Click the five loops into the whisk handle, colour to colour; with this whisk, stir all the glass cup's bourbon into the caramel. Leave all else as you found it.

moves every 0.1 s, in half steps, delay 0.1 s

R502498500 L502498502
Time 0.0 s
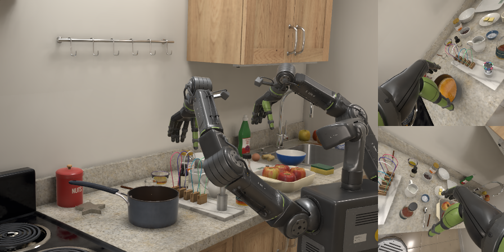C511 R569582708500600500457500590096t515488623i521606624m504606625r487607622l472604602e646572689 L497590652500600500543500410096t515512623i521394624m504394625r487393622l472396602e523589575

R502496500 L502494500
R502488502e498490498 L502486500e500490500
R504478502e500478500 L502476502e498480498
R504468502e500466500 L502466502e498470498
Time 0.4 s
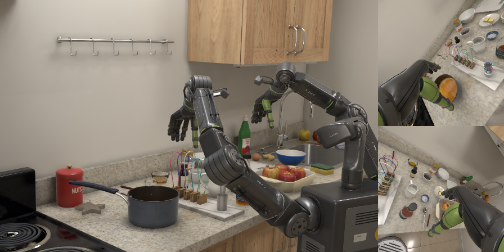C511 R569579708500600500457500590096t515488623i521606624m504606625r487607622l472604602e645570688 L497588652500600500543500410096t515512623i521394624m504394625r487393622l472396602e523587575

R502458502e496462498 L504458502e498462500
R502448500e492458494 L502450500e502454502
R502448500e492458492 L502446500e502452502
R502450500e494458494 L502450500e500456502
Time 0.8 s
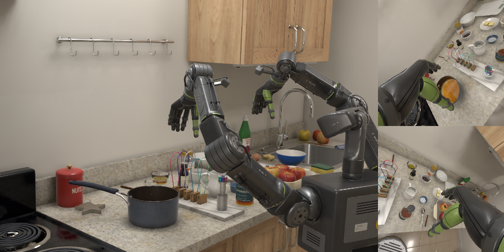C511 R569569708500600500457500590096t515488623i521606624m504606625r487607622l472604602e645561688 L497577652500600500543500410096t515512623i521394624m504394625r487393622l472396602e523577575

R502456500e496458496 L504454502e498458500
R502458500e498458498 L502456502e498460500
R504456502e498458498 L502456502e500460500
R504458502e498460500 L502458500e498462498
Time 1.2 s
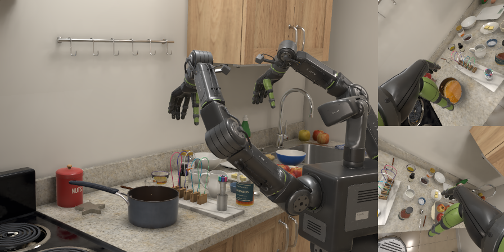C511 R569561708500600500457500590096t515488623i521606624m504606625r487607622l472604602e644554687 L497569652500600500543500410096t515512623i521394624m504394625r487393622l472396602e523570576

R502458500e498458498 L504458500e498460498
R502458500e496458498 L504456500e498460498
R504454500e496458498 L502454500e500458500
R504458500e498460500 L502458500e498460500
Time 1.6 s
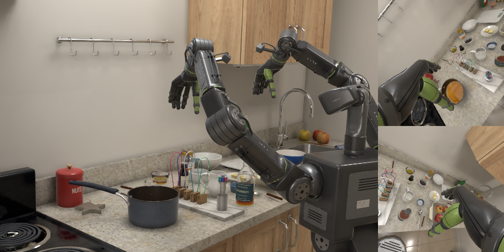C511 R569550708500600500457500590096t515488623i521606624m504606625r487607622l472604602e644543687 L497559652500600500543500410096t515512623i521394624m504394625r487393622l472396602e523558576

R502460500e498458500 L504458500e498462498
R502456500e498458498 L504454500e498460500
R504454500e496458496 L502452500e500458500
R504456500e496458496 L502456500e500460500
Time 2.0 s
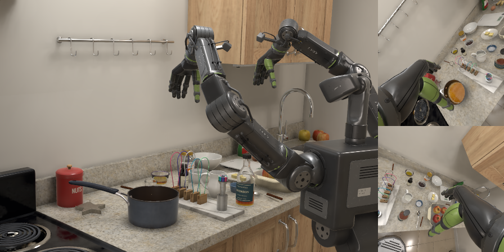C511 R569542708500600500457500590096t515488623i521606624m504606625r487607622l472604602e645536687 L497551652500600500543500410096t515512623i521394624m504394625r487393622l472396602e523552576

R504460500e498460500 L504460500e498462498
R504460500e498460500 L504460500e498462498
R504460500e498460500 L502460500e498464498
R504466498e502460504 L504464500e496468496
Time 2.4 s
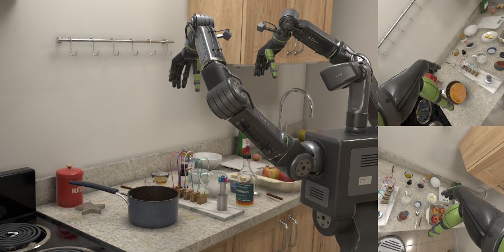C511 R569532708500600500457500590096t515488623i521606624m504606625r487607622l472604602e645525688 L497541652500600500543500410096t515512623i521394624m504394625r487393622l472396602e523541576

R504478498e504468506 L504476498e494476494
R504488500e500484502 L504488498
hold
hold
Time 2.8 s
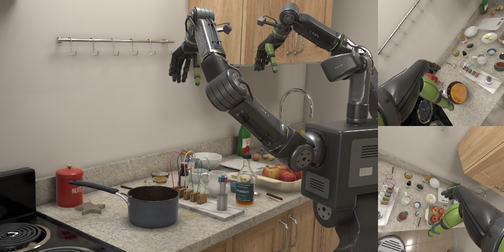C511 R569530709500600500457500590096t515488623i521606624m504606625r487607622l472604602e646520689 L497539652500600500543500410096t515512623i521394624m504394625r487393622l472396602e523537575

hold
hold
hold
B500501504
B499502514
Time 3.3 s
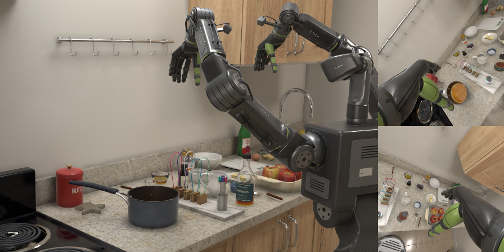C511 R568530708500600500457500590096t515488623i521606624m504606625r487607622l472604602e645520689 L497538652500600500543500410096t515512623i521394624m504394625r487393622l472396602e523537574

L502496498 B499504528
B498507541
B498509552
B497510561
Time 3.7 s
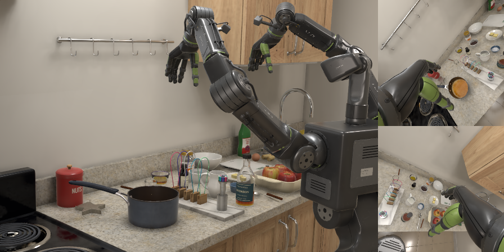C511 R559530701500600500449500586096t515488623i521606624m504606625r487607622l472604602e635520688 L493538638500600500552500414096t515512623i521394624m504394625r487393622l472396602e527537561

B497511569
B496512574
B496512576
B496512575
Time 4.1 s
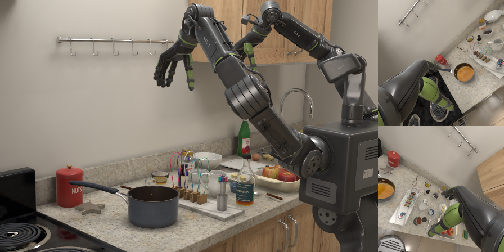C511 R540530680500600500432500573096t515488623i521606624m504606625r487607622l472604602e618520684 L489538605500600500569500427096t515512623i521394624m504394625r487393622l472396602e539537536

B496512574
B496511568
B497510561
B498509552
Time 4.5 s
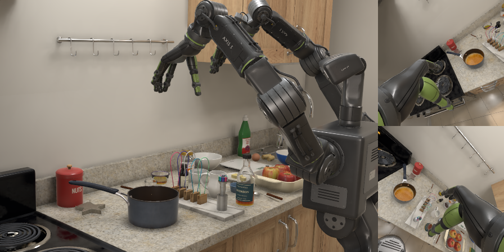C511 R528530658500600500419500559096t515488623i521606624m504606625r487607622l472604602e605520678 L491538575500600500581500441096t515512623i521394624m504394625r487393622l472396602e551537519

B498507542
B499505529
B500502515
hold
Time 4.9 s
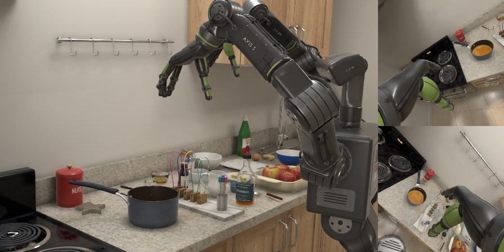C511 R521530642500600500412500547096t515488623i521606624m504606625r487607622l472604602e595520672 L497538554500600500588500453096t515512623i521394624m504394625r487393622l472396602e563537507

hold
hold
hold
hold
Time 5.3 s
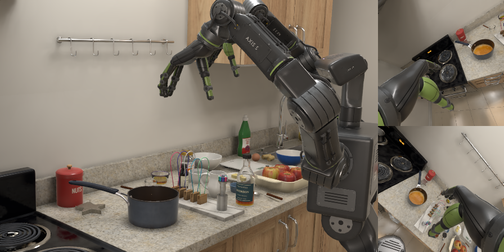C511 R521530643500600500412500547096t515488623i521606624m504606625r487607622l472604602e595520672 L497538555500600500588500453096t515512623i521394624m504394625r487393622l472396602e563537507

hold
hold
hold
hold
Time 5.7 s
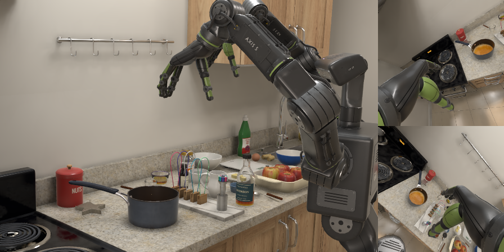C511 R521530642500600500412500547096t515488623i521606624m504606625r487607622l472604602e595520672 L496538554500600500588500453096t515512623i521394624m504394625r487393622l472396602e563537507

Rm500499500
Ri498500500m500485500r500492501l500499501
Ri496500500m500453485r500462496l502480507
Ri495500500m501445465r502437471l505448498
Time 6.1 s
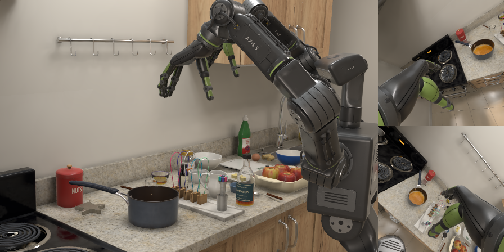C511 R521530642500600500412500547096t515488623i520606624m504596625r487601622l472603603e595520672 L496538554500600500588500453096t515512623i521394624m504394625r487393622l472396602e563537507

Rm502459453r502447450l507438471
Ri498500500m502483465r502474452l505459452
Rm501495483r501496473l502487464
Rl500500483
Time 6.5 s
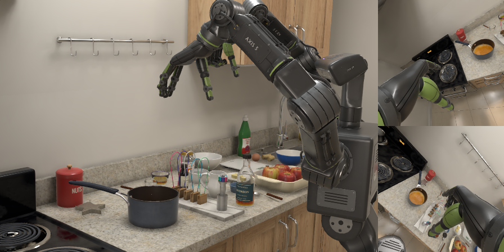C511 R521530642500600500412500547072t515488623i516605624m506544577r490540572l479538569e595520672 L496538554500600500588500453096t515512623i521394624m504394625r487393622l472396602e563537507

hold
R504498500m500500499r500500499l500501497
R502500496496500502500l501500498
R498502490492500502500l501501499
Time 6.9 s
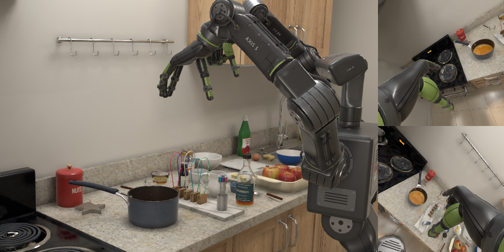C511 R521530642500600500412500547072t515488623i515605624m506543575r490540567l478539561e595520672 L496538554500600500588500453096t515512623i521394624m504394625r487393622l472396602e563537507

R492504486486498504500
R488506478478498506500e496504506
R486506470470498506500e498504510
R484506462464500506500e494506512
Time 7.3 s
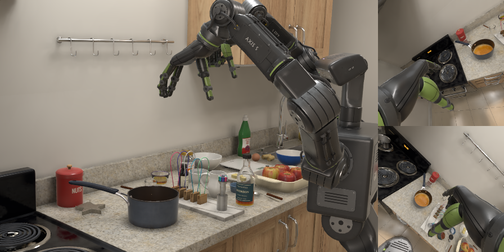C511 R518531638497599489411502546072t515488623i515606624m506544574r490540566l479539560e594521673 L496538554500600500588500453096t515512623i521394624m504394625r487393622l472396602e563537507

R484504454458500506500e492508516
R484500448450502506500e492510520
R484494444440504504500e492512524
R486488440432506500500e490514526
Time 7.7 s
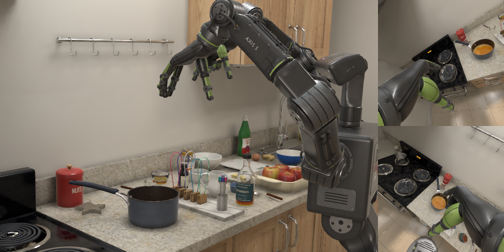C511 R514532627493591460411512544072t515488623i515606624m506544574r490540566l479539560e593523677 L496538554500600500588500453096t515512623i521394624m504394625r487393622l472396602e563537507

R490476440426508496500e490516528
R492466442418510490500e490518530
R494454450412512484500e490520532 L504498500
R492444460406514476500e490524534
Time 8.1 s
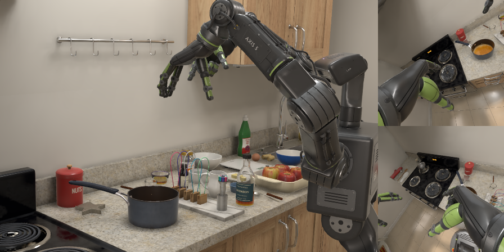C511 R510525610491551414415542533072t515488623i515606624m506544574r490540566l479539560e591527685 L496538554500600500588500453096t515512623i521394624m504394625r487393622l472396602e563537507

R490434474400516470500e490524536
R486428494394518462500e490526538
R482426516392518454500e492530538
R474430538388518446500e492532538
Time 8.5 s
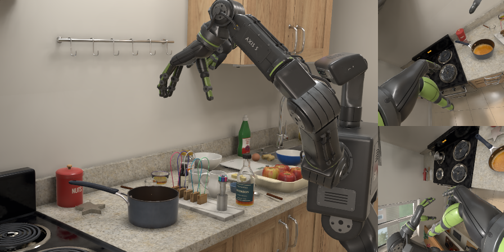C511 R506508606483482403433574498072t515488623i515606624m506544574r490540566l479539560e589532693 L496538554500600500588500453096t515512623i521394624m504394625r487393622l472396602e563537507

R464438562384516440500e492534538
R456452584382516436500
R448474602382516432500
R444498616382514432500
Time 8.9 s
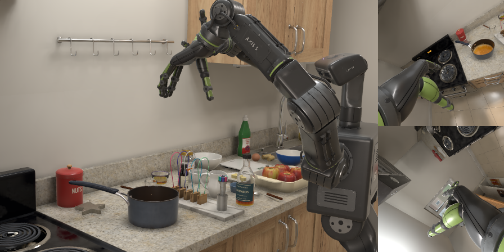C511 R496495622451429450464569438072t515488623i515606624m506544574r490540566l479539560e588539701 L496538554500600500588500453096t515512623i521394624m504394625r487393622l472396602e563537507

R442526626380514430500
R444554630380516430500
R450580628382518432500
R462604622384520434500e500538532
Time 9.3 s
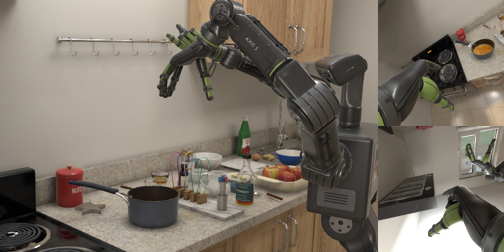C511 R482503652414451517476508403072t515488623i515606624m506544574r490540566l479539560e588548709 L496538554500600500588500453096t515512623i521394624m504394625r487393622l472396602e563537507

R476626612388524436500e504534530
R490638600392530438500e506534528
R504648586398534440500e504532524
R520644572404538444500e506526520
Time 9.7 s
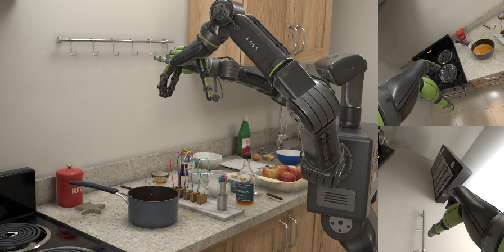C511 R477535676414523546449450430072t515488623i515606624m506544574r490540566l479539560e589555716 L496538554500600500588500453096t515512623i521394624m504394625r487393622l472396602e563537507

R530630560414544450500e502514510
R534608550424550458500e500500500
R538586540434552464500e500488494
R542572536442554468500e500486492
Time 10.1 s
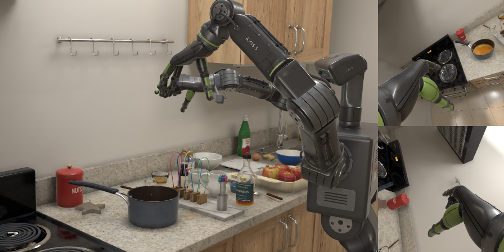C511 R482561687442571539419445480072t515488623i515606624m506544574r490540566l479539560e590557718 L496538554500600500588500453096t515512623i521394624m504394625r487393622l472396602e563538507

R546562532452554472500e498488492
R548554528460552476500e498488492
R546546524466548480500e498490492
R544538520472546482500e498492492
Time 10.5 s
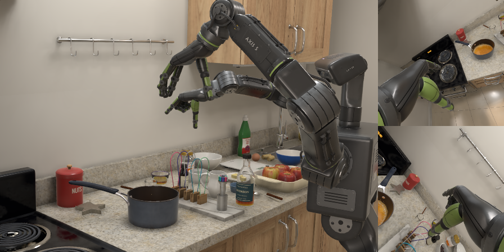C511 R494579693474594522413467538072t515488623i515606624m506544574r490540566l479539560e591555717 L496538554500600500588500453096t515512623i521394624m504394625r487393622l472396602e563538507

R542530516476542484500e496492492
R538522514482536488500e498492494
R534518512486530490500e498494496
R528514508490524490500e498496496
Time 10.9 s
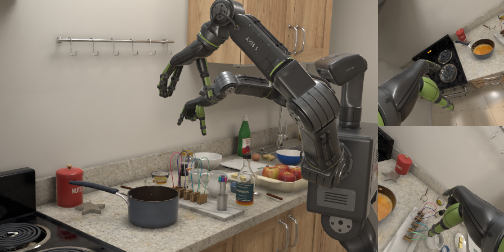C511 R502585696487599511425483563072t515488623i515606624m506544574r490540566l479539560e591553716 L496538554500600500588500453096t515512623i521394624m504394625r487393622l472396602e563537507

R522510508492518492500e498496496
R516506504496512496500
hold
hold
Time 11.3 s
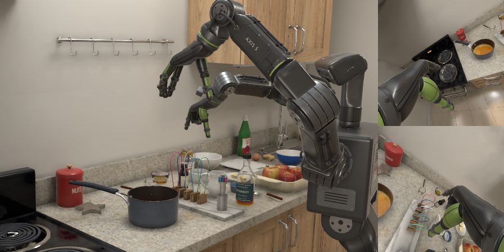C511 R506588697494600507434491575072t515488623i515606624m506544574r490540566l479539560e591553716 L496538554500600500588500453096t515512623i521394624m504394625r487393622l472396602e563538507

R504498502
hold
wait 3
R506496502
hold
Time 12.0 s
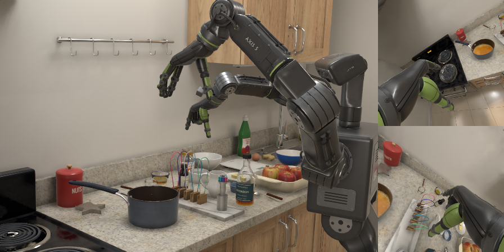C511 R507588697494600507434491575072t515488623i515606624m506544574r490540566l479539560e591553716 L496538554500600500588500453096t515512623i521394624m504394625r487393622l472396602e563537507

hold
hold
R504514500t500510502i500490502
R504532500t500512501i500489501
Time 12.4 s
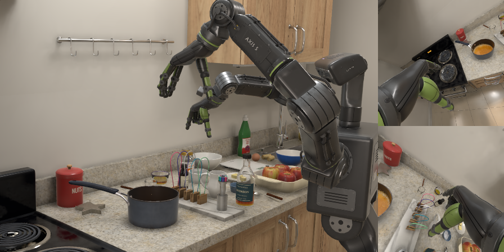C511 R507588697494600507434491575072t515488623i515605624m506544574r490540566l479539560e591553716 L496538554500600500588500453096t515512623i521394624m504394625r487393622l472396602e563537507

R502544500t500513501i500487501
R502544502t500511500i500489500
R504538502t500511500i500487500
R504528502t500511500i500488500
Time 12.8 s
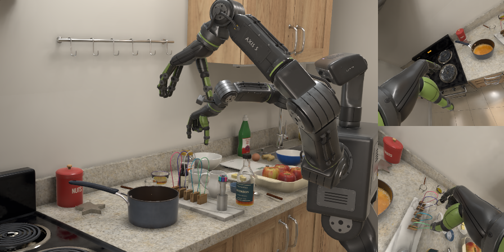C511 R507597697494600507434491575047t515504625i515588626m506544574r490540566l479539560e590558718 L496538554500600500588500453096t515512623i521394624m504394625r487393622l472396602e563537507

R504514500t500511500i500488500
Rt500510500i500488500
Rt500509500i500488500
Rt500509500i500488500
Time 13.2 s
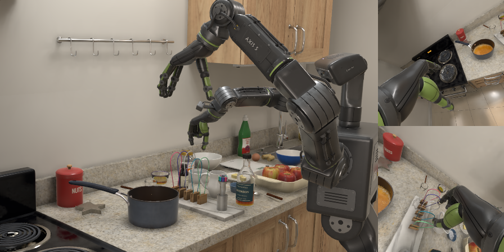C511 R507600697494600507434491575026t515517625i516572626m506544574r490540566l479539560e590559718 L496538554500600500588500453096t515512623i521394624m504394625r487393622l472396602e563538507

Rt500510500i500495500
Rt500511500i500494500 Lt517491502i501493497m500497500
Rt500503499i500495499r500500499l500500499 Lt548461497i502480490m500484497r499493498l499498499
Rt500502499i500492499m500500497r500500497l500500498 Lt559431479i504471482m500471491r498479491l496494496
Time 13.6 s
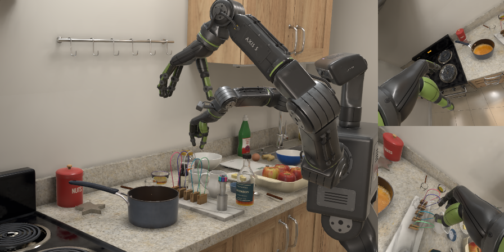C511 R507600697494600507434491575009t515529625i516563626m506544574r490540566l479539560e590559718 L496538554500600500588500453096t525507625i522391623m504392625r487393622l472396602e563538507

Rt500502499l500500497 Lt537412459i505469476m500463482r497474486l492488490
Rm500500497r500500497 Lt498421456i504481482m500471481r496473481l491486488
Ri500499499m500500497r500501497l500500498 Lt481451471i502491490m501485488l492487487
Rt500502500l500501498 Lt481479489m501493493r498490491
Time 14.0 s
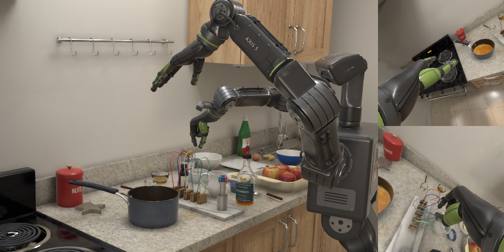C511 R507600697494600507434491575005t515531624i516557625m506544571r490540563l479540557e590559718 L496538554500600500588500453047t578419587i526360602m504354609r484366608l465386595e563537507

Rm500500498 Lt488493498i500497496r499496495
Rt500503499i500499500 Lt494496498m500498498l499498497
Rt501507498i501495498m500500498r500501499l500500499 L504498500
Rt500501500i500503501m500500505r500499505l501499504 L502502496
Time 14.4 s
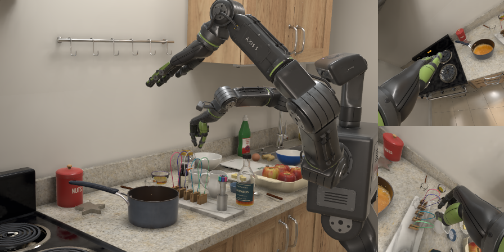C511 R507600697494600507434491575001t515534623i516555624m506544569r490541561l478541555e590559718 L496538554500600500588500453029t556397575i526360601m505347602r482356598l461379588e563538507

Rt499498502i499507502 L498508490502500502500e502510492
Rt499496502 L496514484504502502500t501500500e506516486
Rm500500502 L496520480506504502500e506520482
L492526478506504502500t499500500e506526480
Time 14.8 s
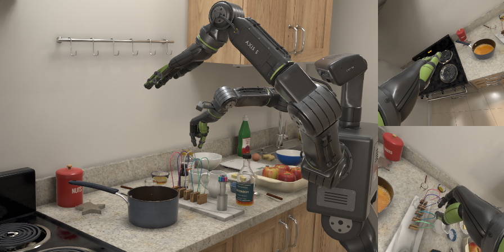C511 R507600697494600507434491575004t515533624i516560625m506544573r490540566l479539559e590559718 L495540552499600501588501453028t556396574i526360601m505347602r482355597l461380589e564540505

L490532478508504504500t497499500e504530478
L488540478510506504500t496499500e504538474
L486546480510508504500t499499500e502542474
L484552484510510504500e500548474
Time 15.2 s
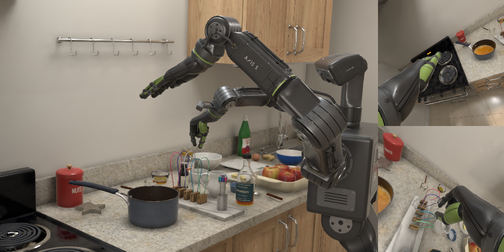C511 R507600697494600507434491575005t515533625i516561625m506543574r490540566l479539559e590559718 L492548547498600508586506450027t554396574i526360601m505347602r482355597l461380589e565546500

L484558494512512504500e496552476
L484564504512516504500e492556478
L482568516514518506500e488558482
L482568530514520508500e482562486
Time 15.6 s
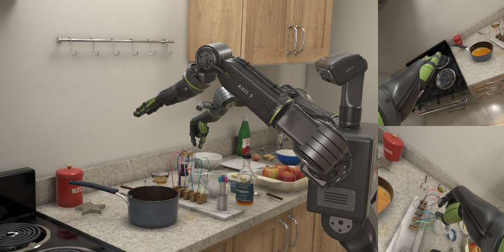C511 R507600697494600507434491575005t515533625i516561625m506543574r490540566l479539559e590559718 L487563546496598518580514441028t555396574i526360601m505347602r482355597l461380589e564561494

L484568544514522508500e478562490
L484564558514522506500e470562496
L484560570516522506500e464558502
L486556580516520506500e460554508
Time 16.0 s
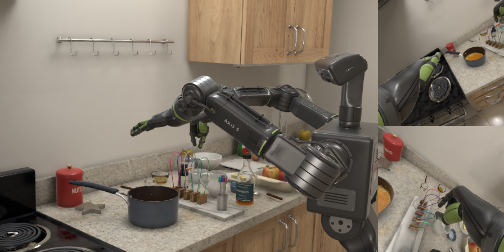C511 R507600697494600507434491575005t515533625i516561625m506543574r490540566l479539559e590559718 L484576555494596528570524432028t555396574i526360601m505347602r482355597l461380589e560571493

L488548588516516506500e458546512
L494542596514516506500e454538518
R504496500498500500500 L500534602512518508500
L508528606510520508500e450528528
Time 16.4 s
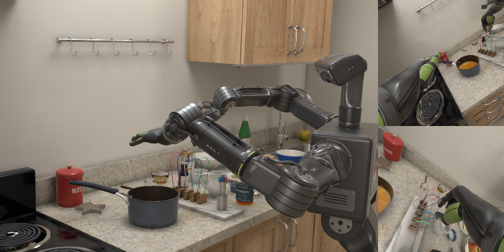C511 R507600697494600507434491575005t515533625i516561625m506543574r490540566l479539559e590559718 L480589577495591540557536426028t555396574i526360601m505347602r482355597l461380589e548583497

Re498498498 L516522606508520508500e450516532
Re498500498 L522514606508520510500e454504532
L528510606506522512500e454500538
Re498502498 L534510596502522512500e456494536
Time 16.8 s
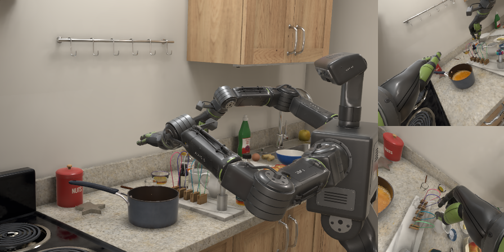C511 R507600697494600506434492575005t515533625i516561625m506543574r490540566l479539559e590558719 L482593597496589546545542421028t555396574i526360601m505347602r482355597l461380589e540585502

R504498502 L536510584502518510500e466490532
L536506576502516510500e470486530
L536506566500516510500e472478530
L534506556500514510500e476478528
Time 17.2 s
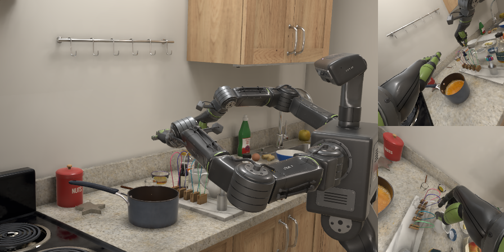C511 R507600697494600506434492575005t515533625i516561625m506543574r490540566l479539559e590559719 L489595617496588547529546416028t555396574i526360601m505347602r482355597l461380589e532583509

L532504548500512510500e480482524
L530504540498510508500e482486522
L526502532498508508500e486484518
L520502524498506506500e490484514
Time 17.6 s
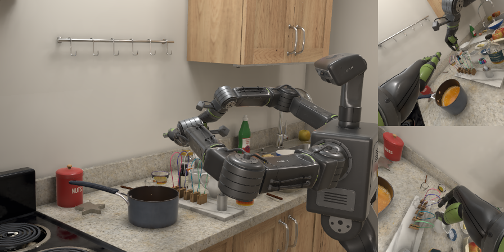C511 R507600697494600506434492575005t515533625i516561625m506543574r490540566l479539559e590559719 L495597627494588547518547414028t555396574i526360601m505347602r482355597l461380589e528578514

L514502516500504504500e494492508
L512500510500504502500e496498504
Le498496502
hold
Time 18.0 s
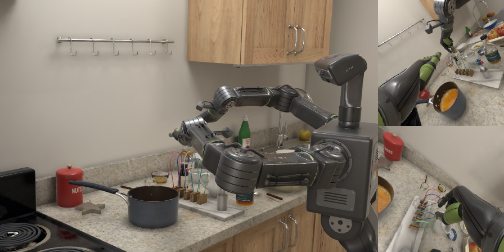C511 R507600697494600506434492575005t515533625i516561625m506543574r490540566l479539559e590558719 L498598631493588547513547413028t555396574i526360601m505347602r482355597l461380589e526576516

hold
hold
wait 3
L506496502
hold
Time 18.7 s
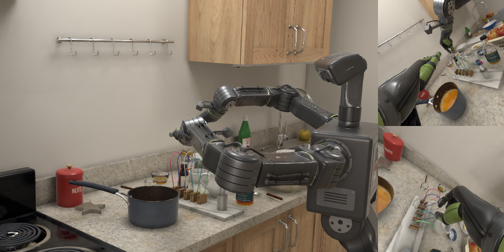C511 R507600697494600506434492575005t515533625i516561625m506543574r490540566l479539559e590558719 L498597631493588547513547413028t555396574i526360601m505347602r482355597l461380589e526576516

hold
R504500500
R502516502500502500500
R500534502
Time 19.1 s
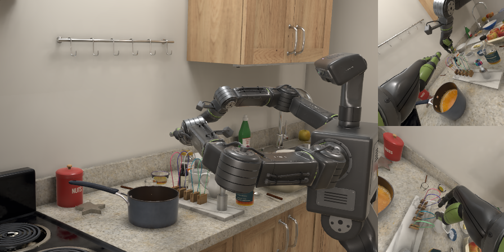C511 R507601697494600506434492575005t515533625i516561625m506543574r490540566l479539559e590559719 L499597631493588547513547413028t555396574i526360601m505347602r482355597l461380589e526576516

R500540502
R502536502e496514502
R504532502e496510500
R504530500
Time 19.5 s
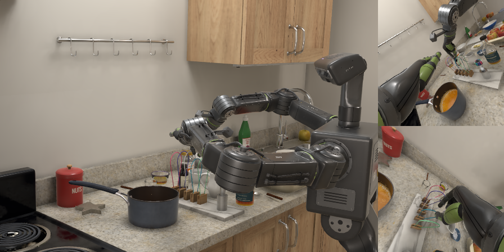C511 R506610697494600506435492575005t515533625i516561625m506543574r490540566l479539559e589562719 L498597631493588547513547413028t555396574i526360601m505347602r482355597l461380589e526576516

R504518500
hold
hold
Rt500506500i500495500
hold
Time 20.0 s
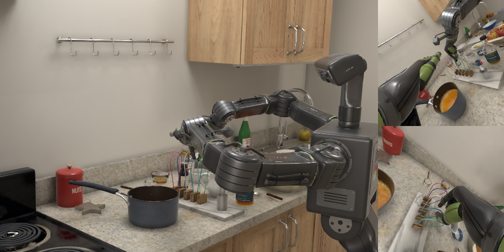C511 R507613697495600506435492575003t515534625i516560626m506543574r490540566l479539559e589564720 L499597631493588547513547413028t555396574i526360601m505347602r482355597l461380589e526576516

Rt500506500i501494500
Rt500505500i501494500
Rt500505500i501495500
Rt500503498i500496498r500500499
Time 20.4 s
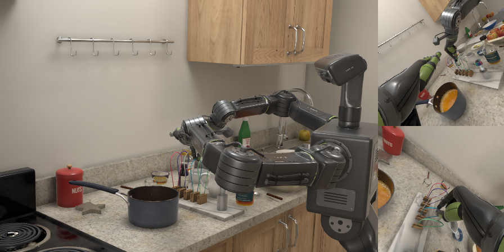C511 R507613697494600506435492575000t515540625i516555626m506543574r490540566l479539559e589564720 L499597631493588547513547413028t555396574i526360601m505347602r482355597l461380589e526576516

Rt500503498m500500498r500501498l500500498
Rm500500497r500500497
Rt501504499m500500497r500500497l500500497
Rm500500498r500500498l500500499
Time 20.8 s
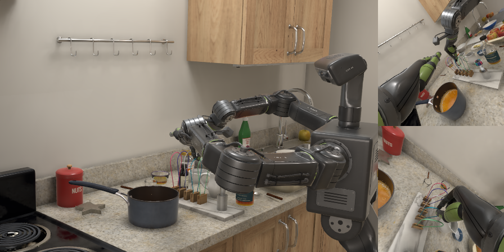C511 R507613697494600506435492575000t515540624i516554625m506544571r490540563l479540557e589564720 L499597631493588547513547413028t555396574i526360601m505347602r482355597l461380589e526576516

hold
Rm500500499l501499500
Rt500503499
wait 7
R502496502
R502486502
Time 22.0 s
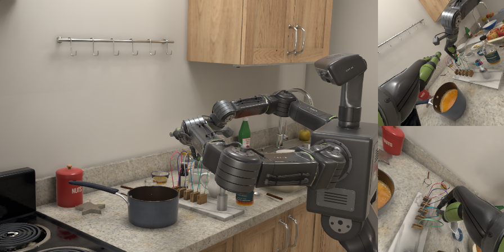C511 R506613697495600506435492575000t515540624i516555625m506544570r490540562l479539556e589564720 L499597631493588547513547413028t555396574i526360601m505347602r482355597l461380589e526576516

R504472500
R504456500
R504442500
R502430500
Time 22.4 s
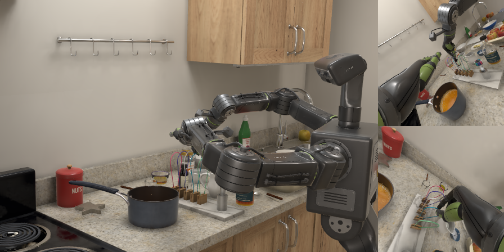C511 R506606697494600506435492575000t515540624i516555625m506544570r490540562l479539556e590562719 L499597631493588547513547413028t555396574i526360601m505347602r482355597l461380589e526576516

R502422502e502462484
R504410502e504456480
R504400502e502456476
R504396500e498458472
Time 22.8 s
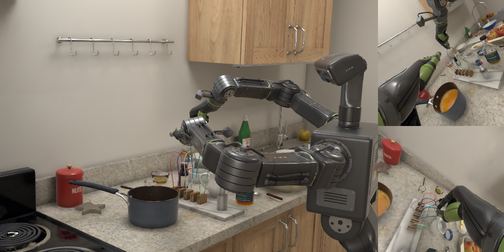C511 R506586698495600506435492575000t515540624i516554625m506544570r490540562l479539556e591552715 L499597631493588547513547413028t555396574i526360601m505347602r482355597l461380589e526576516

R504396498e498458470
R512408492e500462472
R524424484e506466478
R544450466e514472490
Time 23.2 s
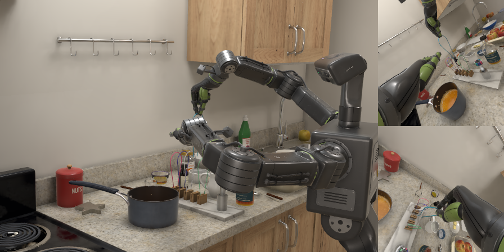C511 R509566695494600506435492575000t515540624i516554625m506544570r490540562l479539556e592543710 L498597631493588547513547413028t555396574i526360601m505347602r482355597l461380589e526576516

R562476450502498500500e522480502
R574490440e530472502
R578498438500498500500e536464498
R568512448e538464494
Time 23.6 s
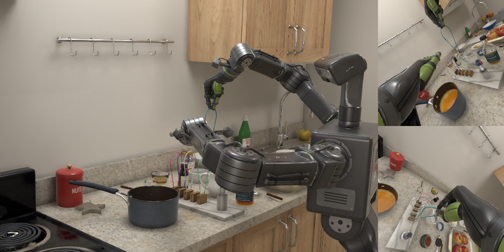C511 R523563683494600507434491574000t515540624i516554625m506544570r490540562l479539556e599536710 L499597631493588547513547413028t555396574i526360601m505347602r482355597l461380589e526575516

R554526458498498498500e528476496
R534538474
R520542488
R510538496
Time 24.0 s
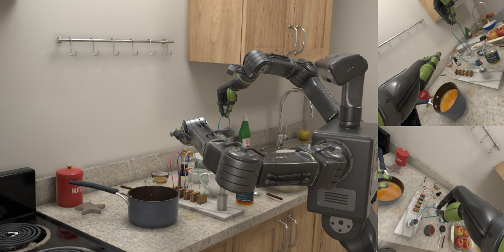C511 R530571676494600506433492574000t515540624i516554625m506544570r490540562l479539556e602534710 L499597631493588547513547413028t555396574i526360601m505347602r482355597l461380589e526576516

R506524500
R504512500
hold
hold
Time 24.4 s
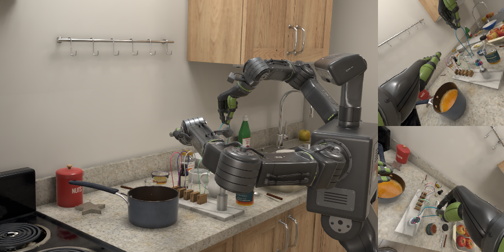C511 R530574676494600506433492574000t515540624i516554625m506544570r490540562l479539556e602536711 L499597631493588547513547413028t555396574i526360601m505347602r482355597l461380589e526576516

hold
R504506502
R504514500500500498500
R504518500
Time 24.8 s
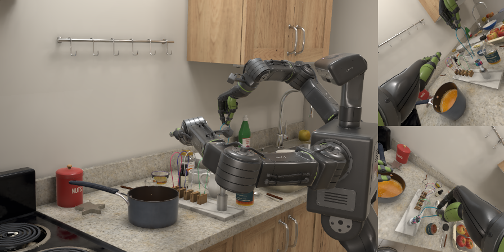C511 R531575676495600506433492574000t515540624i516554625m506544570r490540562l479539556e601536711 L499597631493588547513547413028t555396574i526360601m505347602r482355597l461380589e526576516

R504518500498500498500
R504516500498500498500
R504512500
R504506500500500498500
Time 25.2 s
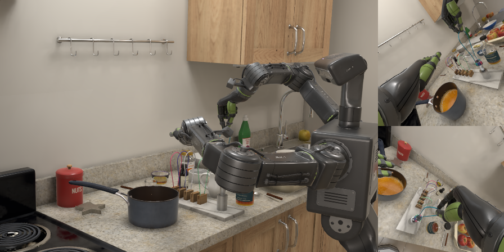C511 R531580676497600505433494574000t515540624i516554625m506544570r490540562l479539556e600538712 L499597631493588547513547413028t555396574i526360601m505347602r482355597l461380589e526576516

hold
hold
R504500500
R504502500
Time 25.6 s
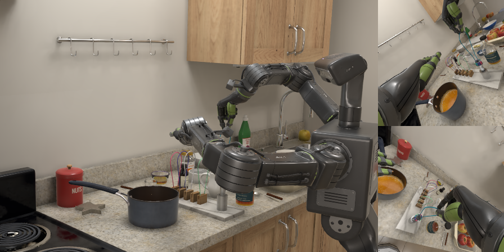C511 R531580675497600505433494574000t515540624i516554625m506544570r490540562l479539556e600538712 L499597631493588547513547413028t555396574i526360601m505347602r482355597l461380589e526576516

R504502498
R506502498500502500500
R506504498
R504506498
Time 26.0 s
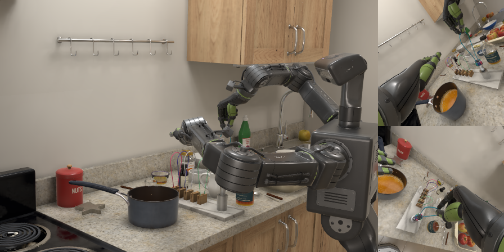C511 R531581675498600505433494574000t515540624i516554625m506544570r490540562l479539556e600538712 L499597631493588547513547413028t555396574i526360601m505347602r482355597l461380589e526576516

R504506500
R504506502
R504502502
hold
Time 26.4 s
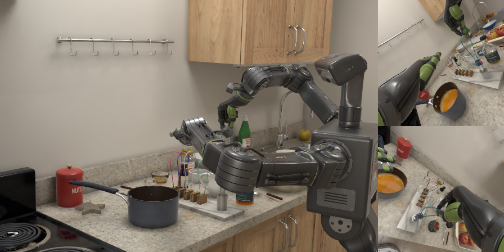C511 R531583675498600505433495574000t515540624i516554625m506544570r490540562l479539556e599539712 L499597631493588547513547413028t555396574i526360601m505347602r482355597l461380589e526576516

hold
R502502502t500502500i500498500
R500506502t501500500i500499500
R500508502t500498500i500502500
R502506502t500496500i500504500
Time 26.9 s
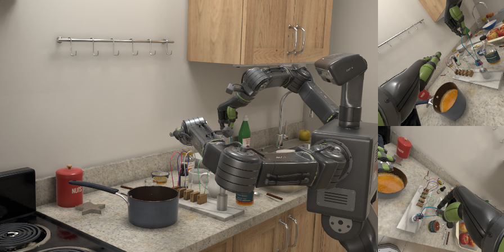C511 R531583675498600505433494574000t515540624i516555626m506544570r490540562l479539556e599539712 L499597631493588547513547413028t555396574i526360601m505347602r482355597l461380589e526576516

Rt500495500i500505500
Ri499504500m500500501r500500501l500500501
R504498502t500497500m500500502r500500502
Rm500500502l500500502e504496498
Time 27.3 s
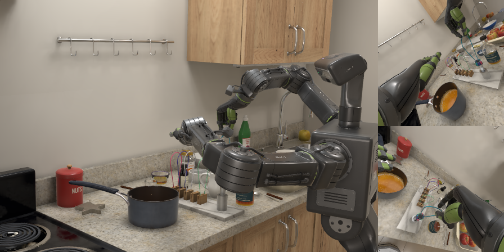C511 R531584675498600505433494574003t515534624i516560625m506544571r490540563l479539557e599539712 L499597631493588547513547413028t555396574i526360601m505347602r482355597l461380589e526576516

Ri500501500m500500502r500500502
Rm500500502r500500502
R502494500l500500501
R500476504
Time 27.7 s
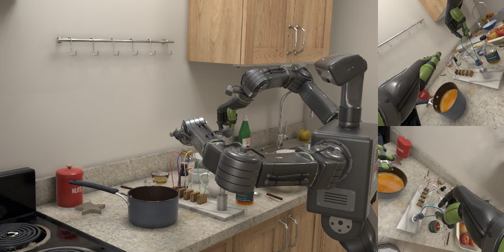C511 R531584675498600505433495574004t515533624i516560625m507544573r490540565l479539559e599539712 L499597631493588547513547413028t555396574i526360601m505347602r482355597l461380589e526576516

R492462510500500502500 L506498506
R466474534 L522498530
R438498560 L540500562
R420514578500502502500e478526508 L554502590
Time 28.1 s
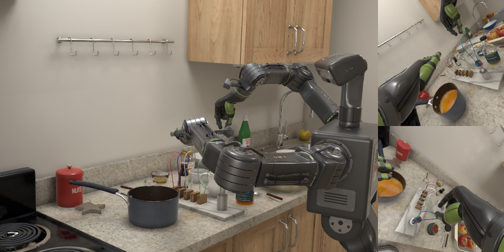C511 R525579680497600505433494574004t515533624i516561625m507544574r490540566l479539559e598540712 L501597635493588547513547413028t555396574i526360601m505347602r482355597l461380589e523574521

R412518584e472528502 L562500604
R412516584502500504500e468530496 L568500606
R414516580e462534490 L570500602
R416514576502500506500e458536486 L568498602
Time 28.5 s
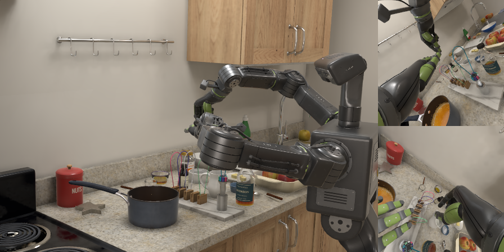C511 R506583698497600506434494575004t515533624i516561625m507544574r490540566l479539559e591546712 L514598657493589546513546412028t555396574i526360601m505347602r482355597l461380589e515565541

R418514574e454536478 L564498600
R432516564 L560500592
R450516546 L550502578
R476508522 L534508552
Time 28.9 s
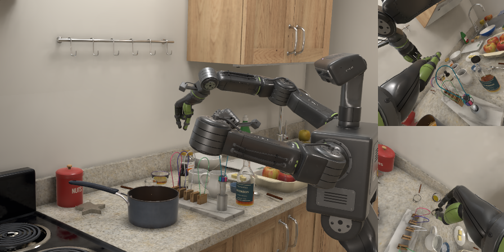C511 R490587713495600506434493575004t515533624i516561625m507544574r490540566l479539559e583553707 L527598678493589546513547412028t555396574i526360601m505347602r482355597l461380589e511565563

L520514526
L512520508
R502496496 L504528500
L500534500
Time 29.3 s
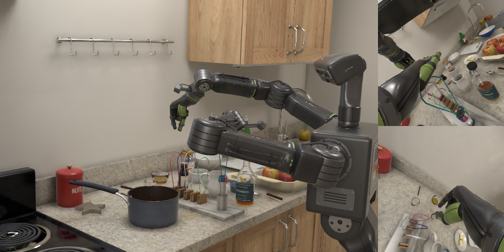C511 R488588715495600506434492575004t515533624i516561625m507544574r490540566l479539559e582554707 L530602684493588546513547413028t555396574i526360601m505347602r482355597l461380589e511568568

L500534500
L502532500
L502538498
L500538498498500498500
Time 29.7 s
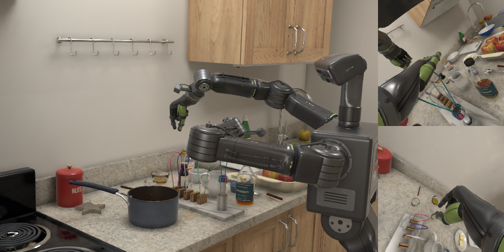C511 R488588715494600506434491575004t515533624i516561625m507544574r490540566l479539559e582554707 L530607684492588547512548413028t555396574i526360601m505347602r482355597l461380589e509573569

L498536500
hold
hold
hold
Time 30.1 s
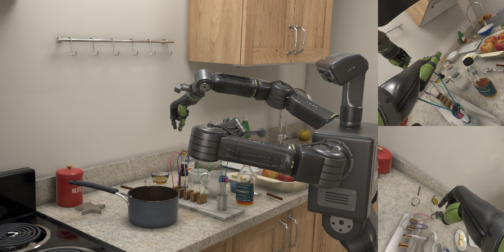C511 R488588715494600506434491575004t515533624i516561625m507544574r490540566l479539559e582554706 L531607684493588546512547412028t555396574i526360601m505347602r482355597l461380589e510572569

hold
R500498500
hold
hold
hold
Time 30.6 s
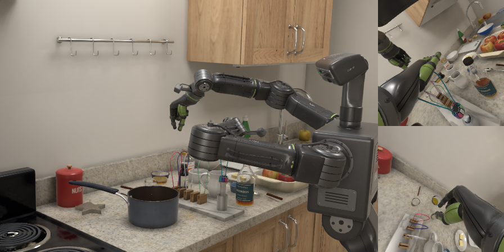C511 R488588714494600506434491575004t515533624i516561625m507544574r490540566l479539559e581554706 L531607684492589546512546412028t555396574i526360601m505347602r482355597l461380589e510572569

R500534500 L498504500e500502498
R500568500 L498474496
R500576502500502502500 L486454480
R504560500500502502500 L474448452
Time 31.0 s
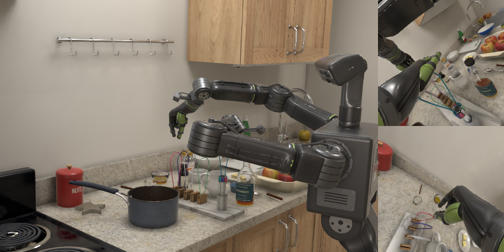C511 R487597715494600506434492575004t515533624i516561625m507544574r490540566l479539559e581557708 L530604683493589545513546412028t555396574i526360601m505347602r482355597l461380589e510569568

R506544496e500516508 L462466422
R506536492 L452484404
R504532496 L444492400e524494394
R502532498 L442496404e532494400
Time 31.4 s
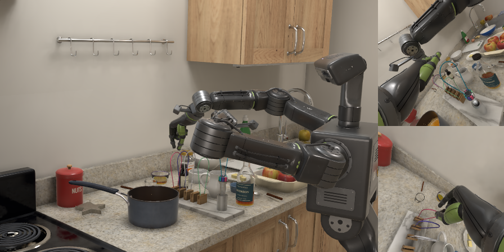C511 R487608714494600506435491575004t515533624i516561625m507544574r490540566l479539559e582562711 L518598664493588547513547413028t555396574i526360601m505347602r482355597l461380589e514565545

R502520502 L444496408
L444496408
L446494410498500502500
L450496412
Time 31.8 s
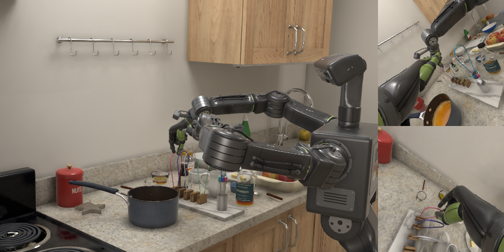C511 R487611714494600506435491575004t515533624i516561625m507544574r490540566l479539559e582563712 L505597643493588547513547413028t555396574i526360601m505347602r482355597l461380589e522569525

L460496426
L468496444
L484498472
L498498494
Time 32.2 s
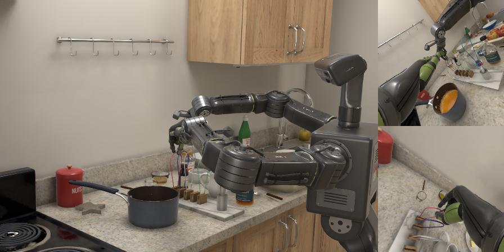C511 R487611714494600506435491575004t515533624i516561625m507544574r490540566l479539559e582563712 L498597631493588547513547413028t555396574i526360601m505347602r482355597l461380589e526575517

hold
hold
hold
hold
hold
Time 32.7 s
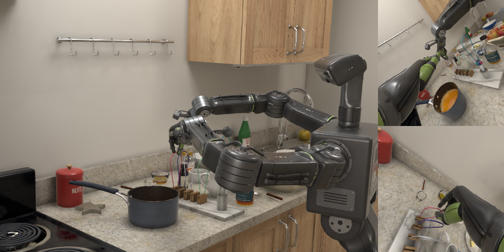C511 R487611714494600506435491575004t515533624i516561625m507544574r490540566l479539559e582563712 L498597631493588546513547412028t555396574i526360601m505347602r482355597l461380589e526575516

R504498500
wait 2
Rt500505500i500495500
hold
Rt500505500i501495500
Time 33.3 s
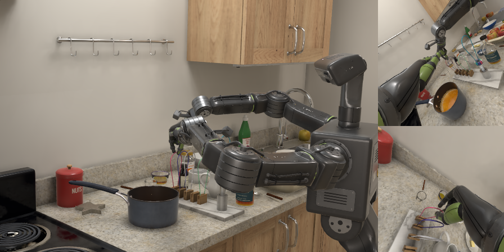C511 R487611714494600506435491575001t515536624i516559626m507544574r490540566l479539559e582563712 L498597631493588546513547412028t555396574i526360601m505347602r482355597l461380589e526575516

Rt500505500i501494500
Rt500505500i501495500
Rt500501499i500497499
Rt500503498i500496498m500500499r500500499l500501499
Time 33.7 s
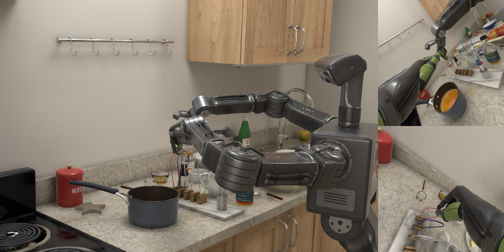C511 R487611714494600506435491575000t515540625i516554626m507544574r490540566l479539559e582563712 L498597631493588546513547412028t555396574i526360601m505347602r482355597l461380589e526575516

Rm500500497r500500497l500501498
Rt501505499i500499499
Ri500500499m500500497r500500497l500500498
R504498500
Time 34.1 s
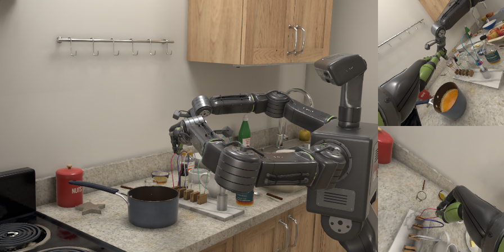C511 R487611714494600506435491575000t515537625i517551625m507544570r491540562l478540557e582563712 L498597631493588546513547412028t555396574i526360601m505347602r482355597l461380589e526575516

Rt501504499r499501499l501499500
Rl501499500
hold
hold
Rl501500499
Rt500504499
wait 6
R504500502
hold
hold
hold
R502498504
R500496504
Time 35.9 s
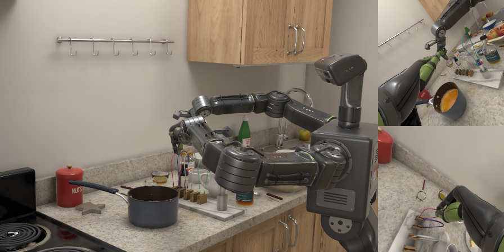C511 R487611714494600506435491575000t515537625i517551625m507544570r490541562l479539556e582563712 L498597631493588546513547412028t555396574i526360601m505347602r482355597l461380589e526575516

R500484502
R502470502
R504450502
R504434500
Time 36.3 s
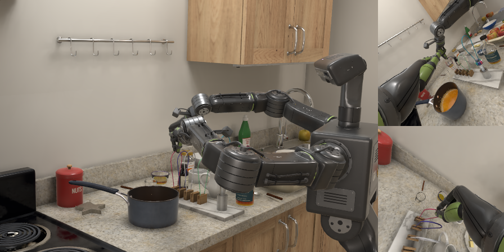C511 R487607715494600506435491575000t515538625i517549625m507544570r490541562l479539556e582561711 L498597631493588546513547412028t555396574i526360601m505347602r482355597l461380589e526575516

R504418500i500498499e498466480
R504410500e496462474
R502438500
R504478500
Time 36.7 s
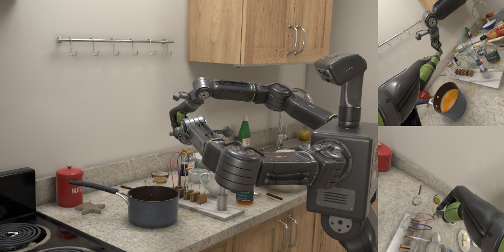C511 R487592715494600506435491575000t514537625i517548624m507544570r490541562l479539556e582555708 L498597631493588546513547413028t555396574i526360601m505347602r482355597l461380589e526575516

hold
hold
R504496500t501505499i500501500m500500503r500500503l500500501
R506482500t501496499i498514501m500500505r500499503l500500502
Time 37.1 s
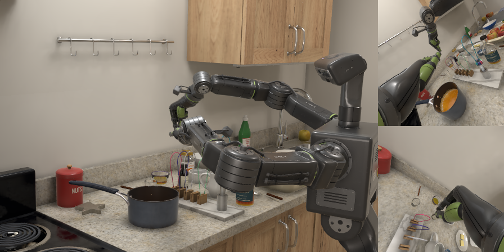C511 R487590715494600506435491575000t514537625i517548624m507544570r490541562l479539556e582554707 L498597631493588546513547412028t555396574i526360601m505347602r482355597l461380589e526575516

R506476500r500499503
R506508500i499510500r500500502l500500502
R506548500t500498500
R504562502
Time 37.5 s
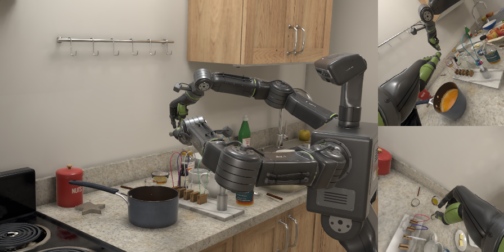C511 R487588714494600506435491575003t515534624i516560625m507544574r490540565l479539558e582554707 L498597631493588546513547413028t555396574i526360601m505347602r482355597l461380589e526575516

R502550504
R504528502
hold
R504496498500498500500
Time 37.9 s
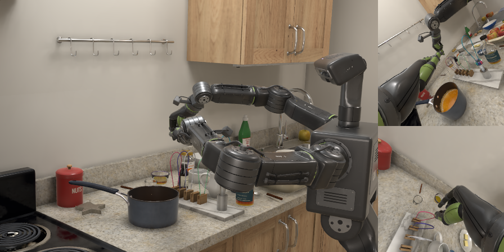C511 R487599715494600506435491575004t515533624i516560625m507544575r490541566l479539559e582559710 L498597631493588546513547412028t555396574i526360601m505347602r482355597l461380589e526575516

R504496500
R504498502500500500500
R504502502
R504518502
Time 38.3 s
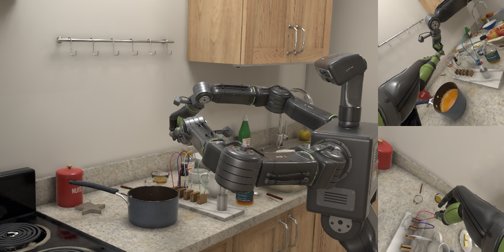C511 R487599715494600506434491575004t515533624i516560625m507544575r490541566l479539559e582559710 L498597631493588546513547413028t555396574i526360601m505347602r482355597l461380589e526575516

R504536502e496510502
R504540502
R504534500
R504532500
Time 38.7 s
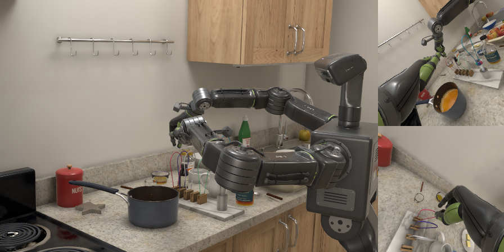C511 R487606715494600507434491575004t515533624i516560625m507544575r490541566l479539559e582561711 L498597631493588546513547412028t555396574i526360601m505347602r482355597l461380589e526575516

R504528502
R504518502
hold
hold
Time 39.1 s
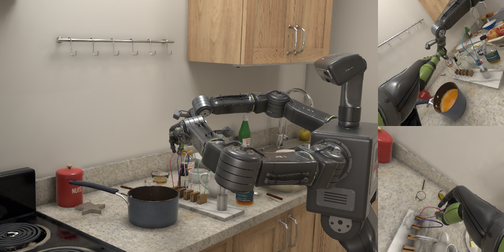C511 R487612715494600506434491575004t515533624i516560625m507544575r490541566l479539559e582563712 L498597631493588546513547412028t555396574i526360601m505347602r482355597l461380589e526575516

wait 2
Rt500505500i500496500
hold
Rt500505500i501495500
Rt500505500i501495500
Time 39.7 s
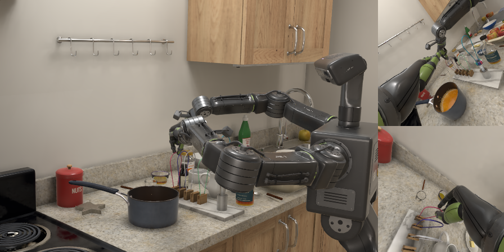C511 R487612715494600506434491575000t515537624i516557625m507544575r490541566l479539559e582563712 L498597631493588546513547412028t555396574i526360601m505347602r482355597l461380589e526575516

Ri501495500
Rt500504500i500495500
Rt500503499i500496499m500500499
Ri500496498m500500497r500500498l500501499
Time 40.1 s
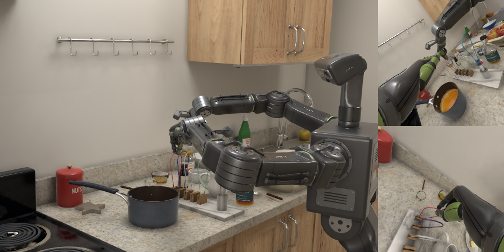C511 R487611715494600507434491575000t515539625i516554626m507544575r490541566l479539559e582563712 L498597631493588546513547412028t555396574i526360601m505347602r482355597l461380589e526575516

Ri501498498r500500497l501501498
Rt501505498i500500499m500500497
Ri500500499m500500497r500500497l500501498
hold
hold
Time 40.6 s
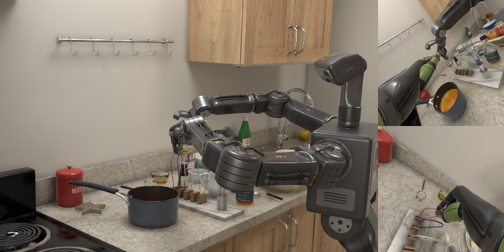C511 R487611715494600506434491575000t515537625i517551625m507544570r490541562l478540556e582563712 L498597631493588546513547412028t555396574i526360601m505347602r482355597l461380589e526575516

Rt500504499l501499500
hold
hold
Ri500501500
Rl501499500
Rt501504499
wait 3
R502498502
R500494502
R500484502
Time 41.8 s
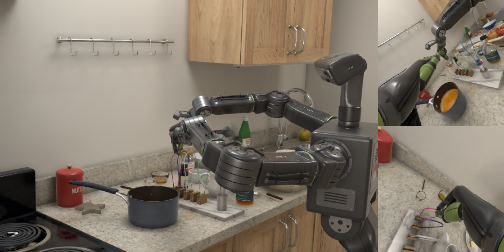C511 R487611715494600507434491575000t515537625i517551625m507544569r490540561l479538556e582563712 L498597631493588546513547412028t555396574i526360601m505347602r482355597l461380589e526575516

R502470502
R504450502
R504434500
R504418500
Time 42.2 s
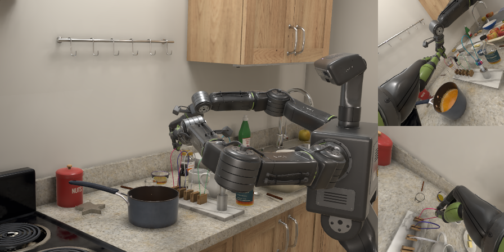C511 R487604715494600506434491575000t515537625i517551625m507544569r490540561l479538556e582560710 L498597631493588546513547412028t555396574i526360601m505347602r482355597l461380589e526575516

R504406500e496462472
R504396500e492458464
R504390500e488460456
R504388500e484464446
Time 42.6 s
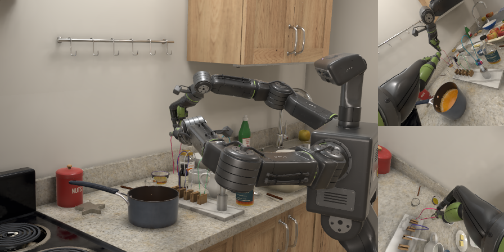C511 R487583715494600506434491575000t515537625i517551625m507544569r490540561l479538556e581551704 L498597631493588546513547412028t555396574i526360601m505347602r482355597l461380589e526575516

R504390500e480468436
R510402494500494500500e486472444
R520420488502486500500e502472470
R532442478500478500500
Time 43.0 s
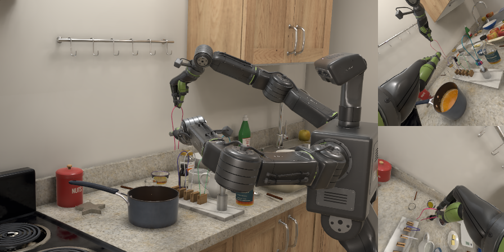C511 R488561714494600506432492573000t515537625i517551625m507544569r490540561l479538556e580544694 L498597631493588546513547413028t555396574i526360601m505347602r482355597l461380589e526575516

R542458472500470500500
R546468468500466502500
R546470466500464502500
R546470464498464500500
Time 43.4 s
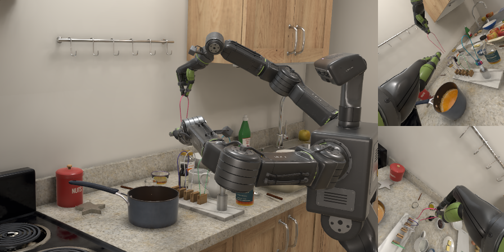C511 R496553707492600505418491556000t515537625i517551625m507544569r490540561l479538556e589540704 L498597631493588546513547412028t555396574i526360601m505347602r482355597l461380589e526575517

R544468462498464498500
R544470462500464498500
R544470464500464500500e528492520
R546470466498464500500
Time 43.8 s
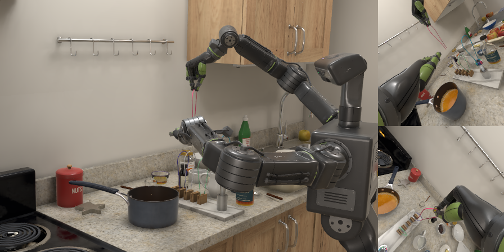C511 R505547699492600504406491532000t515537625i517551625m507544569r490540561l479538556e596538709 L498597631493588546513547413028t555396574i526360601m505347602r482355597l461380589e526575516

R546470466498464500500
R546472464498464500500
R544474464498464500500
R546482462500464498500
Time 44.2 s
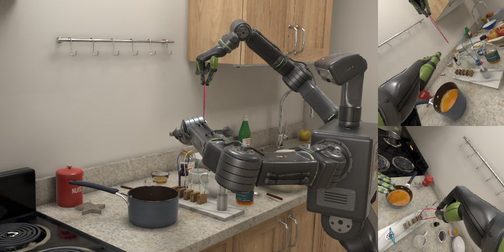C511 R513541692491600501401491509000t515537625i517551625m507544569r490540561l479538556e600538712 L498597631493588546513547412028t555396574i526360601m505347602r482355597l461380589e526575516

R548490462500464498500
R548494462498464500500e514506516
R548496464498466500500
R542498468500470500500
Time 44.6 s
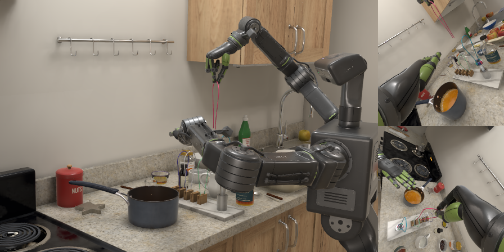C511 R522539683491600499402491482000t515537625i517551625m507544569r490540561l479538556e603539715 L498597631493588546513547412028t555396574i526360601m505347602r482355597l461380589e526575516

R534500474500476498500
R526498480498482498500
R518498488498488500500
R510498494
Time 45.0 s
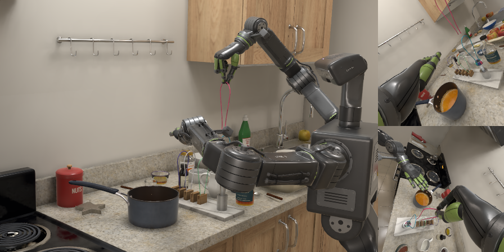C511 R529539677492600497408491463000t515537625i517551625m507544569r490540561l479538556e604541718 L498597631493588546513547412028t555396574i526360601m505347602r482355597l461380589e526575517

hold
hold
hold
R504502500
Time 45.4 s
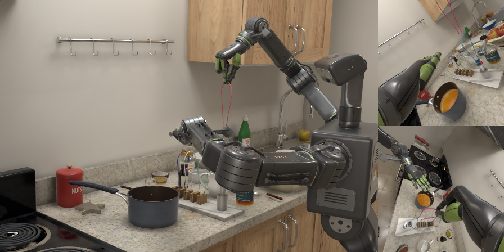C511 R530539676492600496408491462000t515537625i517551625m507544569r490540561l479538556e604541718 L498597631493588546513547412028t555396574i526360601m505347602r482355597l461380589e526575517

R504504500
R504506502500502500500
R504508502
R506512500500502500500
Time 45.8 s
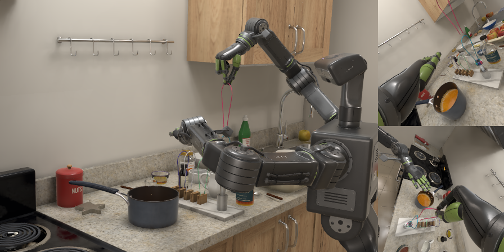C511 R530540676492600497408491462000t515537625i517551625m507544569r490540561l479538556e605542719 L498597631493588546513547412028t555396574i526360601m505347602r482355597l461380589e526575517

R506516500500502500500
R504526500
R504540500
R504560502e512528526
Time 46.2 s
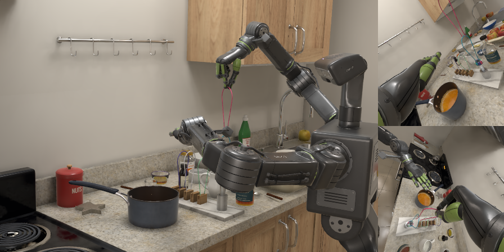C511 R530545676492600497407491463000t515537625i517551625m507544569r490540561l479538556e606545722 L498597631493588546513547412028t555396574i526360601m505347602r482355597l461380589e526575516

R504576502e514534530
R504586502e514542532
R504590502
R504584500
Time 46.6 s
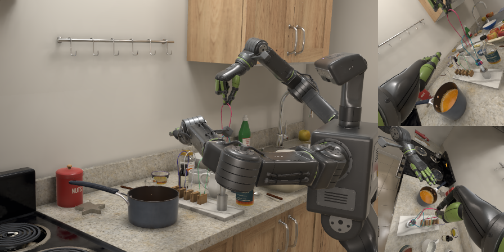C511 R530562676492600497407491463000t515537625i517551625m507544569r490540561l479538556e609553728 L498597631493588546513547412028t555396574i526360601m505347602r482355597l461380589e526575516

R504572500
R502552500
R502534500
R504516500
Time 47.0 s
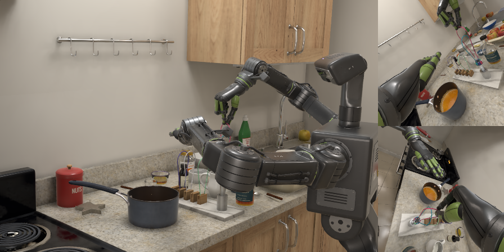C511 R530577676492600497407491463000t515537625i517551625m507544569r490540561l479538556e610560731 L498597631493588546513547412028t555396574i526360601m505347602r482355597l461380589e526575516

R504504500
hold
hold
hold
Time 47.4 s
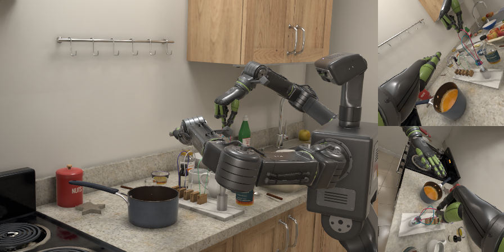C511 R530578676492600497407491463000t515537625i517551625m507544569r490540561l479538556e610560732 L498597631493588546513547412028t555396574i526360601m505347602r482355597l461380589e526575516

R502502500
R502508500
R502508500
R502506502500502500500
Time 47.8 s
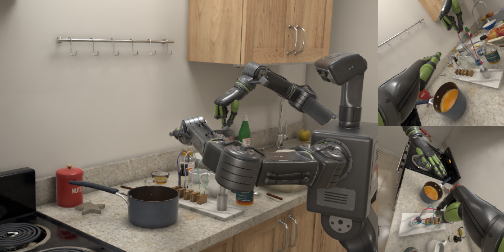C511 R530579676492600497407491463000t515537625i517551625m507544569r490540561l479538556e610561732 L498597631493588546513547412028t555396574i526360601m505347602r482355597l461380589e526575516

R502506502
R504508500
hold
hold
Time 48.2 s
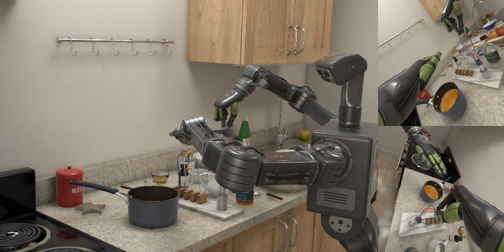C511 R530581676492600497407492464000t515537625i517551625m507544569r490540561l479538556e610562732 L498597631493588546513547412028t555396574i526360601m505347602r482355597l461380589e526575516

hold
R502502502t500502500i500499500
R502504502t501500500i500501500
R502506502t500498500i500502501
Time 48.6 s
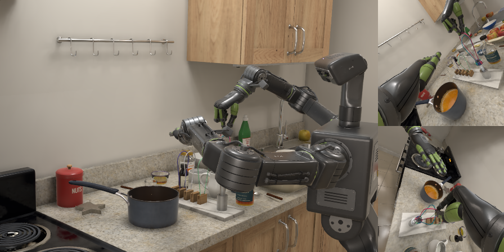C511 R530582676492600497407492464000t515536625i517551625m507544569r490540561l479538556e610562732 L498597631493588546513547412028t555396574i526360601m505347602r482355597l461380589e526575516

R502504500t500496499i499504501
R504502500t500492499i498514501m500500501r500500501l500500501
Ri498512500m500500503r500500502
Rt500499500i499507499m500500504l500500503
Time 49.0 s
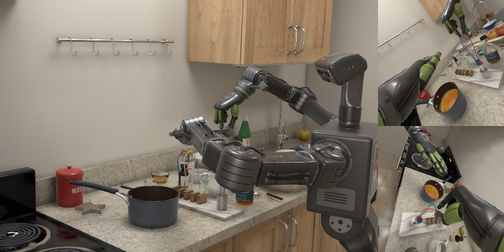C511 R530583676492600497407492464006t515530624i516558627m507544570r490540562l479538557e610562733 L498597631493588546513547412028t555396574i526360601m505347602r482355597l461380589e526575516

Rt500504500i500501499m500500502r500500502l500500502
Rm500500502r500500502
R500482502r500500502l500501501e500488496
R498462504500504500500e498478492
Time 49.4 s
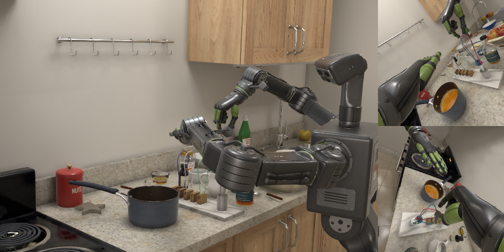C511 R529582676492600497407492464005t515532624i515561625m507544574r490540565l479539559e611562732 L498597631493588546513547412028t555396574i526360601m505347602r482355597l461380589e526575516

R488466514500518500500r500500501e494478490
R470488528500534500500e492482490
R458506538500544500500
R454510544500550502500
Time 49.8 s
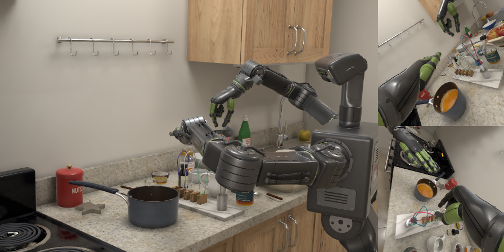C511 R523578682492600498401492485005t515533624i515561625m507544574r490540566l478539559e609557730 L498597631493588546513547412028t555396574i526360601m505347602r482355597l461380589e526575516

R454510544502552502500 L516498522
R454510544502552500500 L536498552
R454510544502552500500 L552498580
R454510546502552502500 L560498598
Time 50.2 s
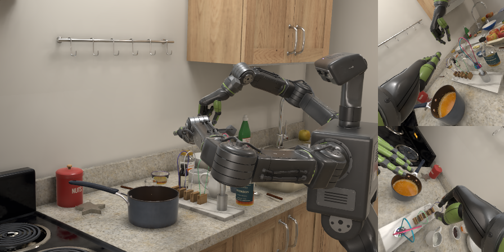C511 R514580690492600501402492519005t515533624i515561625m507544574r490540566l478539559e605555727 L503597638493588546513547412028t555396574i526360601m505347602r482355597l461380589e524573520

R454512546502550502500e462486468 L568498606e462450592
R454512546500550500500 L570498606e466458602
R456508542500550500500 L568498604e468476608
R456510540502550502500 L566498604
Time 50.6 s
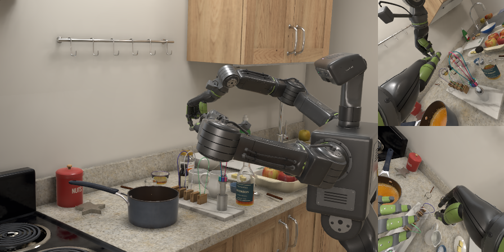C511 R502584701494600504419493558005t515533624i515561625m507544574r490540566l478539559e594552718 L518597664493589546512546412028t555396574i526360601m505347602r482355597l461380589e515563545

R464514534502542502500 L562496596
R474522524502528500500 L554498586502500498500
R488518512502516500500 L540504562
L528510538
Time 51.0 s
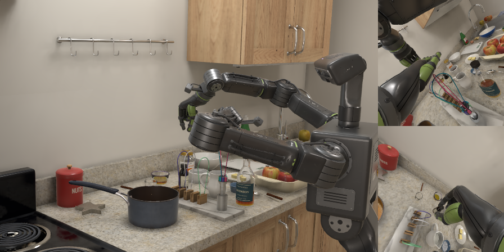C511 R496588707495600506434492575005t515533624i515561625m507544574r490540566l478539559e586554712 L529598682494589546513546412028t555396574i526360601m505347602r482355597l461380589e511564565

L514518516e496514522
L506526504e496518512
L504532500
L502534498
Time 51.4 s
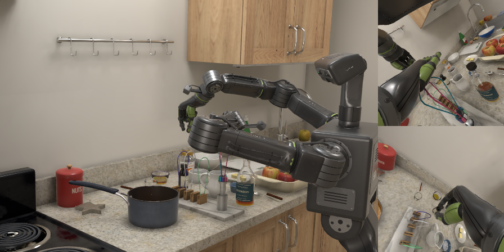C511 R496588707494600507435491575005t515533624i515561625m507544574r490540566l478539559e586554712 L531602685493588546513547412028t555396574i526360601m505347602r482355597l461380589e511566569

L500532498
L500536498
L502538498
L500538500
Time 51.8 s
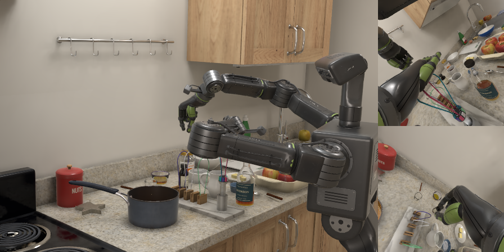C511 R496587707494600507434491575005t515533624i515561625m507544574r490540566l478539559e586554712 L531605684492588547512547413028t555396574i526360601m505347602r482355597l461380589e510570569

hold
hold
hold
L500536498
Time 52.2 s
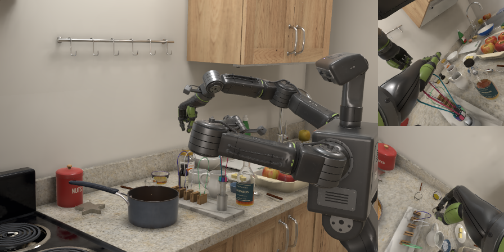C511 R496588707494600507434491575005t515533624i515561625m507544574r490540566l478539559e586554712 L531605685492589546512547412028t555396574i526360601m505347602r482355597l461380589e510569570

hold
R498498500
hold
hold
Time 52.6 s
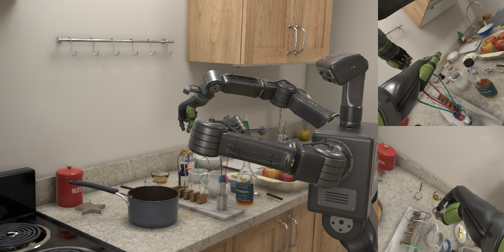C511 R496588707494600507434491575005t515533624i515561625m507544574r490540566l478539559e586554712 L531605684492589546511546412028t555396574i526360601m505347602r482355597l461380589e510569570

hold
L500504500
L498476496
L486456478e506474466
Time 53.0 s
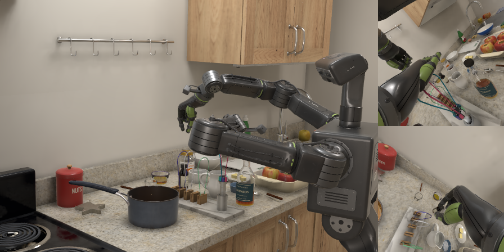C511 R495588707494600507434491575005t515533624i515561625m507544574r490540566l478539559e586554712 L530604684493589544512545412028t555396574i526360601m505347602r482355597l461380589e511567569

L474448450e510466436
L462466422e512478412
R510498492 L450486406
R524516478 L442496402
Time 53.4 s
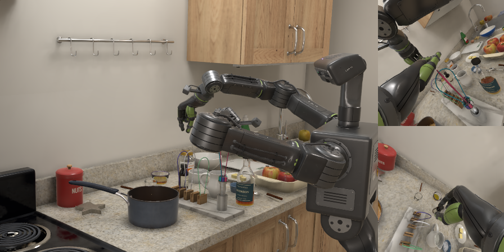C511 R496588707494600507434491575005t515533624i515561625m507544574r490540566l478539559e586554712 L522597670493588546513547413028t555396574i526360601m505347602r482355597l461380589e513563551

R542536464 L442498404
R558550452e522504524 L444498406
R566552448 L446498406498500502500
R558546454 L446498408
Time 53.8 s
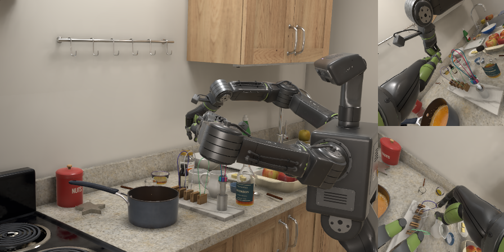C511 R506597697494600507434491575005t515533624i515561625m507544574r490540566l478539559e591555717 L509597649493588547513547413028t555396574i526360601m505347602r482355597l461380589e520566530

R542540466 L448498412
R524536482 L456498426
R512534492 L468498444e522520464
R506532498 L484498472
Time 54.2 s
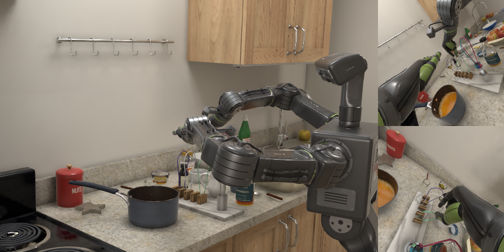C511 R512606692494600507434491575005t515533624i515561625m507544574r490540566l478539559e591557719 L499597632493588547513547413028t555396574i526360601m505347602r482355597l461380589e526574517

R506528502
R504516502 L504498502
R504504500
hold
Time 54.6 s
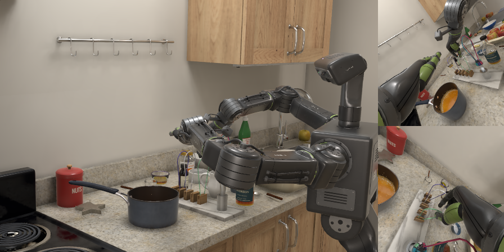C511 R512610692494600507435491575005t515533624i515561625m507544574r490540566l478539559e591559719 L498597631493588546512547412028t555396574i526360601m505347602r482355597l461380589e526574517

hold
hold
hold
R504498504
hold
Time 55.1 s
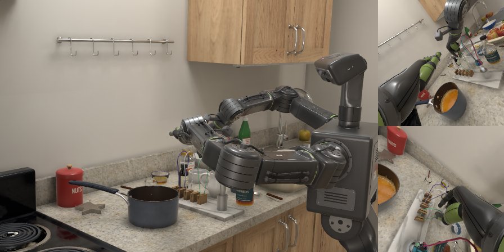C511 R512610692494600507434491575005t515533624i515561625m507544574r490540566l478539559e591559719 L498597631493588546513547412028t555396574i526360601m505347602r482355597l461380589e526574517

hold
hold
Rt500505500i501496500
hold
Rt499505500i500496500
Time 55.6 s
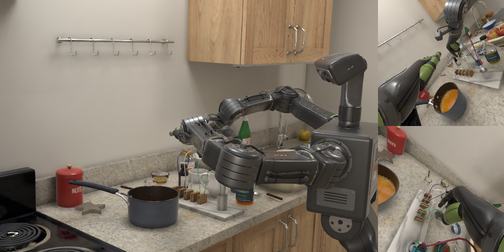C511 R512610692494600507434491575002t515535625i516559625m507544574r490540566l478539559e591559719 L498597631493589546512547412028t555396574i526360601m505347602r482355597l461380589e526574517

Rt500505500i500496500
Rt500505500i500496500
Rt500505500i501495500
Rt500502499i500498499
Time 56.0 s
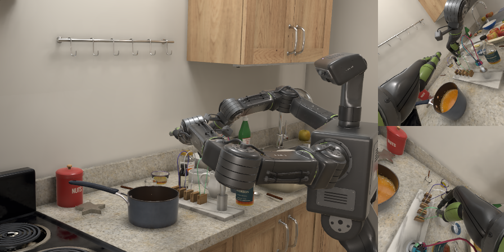C511 R512610692494600507434491575000t515540625i516556626m507544574r490540566l478539559e591559719 L498597631493589546513547412028t555396574i526360601m505347602r482355597l461380589e526574517

Rt500504498i500496498m500500498r500500499l500500499
Rm500500497r500500497l500500498
Rt501506499i501495499m500500497l501500497
Rm500500497r500500497
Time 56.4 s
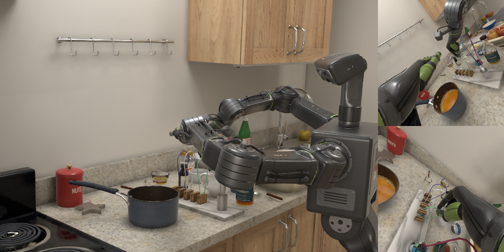C511 R512610692494600507434491575000t515541624i516555625m507544572r490540564l478539558e591559719 L498597631493589546513547412028t555396574i526360601m505347602r482355597l461380589e526574517

Rl501500499
hold
Rt500504499i500496499
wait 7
R506498500
R508494498
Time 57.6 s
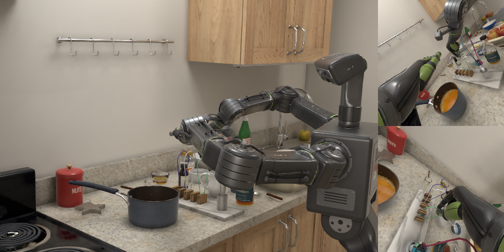C511 R512610692494600507434491575000t515541625i516555626m507544569r490540562l479539556e591559719 L498597631493589546512547412028t555396574i526360601m505347602r482355597l461380589e526574517

R506484498
R504474500
R502458502e504476492
R502442502
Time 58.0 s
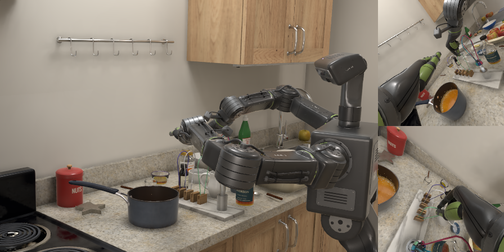C511 R513606692494600507434491575000t515541625i516555626m507544569r490540562l479539556e592557719 L498597631493589546512547412028t555396574i526360601m505347602r482355597l461380589e526574517

R502430500
R504420500
R504410500500504500500
R506402498500510500500e502454468
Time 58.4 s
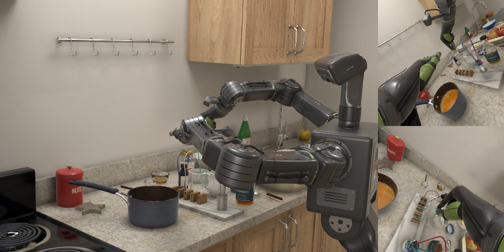C511 R513591692494600507435491575000t515541625i516555626m507544569r490540562l479539556e593550716 L498597631493589546512547412028t555396574i526360601m505347602r482355597l461380589e526574517

R508396496500518500500
R508394494500524500500
R508396494500526500500e494444440
R510398496502528500500e498438432
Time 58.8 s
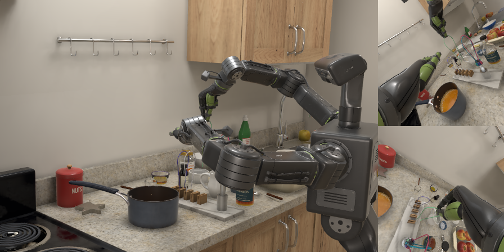C511 R514571691495600507444492582000t515541625i516555626m507544569r490540562l479539556e593542709 L498597631493589546513547412028t555396574i526360601m505347602r482355597l461380589e526574517

R510396496502528500500e496446426
R510398496500526500500e494452416
R514404492500526502500e492462414
R524414484502528502500e490474418
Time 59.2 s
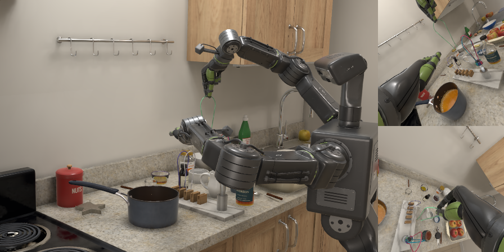C511 R516547689497600507464492593000t515541625i516555626m507544569r490540562l479539556e592527689 L498597631493589546513546412028t555396574i526360601m505347602r482355597l461380589e526574517

R538440472502528500500e500474430
R550464462502526500500e522464438
R554482462500524500500e536462446
R552492464500520500500e536466454
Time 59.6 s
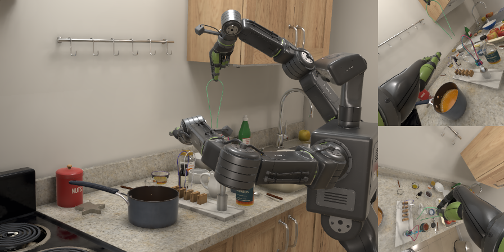C511 R523536682499600509483491598000t515541625i516555626m507544569r490540562l479539556e596520675 L498597631493589546513547412028t555396574i526360601m505347602r482355597l461380589e526574517

R540498474500514500500e526478468
R526500482500510500500e514488476
R512500492e504496486
hold
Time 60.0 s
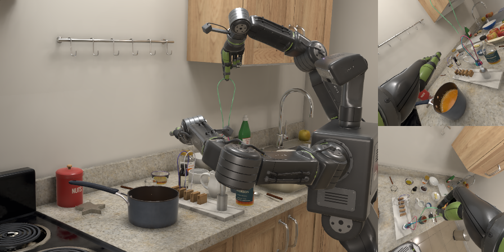C511 R530536677499600509493491599000t515541625i516555626m507544569r490540562l479539556e601516670 L498597631493589546512547412028t555396574i526360601m505347602r482355597l461380589e526574517

hold
hold
hold
hold
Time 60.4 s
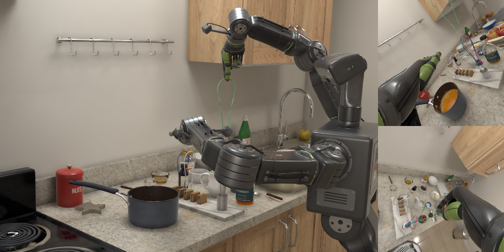C511 R530536677500600509493491599000t515541625i516555626m507544569r490540562l479539556e601516670 L498597631493589546513547412028t555396574i526360601m505347602r482355597l461380589e526574517

R506498502
R506498502
hold
hold
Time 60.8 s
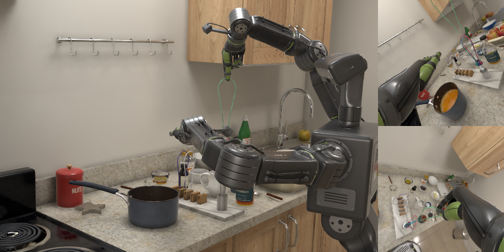C511 R531536677500600509493491599000t515541625i516555626m507544569r490540562l479539556e601516670 L498597631493588546512547412028t555396574i526360601m505347602r482355597l461380589e526574517

R504504500
R504510500
R502510498500498502500e496506512
R502508498e494506514
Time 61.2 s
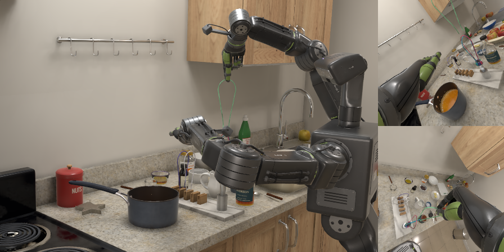C511 R531537676500600509493491599000t515541625i516555626m507544569r490540562l479539556e601516671 L498597631493588546513547412028t555396574i526360601m505347602r482355597l461380589e526574517

R502512500500498500500e494506512
R504516500e496504512
R504528500
R504542500
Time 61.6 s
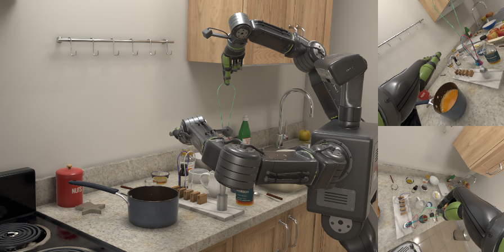C511 R530541676499600509492491599000t515541625i516555626m507544569r490540562l479539556e601517675 L498597631493589546512547412028t555396574i526360601m505347602r482355597l461380589e526574517

R504562500
R504576500
R504590502e496510526
R504594502e492512524
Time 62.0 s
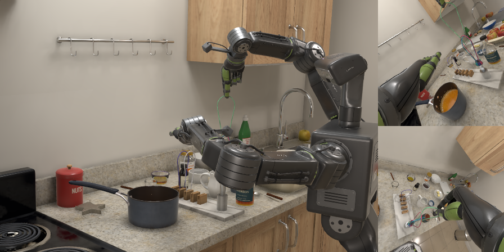C511 R530555676499600509491491599000t515541625i516555626m507544569r490540562l479539556e601519681 L498597631493588546512547412028t555396574i526360601m505347602r482355597l461380589e526574517

R504586500e488512520
R504574500e486514514
R504554500
R504536500
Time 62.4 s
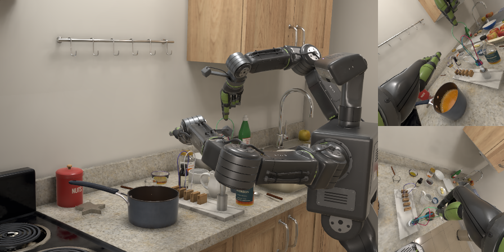C511 R530574676499600509491491599000t515541625i516555626m507544569r490540562l479539556e599521685 L498597631493589546512547412028t555396574i526360601m505347602r482355597l461380589e526574517

R504516500
R504504502
hold
hold
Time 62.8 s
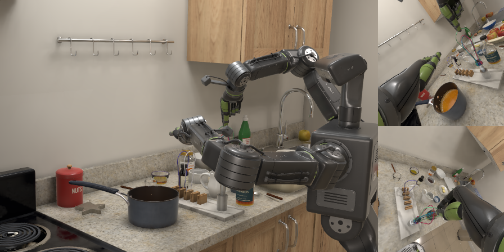C511 R530577675499600509491491599000t515541625i516555626m507544569r490540562l479539556e598522685 L498597631493588546513547412028t555396574i526360601m505347602r482355597l461380589e526574517

hold
hold
R502498500
hold
R502498502
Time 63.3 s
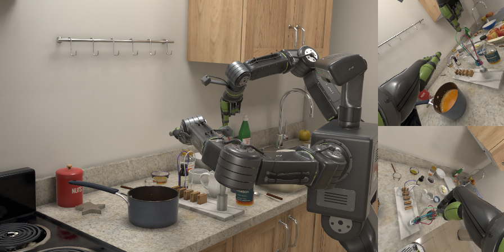C511 R530577675499600509492491599000t515541625i516555626m507544569r490540562l479539556e598522685 L498597631493589546513547412028t555396574i526360601m505347602r482355597l461380589e526574517

hold
hold
hold
R504500500
R504504502500498500500
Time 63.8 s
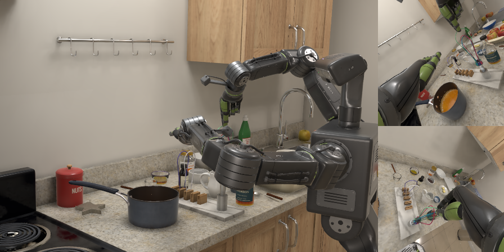C511 R530577676499600509492491599000t515541625i516555626m507544569r490540562l479539556e598522685 L498597631493589546512547412028t555396574i526360601m505347602r482355597l461380589e526574517

R502506502
R502506504
R504508502
R504508502
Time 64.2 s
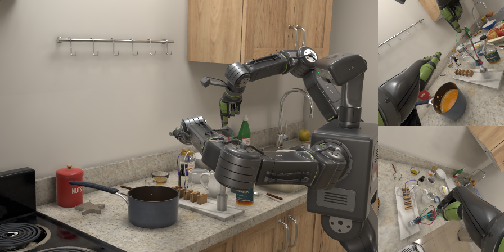C511 R530579676499600509491491599000t515541625i516555626m507544569r490540562l479539556e597522686 L498597631493589546512547412028t555396574i526360601m505347602r482355597l461380589e526574517

hold
hold
R504498500
hold
Rt500503499i500497499
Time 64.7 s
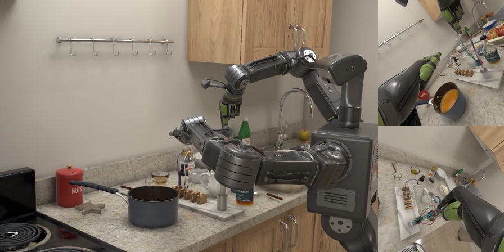C511 R530580676499600509491491599000t515541625i516555626m507544569r490540562l479539556e597523686 L498597631493589546512547412028t555396574i526360601m505347602r482355597l461380589e526574517

R504502500t500501500i500499500
R504508500t500499500i500501500
R506510500t500497500i500503500
R506506500t500495500i499505500
R504502500t500492499i499507499m500500502r500500502l500500501
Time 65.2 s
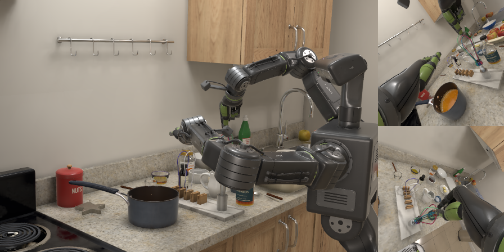C511 R530582676499600509491491599000t515539625i516557626m507544569r490540562l479539556e597523686 L498597631493589546513547412028t555396574i526360601m505347602r482355597l461380589e526574517

Rt500494499i499503499l500500502
Rm500500502r500500502
Rm499500502r500500502l500500502
R504494502t501500500r500500502
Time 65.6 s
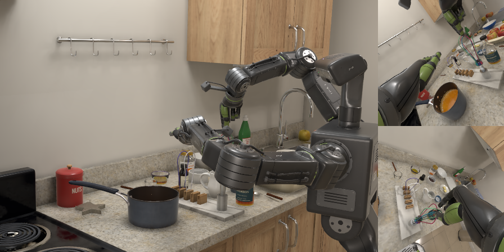C511 R530582676499600509491491599005t514533624i515561625m507544571r490540564l479539558e597523686 L498597631493589546512547412028t555396574i526360601m505347602r482355597l461380589e526574517

R502478502m500500502
R496464508500496500500 L506498506
R472474528500484500500 L522498532
R448496552500472502500e492516528 L542496562
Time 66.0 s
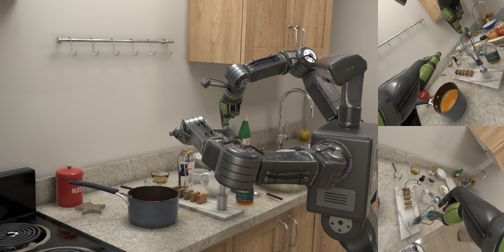C511 R529577677499600509488491599005t515532624i515561625m507544574r490540566l479539559e597523687 L499597632493588546513547412028t555396574i526360601m505347602r482355597l461380589e525573519

R432512572500464502500e488524538 L554496588
R424518578498460500500e478542552 L562498600
R420520578498460500500e472556558 L568498604
R420518576500458502500e474554550 L570496604
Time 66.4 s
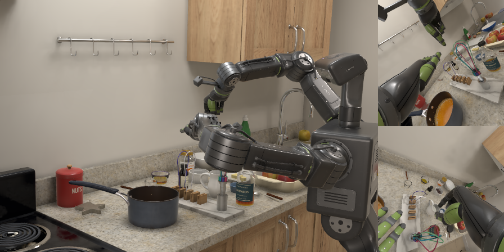C511 R515579689498600508466492594005t515532624i515561625m507544574r490540566l479539559e595528695 L508597648493589546512546412028t555396574i526360601m505347602r482355597l461380589e520565530

R422516570500460504500e478548538 L568494602
R430518564500462504500e476548530 L566494598
R450524550502472502500e480542522 L560494590
R470530530502482502500e486530514 L552498578
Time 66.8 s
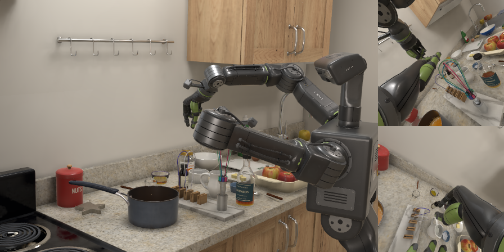C511 R497584706495600506438492578005t515532624i515561625m507544574r490540566l479539559e589541704 L524596673493589546512546412028t555396574i526360601m505347602r482355597l461380589e513559558

R486518512 L536504552502500500500
L522512528
R504498496 L510522510
L504528502
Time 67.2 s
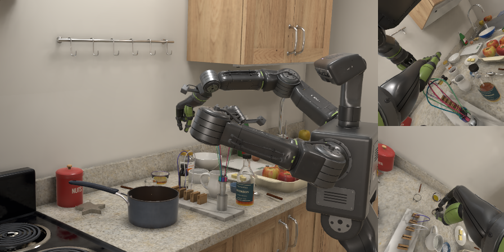C511 R494588709494600507434491575005t515532624i515561625m507544574r490540566l479539559e589542705 L530598684493589546512546412028t555396574i526360601m505347602r482355597l461380589e512562568

L502532498
L502532498
L502532498
L502536498
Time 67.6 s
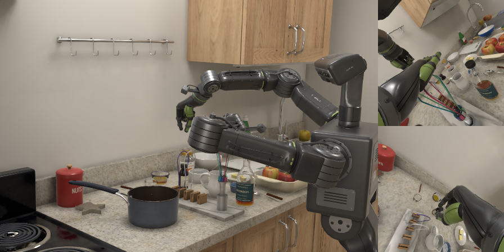C511 R494588709494600507434491575005t515532624i515561625m507544574r490540566l479539559e589542705 L530604684493588547512547413028t555396574i526360601m505347602r482355597l461380589e511566568

L500536500
hold
L496534502
hold
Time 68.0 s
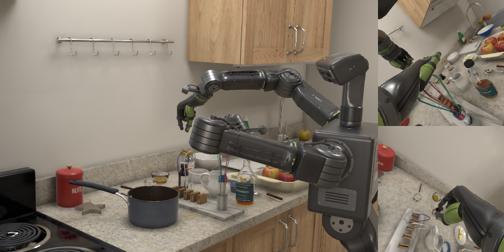C511 R494587709494600507434491575005t515532624i515561625m507544574r490540566l479539559e588543705 L531604684492588546511547412028t555396574i526360601m505347602r482355597l461380589e511566569

hold
R500498500
L500520498
L500490500
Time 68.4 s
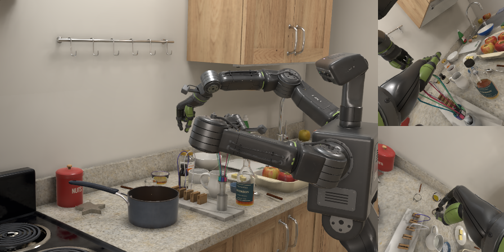C511 R494588709494600507434491575005t515532624i515561625m507544574r490540566l479539559e588543705 L531604684491589546511546412028t555396574i526360601m505347602r482355597l461380589e511566569

R502512500 L492464490e506476480
R504538498 L480450468e510466454
R506556496 L470458438e510476424
R506560496 L456478416e512490404
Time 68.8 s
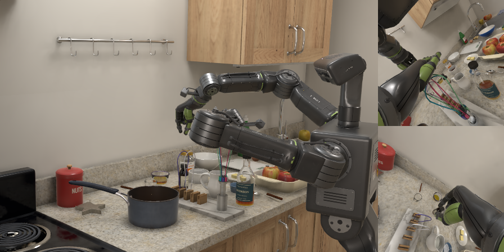C511 R493594709494600507434491575005t515532624i515561625m507544574r490540566l479539559e588545707 L527598680493589546512546412028t555396574i526360601m505347602r482355597l461380589e513560560

R502552496 L446494404e518498396
R502544498 L442500402e526500396
R500534500 L442500404
R502530500 L444500404
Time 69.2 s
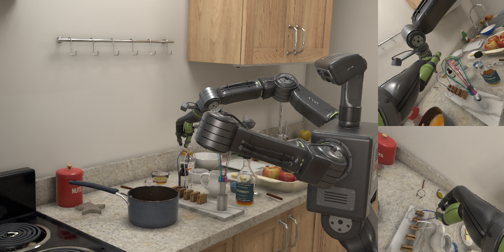C511 R494605709494600507434491575005t515532624i515561625m507544574r490540566l479539559e587548708 L515596659493588547512547413028t555396574i526360601m505347602r482355597l461380589e518561537

R504520500 L446500406
R504508500 L446500408
L454500418
L462500434
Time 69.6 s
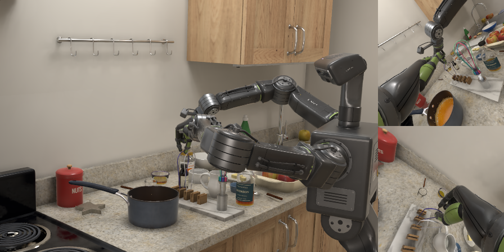C511 R494609709494600507434491575005t515532624i515561625m507544574r490540566l479539559e586549709 L503597639493588547513547413028t555396574i526360601m505347602r482355597l461380589e525571520

L476500456
L490498482
R504500504 L500498498
hold
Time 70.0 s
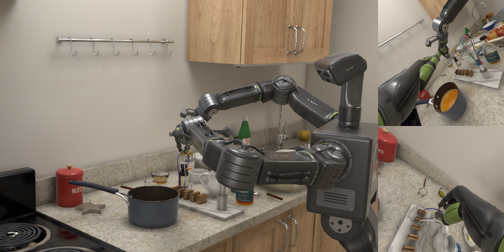C511 R493608709494600507434491575005t515532624i515561625m507544574r490540566l479539559e586550709 L498597630494588547512547413028t555396574i526360601m505347602r482355597l461380589e527574516

hold
Rt500504500i501496500
hold
Rt500504500i501495500
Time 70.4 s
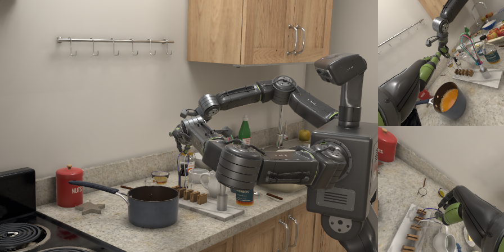C511 R494609709494600507434491575003t515534624i516559625m507544574r490540566l479539559e586550709 L498597630494588546512547412028t555396574i526360601m505347602r482355597l461380589e527574516

Rt500504500i500495500
Rt500504500
Rt499504500i500495500
hold
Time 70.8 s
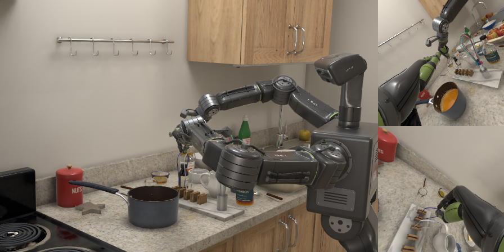C511 R494609709494600507434491575000t515539624i516555626m507544574r490540566l479539559e586550709 L498597630494588546512547412028t555396574i526360601m505347602r482355597l461380589e527574516

Rt500503499i501495498m500500499r500500499l500500499
Ri501496498m500500498r500500498l500500498
Rt501506498i501494498m500500497r500500497l500500497
Ri501495499m500500497
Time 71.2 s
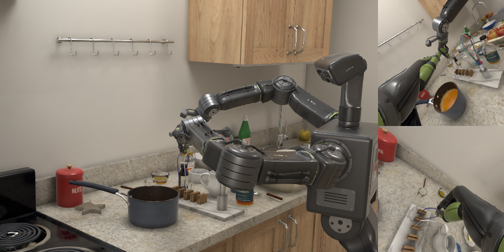C511 R494609709494600507434491575000t515539624i517553625m507544572r490540564l478539558e586550709 L498597630494588546512547412028t555396574i526360601m505347602r482355597l461380589e527574516

Rr500501498l501501498
hold
Rt501504499m500500499l501499500
Rl501499500
hold
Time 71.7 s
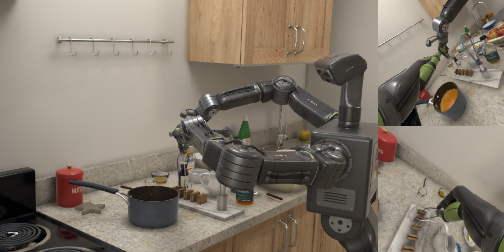C511 R494609709494600507434491575000t515539624i517553626m507544570r490541562l479540556e586550709 L498597630494588546512547412028t555396574i526360601m505347602r482355597l461380589e527574516

hold
Ri500496499
hold
hold
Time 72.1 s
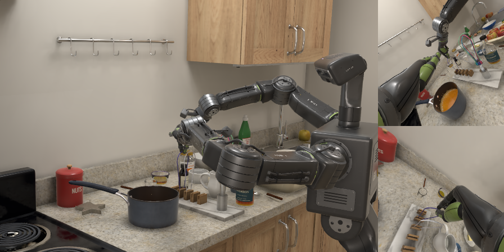C511 R494609709494600507434491575000t515539624i516553626m507544569r490541562l479539556e586550709 L498597630494588546512547412028t555396574i526360601m505347602r482355597l461380589e527574516

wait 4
R504494500
R504484500
R504470500
R504454502
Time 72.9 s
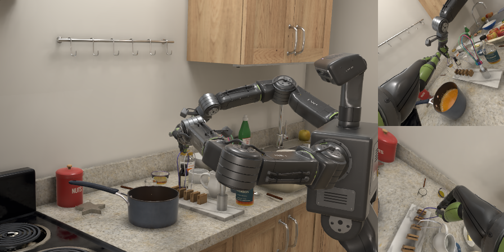C511 R494607709494600507434491575000t515539625i516553626m507544569r490541562l479539556e587549709 L498597631494588546512547412028t555396574i526360601m505347602r482355597l461380589e527574516

R504438502
R502424500e504476484
R502414500e502472478
R502402500e502472476
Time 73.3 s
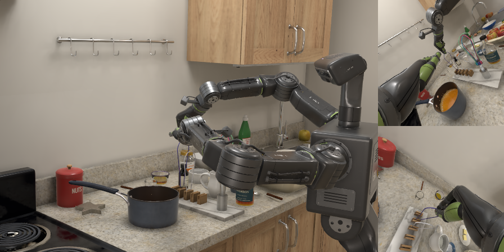C511 R494595709494600507434491575000t515539625i516553626m507544569r490541562l479539556e588545707 L498597631494588546512547412028t555396574i526360601m505347602r482355597l461380589e527574516

R504394502e498476472
R504390502e494476466 Le500494500
R506392500e490478460
R512396494500496500500e494478462
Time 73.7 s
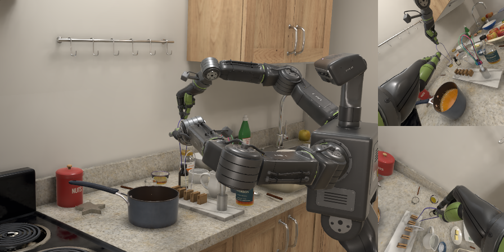C511 R493573709494600507434491575000t515539625i516553626m507544569r490541562l479539556e588539701 L498597630494588546513547412028t555396574i526360601m505347602r482355597l461380589e527573516

R520406486500490500500e502478470
R536416472500482500500e522470490
R552426460500474500500e542466508
R564430452500468500500
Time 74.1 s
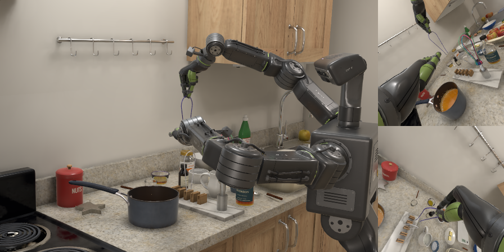C511 R499551704494600506427491568000t515539625i516553626m507544569r490541562l479539556e593531697 L498597630494588546512547413028t555396574i526360601m505347602r482355597l461380589e527573516

R566436448500466500500
R566440446500466500500
R566446444498466500500
R568458442498466500500e546482514 L502498500
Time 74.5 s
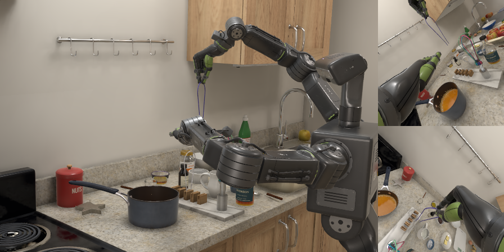C511 R512538692492600505412490547000t515539625i516553626m507544569r490541562l479539556e604526701 L498597631494588546512547412028t555396574i526360601m505347602r482355597l461380589e527573516

R570472442498470498500
R566484448500474498500
R556494458500480500500
R540500470498486500500
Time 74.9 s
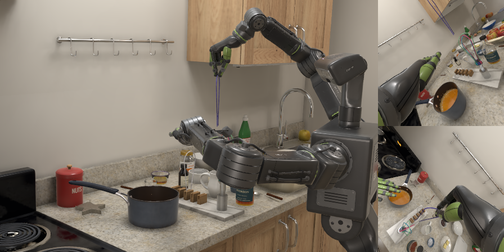C511 R524533681491600503405491529000t515539625i516553626m507544569r490541562l479539556e611524704 L498597630494588546512547412028t555396574i526360601m505347602r482355597l461380589e527573516

R526498480498490500500
R514498490
hold
hold
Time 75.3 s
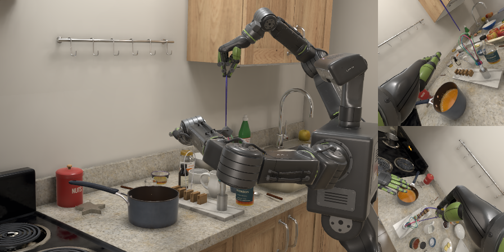C511 R530533676491600502403491522000t515539625i516553626m507544569r490541562l479539556e615524706 L498597630494588546512547412028t555396574i526360601m505347602r482355597l461380589e527573516

hold
R504504502
R504510502500498500500
R504510502500498502500
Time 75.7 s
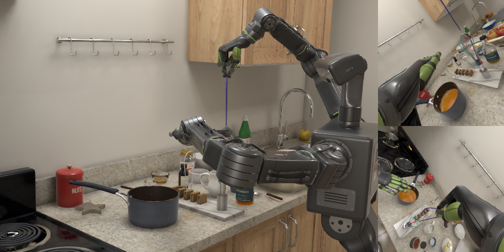C511 R530534676491600502403491522000t515539625i516553626m507544569r490541562l479539556e615524707 L498597630494588546512547412028t555396574i526360601m505347602r482355597l461380589e527573516

R504508502500498502500
R504510502500498502500
R504516502e508502508
R504530502
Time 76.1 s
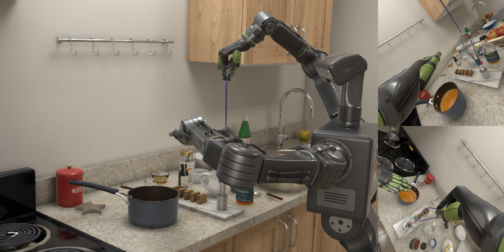C511 R530536676490599502403490520000t515539625i516553626m507544569r490541562l479539556e616525709 L498597630494588546512547412028t555396574i526360601m505347602r482355597l461380589e527573516

R504542500
R504562502
R504582502
R504594502e508526532
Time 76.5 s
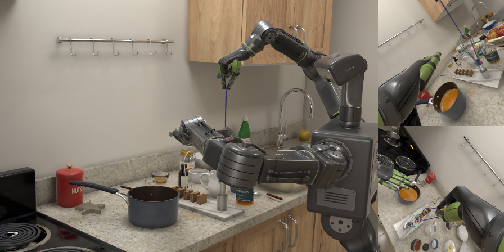C511 R530545676490599502403489520000t515539625i516553626m507544569r490541562l479539556e617528712 L498597630494588546512547412028t555396574i526360601m505347602r482355597l461380589e527573516

R504598502e506524528
R504590500e502524524
R504578500
R504556500
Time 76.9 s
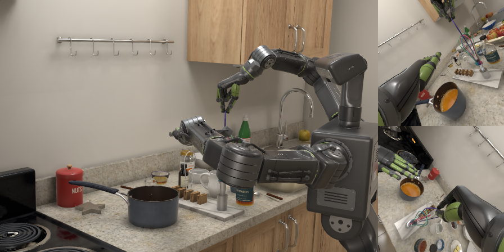C511 R530566676490599502403490520000t515539625i516553626m507544569r490541562l479539556e618533718 L498597631494588546512547412028t555396574i526360601m505347602r482355597l461380589e527573516

R504538500
R504518500
hold
hold
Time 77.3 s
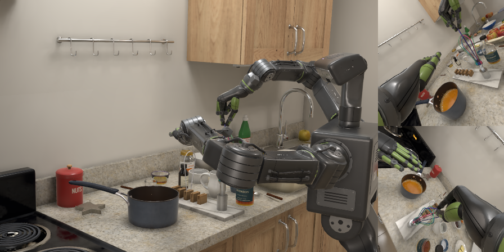C511 R530576676490599502403489520000t515539625i516553626m507544569r490541562l479539556e617536720 L498597630494588546512547412028t555396574i526360601m505347602r482355597l461380589e527573516

hold
R502500502
hold
R500500502500498502500
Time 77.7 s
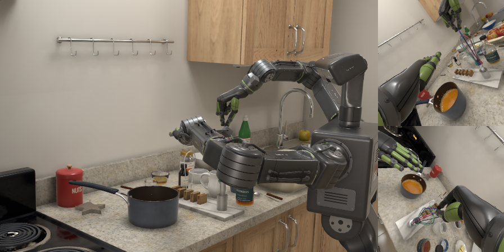C511 R530576676490599502403490520000t515539625i516553626m507544569r490541562l479539556e617536721 L498597630494588546512547412028t555396574i526360601m505347602r482355597l461380589e527573516

R500498502
R500498502
hold
R502498500
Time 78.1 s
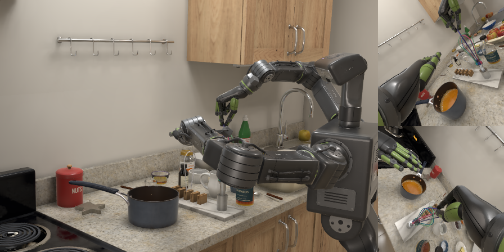C511 R529576676489599502403489519000t515539625i516553626m507544569r490541562l479539556e617537721 L498597630494588546512547412028t555396574i526360601m505347602r482355597l461380589e527573516

hold
hold
hold
hold
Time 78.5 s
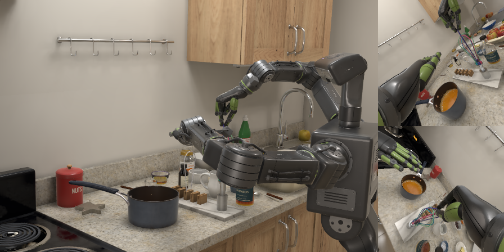C511 R529576676489599502403489519000t515539625i516553626m507544569r490541562l479539556e617537721 L498597630494588546512547412028t555396574i526360601m505347602r482355597l461380589e527573516

R504500500
R504504500
R504506500
R502508502
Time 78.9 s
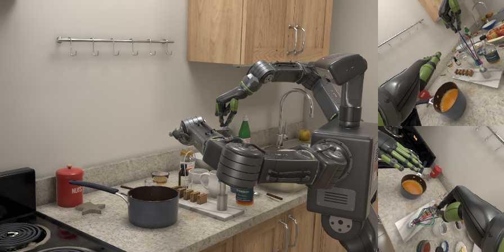C511 R529577676489599502403489519000t515539625i516553626m507544569r490541562l479539556e617537721 L498597630494588546512547412028t555396574i526360601m505347602r482355597l461380589e527573516

R502506502
R504504500
R504500500
hold
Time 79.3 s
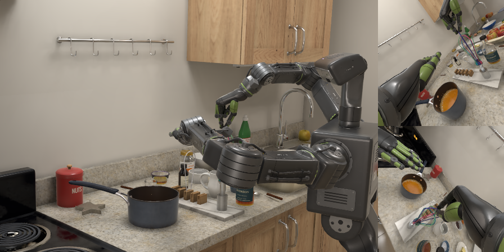C511 R529578676489599502403489519000t515539625i516553626m507544569r490541562l479539556e616537721 L498597630494588546512547412028t555396574i526360601m505347602r482355597l461380589e527573516

hold
R504502502t500502499i500498499
R506506500t500499500i500501500
R506508500t500498500i500503500
R506506500t500497500i499506501
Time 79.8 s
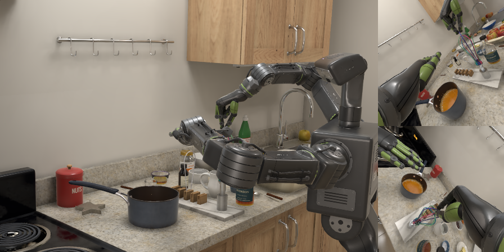C511 R529579676489599502403489519000t515537625i517552626m507544569r490541562l479539556e616538721 L498597630494588546512547412028t555396574i526360601m505347602r482355597l461380589e527573516

Rt500494499i498515501m500500501r500500501l500500501
Rt500494499i498513499m500500503r500500502l500500502
Rt500498500i499506499m500500504
Ri500500499m500500502r500500502l500500502
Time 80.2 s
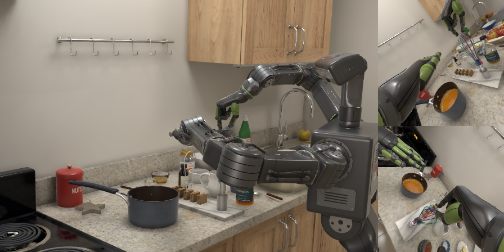C511 R529580676489599502403489520006t515532624i515562626m507544570r490541563l479539557e616538722 L498597630494588546512547412028t555396574i526360601m505347602r482355597l461380589e527573516

R504496502t500502500i500498500m500500502
R502480502r500500502l500500502
R496464508500504500500r500499501l500500501e500486488 L506498506
R474474526500516498500e486486482 L522496532
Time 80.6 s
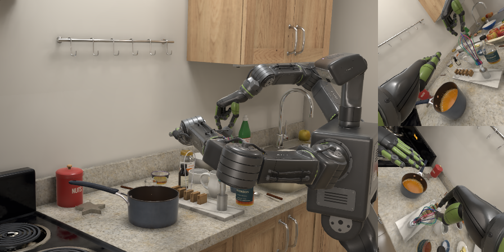C511 R529577676489599502403489520005t515533624i515561625m507544574r490541566l479539559e617537721 L498597631494588546512547412028t555396574i526360601m505347602r482355597l461380589e527573516

R450496546500530498500e468492480 L540494562
R432512564500538500500e452500476 L554494588
R426518574500542500500e446502472 L562494600
R424520574500544500500 L568494606
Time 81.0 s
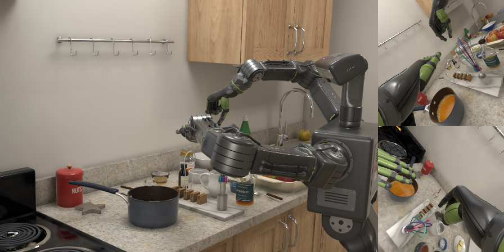C511 R517577687491600504409490541005t515533624i515561625m507544574r491540566l479539560e608536716 L506596645494589546512546412028t555396574i526360601m505347602r482355597l461380589e521563529

R426516570500544500500 L570490606
R428518566502544500500 L570492604
R434522560502540500500 L566492602
R456530540502526500500e450522472 L558492592
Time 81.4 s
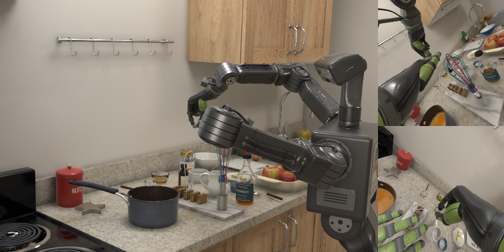C511 R503581701494600505425492565005t515533624i515561625m507544574r491540566l479539560e597539710 L519596665493589546512546412028t555396574i526360601m505347602r482355597l461380589e516556546

R478534522500514502500e474516488 L550494580
R494522508 L538500556
R502506502502502502500 L526510530
L512520510
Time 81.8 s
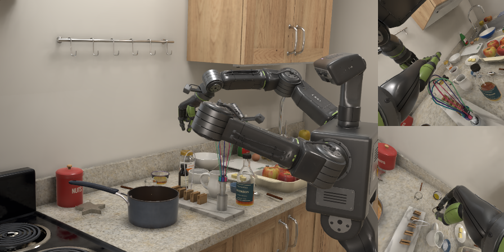C511 R496588707495600506434492575005t515533624i515561625m507544574r491540566l479539560e590542707 L530596683493589546512546412028t555396574i526360601m505347602r482355597l461380589e513557567

L504528502
L500532500
L500534498
L502532498
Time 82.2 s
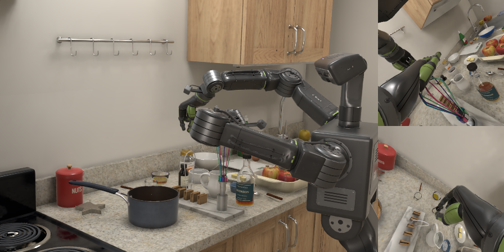C511 R496588707494600507434491575005t515533624i515561625m507544574r491540566l479539560e590542707 L530602684493588546512547413028t555396574i526360601m505347602r482355597l461380589e512563569

R504498498 L502538498e494526506
L500538500e494524504
Le494522502
hold
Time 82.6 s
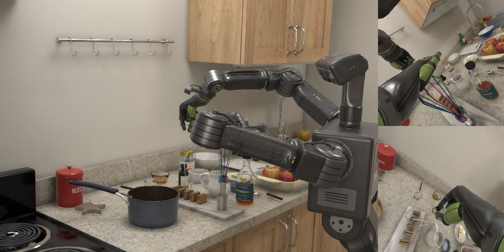C511 R497587707494600507434491575005t515533624i515561625m507544574r491540566l479539560e590542706 L531602684492588547511547413028t555396574i526360601m505347602r482355597l461380589e512563569

L496536500500498496500
hold
hold
hold
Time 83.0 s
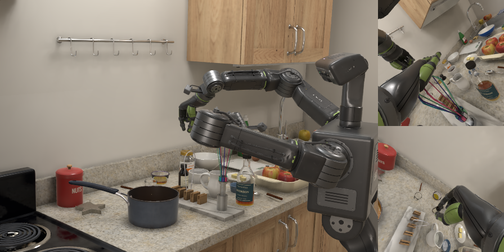C511 R496588707494600507434491575005t515533624i515561625m507544574r491540566l479539560e589542706 L531602684492588546512547412028t555396574i526360601m505347602r482355597l461380589e512562569

hold
hold
R498500500
hold
hold
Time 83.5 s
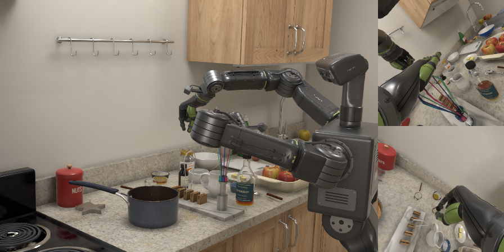C511 R496588707494600507434491575005t515533624i515561625m507544574r491540566l479539560e589543706 L531602684492588546512547412028t555396574i526360601m505347602r482355597l461380589e512562569

hold
L498506498
L496476494
L486458478
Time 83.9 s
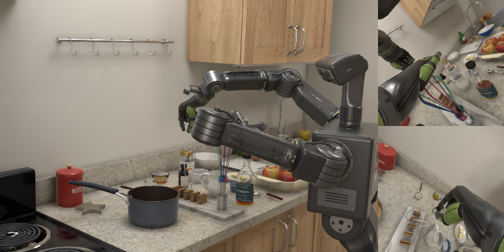C511 R496588707494600507434491575005t515533624i515561625m507544574r491540566l479539560e589543706 L530601684493589545513545412028t555396574i526360601m505347602r482355597l461380589e513560568

R506500498 L474452452
R514518490 L462470424e514478414
R518542484 L450490406
R518558482 L444500402
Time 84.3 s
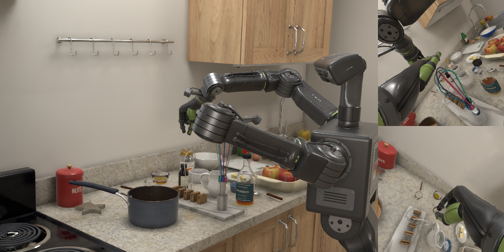C511 R497591706494600507434491575005t515533624i515561625m507544574r491540566l479539560e590542707 L523595672493588546513547413028t555396574i526360601m505347602r482355597l461380589e514556557

R516560486 L442504404
R512550492 L442504406
R510538496 L444504406
R508530498e494508500 L448502406
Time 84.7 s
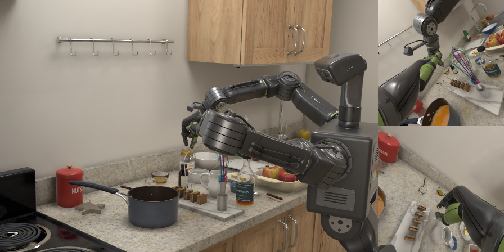C511 R500604703494600507434491575005t515533624i515561625m507544574r491540566l479539560e590546710 L508596649493588547513547413028t555396574i526360601m505347602r482355597l461380589e521561529

R504524500 L450502412
R504512498 L458502426
L468502444e520526464
L484500472
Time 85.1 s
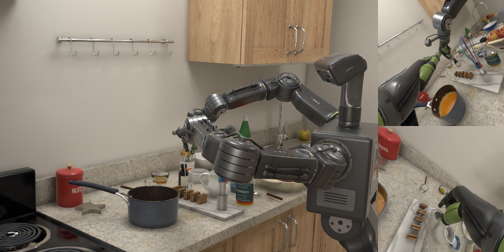C511 R500607703494600507434491575005t515533624i515561625m507544574r491540566l479539560e589547710 L499597632494588547513547413028t555396574i526360601m505347602r482355597l461380589e527571517

hold
L504498502
hold
L504498500500500502500
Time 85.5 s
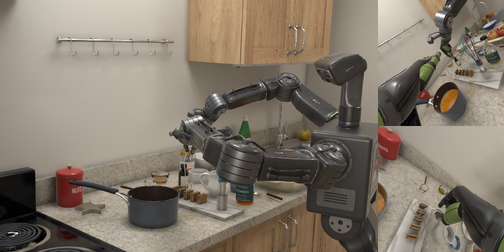C511 R500607703494600507434491575005t515533624i515561625m507544574r491540566l479539560e589547710 L498597631494588546513547413028t555396574i526360601m505347602r482355597l461380589e527571516

hold
hold
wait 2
Rt500504500i500495500
hold
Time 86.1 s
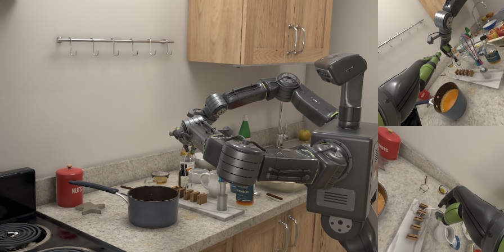C511 R500607703494600507434491575005t515533624i515561625m507544574r491540566l479539560e589547710 L498597631493588547513547413028t555396574i526360601m505347602r482355597l461380589e527572516

Rt500504500i500495500
Rt500504500i501494500
Rt500504500i501495500
Rt500504500i501495499
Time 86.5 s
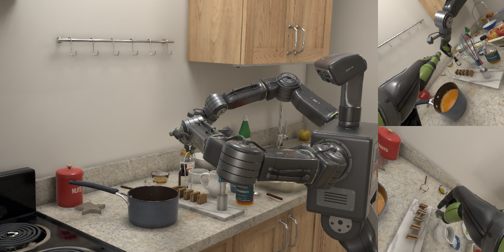C511 R500607703494600507434491575000t515538624i516555626m507544574r491540566l479539560e589547710 L498597631493588547513547413028t555396574i526360601m505347602r482355597l461380589e527572516

Rt500501500
Rt501503498i501495498m500500498r500501499l500500499
Rm500500497r500500498l500500498
Rt501505499m500500497r500500497l500500497
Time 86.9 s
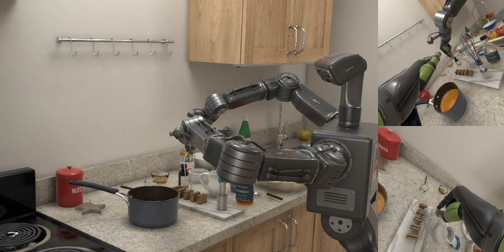C511 R500607703494600507434491575000t515538624i517552625m507544573r491540565l479539559e589547710 L498597631493588547513547413028t555396574i526360601m505347602r482355597l461380589e527572516

Ri500496499m500500497
hold
Rr499501498l500501499
R504498502
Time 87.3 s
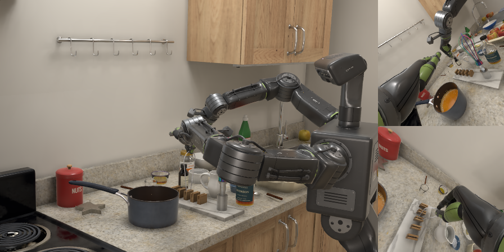C511 R500607703494600507434491575000t515539625i516553626m507544569r491540563l479539556e589547710 L498597631493588547513547413028t555396574i526360601m505347602r482355597l461380589e527572516

hold
hold
hold
Rl501499500
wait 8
R504496502
R504494502
R504484500
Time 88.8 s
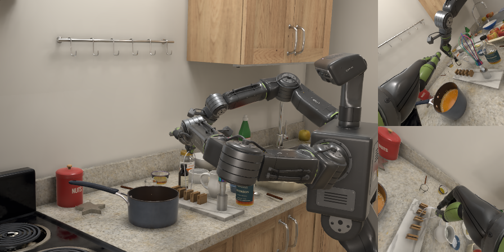C511 R500607703494600507434491575000t515539625i516553626m507544569r490541561l479539556e590547710 L498597631493588547513547413028t555396574i526360601m505347602r482355597l461380589e527572516

R504474500
R504460502500496500500
R504450502500492500500
R504444502498488500500
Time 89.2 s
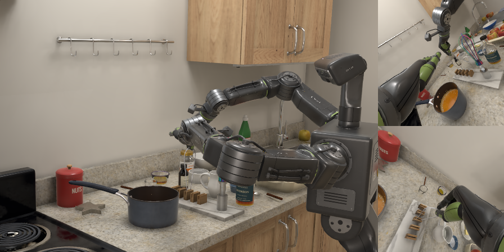C511 R500601703494600507433491573000t515539625i516553626m507544569r490541561l479539556e592545711 L498597631493588547513547413028t555396574i526360601m505347602r482355597l461380589e527572516

R504442502500482500500e516484502
R502442500500474500500e520486508
R504442500500468500500e522492514
R506442500498466500500e522496516
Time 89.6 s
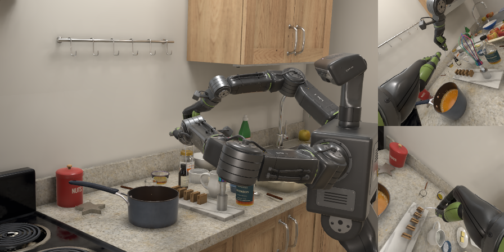C511 R500589703494600506422491562000t515539625i516553626m507544569r490541561l479539556e596542712 L498597631493588547513547413028t555396574i526360601m505347602r482355597l461380589e527571516

R510444498498466500500
R514444492500464502500
R516446490500464502500
R518446486500466500500
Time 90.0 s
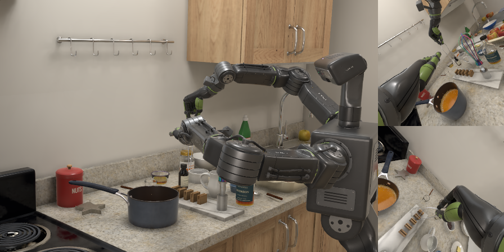C511 R501578702492600504410491543000t515539625i516553626m507544569r490541561l479539556e600541715 L498597631493588547513547413028t555396574i526360601m505347602r482355597l461380589e527571516

R520446486500466500500
R520446486500466500500
R520448488498466500500e506498502
R520446488498466500500
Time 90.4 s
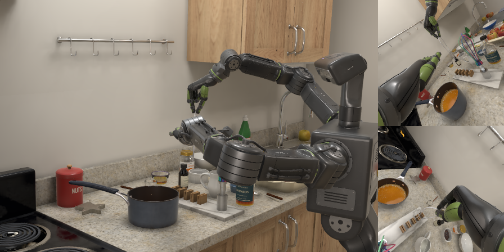C511 R505567699491600502402491518000t515539625i516553626m507544569r490541561l479539556e603541717 L498597631493588547513547413028t555396574i526360601m505347602r482355597l461380589e527571516

R518446488500466500500
R518446486500464500500
R518448484500464500500
R520448486500466500500
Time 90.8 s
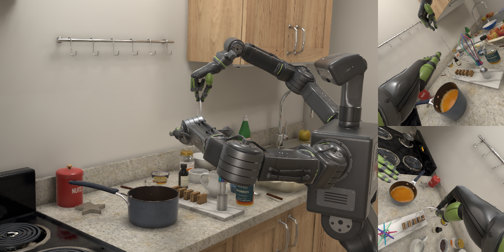C511 R509554696491600499401491489000t515539625i516553626m507544569r490541561l479539556e602541716 L498597631493588547513547413028t555396574i526360601m505347602r482355597l461380589e527572516

R520446488498466500500
R520444486498466500500
R518446486500466500500
R518446486500466500500
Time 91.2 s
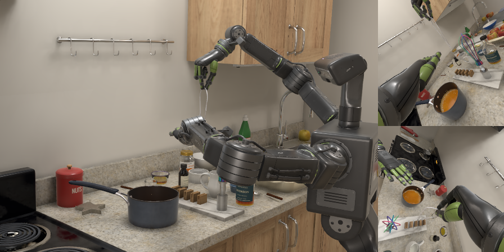C511 R512544693492600497406491467000t515539625i516553626m507544569r490541561l479539556e600540713 L498597631493588546513547413028t555396574i526360601m505347602r482355597l461380589e527572516

R520448486500466500500
R524452484500466500500
R528460480500466500500
R534474474500466500500
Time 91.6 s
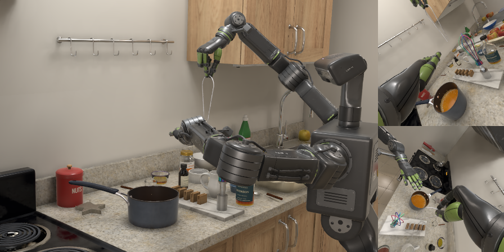C511 R516533689493600494419491442000t515539625i516553626m507544569r490541561l479539556e593535702 L498597631493588546513547413028t555396574i526360601m505347602r482355597l461380589e527572516

R540486468500466500500e502492492
R546494468500466500500
R546496468500468500500
R540500470500472500500
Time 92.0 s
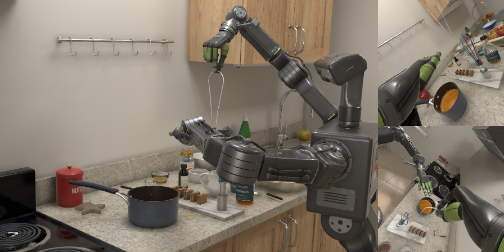C511 R523530683494600493434491425000t515539625i516553626m507544569r490541561l479539556e594534702 L498597631493588547513547413028t555396574i526360601m505347602r482355597l461380589e527571516

R532500474500478500500
R524500482498484498500
R516498490498490498500
R510498494
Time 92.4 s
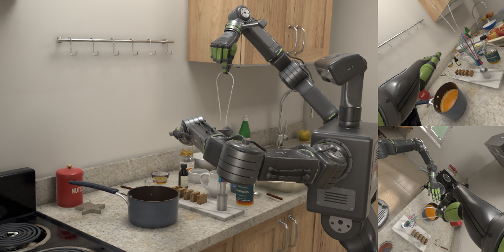C511 R529530677495600492449491415000t515539625i516553626m507544569r490541561l479539556e594535704 L498597631493588547513547413028t555396574i526360601m505347602r482355597l461380589e527571516

R506498498500498500500
hold
hold
R506506502
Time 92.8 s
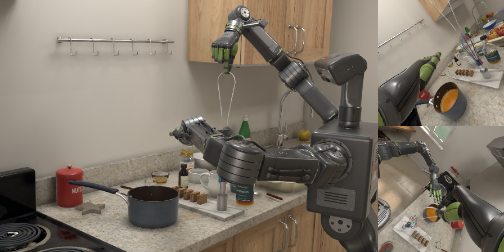C511 R530530676496600492450491414000t515539625i516553626m507544569r490541561l479539556e594535704 L498597631493588547513547413028t555396574i526360601m505347602r482355597l461380589e527571516

R506512502502500500500
R506512502
R504510502502500500500
R504512502504500500500
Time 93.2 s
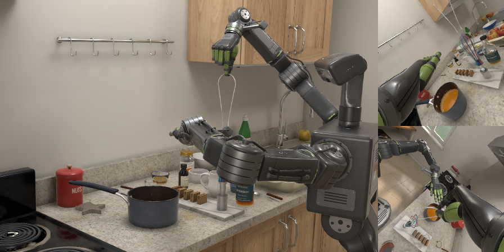C511 R530532676496600493450492414000t515539625i516553626m507544569r490541561l479539556e595537707 L498597631493588547513547413028t555396574i526360601m505347602r482355597l461380589e527571516

R504516502
R506528502
R506544502e514524536
R504566502
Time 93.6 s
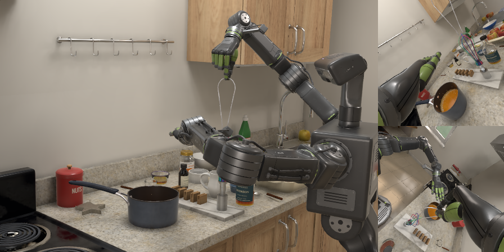C511 R530536676496600495450494413000t515539625i516553626m507544569r490541561l479539556e596539710 L498597631493588547513547413028t555396574i526360601m505347602r482355597l461380589e527571516

R504584502
R504596502
R504600502e520554546
R504594502e518546538
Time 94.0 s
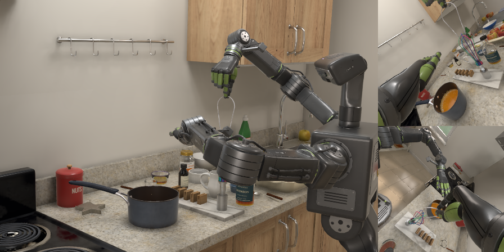C511 R530557677496600495450494413000t515539625i516553626m507544569r490541561l479539556e601552723 L498597631493588547513547413028t555396574i526360601m505347602r482355597l461380589e527572516

R504580500e514542530
R504560500e508532520
R504540500
R502518500
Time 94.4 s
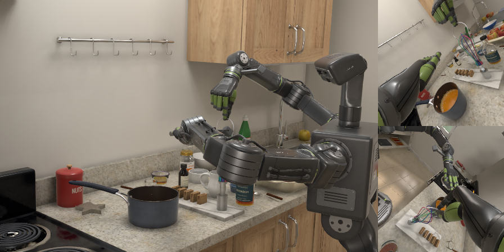C511 R530573677496600495450494414000t515539625i516553626m507544569r490541561l479539556e604559728 L498597631493588546513547413028t555396574i526360601m505347602r482355597l461380589e527571516

R502504500
hold
hold
R504500500
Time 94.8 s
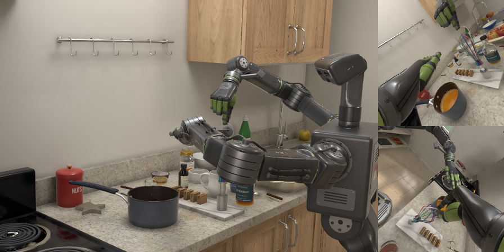C511 R530574677496600495450494413000t515539625i516553626m507544569r490541561l479539556e604559728 L498597631493588547513547413028t555396574i526360601m505347602r482355597l461380589e527571516

R504502502
R506504502
R506506502
R504506500500502500500
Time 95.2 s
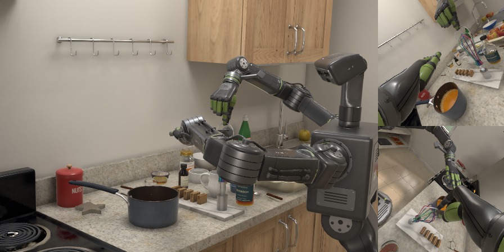C511 R530576677496600495450494413000t515539625i516553626m507544569r490541561l479539556e604560729 L498597631493588547513547413028t555396574i526360601m505347602r482355597l461380589e527571516

R504506500
hold
hold
hold
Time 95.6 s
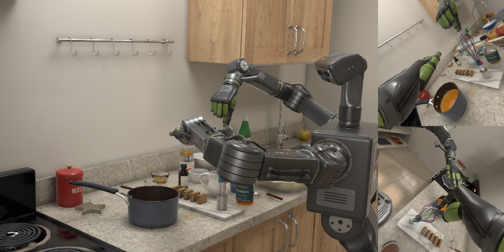C511 R531577677496600495449494414000t515539625i516553626m507544569r490541561l479539556e604560729 L498597631493588546513547413028t555396574i526360601m505347602r482355597l461380589e527571516

R502504500t500502499i500498499
R502508498t501500500i500499500
R502508498t500498500i500502500
R502506500t500496500i500504500
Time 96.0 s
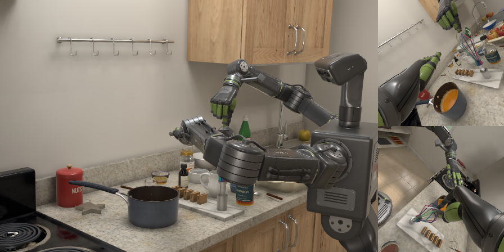C511 R530578677496600495450494414000t515538625i516554626m507544569r490541561l479539556e604561729 L498597631493588547513547413028t555396574i526360601m505347602r482355597l461380589e527571516

Rt500493500i499508499m500500501r500500501l500500501
Rt500493500i499511499m500500503r500500502l500500502
Rt500498500i499507499m500500504
Ri500502500m500500502r500500502l500500502
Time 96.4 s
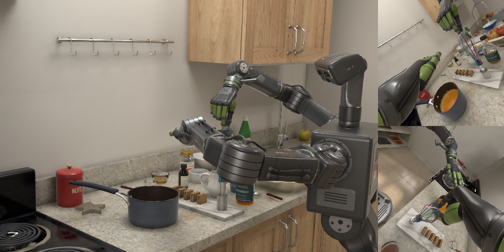C511 R530579677496600495449494414007t515531625i516562625m507544572r490541563l478539557e604561729 L498597631493588546513547413028t555396574i526360601m505347602r482355597l461380589e527571516

R502496500m499500502r500500502
R502478500i500499500r500500502l501500502
R500462506500504500500r500500502
R492474522500520500500
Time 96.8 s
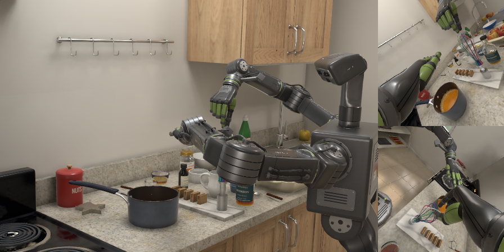C511 R530575677496600495449494414005t515532625i516561626m506544574r490541565l479539559e604560728 L498597631493588546513547413028t555396574i526360601m505347602r482355597l461380589e527571516

R482494538500534500500
R478508550500542498500e522492508
R476514554500546498500 L506498506
R474514554502548500500 L520496532
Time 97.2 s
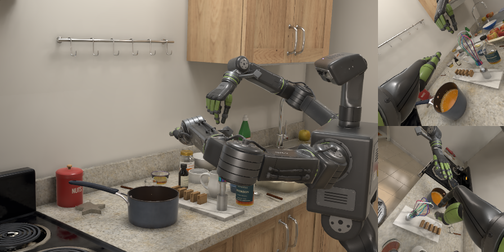C511 R525576687496600496426494433005t515532625i516561626m506544574r490541566l479539560e608558730 L498597631493588547513547413028t555396574i526360601m505347602r482355597l461380589e527571516

R474516554502548498500 L538494560
R474514556500546498500 L554492584
R474514556500548500500 L562492598500500500500e472430582
R474514556502548500500 L568492604e476424598
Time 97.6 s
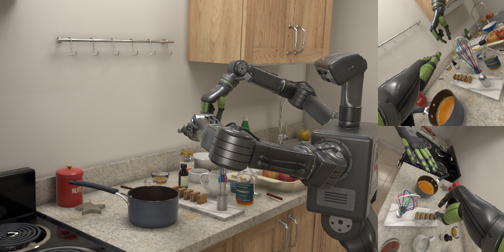C511 R519579697497600497409496459005t515532625i516561626m506544574r490541566l479539560e609558730 L506596645493588546513547413028t555396574i526360601m505347602r482355597l461380589e523565524

R474516554502548500500 L568490604
R474520552500548498500e496488492 L566490602
R472524552500546498500 L562492600
R472526552502546498500 L558492592
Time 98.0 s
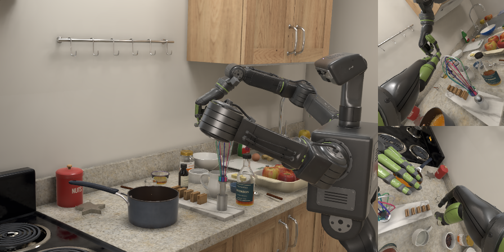C511 R512584711498600498400498498005t515532625i516561626m506544574r490541566l479539560e609555729 L522595670493589546512546412028t555396574i526360601m505347602r482355597l461380589e516554552

R472528550502548500500 L552492580
R472528550502548500500 L536498556e496502568
R474528550502546498500 L522508532
R474528548502546498500 L512518512
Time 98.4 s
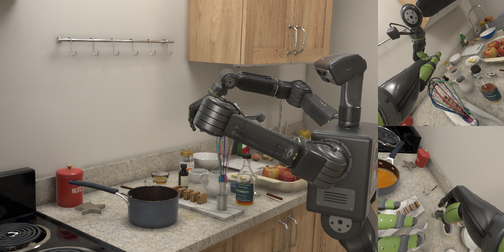C511 R507590721498600499404499529005t515532625i516561626m506544574r490541566l479539560e606555727 L529594683493588546513547412028t555396574i526360601m505347602r482355597l461380589e515554565

R474526544502544498500 L504526502
R476522538502538498500e464502478 L500530498
R482516530502530500500e470498480 L500532496
R492506516502516500500 L502532496
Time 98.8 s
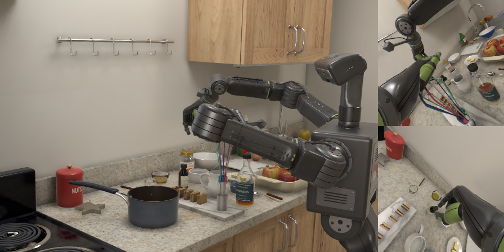C511 R501596731500600500417500556005t515532625i516561626m506544574r490541566l479539560e599555724 L530600685493588546513547413028t555396574i526360601m505347602r482355597l461380589e513559569

L502534496
R502500500500500500500 L500534498
R500502500
L496532502500500496500
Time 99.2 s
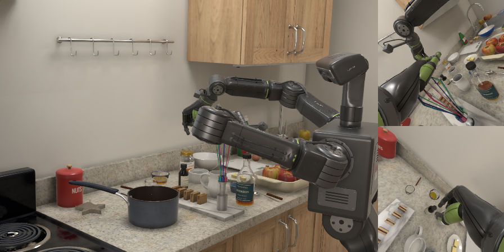C511 R501596732500600500420500560005t515532625i516561626m506544574r490541566l479539560e597555722 L531601684491588546512547412028t555396574i526360601m505347602r482355597l461380589e513560569

L496532502t501501500
hold
hold
Lt500500501
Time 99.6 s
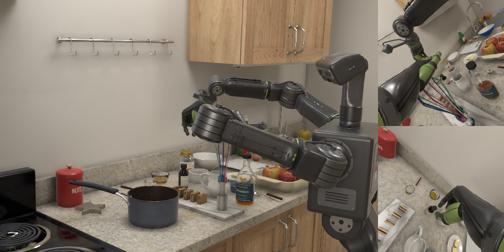C511 R501597732500600500420500560005t515532625i516561626m506544574r490541566l479539560e597555722 L530601684491589545512546412028t556396574i526360601m505347602r482355597l461380589e513559569

R498498498 Lt498499501
Lt499500500
hold
hold
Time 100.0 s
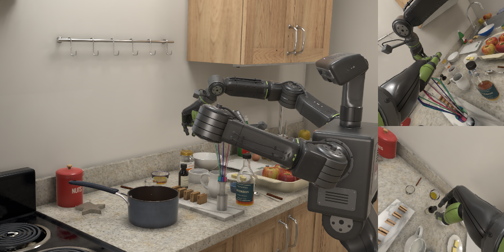C511 R501597732500600500420500560005t515532625i516561626m506544574r490541566l479539560e596555722 L531601684491589545512546412028t555396575i526360601m505347602r482355597l461380588e513559569

Lt499499500
Lt500499500
R500498500 L498512498t501500500
L498478498t499500500
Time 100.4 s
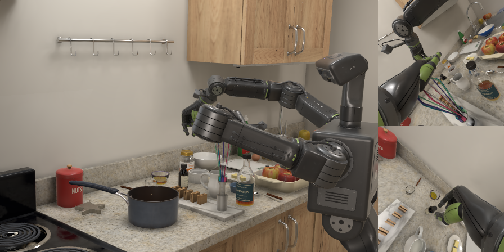C511 R501597732500600500420500560005t515532625i516561626m506544574r490541566l479539560e596555722 L531601684492589545512545412028t556396574i526360601m505347602r482355597l461379588e513559569

L492454482t499500500e510472470
L482448448e514466434
L474466412e514480404
L466484394502500498500e516498388
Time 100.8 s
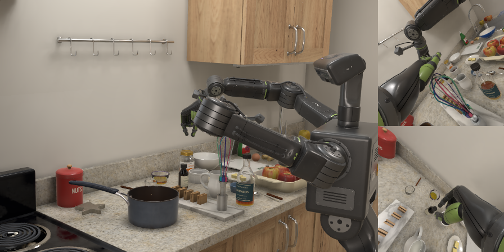C511 R500597733500600500420500560005t515532625i516561626m506544574r490541566l479539560e597555722 L526593675493589546513546412028t555396574i526359601m505347602r482355597l461379588e516553557

L466500400504498492500e518512396
L472512426508496484500
L482520456512492474500
L492528484514490464500
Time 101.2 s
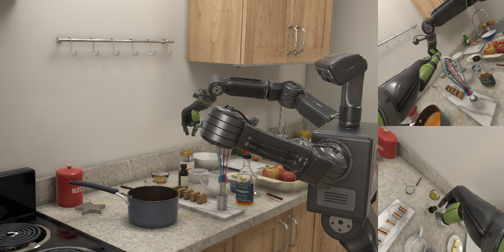C511 R500596732500600500420500560005t515532625i516561626m506544574r490541566l479539560e597555722 L521595659499586550519549415028t555396574i526359601m505347602r482355597l461379588e518556541

L502532500516488460500
L504532504518488458500
L504534504520488456500
L506534504520488456500
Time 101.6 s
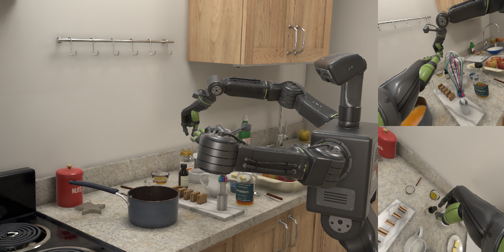C511 R500597732500600500420500560005t515532625i516561626m506544574r490541566l479539560e597555722 L521602659519576561541551424028t555396574i526359601m505347602r482355597l460379588e516571535

L506536504520488458500
L504536504520488458500
L504536504520488456500
L506538504520486456500
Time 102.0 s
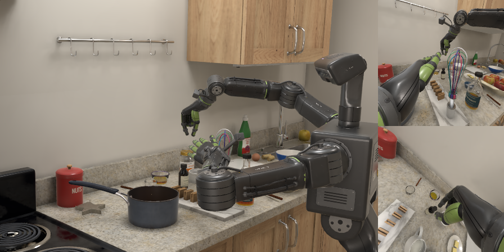C511 R500596732500600500420500560005t515532625i516561626m506544574r490541566l479539560e597555722 L522609661535558574563544436028t555396574i526359601m505347602r482355597l460379588e516593534

L508538506520486456500l500498497
L508538506520488456500
L506540506520488456500
L508540506520488456500
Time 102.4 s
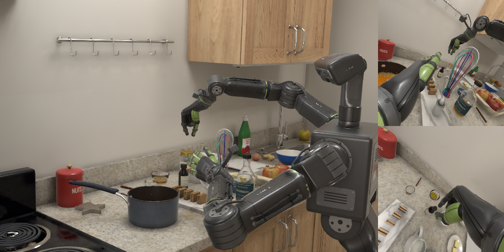C511 R500596732500600500420500560005t515532625i516561626m506544574r490541566l479539560e597555722 L524617663543529585582526450028t555396574i526359600m505347602r482355597l461379588e525622534

L508538504520488458500
L508538504518486458500
L508534504516488462500
L506528504514490468500
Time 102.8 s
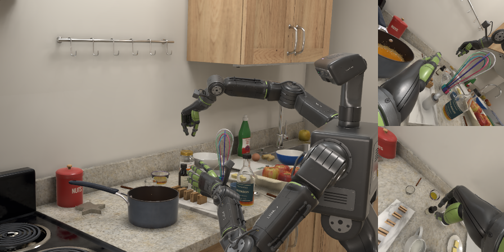C511 R500597732500600500420500560005t515532625i516561626m506544574r490541566l479539560e597555722 L525624664540504592591505460028t555396574i526359600m505347602r482355597l461379588e540642537

L504518504510494480500
L504508502504498490500
hold
hold
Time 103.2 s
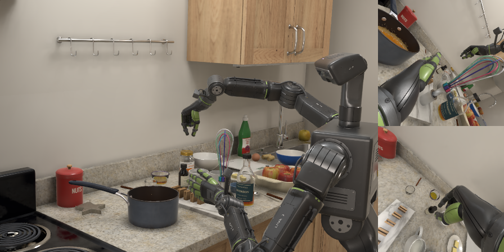C511 R500597732500600500420500560005t515532625i516561626m506544574r490541566l479539560e597555722 L526627665537497593593498463028t555396574i526359600m505347602r482355597l461379588e546647539

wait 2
Lt503502501i500498498l500500499
Lt519518511i499507507m500506506r501502503
Lt522547530i497516514m500521516r502509509l501501501
Lt500575544i496526520m499532518r504521518l505505505
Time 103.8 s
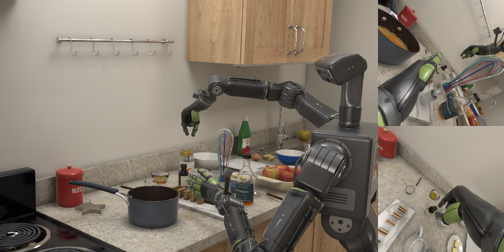C511 R500597732500600500420500560005t515532625i516561626m506544574r490541566l479539560e597555722 L526627665538497593593498462031t561400577i526360601m505348603r482356598l461381590e545647539

Lt457590540i496526516m499536515r504531520l508509508
Lt442572520m500524508r503521512l508510509
Lt459540505i499510505m500514504r502515507
Lt483519497r501508503l503505503
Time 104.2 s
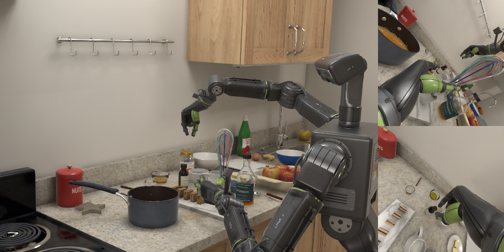C511 R500597732500600500420500560005t515532625i516561626m506544574r490541566l479539560e597555722 L526627665538497593593498462095t529501626i521393624m504389625r487386619l470392600e545647539

Lt493507498
Rt500499500i500502501m500500501 Lt493503499m500501500l501502502
Rt499490501i500513502m500501510 Lr500501500l501502502
Rt499474502i502527502m499513534 Ll501501501
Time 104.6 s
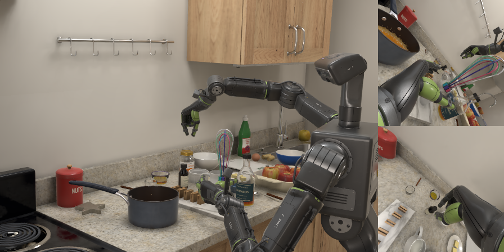C511 R500597732500600500420500560007t515532625i516563626m506544575r490541566l479539560e597555722 L526627665538497593593498462096t516512623i521395624m504393625r488393622l472395602e545647539

Rt500463499i505536499m498543547 Ll500499500
Rt501466497i504529497m499557538
Ri506518496m502542517
Rm502525502
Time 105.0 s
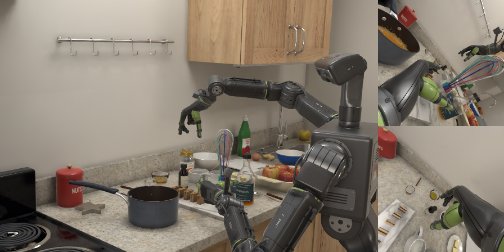C511 R500597732500600500420500560088t515493624i520601626m504591626r490541566l479539560e597555722 L526627665538497593593498462096t515512623i521395624m504393625r488393622l472397603e545647539

hold
hold
hold
R506498500 L504498500 B500500501
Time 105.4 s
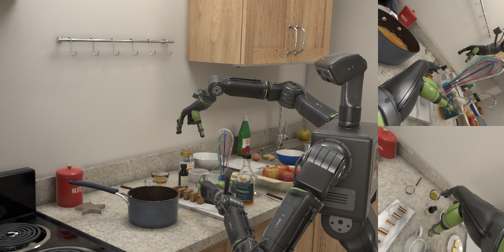C511 R500597732500600500420500560096t515488623i523603625m506606626r490541566l479539560e597555722 L526627665538497593593498462096t515512623i521395624m504393625r488393622l472397603e545647539

R508498504500502500500 L504498502 B500499503
R510496506 L506498504500502500500 B500499505
R514496508500502500500 L506498506500504502500 B501499507
R518498510500504500500 L508498508 B501498509
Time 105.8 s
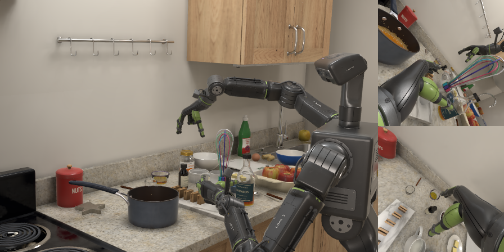C511 R501596732500600500420500560096t515488623i523603625m506606626r490541566l479539560e597555723 L526627665538497593593498462096t515512623i521395624m504393625r488393622l472397603e546647539

R518498512500504500500 L508498508500504500500 B501497510
R522498514500504500500 L510498510500506498500 B501497512
R526496516500506500500 L510498512500506500500 B501498513
R526498516500506500500 L510498512500506500500 B501497515
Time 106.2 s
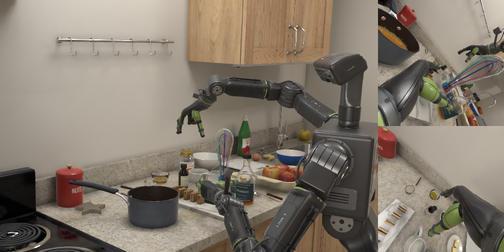C511 R501597732500600500420500560096t515488623i523603625m506606626r490541566l479539560e597555726 L526627665538497593593498462096t515512623i521395624m504393625r488393622l472397603e546646539

R528498518500508500500 L512498512500506500500 B501497516
R530498520500508500500 L514496514500506500500 B501496518
R534498524500508500500 L516498516500508500500 B501496519
R536496524500506500500 L516498518500508500500 B502496520
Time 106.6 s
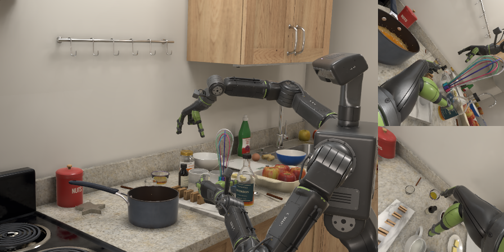C511 R500597732500600500420500560096t515488623i523603625m506606626r490541566l479539560e596555730 L526627665538497593593498462096t515512623i521395624m504393625r488393622l472397603e548645539

R536496524500508500500e530494514 L516498518500508500500 B502496521
R536498524500510500500 L514498518500508500500 B502495522
R540498526500510500500 L516498518500510502500 B501495522
R542498528500508500500 L518496520500510502500 B502495523
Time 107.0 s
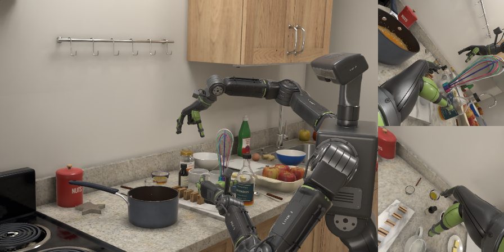C511 R500597732499600500420500560096t515488623i523603625m506606626r490541566l479539560e596555734 L526627665538497593593498462096t515512623i521395624m504393625r488393622l472397603e549643539

R542498528500508500500 L518496520500510500500 B502495524
R540496526500510500500 L518498520500510500500 B502495524
R540498528502510498500 L516498520500510500500 B502495524
R542496528502510498500 L518498520500510500500 B502495524
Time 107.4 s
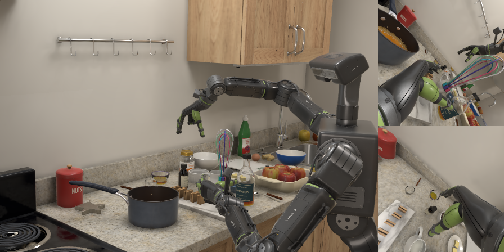C511 R500597732499600500420500560096t515488623i523603625m506606626r490541566l479539560e595556738 L526627665538497593593498462096t515512623i521395624m504393625r488393622l472397603e549641539

R542496526500510500500 L518498520500508500500 B502495525
R542496526500510500500e534502516 L518498520500508500500 B502495524
R542498526500510500500e534504516 L518498518500510500500 B501495524
R540498526500508500500e532506516 L516496518502510500500 B501495523
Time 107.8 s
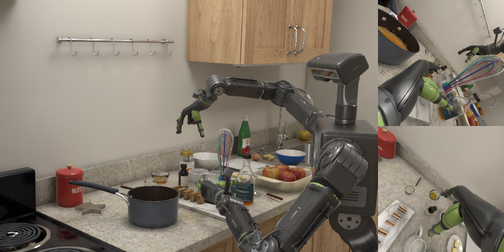C511 R500596732499600500420500560096t515488623i523603625m506606626r490541566l479539560e593557742 L526627665537497593593498463096t515512623i521395624m504393625r488393622l472397603e551639539

R540498526500508500500 L518498518500510500500 B502495523
R538496524500508500500 L516498518500510500500 B502495523
R536498524500510498500 L514498516500508500500 B502495522
R536496522500508498500 L514498516500508500500 B502496520
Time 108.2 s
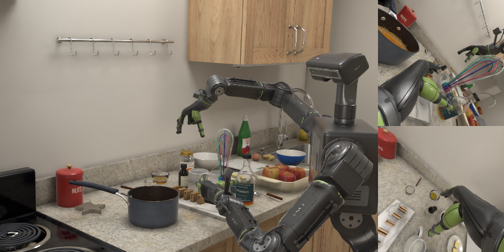C511 R500597732500600500420500560096t515488623i523603625m506606626r490541566l479539560e591559747 L526627665537497593593498463096t515512623i521395624m504393625r488393622l472397603e553636539

R534496522500508500500 L516498514500508500500 B501496519
R532496520502508500500 L514498514500506500500 B501496518
R532496516502506500500 L514498512500506500500 B501496517
R528496516500506500500 L512496512500506502500 B501497516
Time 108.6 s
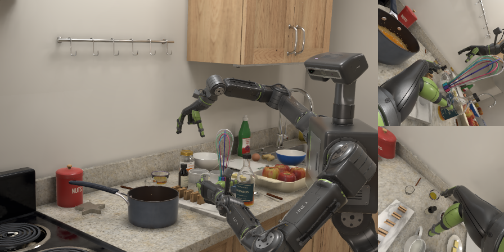C511 R500596732500600500420499560096t515488623i523603625m506606626r490541566l479539560e589561749 L526627665537497593593498463096t515512623i521395624m504393625r488393622l472397603e554635539

R524498516500506500500 L510498510500506502500 B501497515
R520498512500504500500 L510498508500506500500 B501497513
R520498510500504500500 L510498508 B501498511
R518496510 L508496508500504500500 B501498509
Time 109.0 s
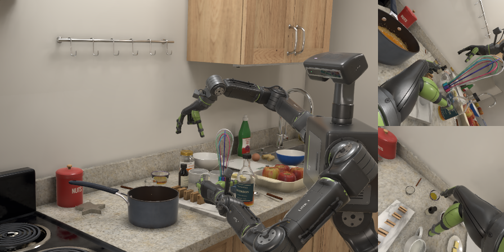C511 R500597732499600500420500559096t515488623i523603625m506606626r490541566l479539560e588563751 L526627664537497593593498463096t515512623i521395624m504393625r488393622l472397603e554632539

R516496506500504500500 L508498504 B501498508
R512496504 L506498502500502500500 B500499506
R508498504 L506498502 B500499504
R506496500
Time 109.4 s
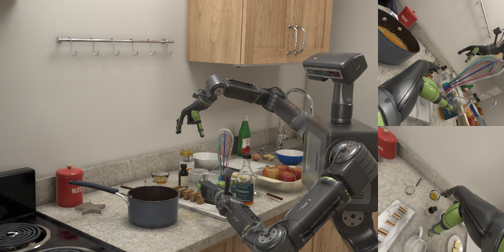C511 R500597732499600500420500560096t515488623i523603625m506606626r490541566l479539560e586565752 L526627664537497593593498463096t515512623i521395624m504393625r488393622l472397603e555632539

hold
hold
hold
R482510520500498500500
R460524542500496500500
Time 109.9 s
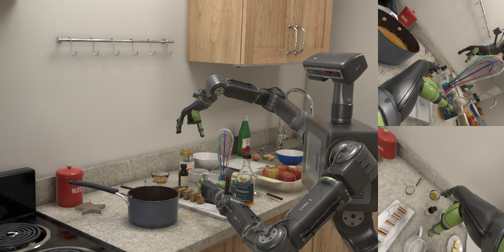C511 R500597732499600500419500559096t515488623i523603625m506606626r490541566l479539560e586565752 L526627664537497593593498463096t515512623i521395624m504393625r488393622l472397603e555632539

R442536560500496500500
R432542570500496500500
R428544574500494502500
R430544572502494502500
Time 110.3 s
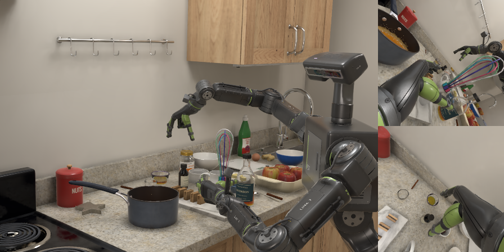C511 R488604744501600499418501557096t515488623i523603625m506606626r490541566l479539560e582567751 L526627665537497593593498463096t515512623i521395624m504393625r488393622l472397603e555632539

R434548568502496502500e450508476
R442554560502496502500e448512474
R460564542e460520480
R478570524500498502500
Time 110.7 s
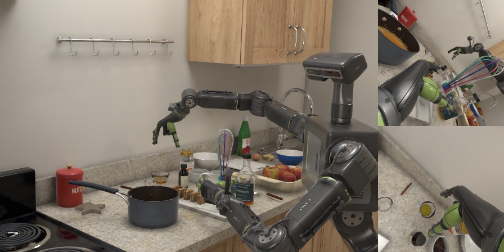C511 R473617761501600500416501554096t515488623i523603625m506606626r490541566l479539560e569570746 L526627664537497593593498463096t515512623i521395624m504393625r488393622l472397603e555632539

R492564510
R500548502
R504524498
R502506496
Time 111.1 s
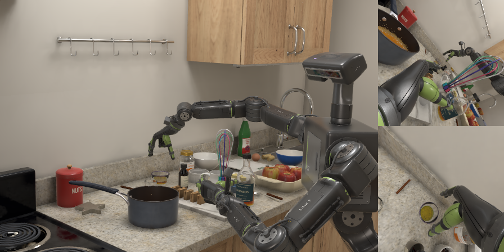C511 R471630763501600500415501553096t515488623i523603625m506606626r490541566l479539560e568574745 L526627665537497593593498463096t515512623i521395624m504393625r488393622l472397603e555632539

R502498496
hold
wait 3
R504494496
hold
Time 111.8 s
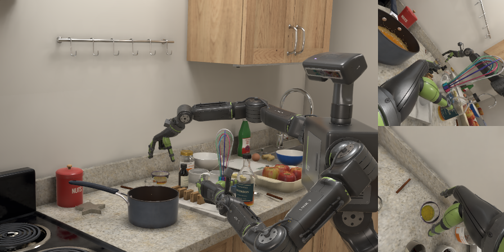C511 R471630763500600500415500553096t515488623i523603625m506606626r490541566l479539560e568574745 L526627664537497593593498463096t515512623i521395624m504393625r488393622l472397603e555632539

hold
hold
R502518498 L512504520t500489501i500516501m500512500r500512500l500510505
R500538500 L520508540
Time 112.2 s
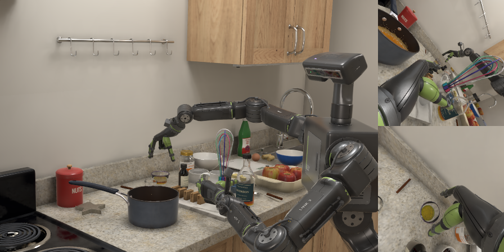C511 R471630763500600500415500553096t515488623i523603625m506606626r490541566l479539560e568574746 L526627665537497593593498463096t515512623i521395624m504394625r488394622l472397603e555632539

R500546500 L524508550t500486501i500513501m500511500r500511500l500510505
R500542500 L522506550502500500500t500488500i500505500m500512500r500511500l501511502
R502538498 L524504550t500488500i500505500m500512500r500511500l501504501
R502534498e490510494 L522500546t500496500m500506500r500509500l500505500
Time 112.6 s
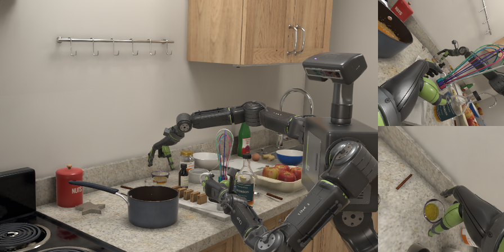C511 R470641764500600500415501553096t515488623i523603625m506606626r490541566l479539560e567578745 L531629676537496593593498463068t515494625i521412626m504411626r488411622l473413609e557639549

R502534496e490506492 L522498544t500496500i500505500m500504500l500502500
R504534498e492510494 L520498544t500493500i500504500
R504528498e492514496 L518498538t500498500i500502500
R502522498e492516496 L514496528t501491499i500506499m500504499
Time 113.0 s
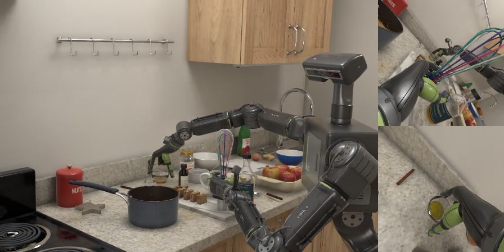C511 R470649764500600500415500553096t515488623i523603625m506606626r490541566l479539560e565580744 L535629686537496593593498463054t515487625i521418625m504417626r488417622l473415609e559645560

R502510496e496512498 L508498514t500502500i499500500m500501500
R504502496e498504498 Li500499500
hold
Ri501504499
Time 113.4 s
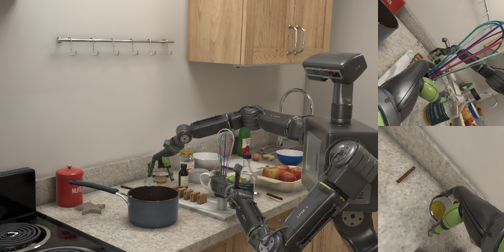C511 R470651763500600500415500553096t515488623i523603625m506606626r490541566l479539560e565581744 L536629689537496593593498463054t515488625i521418625m504418626r488417622l473415609e561646564

hold
Ri500503499
L502498496
L502498494
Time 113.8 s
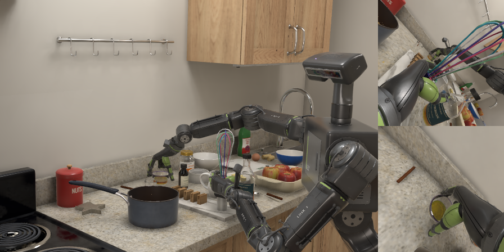C511 R470651763500600500415500553096t515488623i524607624m506606626r490541566l479539560e565581744 L536629689537496593593498463055t515488625i521418625m504418626r488417622l473415609e561646564

Ri500499500
hold
hold
hold
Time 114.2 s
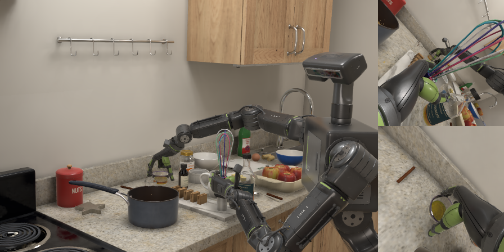C511 R470651763500600500415500553096t515488623i524606624m506606626r490541566l479539560e565581744 L536629689537496593593498463055t515488625i521418625m504418626r488417622l473415609e561646563

Lt498514500i500511501m500512500r499513500l499511501
Li502508502m499510501r497512501l498516501
Li501517497m500516495r499517497l499516501
Li501517496m501516494r501516495l501515499
Li500517496m501516494r502516495l502515498
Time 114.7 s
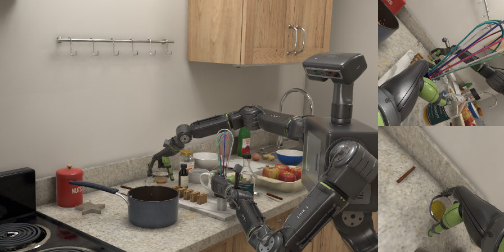C511 R470651763500600500415500553096t515488623i524606624m506606626r490541566l479539560e565581744 L536629689537496593593498463053t513501625i522433625m504433623r486433621l471432610e561646563

Li499516494m501514492r502515493l503514497
Li498515493m500514491r502514492l504513495
Li498515492m500513491r502513491l505512494
Li498514491m501512490r502512490l505512493
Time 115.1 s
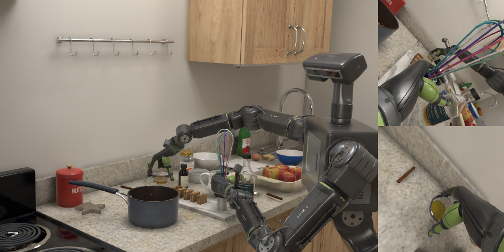C511 R470651763500600500415500553096t515488623i524606624m506606626r490541566l479539560e565581744 L536629689537496593593499463036t513502625i521451618m504450614r488451613l475448607e560646563

Li498511491m501511489r501511490l505511493
Li498507493m500510488r501510489l504510492
Li500504495m500509488r501509489l504510491
Rt500504501i500492501m500495499 Li500502495m500508487r501508488l503510491
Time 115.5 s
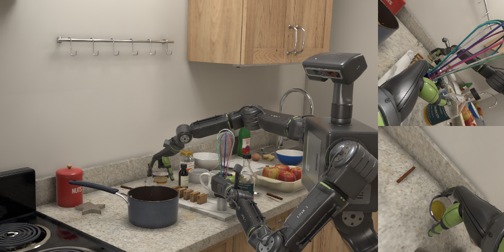C511 R470651763500600500415500553096t515488623i524606624m506606626r490541566l479539560e565581744 L536629689537496593593498463020t513502625i519467607m505467599r491467598l480464597e560646563

Ri500490501 Li500502496m500505489r501507488l503509490
Ri500492501m500495500 Li500501496m500502492r501506488l504508489
Rt500506500i500494500m500494500 Li500501495m500500493r500503491l506506489
Rt500506500i500494500m500494500 Lm500499494r500501493l506503491
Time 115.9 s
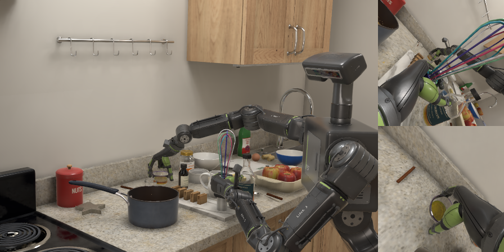C511 R470651764500600500415500553091t515492624i524596625m506600625r490541566l479539560e565581744 L535629689538496593593499462016t513502625i519469601m505473586r492476583l482475585e560645563

Rt500506500i500494500m500494500 Li500501495m500499495r500499495l505500494
Rt500506500i500494500m500494500 Li500501495m500498495r500498495l504496498
Rt500506500i500494500m500494500 Lt499500500i500501495m500498496r499498496l503494501
Rt500506500i500494500m500495500 Lt495502499i500500495m500498496r499498495l501494502
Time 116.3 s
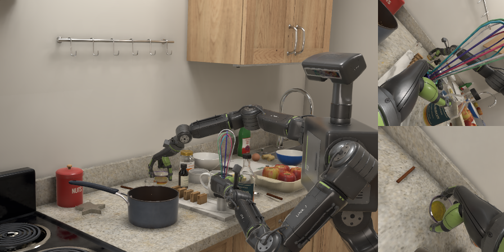C511 R470651764500600500415500553075t515500624i524588625m506592625r490541566l479539560e565581744 L536629689538496592592499462017t513502625i519470594m505471578r493475577l484474579e560645563

Rt500506500i500494500m500495500 Lt497501499i500500495m500498495r499499495l500495501
Rt499500500i500499500m500495500 Lt501499500i500500495m500498495r499499495l499497499
Rt500502500i500499500m500499500 Li500500495m501498495r499498495
Rt500514500i499494500m500496500r500500499l500500499 Li500499495m501498495r500498495
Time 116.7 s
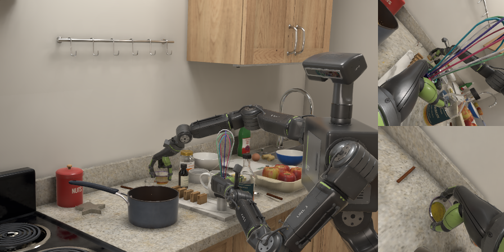C511 R470651763500600500415500553070t515502624i524586625m506588625r490541566l479539560e565581744 L536629689538496593593499462018t511502624i519471588m505468574r491472571l481469580e560646563

Rt501526499i499488500m500491499r500500497l500500497 Lt501500500i500499495m501498495r500498495l501498500
Rt502533497i499484499m500486498l501500497 Li500499496m500498495r500498496l500498500
Rt502530497m500485498r500500497 Li500499495r499497496
Rt502530496i499482498m500484497r500500497l501501497 Li500499496r499497496l500498500
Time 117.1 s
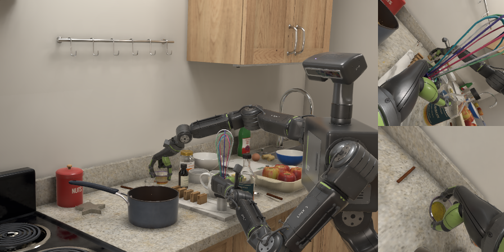C511 R470651763500600500415500553066t515506624i524586625m506588625r490541563l479539557e565581744 L536629689537496593593499463018t513502624i519470582m506468573r491470566l480468579e560646563

Li500499496r499497496
Rr500500497l500500498
Rm500484498r500501497l500500498 Lt494499499i500498496m500497496r500497497l503501493
Li500498496r500497497l504503490
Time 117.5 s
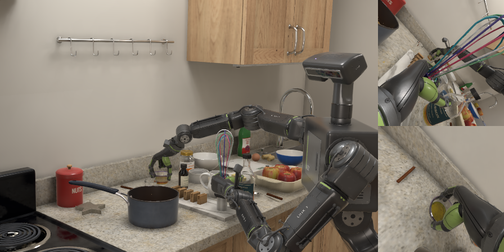C511 R470651763500600500415500553066t515506624i525585625m506588625r490541559l479540554e565581744 L536629689537496593593498463019t511502624i519468576m506467572r490466562l479467577e561646563

Li501498496r500497497
Rr500501498l500501498 Li501498496r500497497l502502497
Lm500498495r499496497l501501500
Li500498495l501500501
Rr499501499l500501499 Lm500499495r499496498
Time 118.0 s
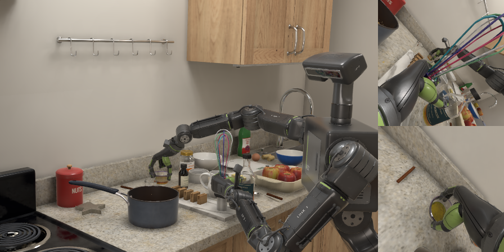C511 R470651763500600500415500553066t515506624i525585625m506588625r490542557l478541551e565581744 L536629689537496593593499463020t507501623i520466574m505466572r491465560l481469571e561646563

hold
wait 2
L502478496
L502456496
L504440496
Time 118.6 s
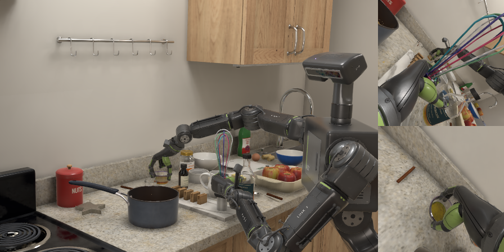C511 R470651763500600500415500553066t515506624i525585625m506588625r489543556l478542551e565581744 L536628689537496593593498463020t506501623i519466573m505466571r490465560l481469572e560646564

L504440496
L504430498
L500422496498500504500e462462508
L486426488492500512500
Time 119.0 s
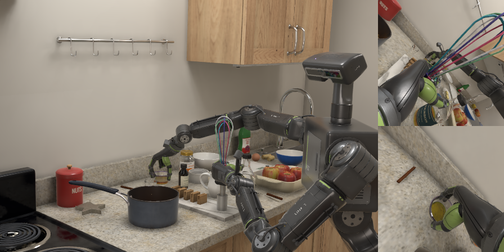C511 R470651763500600500415500553066t515506624i525585625m506588625r489543556l478542551e565581744 L536613689537496593593498463021t506502623i519466573m505466571r490465560l481469572e555640565

L468440478488500524500
L454460470484500534500
L444478466482498542500
Rt503531496i497483498 L440484464480498546500
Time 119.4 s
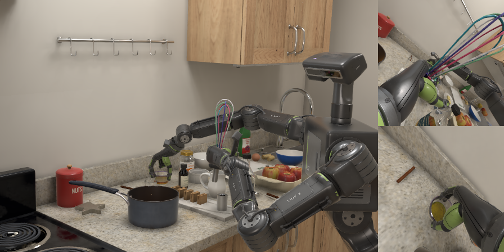C511 R470651763500600500415500553066t515506624i525585625m506588625r489543556l478542551e565581744 L527603684536512593592513463020t507501623i519466573m505466571r490465560l481469572e543622558

L440484462478498546500
L440482462478498544500
R504494498 L440484464480498544500
R504480498 L442486464480498544500
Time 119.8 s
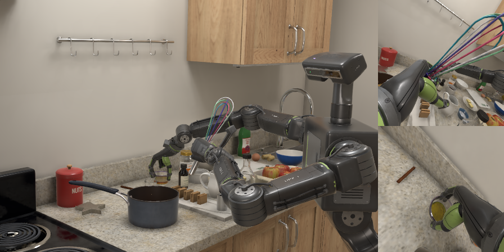C511 R470651763500600500415500553066t517506624i523585625m506587625r489543556l478542551e565581744 L513601677526537589584537460020t507501623i519466573m505466571r490465560l481469572e536601549

R502462498 L442486464478498546500
R502444498 L442484464478498546500
R504432496 L442486464480498544500
R504420488t500531496 L442488464480498544500
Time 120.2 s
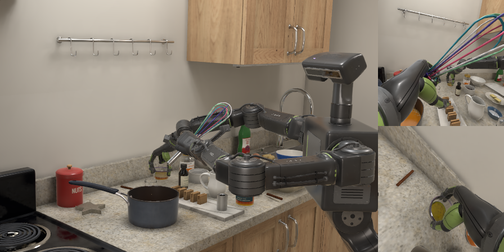C511 R470643763500600500415500553066t517506624i523585625m506587625r489543556l478542551e567578745 L499599669509556582568557454021t506502623i519466573m505466571r490465560l481469572e536583546

R502418478 L442488464480498544500
R502432456496498500500e500472496 L444488464478498544500
R502450434494498500500e498474494 L446488466478498544500
R500468410492498500500e496482492 L448486468478498544500
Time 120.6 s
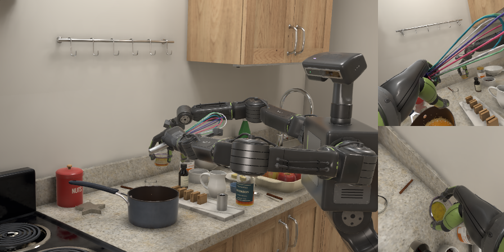C511 R470628757500600498415501553066t516506624i523585625m506587625r489543556l478542551e568572745 L485597661487568572548568444020t507501623i519466573m505466571r490465560l481469572e537572546

R500484396492500500500e488488488 L450488470476500542500
R500490390490500502500e484488486 L452488470476502542500
R502490390490498502500e480490484 L456488472474502540500
R502492390490498500500e478488480 L460488474474502540500
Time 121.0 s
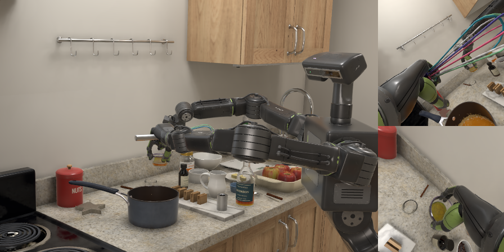C511 R469625738499600492415503552066t516506624i523585625m506587625r489543556l478542551e567570744 L474595655468572562528569434020t506501623i519466573m505466571r490465560l481469572e538567548

R502492390490498500500e470488474 L464486476472504540500
R500492390490498500500e468492472 L464488476472504538500
R500490390490498500500e466490468 L464486476472504538500
R500490390490500500500e464488464 L462486474470504540500
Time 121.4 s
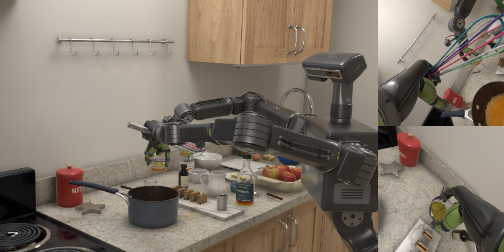C511 R469624714499599485414506551066t516506624i523585625m506587625r489543556l478542551e562567739 L464593650448571548506559420020t506502623i519466573m505466571r490465560l481469572e538561551

R502490390490500502500e464490462 L464488476470504540500
R502492388490498502500e462492458 L464488476472504538500
R500492390490498500500t500531496i499483498e462494454 L464490474472504538500
R500490388490498500500e460492448 L464488474470504540500
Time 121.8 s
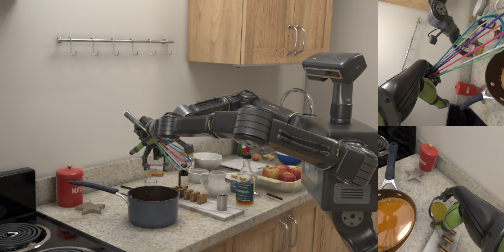C511 R468623690498598478414509550066t516506624i523585625m506587625r489543556l478542551e555565732 L455591644430562536489540409020t507501623i519466573m505466571r490465560l481469572e539558554

R502492390490498502500e462494446 L464490476470504538500
R502492396490498502500e464496446 L464488476472504538500
R502492406492500500500 L464490474472504538500
R500490418492500500500 L464490476472504538500
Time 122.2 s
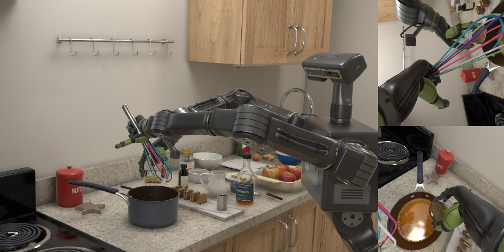C511 R468621664498595470413513547066t515506624i524585625m506588625r489543556l478542551e545563718 L444588638413543525477510403020t507501623i519466573m505466571r490465560l481469572e538558557

R502494432494498502500 L468492478476502534500
R502496450496498502500 L474492482482502526500
R502496464 L484494486486502518500
R502494482498500500500 L494496492492500510500
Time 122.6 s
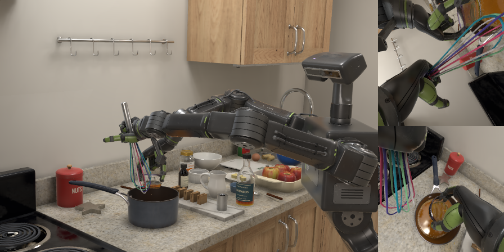C511 R467621651497594467412514546066t515506624i524585625m506588625r489543556l478542551e542563712 L437586634406526522475488404021t506502623i519466573m505466571r490465560l481469572e537560558

hold
R504496500
L504496500500500500500
hold
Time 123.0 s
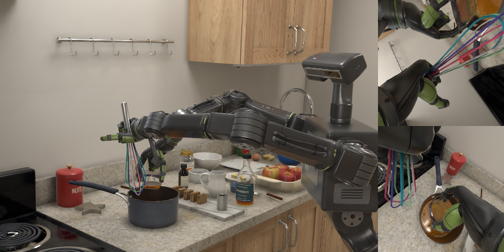C511 R467621649498594466413514546066t515506624i524585625m506588625r489543556l478542551e542563711 L436586633405524521475485404020t507501623i519466573m505466571r490465560l481469572e537560558

hold
L504498498
R502498500
hold
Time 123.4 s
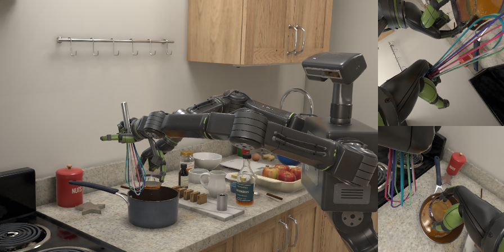C511 R467621649498594466413514546066t515506624i524585625m506588625r489543556l478542551e542563711 L436586633405524521475485404020t506501623i519466573m505466571r490465560l481469572e537561558

Rt502531496
hold
hold
hold
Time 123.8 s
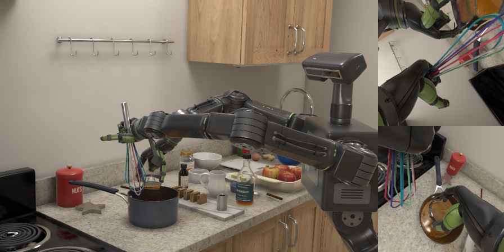C511 R467621649498594466412514546066t515506624i524585625m506588625r489543556l478542551e542563711 L436586633405524521475485404021t506502623i519466573m505466571r490465560l481469572e537561558

hold
hold
hold
R502496502486502502500
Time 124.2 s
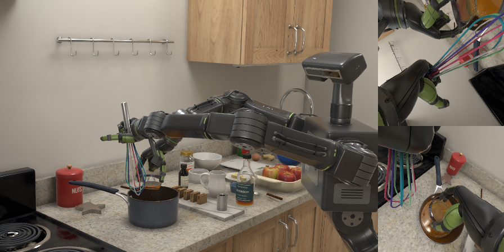C511 R467621649498594466413514546066t515506624i524585625m506588625r489543556l478542551e542563711 L436586633405524521475485404020t507501623i519466573m505466571r490465560l481469572e537561558

R500496504472502502500e510516532
R502498508466500502500
R502496508464500504500
R504496508462500504500t503531496
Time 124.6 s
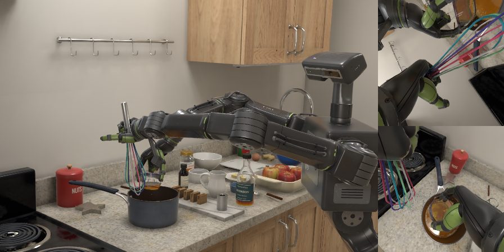C511 R467620650496586448413522543066t515506624i524585625m506588625r489543556l478542551e545568720 L436586633405524521475485404020t507501623i519466573m505466571r490465560l481469572e537560558

R504494506462500502500
R504492506466500502500
R504490506470500502500
R504492506472500502500
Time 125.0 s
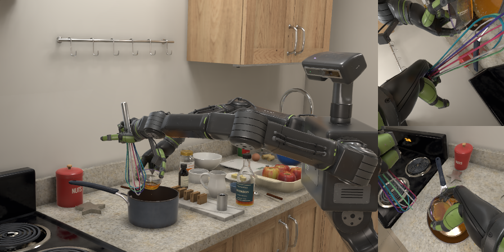C511 R467619651494569428412531536066t516506624i524585625m506587625r489543556l478542551e549575729 L436586633405524521475485404021t506502623i519466573m505466571r490465560l481469572e537560558

R502492506472500502500
R502492506472500502500
R504492506472500502500e514524518
R504494506472500502500e514522516
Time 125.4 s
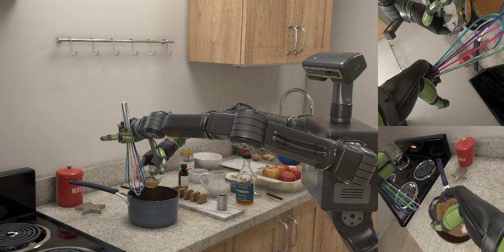C511 R467617652493555416412536530066t516506624i524585625m506587625r489543556l478542551e552580732 L436586633405524521475485404020t507501623i519466573m505466571r490465560l481469572e537560558

R504494506472500502500
R504494506472500502500
R504492508470500504500
R504488508468500504500
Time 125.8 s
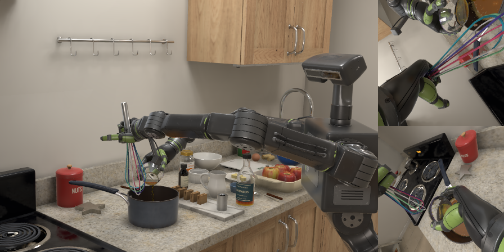C511 R467615653493533406411540521066t516506624i524585625m506588625r489543556l478542551e556588737 L436585633405524521475485404020t507501623i519466573m505466571r490465560l481469572e537561558

R504478508466500502500
R504474508464500502500
R504474510464500502500
R504474510464500502500
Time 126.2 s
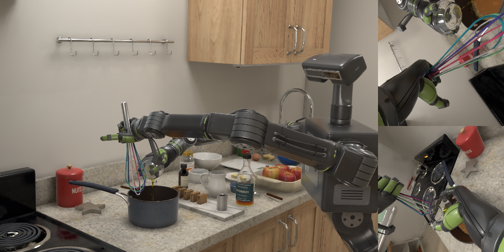C511 R467611655492511401410542512066t516506624i524585625m506587625r489543556l478542551e559596739 L436586633405524521475485404020t506502623i519466573m505466571r490465560l481469572e537561558

R504474510462500504500
R504478508464500504500
R504480508468500502500
R502486504480500502500
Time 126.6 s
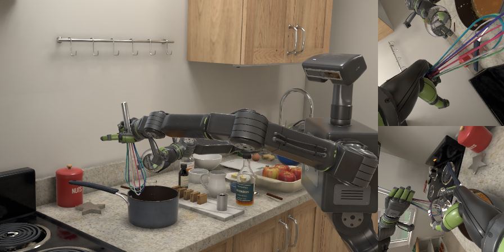C511 R467605658492482402409541500066t516506624i524585625m506587625r489543556l478542551e563611737 L436586633405524521475485404020t507501623i519466573m505466571r490465560l481469572e537561558

hold
hold
hold
hold
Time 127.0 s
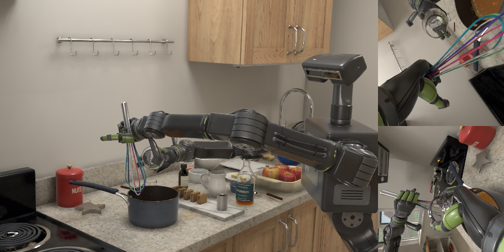C511 R467604659492476403409540497066t516506624i524585625m506587625r489543556l478542551e563613737 L436586633405524521475485404020t507501623i519466573m505466571r490465560l481469572e537561558

hold
hold
R504504492514500498500
R504512486528500498500
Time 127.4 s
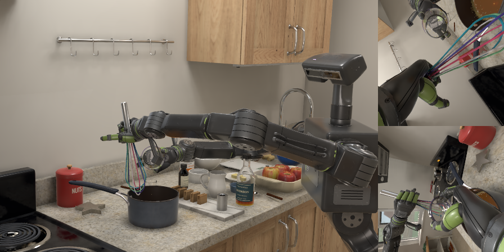C511 R467604659492477403409541498066t516506624i524585625m506587625r489543556l478542551e563611737 L436586633405524521475485404021t506502623i519466573m505466571r490465560l481469572e537561558

R502518482542500498500e480424508
R502528478552498496500e474408502
R502530480558500496500
R502532480560500496500
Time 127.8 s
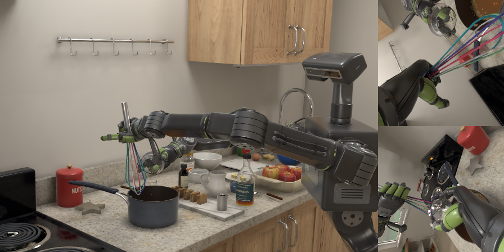C511 R467611655493510401410542511066t516506624i524585625m506587625r489543556l478542551e558593738 L436586633405524521475485404020t507501623i519466573m505466571r490465560l481469572e537561558

R502518480562500496500
R502510480564500496500
R500506482562502496500
R500506482562502496500t501531496i498483499m500485497
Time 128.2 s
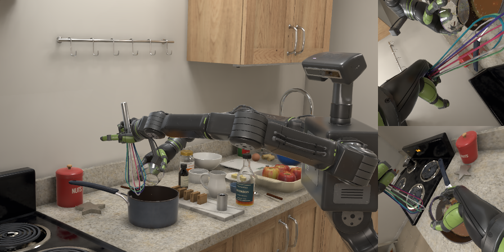C511 R467617652494552415411536529066t516506624i524585625m506587625r489543556l478542551e551576731 L436586633405524521475485404020t507501623i519466573m505466571r490465560l481469572e537561558

R502506482562500496500e462440434
R502502482562500496500e464438424
R502500484562500496500
R502498492558500496500
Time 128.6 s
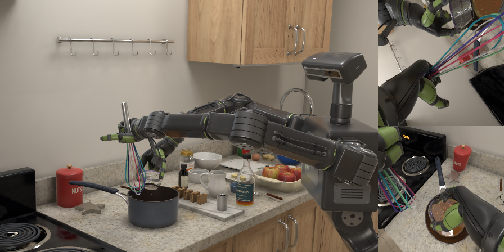C511 R467620650495584447413522543066t516506624i524585625m506588625r489543556l478542551e544563717 L436586633405524521475485404021t506502623i519466573m505466571r490465560l481469572e537561558

R504498518538500498500
R506502548516500498500
R506504582508500498500e520502540
R506504602508500500500e528500550 L506496508
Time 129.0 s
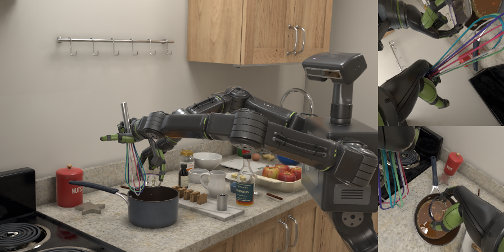C511 R467621655497595468413514547066t516506624i524585625m506588625r489543556l478542551e544561714 L436586633405524521475485404020t507501623i519466573m505466571r490465560l481469572e537561558

R506502614510500500500 L512496522
R506502618510502498500 L522498542
R504502620512502498500 L530500562
R504504620512502498500e534512546 L536498576
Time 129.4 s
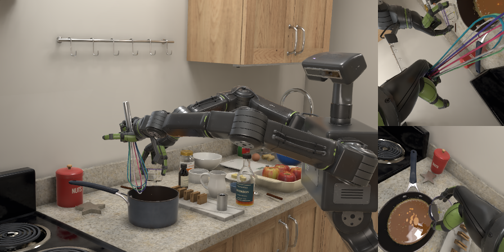C511 R468622682498597475414511549066t516506624i524585625m506588625r489543556l478542551e553562729 L438586640405524521475485404020t507501623i519466573m505466571r490465560l481469572e537558563

R506504620510500500500e534510542 L538496586
R506502620510500500500e534510538 L540500588500502500500
R506502620512502500500 L538508576
R504502616512502500500 L530518558502500502500
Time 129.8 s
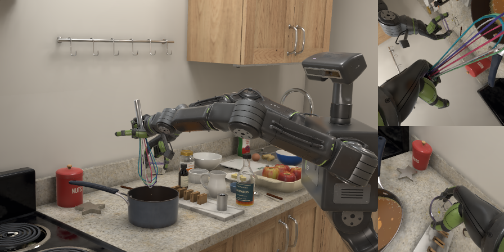C511 R469624709498599483414507550066t516506624i524585625m506588625r489543556l478542551e561565738 L446586659405524522474485405021t506502623i519466573m505466571r490465560l481469572e538555575

R504504616512502498500 L518536534
R504502618512502498500e522514520 L510552514
R504502618512502500500e516512516 L506562502
R506504618512502500500e512514512 L504566498
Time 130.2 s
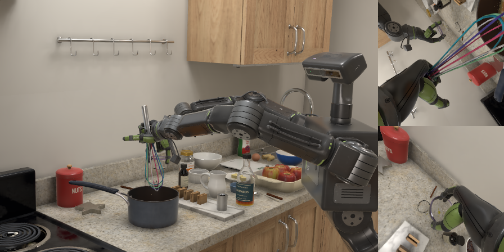C511 R469625736500600491415504552066t516506624i524585625m506588625r489543556l478542551e566568743 L449596666405523522475486404020t507501623i519466573m505466571r490465560l481469572e536561577

R506510612510502500500e504520508 L504566498
R506518602510502500500e498522504 L504562496
R504542572508500500500e490522498 L502546496
R504568540 L502534496
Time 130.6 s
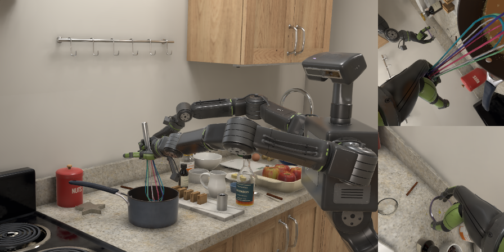C511 R470628758500600498415501553066t516506624i524585625m506588625r489543556l478542551e568571745 L449608666405523522474485404020t506501623i519466573m505466571r490465560l481469572e534570576

R502576514 L502516496
R504570502
R504552496t500531496
R504536496
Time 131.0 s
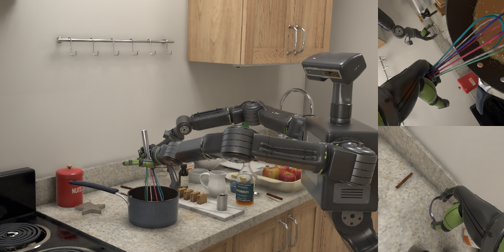C511 R470644764500600499415501553066t516506624i524585625m506588625r489543556l478542551e566577744 L449614666405523522474485404020t506502623i519466573m505466571r490465560l481469572e533574575

R502524496
R502518496
R502508496
R504500498
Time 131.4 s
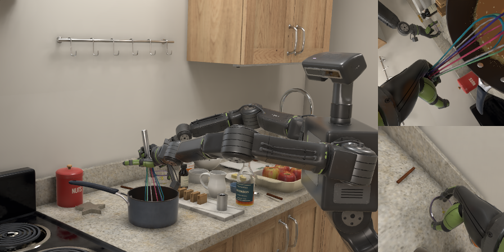C511 R470651764500600499415500553066t515506624i524585625m506588625r489543556l478542551e564580744 L449614666405523522474485404020t507501623i520466573m505466571r490465560l481469572e533574575

hold
hold
R504500498t501523498i499487499m500488498 L504498498
Rt500508500i500496500m500496500 L504502498
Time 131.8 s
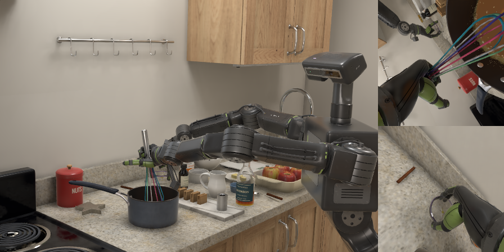C511 R470651764500600500415500553066t514506624i524585625m506588625r489543556l478542551e564581744 L449613666405523522474485404020t506501623i519466573m505466571r490465560l481469572e533574575

Rt500499500i500501500m500501500 L502504498
Rt500497500i500503500m500503500 L502506498
Rt500496500i500505500m500505500 L504506498
Rt500485499i500517499m500516500r500498503l500499504 L504506498
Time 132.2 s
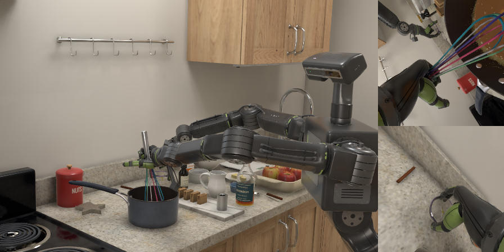C511 R470652764500600500415500553070t514503624i524587625m506590625r489543556l478542551e564581744 L449615666405523522474485404020t506502623i519466573m505466571r490465560l481469572e533575576

Rt501484498i500518498m500516500r501497504l500499503 L502504498
Rt501489499i500512499m500511500r500498506l501498506 L502504496
Rl501500503 L504506496
Rr500500503l500500503 L504508496
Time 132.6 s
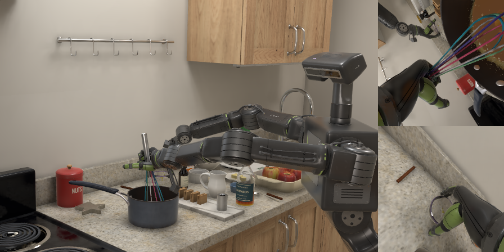C511 R470652764500600500415500553096t515487623i524606624m506606625r490540561l478540556e564581744 L449617666405523522474485404020t507501623i519466573m505466571r490465560l481469572e533577575

Rr500500502l500500502 L504506498
Rr500500502 L504496498
Rr500500502
Rr500500502l501500501
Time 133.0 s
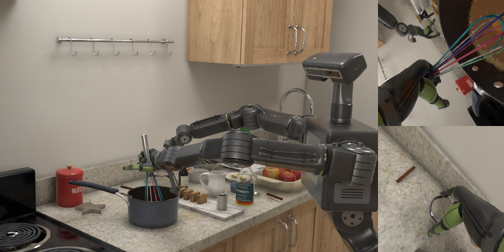C511 R470652764500600499415500553096t515487623i524606624m506607625r490540564l478540558e564581744 L449618666405523522474485404020t506501623i519466573m505466571r490465560l481469572e533577576

hold
hold
Rl500499501
R504494498 L500496496
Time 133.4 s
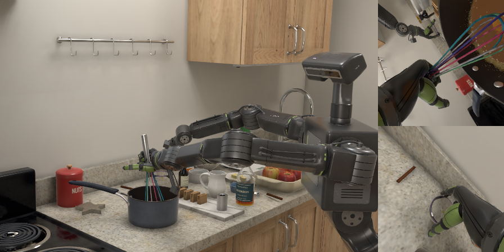C511 R470652764500600500415500553096t515487623i524606624m506607625r490540566l479540559e564581744 L449618666405523522474485404021t506502623i520466573m505466571r490465560l481469572e533577575

R504480498 L486492490
R504464496 L476490482
R502448496 L498490468
R502436496 L530494462
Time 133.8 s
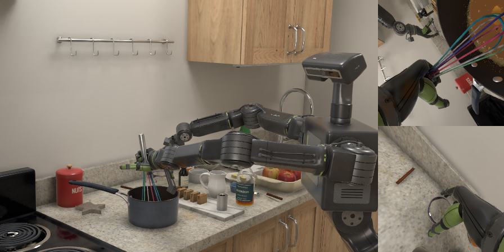C511 R470647764500600500415500553096t515487623i524606624m506607625r490540566l478539560e566578745 L446617663405523522474485404020t507501623i520466573m505466571r490465560l481469572e532578573

R504428496 L558494484
R506428498 L568494518
R504430500 L538498556
R504432500e498474494 L496500576
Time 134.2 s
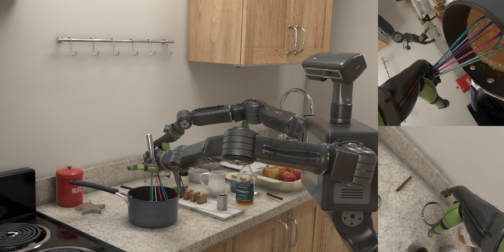C511 R470633763500600500415500553096t515487623i524606624m506607625r490540566l478539560e568574745 L456616663405523522474486404020t507501623i520466573m505466571r490465560l481469572e533572572

R504438496e500472494 L452500558
R508440490 L426498520
R522440476 L430498466
R538440464 L454496426
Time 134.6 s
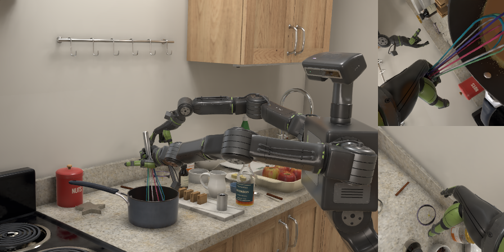C511 R471622763500600499415500553096t515487623i524606624m506607625r490540566l478539560e569570745 L447616674405523522474485404020t506501623i520466573m505466571r490465560l481469572e534579585

R552442454 L498492414
R562444448 L546494428
R564450448 L574494468
R562456452 L582496512e504464478
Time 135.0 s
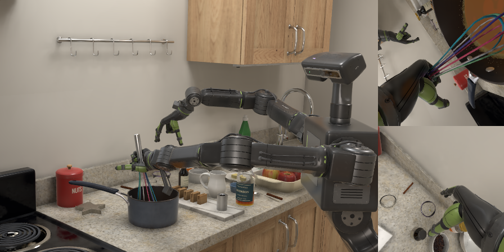C511 R482608753499600500415499553096t515487623i524606624m506607625r490540566l478539560e581567751 L447616657405523522474486404020t507501623i520466573m505466571r490465560l481469572e533576567

R550464462 L558500556e502484530
R536474472500500498500 L516500580e500504576
R520486482 L470502570e504518590
R506492490 L434500540500500498500
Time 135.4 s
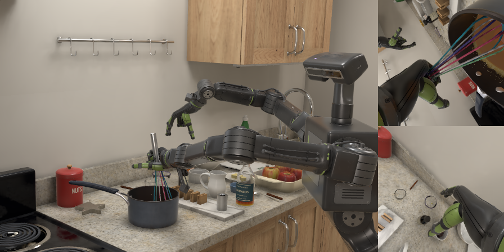C511 R491602746499600500415499553096t515487623i524606624m506607625r490540566l478539560e585567753 L456616668405523522474485404020t506501623i520466573m505466571r490465560l481469572e533575574

L426498490
L440496444
L478494418
L524494416
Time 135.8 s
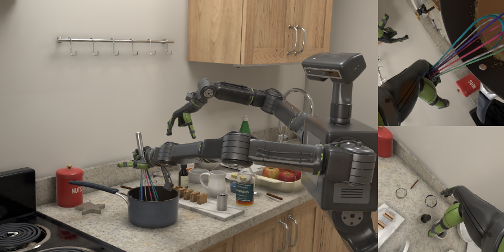C511 R491601745500600500415500553096t515487623i524606624m506607625r490540566l478539560e585566753 L441617667405524522475485404021t506502623i520466573m505466571r490465560l481469572e533581579

L564494448
L584494492
L570498542e502482508
L536500576e500500558
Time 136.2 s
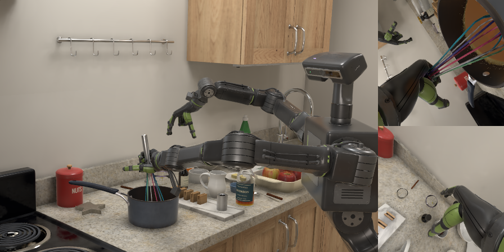C511 R492601744500600500415500553096t515487623i524606624m506607625r490540566l478539560e586567753 L454616659405523522474486404020t507501623i520466573m505466571r490465560l481469572e533575567

L488500578
L446500554
R502496494 L428498508
L432496462
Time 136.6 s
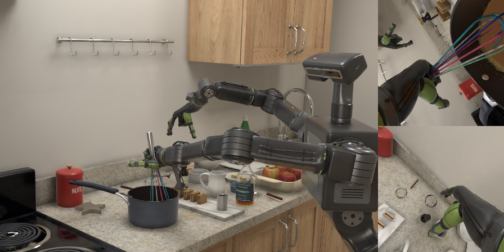C511 R491601746500600500415500553096t515487623i524606624m506607625r490540566l478539560e585566753 L449617674405524522474485404020t507501623i520466573m505466571r490465560l481469572e534579584

L460494426
L506496412
L550494434
L582494474
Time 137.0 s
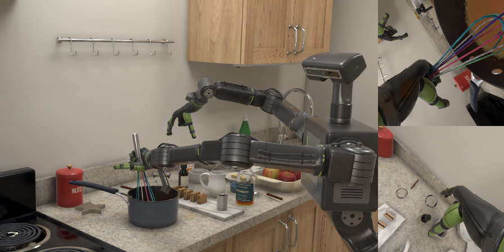C511 R491601745500600500415500553096t515487623i524606624m506607625r490540566l478539560e585566753 L442617661405524522474485404020t506502623i520466573m505466571r490465560l481469572e532580575

L580496524
L552498566
L506500580
L458502570
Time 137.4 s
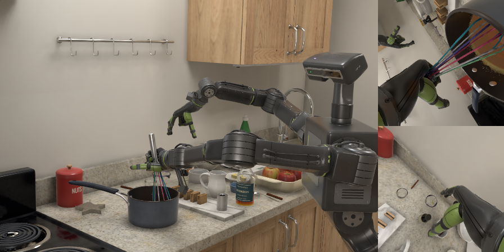C511 R492601745500600500415500553096t515487623i524606624m506607625r490540566l478539560e586567753 L457616667405523522474485405020t507501623i520466573m505466571r490465560l481469572e533576574

L430500526
L426498476
L450494434
L494496412
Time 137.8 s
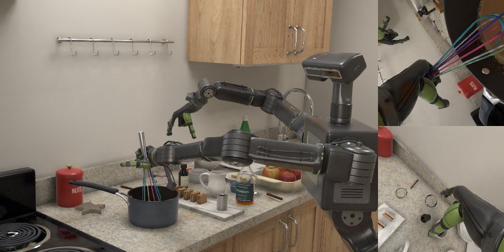C511 R491602745500600500415500553096t515487623i524606624m506607625r490540566l478539560e585566753 L444617672405524522474485404020t506501623i520466573m505466571r490465560l481469572e534580585

L538494426
L576494460
L582494512e502492462
L564496556e500500518
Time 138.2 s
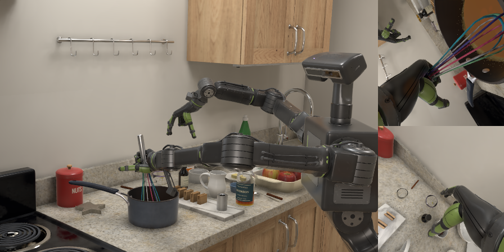C511 R491601744500600500415500553096t515487623i524606624m506607625r490540566l478539560e586566753 L449616657405524522474486404020t506502623i520466573m505466571r490465560l481469572e533578567

L538500560e498500542
L518500530e500498524
L504498502e500500508
Le500502504
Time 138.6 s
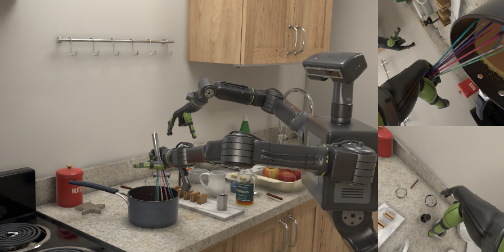C511 R492602746500600499415500553096t515487623i524606624m506607625r490540566l478539560e585566753 L458617668405524522474485404020t507501623i520466573m505466571r490465560l481469572e532578570

hold
hold
hold
hold
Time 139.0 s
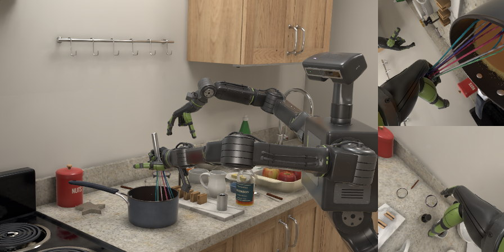C511 R492601745500600500415500553096t515487623i524606624m506607625r490540566l478539560e585566753 L458616667405524522474486404020t507501623i520466573m505466571r490465560l481469572e532578570

hold
R502498498
hold
L504496498
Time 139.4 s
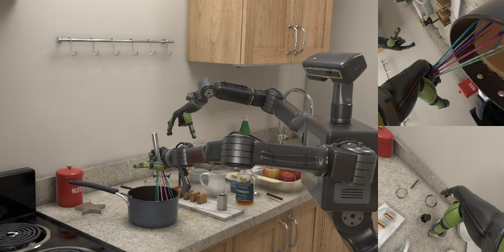C511 R491601745500600500415500553096t515487623i524606624m506607625r490540566l478539560e585567753 L458616667405524522474485404021t506502623i520466573m505466571r490465560l481469572e532578570

hold
hold
L474498526
L444500548
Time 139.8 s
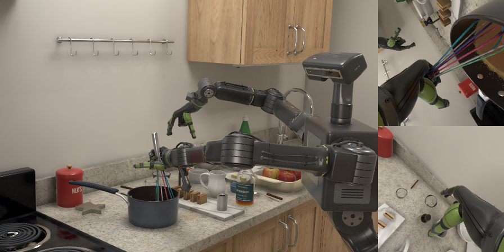C511 R492601745500600500415500553096t515487623i524606624m506607625r490540566l478539560e585567753 L457616668405524522474486404020t507501623i520466573m505466571r490465560l481469572e532578574

L428500524
L426498478
L454496432
L498494412
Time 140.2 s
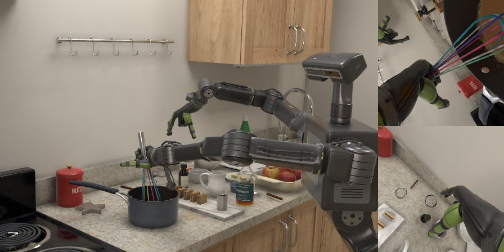C511 R491602746500600499415500553096t515487623i524606624m506607625r490540566l478539560e585566753 L442617670405524522474485405020t507501623i520466573m505466571r490465560l481469572e533580583

L544492426
L578494464500500502500
L582496518
R504500504 L560498562
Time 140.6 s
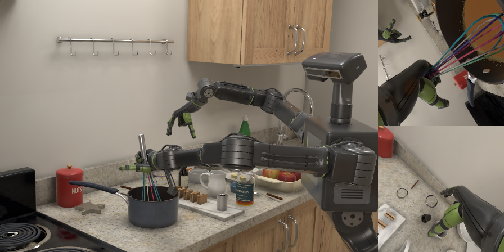C511 R491601744500600500415500553096t515487623i524606624m506607625r490540566l478539560e586567753 L452616657405523522475486404021t506502623i520466573m505466571r490465560l481469572e532579565

L514500582
L468502572
L434502532500500498500
L422498488
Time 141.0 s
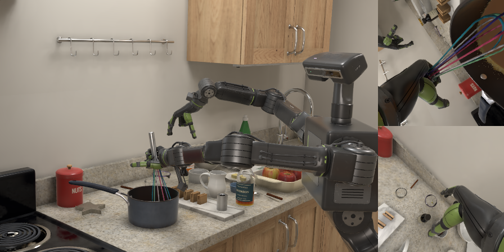C511 R492602746500600499415500553096t515487623i524606624m506607625r490540566l478539560e586567753 L451617674405523522474485405020t507501623i520466573m505466571r490465560l481469572e533579583

L446492440
L486492416
L532494420
L570496452
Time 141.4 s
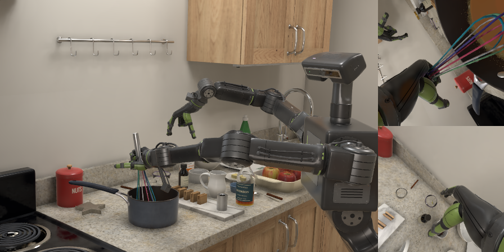C511 R491601745500600500415500553096t515487623i524606624m506607625r490540566l478539560e585566753 L442616661405523521475485404020t507501623i520466573m505466571r490465560l481469572e532579572

L582496502
L568498548500500500500
L528500578
L482502580
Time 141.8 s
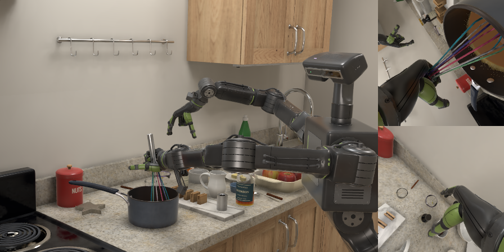C511 R492601745500600500415500553096t515487623i524606624m506607625r490540566l478539560e586567753 L457616664405523522474486404021t506502623i520466573m505466571r490465560l481469572e532580571

L442500546
L424498502
L436492454
L466492422
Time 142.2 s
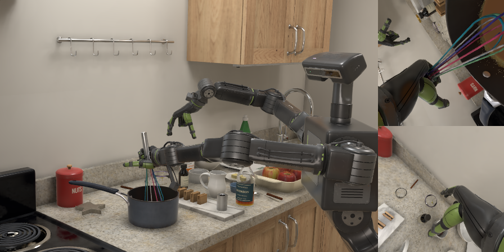C511 R491602746500600500415500553096t515487623i524606624m506607625r490540566l478539560e585566753 L444617672405523522474485404020t507501623i520466573m505466571r490465560l481469572e534580585

L512496416
L556496436
L578494480
L578494528
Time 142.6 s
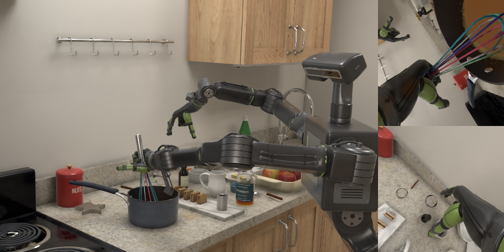C511 R491601745500600500415500553096t515487623i524606624m506607625r490540566l478539560e586567753 L448616657405523522475486404020t507501623i520466573m505466571r490465560l481469572e532580565

L548498568
L506500584
L460504562
L430502526
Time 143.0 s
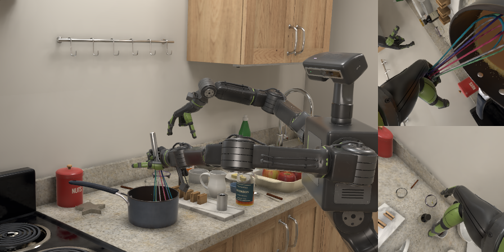C511 R492601746500600500415500553096t515487623i524606624m506607625r490540566l478539560e586567753 L455617672405523522474485405021t506502623i520466573m505466571r490465560l481469572e533580579

L428494476
L448488434
L488494414
L536498420
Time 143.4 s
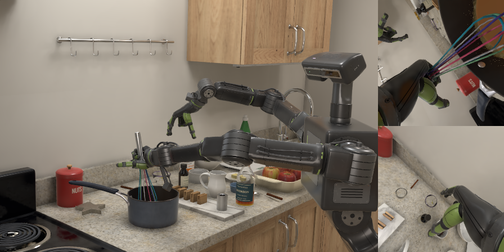C511 R491602745500600500415500553096t515487623i524606624m506607625r490540566l478539560e585566753 L442616668405523522474485404020t507501623i520466573m505466571r490465560l481469572e533579584

L570496458
L584494504
L566496550
L526498580
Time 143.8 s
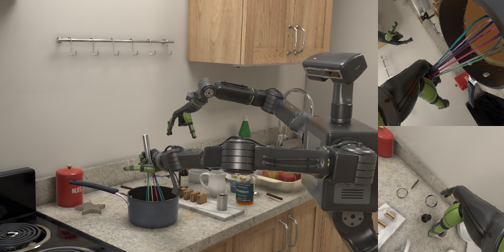C511 R492601745500600500415500553096t515487623i524606624m506607625r490540566l478539560e586567753 L455616660405523522474486404020t507501623i520466573m505466571r490465560l481469572e532581566

L480502576
L442504546
L426498500
L434490454
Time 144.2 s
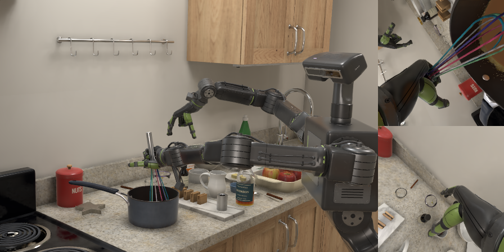C511 R491602746500600500415500553096t515487623i524606624m506607625r490540566l478539560e585567753 L448617674405523522474485405021t506502623i520466573m505466571r490465560l481469572e534580585

L468490422
L516496412
L536496434
L524494468
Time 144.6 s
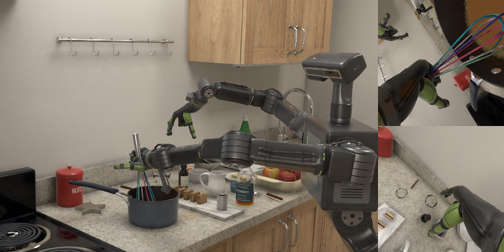C511 R491601745500600500415500553096t515487623i524606624m506607625r490540566l478539560e585566753 L443616661405523522475485404020t507501623i520466573m505466571r490465560l481469572e532579574

L510498496
hold
hold
hold
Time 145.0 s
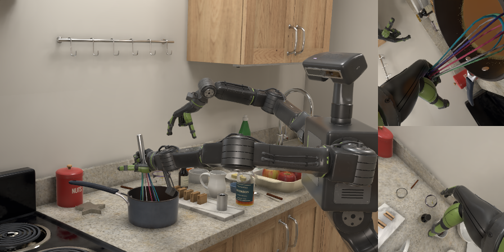C511 R492601746500600500415500553096t515487623i524606624m506607625r490540566l478539560e586567753 L446616658405523522474485404020t507501623i520466573m505466571r490465560l481469572e532579569

hold
L504496490
hold
hold
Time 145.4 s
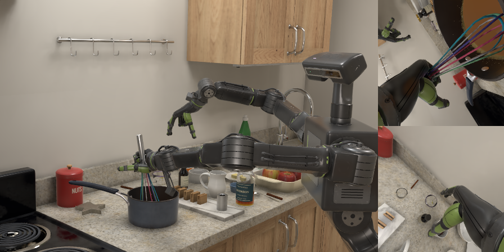C511 R492601745500600500415500553096t515487623i524606624m506607625r490540566l478539560e586567753 L446616657405523522474485404021t506502623i520466573m505466571r490465560l481469572e532579568

L504498498
hold
hold
L528498504
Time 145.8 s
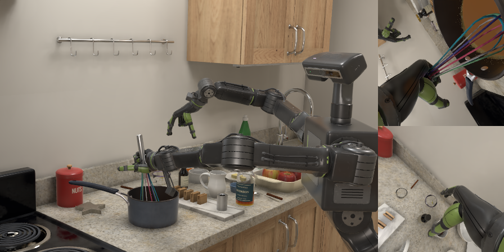C511 R492601745500600500415500553096t515487623i524606624m506607625r490540566l478539560e586567753 L446616657405523522474485404020t507501623i520466573m505466571r490465560l481469572e532579568

L564498516e500512476
L568496542e500510500
L540496570e498506552
L496502578e500500590
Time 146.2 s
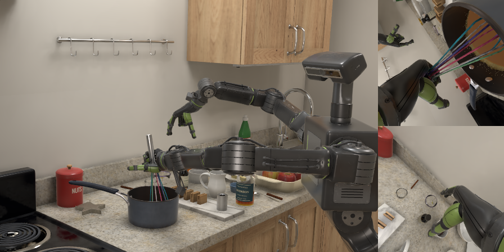C511 R492601745500600500415500553096t515487623i524606624m506607625r490540566l478539560e586567753 L456616663405523522474486404020t507501623i520466573m505466571r490465560l481469572e532581569

L450504560
L428498518
L430492468
L456490428
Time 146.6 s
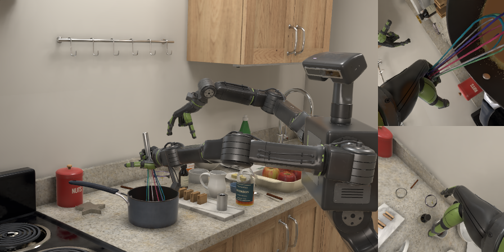C511 R491602746500600499415500553096t515487623i524606624m506607625r490540566l478539560e585566753 L445617673405523522474485404021t506502623i520466573m505466571r490465560l481469572e534580586

L502494410
L548496428
L580494468
L580496520e500514468
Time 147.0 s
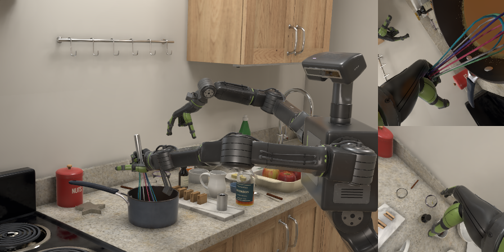C511 R491601745500600500415500553096t515487623i524606624m506607625r490540566l478539560e586566753 L445617658405523522475486404020t507501623i520466573m505466571r490465560l481469572e532580570

L556496564e498510530
L514500582e498500578
L464504572e504494608
L432502532
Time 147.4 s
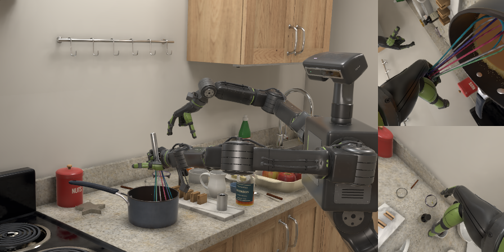C511 R492601746500600500415500553096t515487623i524606624m506607625r490540566l478539560e586567753 L455617671405523522474485404020t507501623i520466573m505466571r490465560l481469572e533581578

L424498482
L446490438
L490490412
L536496420
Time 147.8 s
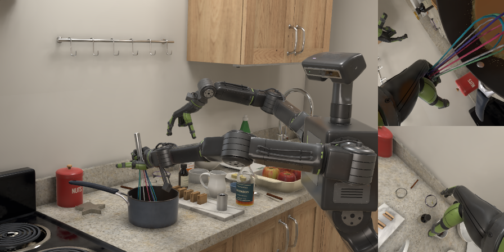C511 R491601745500600500415500553096t515487623i524606624m506607625r490540566l478539560e585566753 L441617666405523522475485404021t506502623i520466573m505466571r490465560l481469572e533579578

L574498454
L584496506500500500500
L566494554e498532508
L526498580e498518562
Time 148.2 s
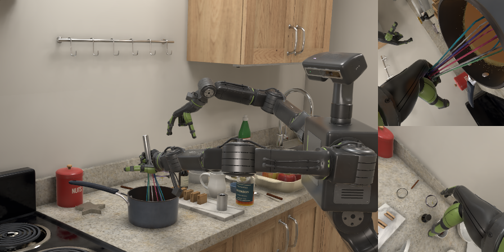C511 R492601744500600500415500553096t515487623i524606624m506607625r490540566l478539560e586567753 L453616658405523522475486404020t507501623i520466573m505466571r490465560l481469572e532582564

Re496498498 L478504578e502496600
L444504544
L430502498
L436492456
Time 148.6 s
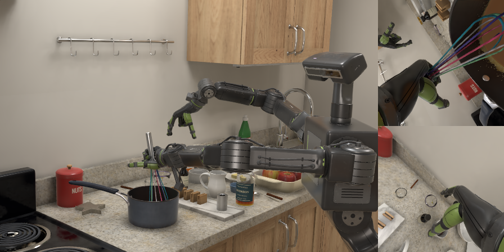C511 R491602746500600499415500553096t515487623i524606624m506607625r490540566l478539560e586566753 L448618674405523522475485404020t507501623i520466573m505466571r490465560l481469572e534581585

L468488422
L514494416t494499499
L558498436
L582494478
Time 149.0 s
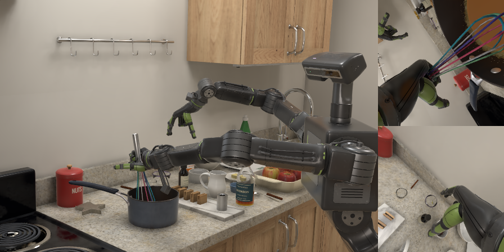C511 R491601745500600500415500553096t515487623i524606624m506607625r490540566l478539560e586566753 L444617659405523521475486404020t503501623i520466573m505466571r490465560l481469572e532581568

L576492530t498499500
L548494568e498538536
Re498496498 L502500582e498510584
L466504566e502478598
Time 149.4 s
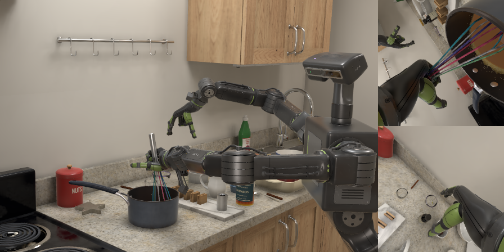C511 R492602745500600500415500553096t515487623i524606624m506607625r490540566l478539560e586567753 L456617667405524522474486404019t500500623i520466573m505466571r490465560l481469572e532588572

Re496492498 L454496528e506462578
L454502494
L454498478
L464492464
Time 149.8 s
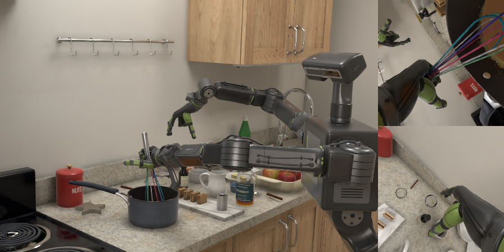C511 R491601745500600500415500553096t515487623i524606624m506607625r490540566l478539560e586566752 L446618673405523522475485404019t500500623i520466573m505466571r490465560l481469572e534579587

L480490436
L502498424
L526500442
L546498468e494556414
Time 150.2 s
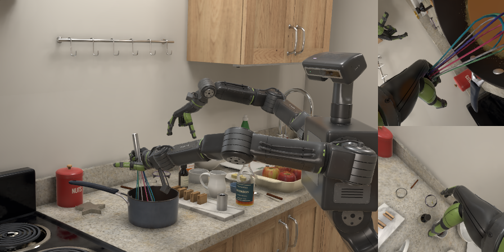C511 R492601745500600500415500553096t515487623i524606624m506607625r490540566l478539560e586566752 L442616662405523522475486404019t500500623i520466573m505466571r490465560l481469572e533577579

L550494478
L554492498
L564492532500500502500
L546494562
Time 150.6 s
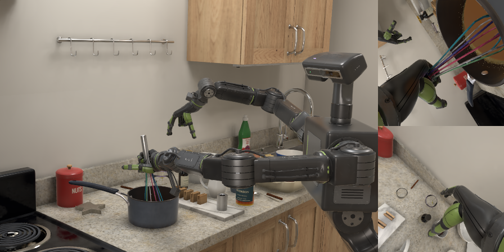C511 R492601745500600500415500553096t515487623i524606624m506607625r490540566l478539560e586566753 L453617659405523522474485404019t500500623i520466573m505466571r490465560l481469572e533594563

L502496578
L476498566
L476500530
L480498500
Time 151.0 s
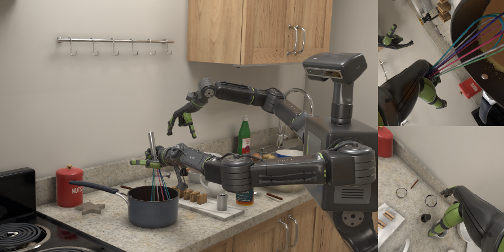C511 R492602746500600500415500553096t515487623i524606624m506607625r490540566l478539560e586566752 L453617674405523522475485404019t500500623i520466573m505466571r490465560l481469572e533593577

L482496492
L486498496500500498500
Re500500500 L490504500500502498500e504458532
Re498500498 L486496498500500500500e506458534
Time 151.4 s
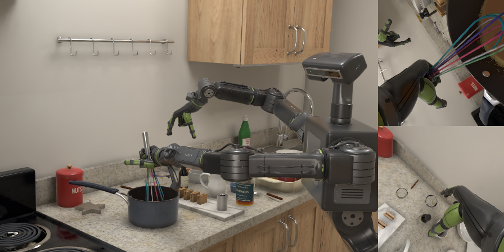C511 R492601745500600500415500553096t515487623i524606624m506607625r490540566l478539560e586566752 L449617673405523522475485404019t500500623i520466573m505466571r490465560l481469572e533588580

L480488496500496502500e506498526
L480488494e504542516
L490500490
L500502490500502500500
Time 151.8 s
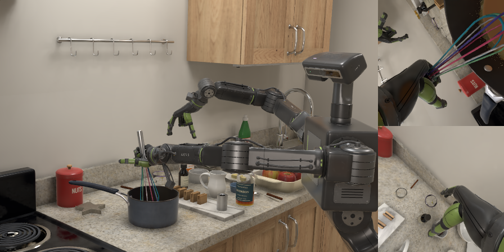C511 R492601745500600500415500553096t515487623i524606624m506607625r490540566l478539560e586566752 L443616673405523521476485404019t500500623i520466573m505466571r490465560l481469572e534589585

hold
hold
hold
L506496498
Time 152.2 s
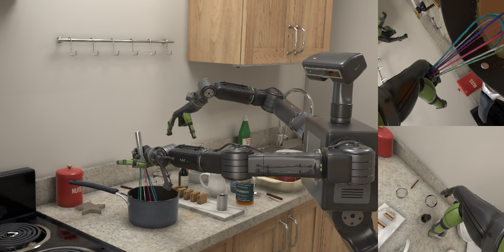C511 R492601745500600500415500553096t515487623i524606624m506607625r490540566l478539560e586566753 L443616673405523521475485404019t500500623i520466573m505466571r490465560l481469572e534590585

L506490494
L510470490
L516446486e494468476
L520430482
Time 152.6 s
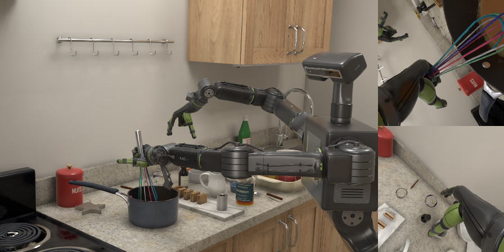C511 R491601745500600500415500553096t515487623i524606624m506607625r490540566l478539560e586566752 L443613672405522521475485404019t500500623i520466573m505466571r490465560l481469572e533585582

L522422478
L522420478
L520424480
L520426482502500498500
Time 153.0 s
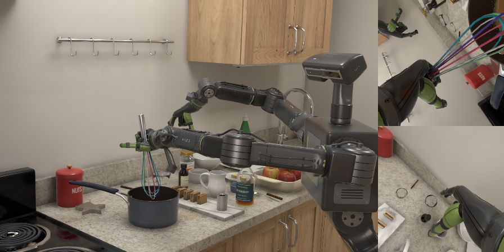C511 R492601745500600500415500553096t515487623i524606624m506607625r490540566l478539560e586566752 L447597668405522521475485404019t500500623i520466573m505466571r490465560l481469572e533575575

L522434486504500494500
L528460494512500484500
L534486500520498472500
L538500506526496464500e500494492
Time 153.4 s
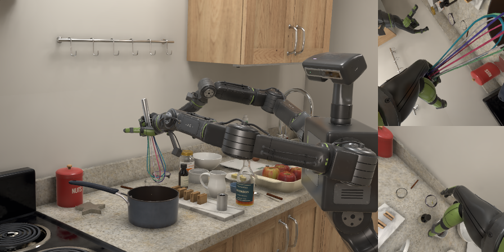C511 R492601745500600500415500553096t515487623i524606624m506607625r490540566l478539560e586566752 L451587666407529522475494403019t500500623i520466573m505466571r490465560l481469572e533571571

L540504506530496460500e498502490
L540506508530496460500e498508490
L540508506530496460500
L540504506530496460500
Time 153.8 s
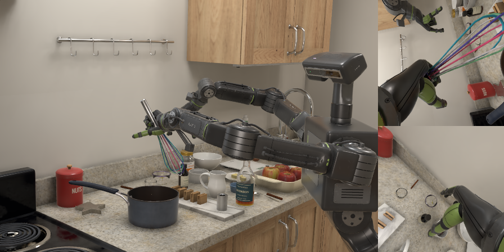C511 R492601745500600500415500553096t515487623i524606624m506607625r490540566l478539560e586566752 L458589668416547527479518404019t500500623i520466573m505466571r490465560l481469572e533571568

L540506506530496460500
L540506506530496460500
L538506506530496460500
L538506508530496460500
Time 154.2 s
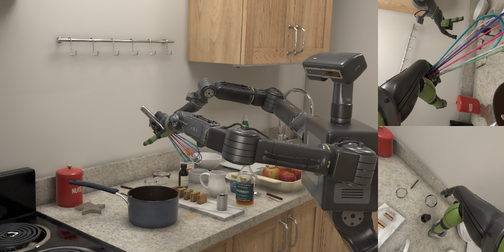C511 R492601745500600500415500553096t515487623i524606624m506607625r490540566l478539560e586566752 L467591670432563537491544410019t500500623i520466573m505466571r490465560l481469572e533573564

L540508506530496460500
L540510504530496460500
L540508506530496460500
L542508506528496458500
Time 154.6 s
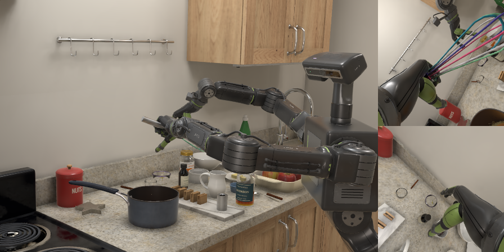C511 R492601745500600500415500553096t515487623i524606624m506607625r490540566l478539560e586566752 L475594673450571551510563423019t500500623i520466573m505466571r490465560l481469572e533579561

L544508508526496458500
L546508508526498458500
L548508508526498458500
L550508508524500456500
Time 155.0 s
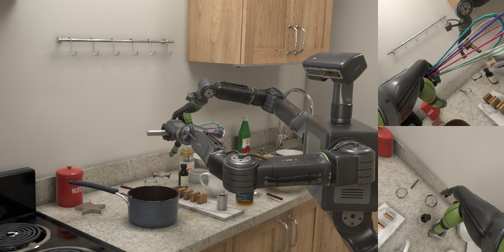C511 R492601745500600500415500553096t515487623i524606624m506607625r490540566l478539560e586566752 L486596676474571566536570439019t500500623i520466573m505466571r490465560l481469572e534595559

L554508510522502454500
L556506510522502454500
L556506510520502456500
L556508510520502456500
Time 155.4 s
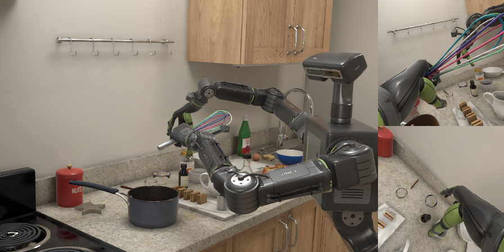C511 R492601745500600500415500553096t515487623i524606624m506607625r490540566l478539560e586566752 L496598678495565576557565449019t500500623i520466573m505466571r490465560l481469572e535605560

L556508512520502456500
L556510512520502454500
L556508512522502454500
L558510510522502456500
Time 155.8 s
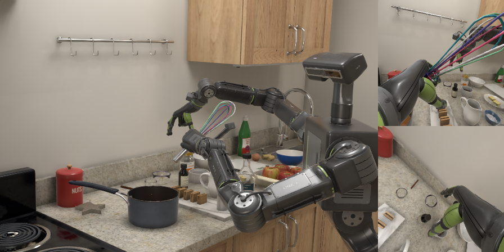C511 R492601745500600500415500553096t515487623i524606624m506607625r490540566l478539560e586566752 L510600682518548586578547458019t500500623i520466573m505466571r490465560l481469572e542622564

L558510512520502456500e536562524
L558510512520502456500e540562526
L558510512522504454500
L560512512522504454500
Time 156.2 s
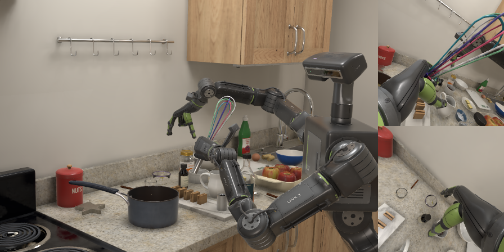C511 R492601745500600500415500553096t515487623i524606624m506607625r490540566l478539560e586566752 L523602686531526591589525462019t500500623i520466573m505466571r490465560l481469572e551637569

L558512512520502458500
L548516510516502466500
L536522508512502474500
L524530504508500484500
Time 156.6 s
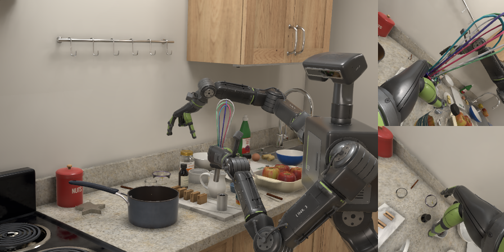C511 R492601745500600500415500553096t515487623i524606624m506607625r490540566l478539560e586566752 L534605689537502593593503463019t500500623i520466573m505466571r490465560l481469572e564648575

L512536500504500492500
L506538498
L504532498
L502518498500500500500
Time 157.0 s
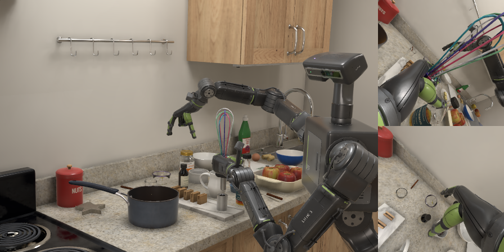C511 R492601745500600500415500553096t515487623i524606624m506607625r490540566l478539560e585566752 L536612689537498593593498463019t500500623i520466573m505466571r490465560l481469572e568651574

hold
hold
hold
hold
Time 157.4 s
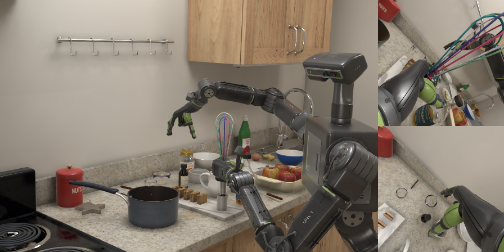C511 R492601745500600500415500553096t515487623i524606624m506607625r490540566l478539560e585566752 L536614689537497593593498463019t500500623i520466573m505466571r490465560l481469572e568652573

hold
L502496500
hold
hold
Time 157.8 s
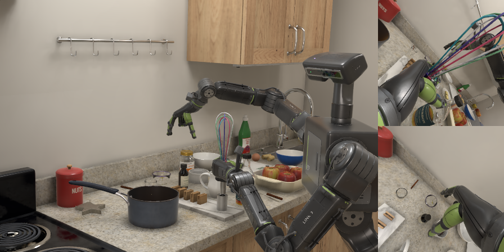C511 R492601745500600500415500553096t515487623i524606624m506607625r490540566l478539560e585566752 L536614689537497593593498463019t500500623i520466573m505466571r490465560l481469572e568652574

hold
L502498500
L500500500
L500504500
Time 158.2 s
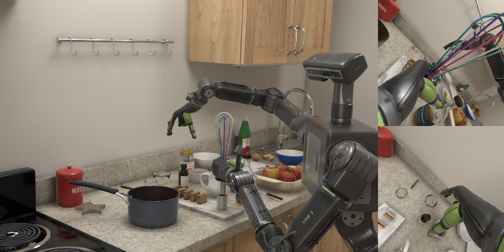C511 R492601745500600500415500553096t515487623i524606624m506607625r490540566l478539560e585566752 L536614690537497593593498463019t500500623i520466573m505466571r490465560l481469572e568652574

L502508498
L502508498
L502508498
L502508498
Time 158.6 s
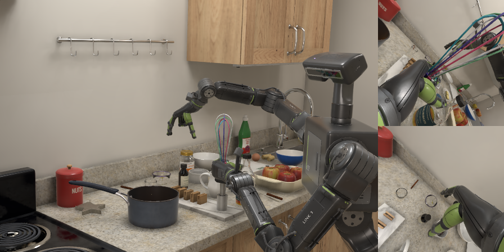C511 R492601745500600500415500553096t515487623i524606624m506607625r490540566l478539560e585566752 L536616690537497593593498463019t500500623i520466573m505466571r490465560l481469572e568652573

L502510498
L502510498
L502508498
L502508498
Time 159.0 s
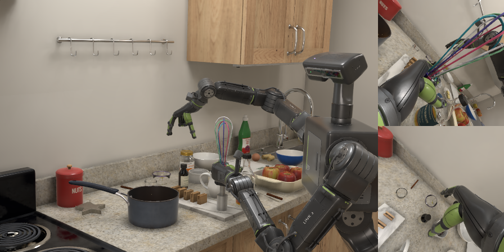C511 R492601745500600500415500553096t515487623i524606624m506607625r490540566l478539560e585566752 L536619690537498593593498463019t500500623i520466573m505466571r490465560l481469572e569652572

L502508498
L502508498
L502508498
L502508498
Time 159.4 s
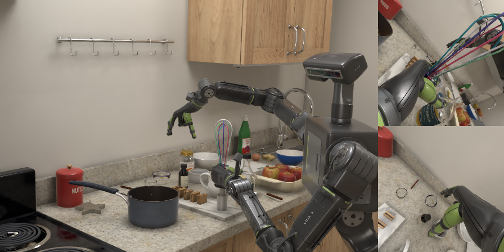C511 R492601745500600500415500553096t515487623i524606624m506607625r490540566l478539560e585566752 L536621690537498593593498463019t500500623i520466573m505466571r490465560l481469572e569653572

L504508498
L504508498
L502508498
L502508498
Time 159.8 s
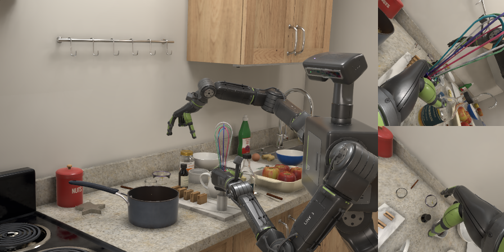C511 R492601745500600500415500553096t515487623i524606624m506607625r490540566l478539560e585566752 L536623690537498593593498463019t500500623i520466573m505466571r490465560l481469572e570653571

L502508498
L502508498
L502508498
L502508498
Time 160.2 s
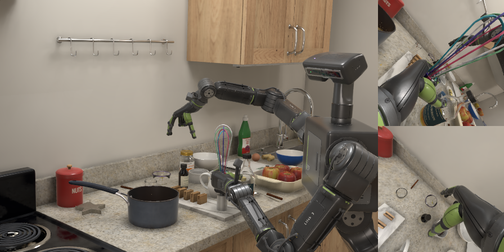C511 R492601745500600500415500553096t515487623i524606624m506607625r490540566l478539560e585566752 L536625690537498593593498463019t500500623i520466573m505466571r490465560l481469572e570653570

L502510498
L502508498
L502506498
L502504498
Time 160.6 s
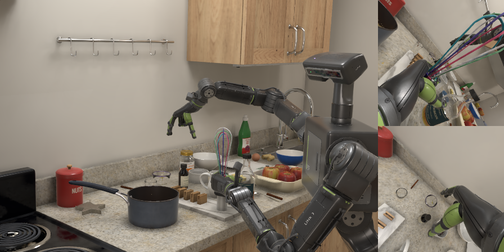C511 R492601745500600500415500553096t515487623i524606624m506607625r490540566l478539560e585566752 L536628690537498593593498463019t500500623i520466573m505466571r490465560l481469572e570653569

hold
hold
Lt495499499m500500497
Lt498500499i500500498m500500498r500499499l501500500
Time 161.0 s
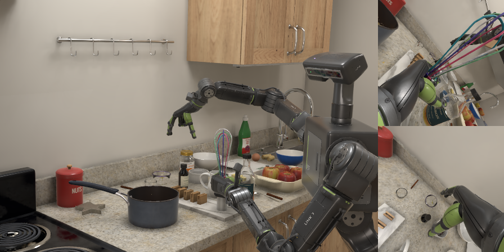C511 R492601745500600500415500553096t515487623i524606624m506607625r490540566l478539560e585566752 L536629690537498593593498463019t500500623i520466573m505466571r490465560l481469572e570653569

Lt501501500i500499500m500499500r500500501l500499500
Lt503503501i500499501m500498501r500499501l499499501
Lt502505501i500498502l499498502
Lt506509500i501488527m500487523r498492527l498485524
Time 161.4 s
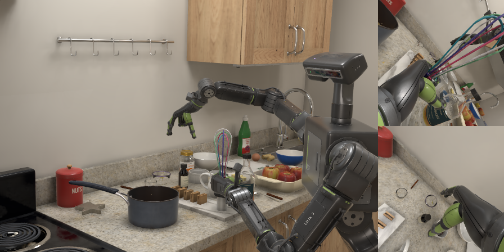C511 R492601745500600500415500553096t515487623i524606624m506607625r490540566l478539560e585566752 L536629690537498593593498463020t499501622i520465575m505466573r491466561l479468572e570653569

Lt509508500i502461550m500446550r497450558l497450537
Lt510506500i500436544m499423545r495426551l494433525
Lt509503500i499452522m499441524r499440528l495448505
Lt506502500i501473500m499478502r500473503l499479495
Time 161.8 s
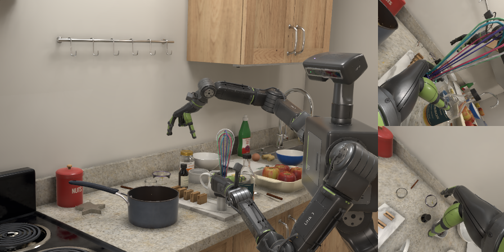C511 R492601745500600500415500553096t515487623i524606624m506607625r490540566l478539560e585566752 L536629690537498593593498463071t508510623i520428626m505420623r488425619l474422610e570653569

L502498496t504501500i501489497m500499500l499492496
L498494484i501489497m500500501r500497500
L490488466m500498500r500496500l499496498e484486468
L482482446l500498499e476478448
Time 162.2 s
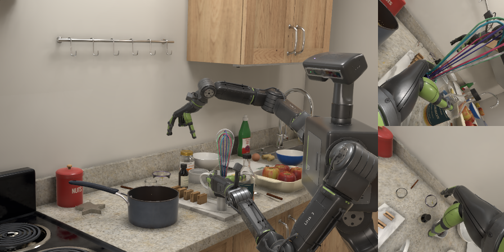C511 R492601745500600500415500553096t515487623i524606624m506607625r490540566l478539560e585566752 L535628688537498593593498463096t515512623i521398626m504395626r488396622l472397603e568652566

L476478430i500498499e470470432
L472476418m500499500e466460418
L470472414e464444410
L472474416
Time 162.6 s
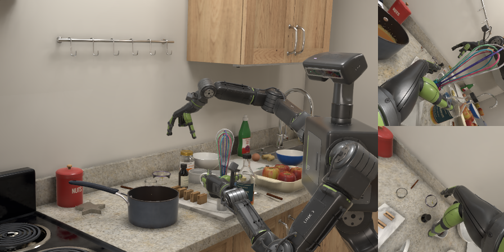C511 R492601745500600500415500553096t515487623i524606624m506607625r490540566l478539560e585566752 L529624673537498593593498463096t515512623i521398625m504394625r488393622l472396602e562643549

L474474422
L480480438500502500500
L484482454e446378438
L490490470
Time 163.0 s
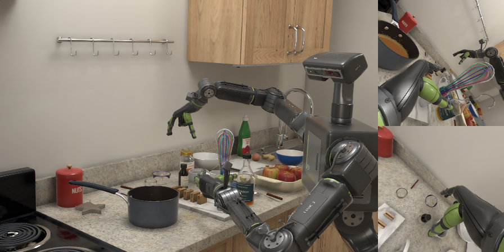C511 R492601745500600500415500553096t515487623i524606624m506607625r490540566l478539560e586566752 L524620659537498593593498463096t515512623i521399626m504394625r488393622l472396602e556630535

hold
hold
L506496500
hold
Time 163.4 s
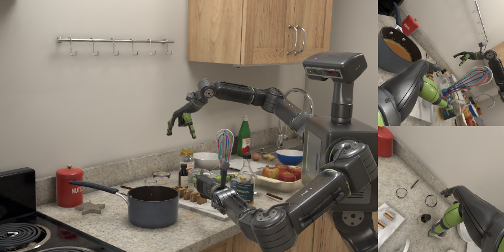C511 R492601745500600500415500553096t515487623i524606624m506607625r490540566l478539560e586566752 L522619655537498593593498463096t515512623i521399626m504394625r488393622l472396602e551617530

hold
hold
hold
hold
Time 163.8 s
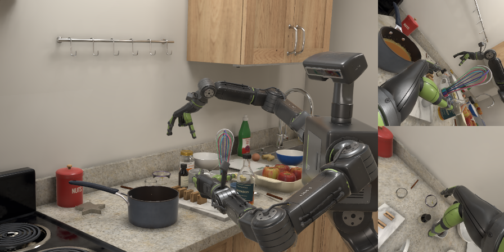C511 R492601745500600500415500553096t515487623i524606624m506607625r490540566l478539560e586566752 L522619655537498593593498463096t515512623i521399626m504394625r488393622l472396602e551616530

hold
hold
hold
hold
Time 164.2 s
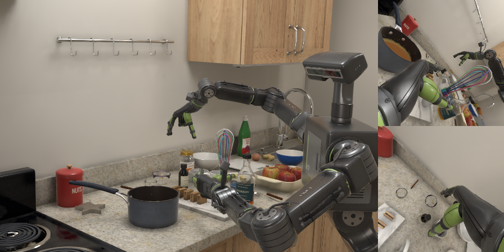C511 R492601745500600500415500553096t515487623i524606624m506607625r490540566l478539560e586566752 L522619655537498593593498463096t515512623i521399626m504394625r488393622l472396602e551616530

hold
hold
hold
hold
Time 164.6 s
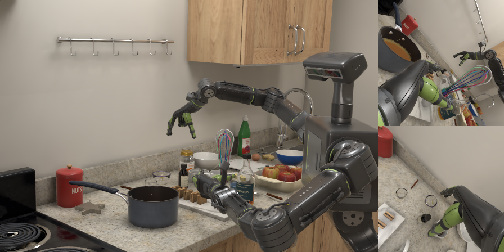C511 R492601745500600500415500553096t515487623i524606624m506607625r490540566l478539560e586566752 L522619655537498593593498463096t515512623i521399626m504394625r488393622l472396602e551616530

hold
hold
hold
hold
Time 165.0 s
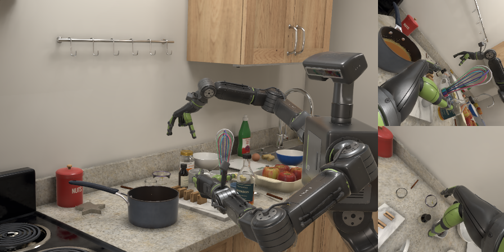C511 R492601745500600500415500553096t515487623i524606624m506607625r490540566l478539560e586566752 L522619655537498593593498463096t515512623i521399626m504394625r488393622l472396602e551616530

hold
hold
hold
hold
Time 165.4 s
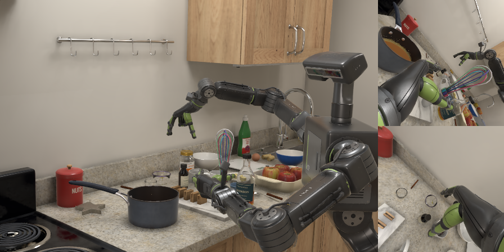C511 R492601745500600500415500553096t515487623i524606624m506607625r490540566l478539560e586566752 L522619655537498593593498463096t515512623i521399626m504394625r488393622l472396602e551616530

hold
hold
hold
hold
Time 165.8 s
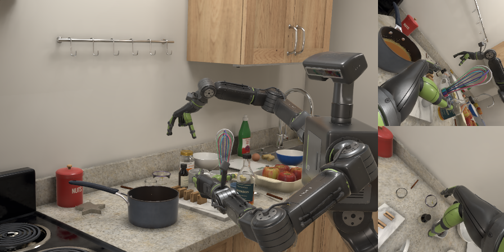C511 R492601745500600500415500553096t515487623i524606624m506607625r490540566l478539560e586566752 L522619655537498593593498463096t515512623i521399626m504394625r488393622l472396602e551616530

hold
hold
hold
hold
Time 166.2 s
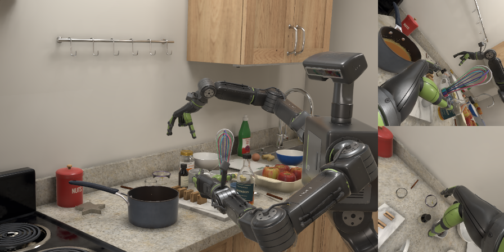C511 R492601745500600500415500553096t515487623i524606624m506607625r490540566l478539560e586566752 L522619655537498593593498463096t515512623i521399626m504394625r488393622l472396602e551616530

hold
hold
hold
hold
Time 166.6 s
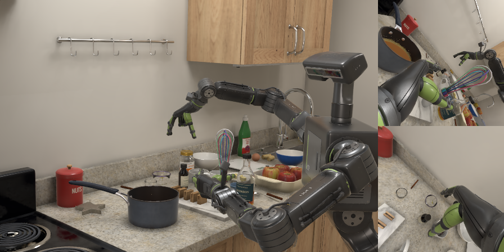C511 R492601745500600500415500553096t515487623i524606624m506607625r490540566l478539560e586566752 L522619655537498593593498463096t515512623i521398626m504394625r488393622l472396602e551616530

Li500496499
hold
hold
hold
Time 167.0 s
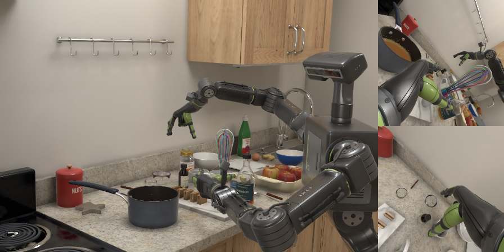C511 R492601745500600500415500553096t515487623i524606624m506607625r490540566l478539560e586566752 L522619655537498593593498463096t515512623i521398625m504394625r488393622l472396602e551616530

done
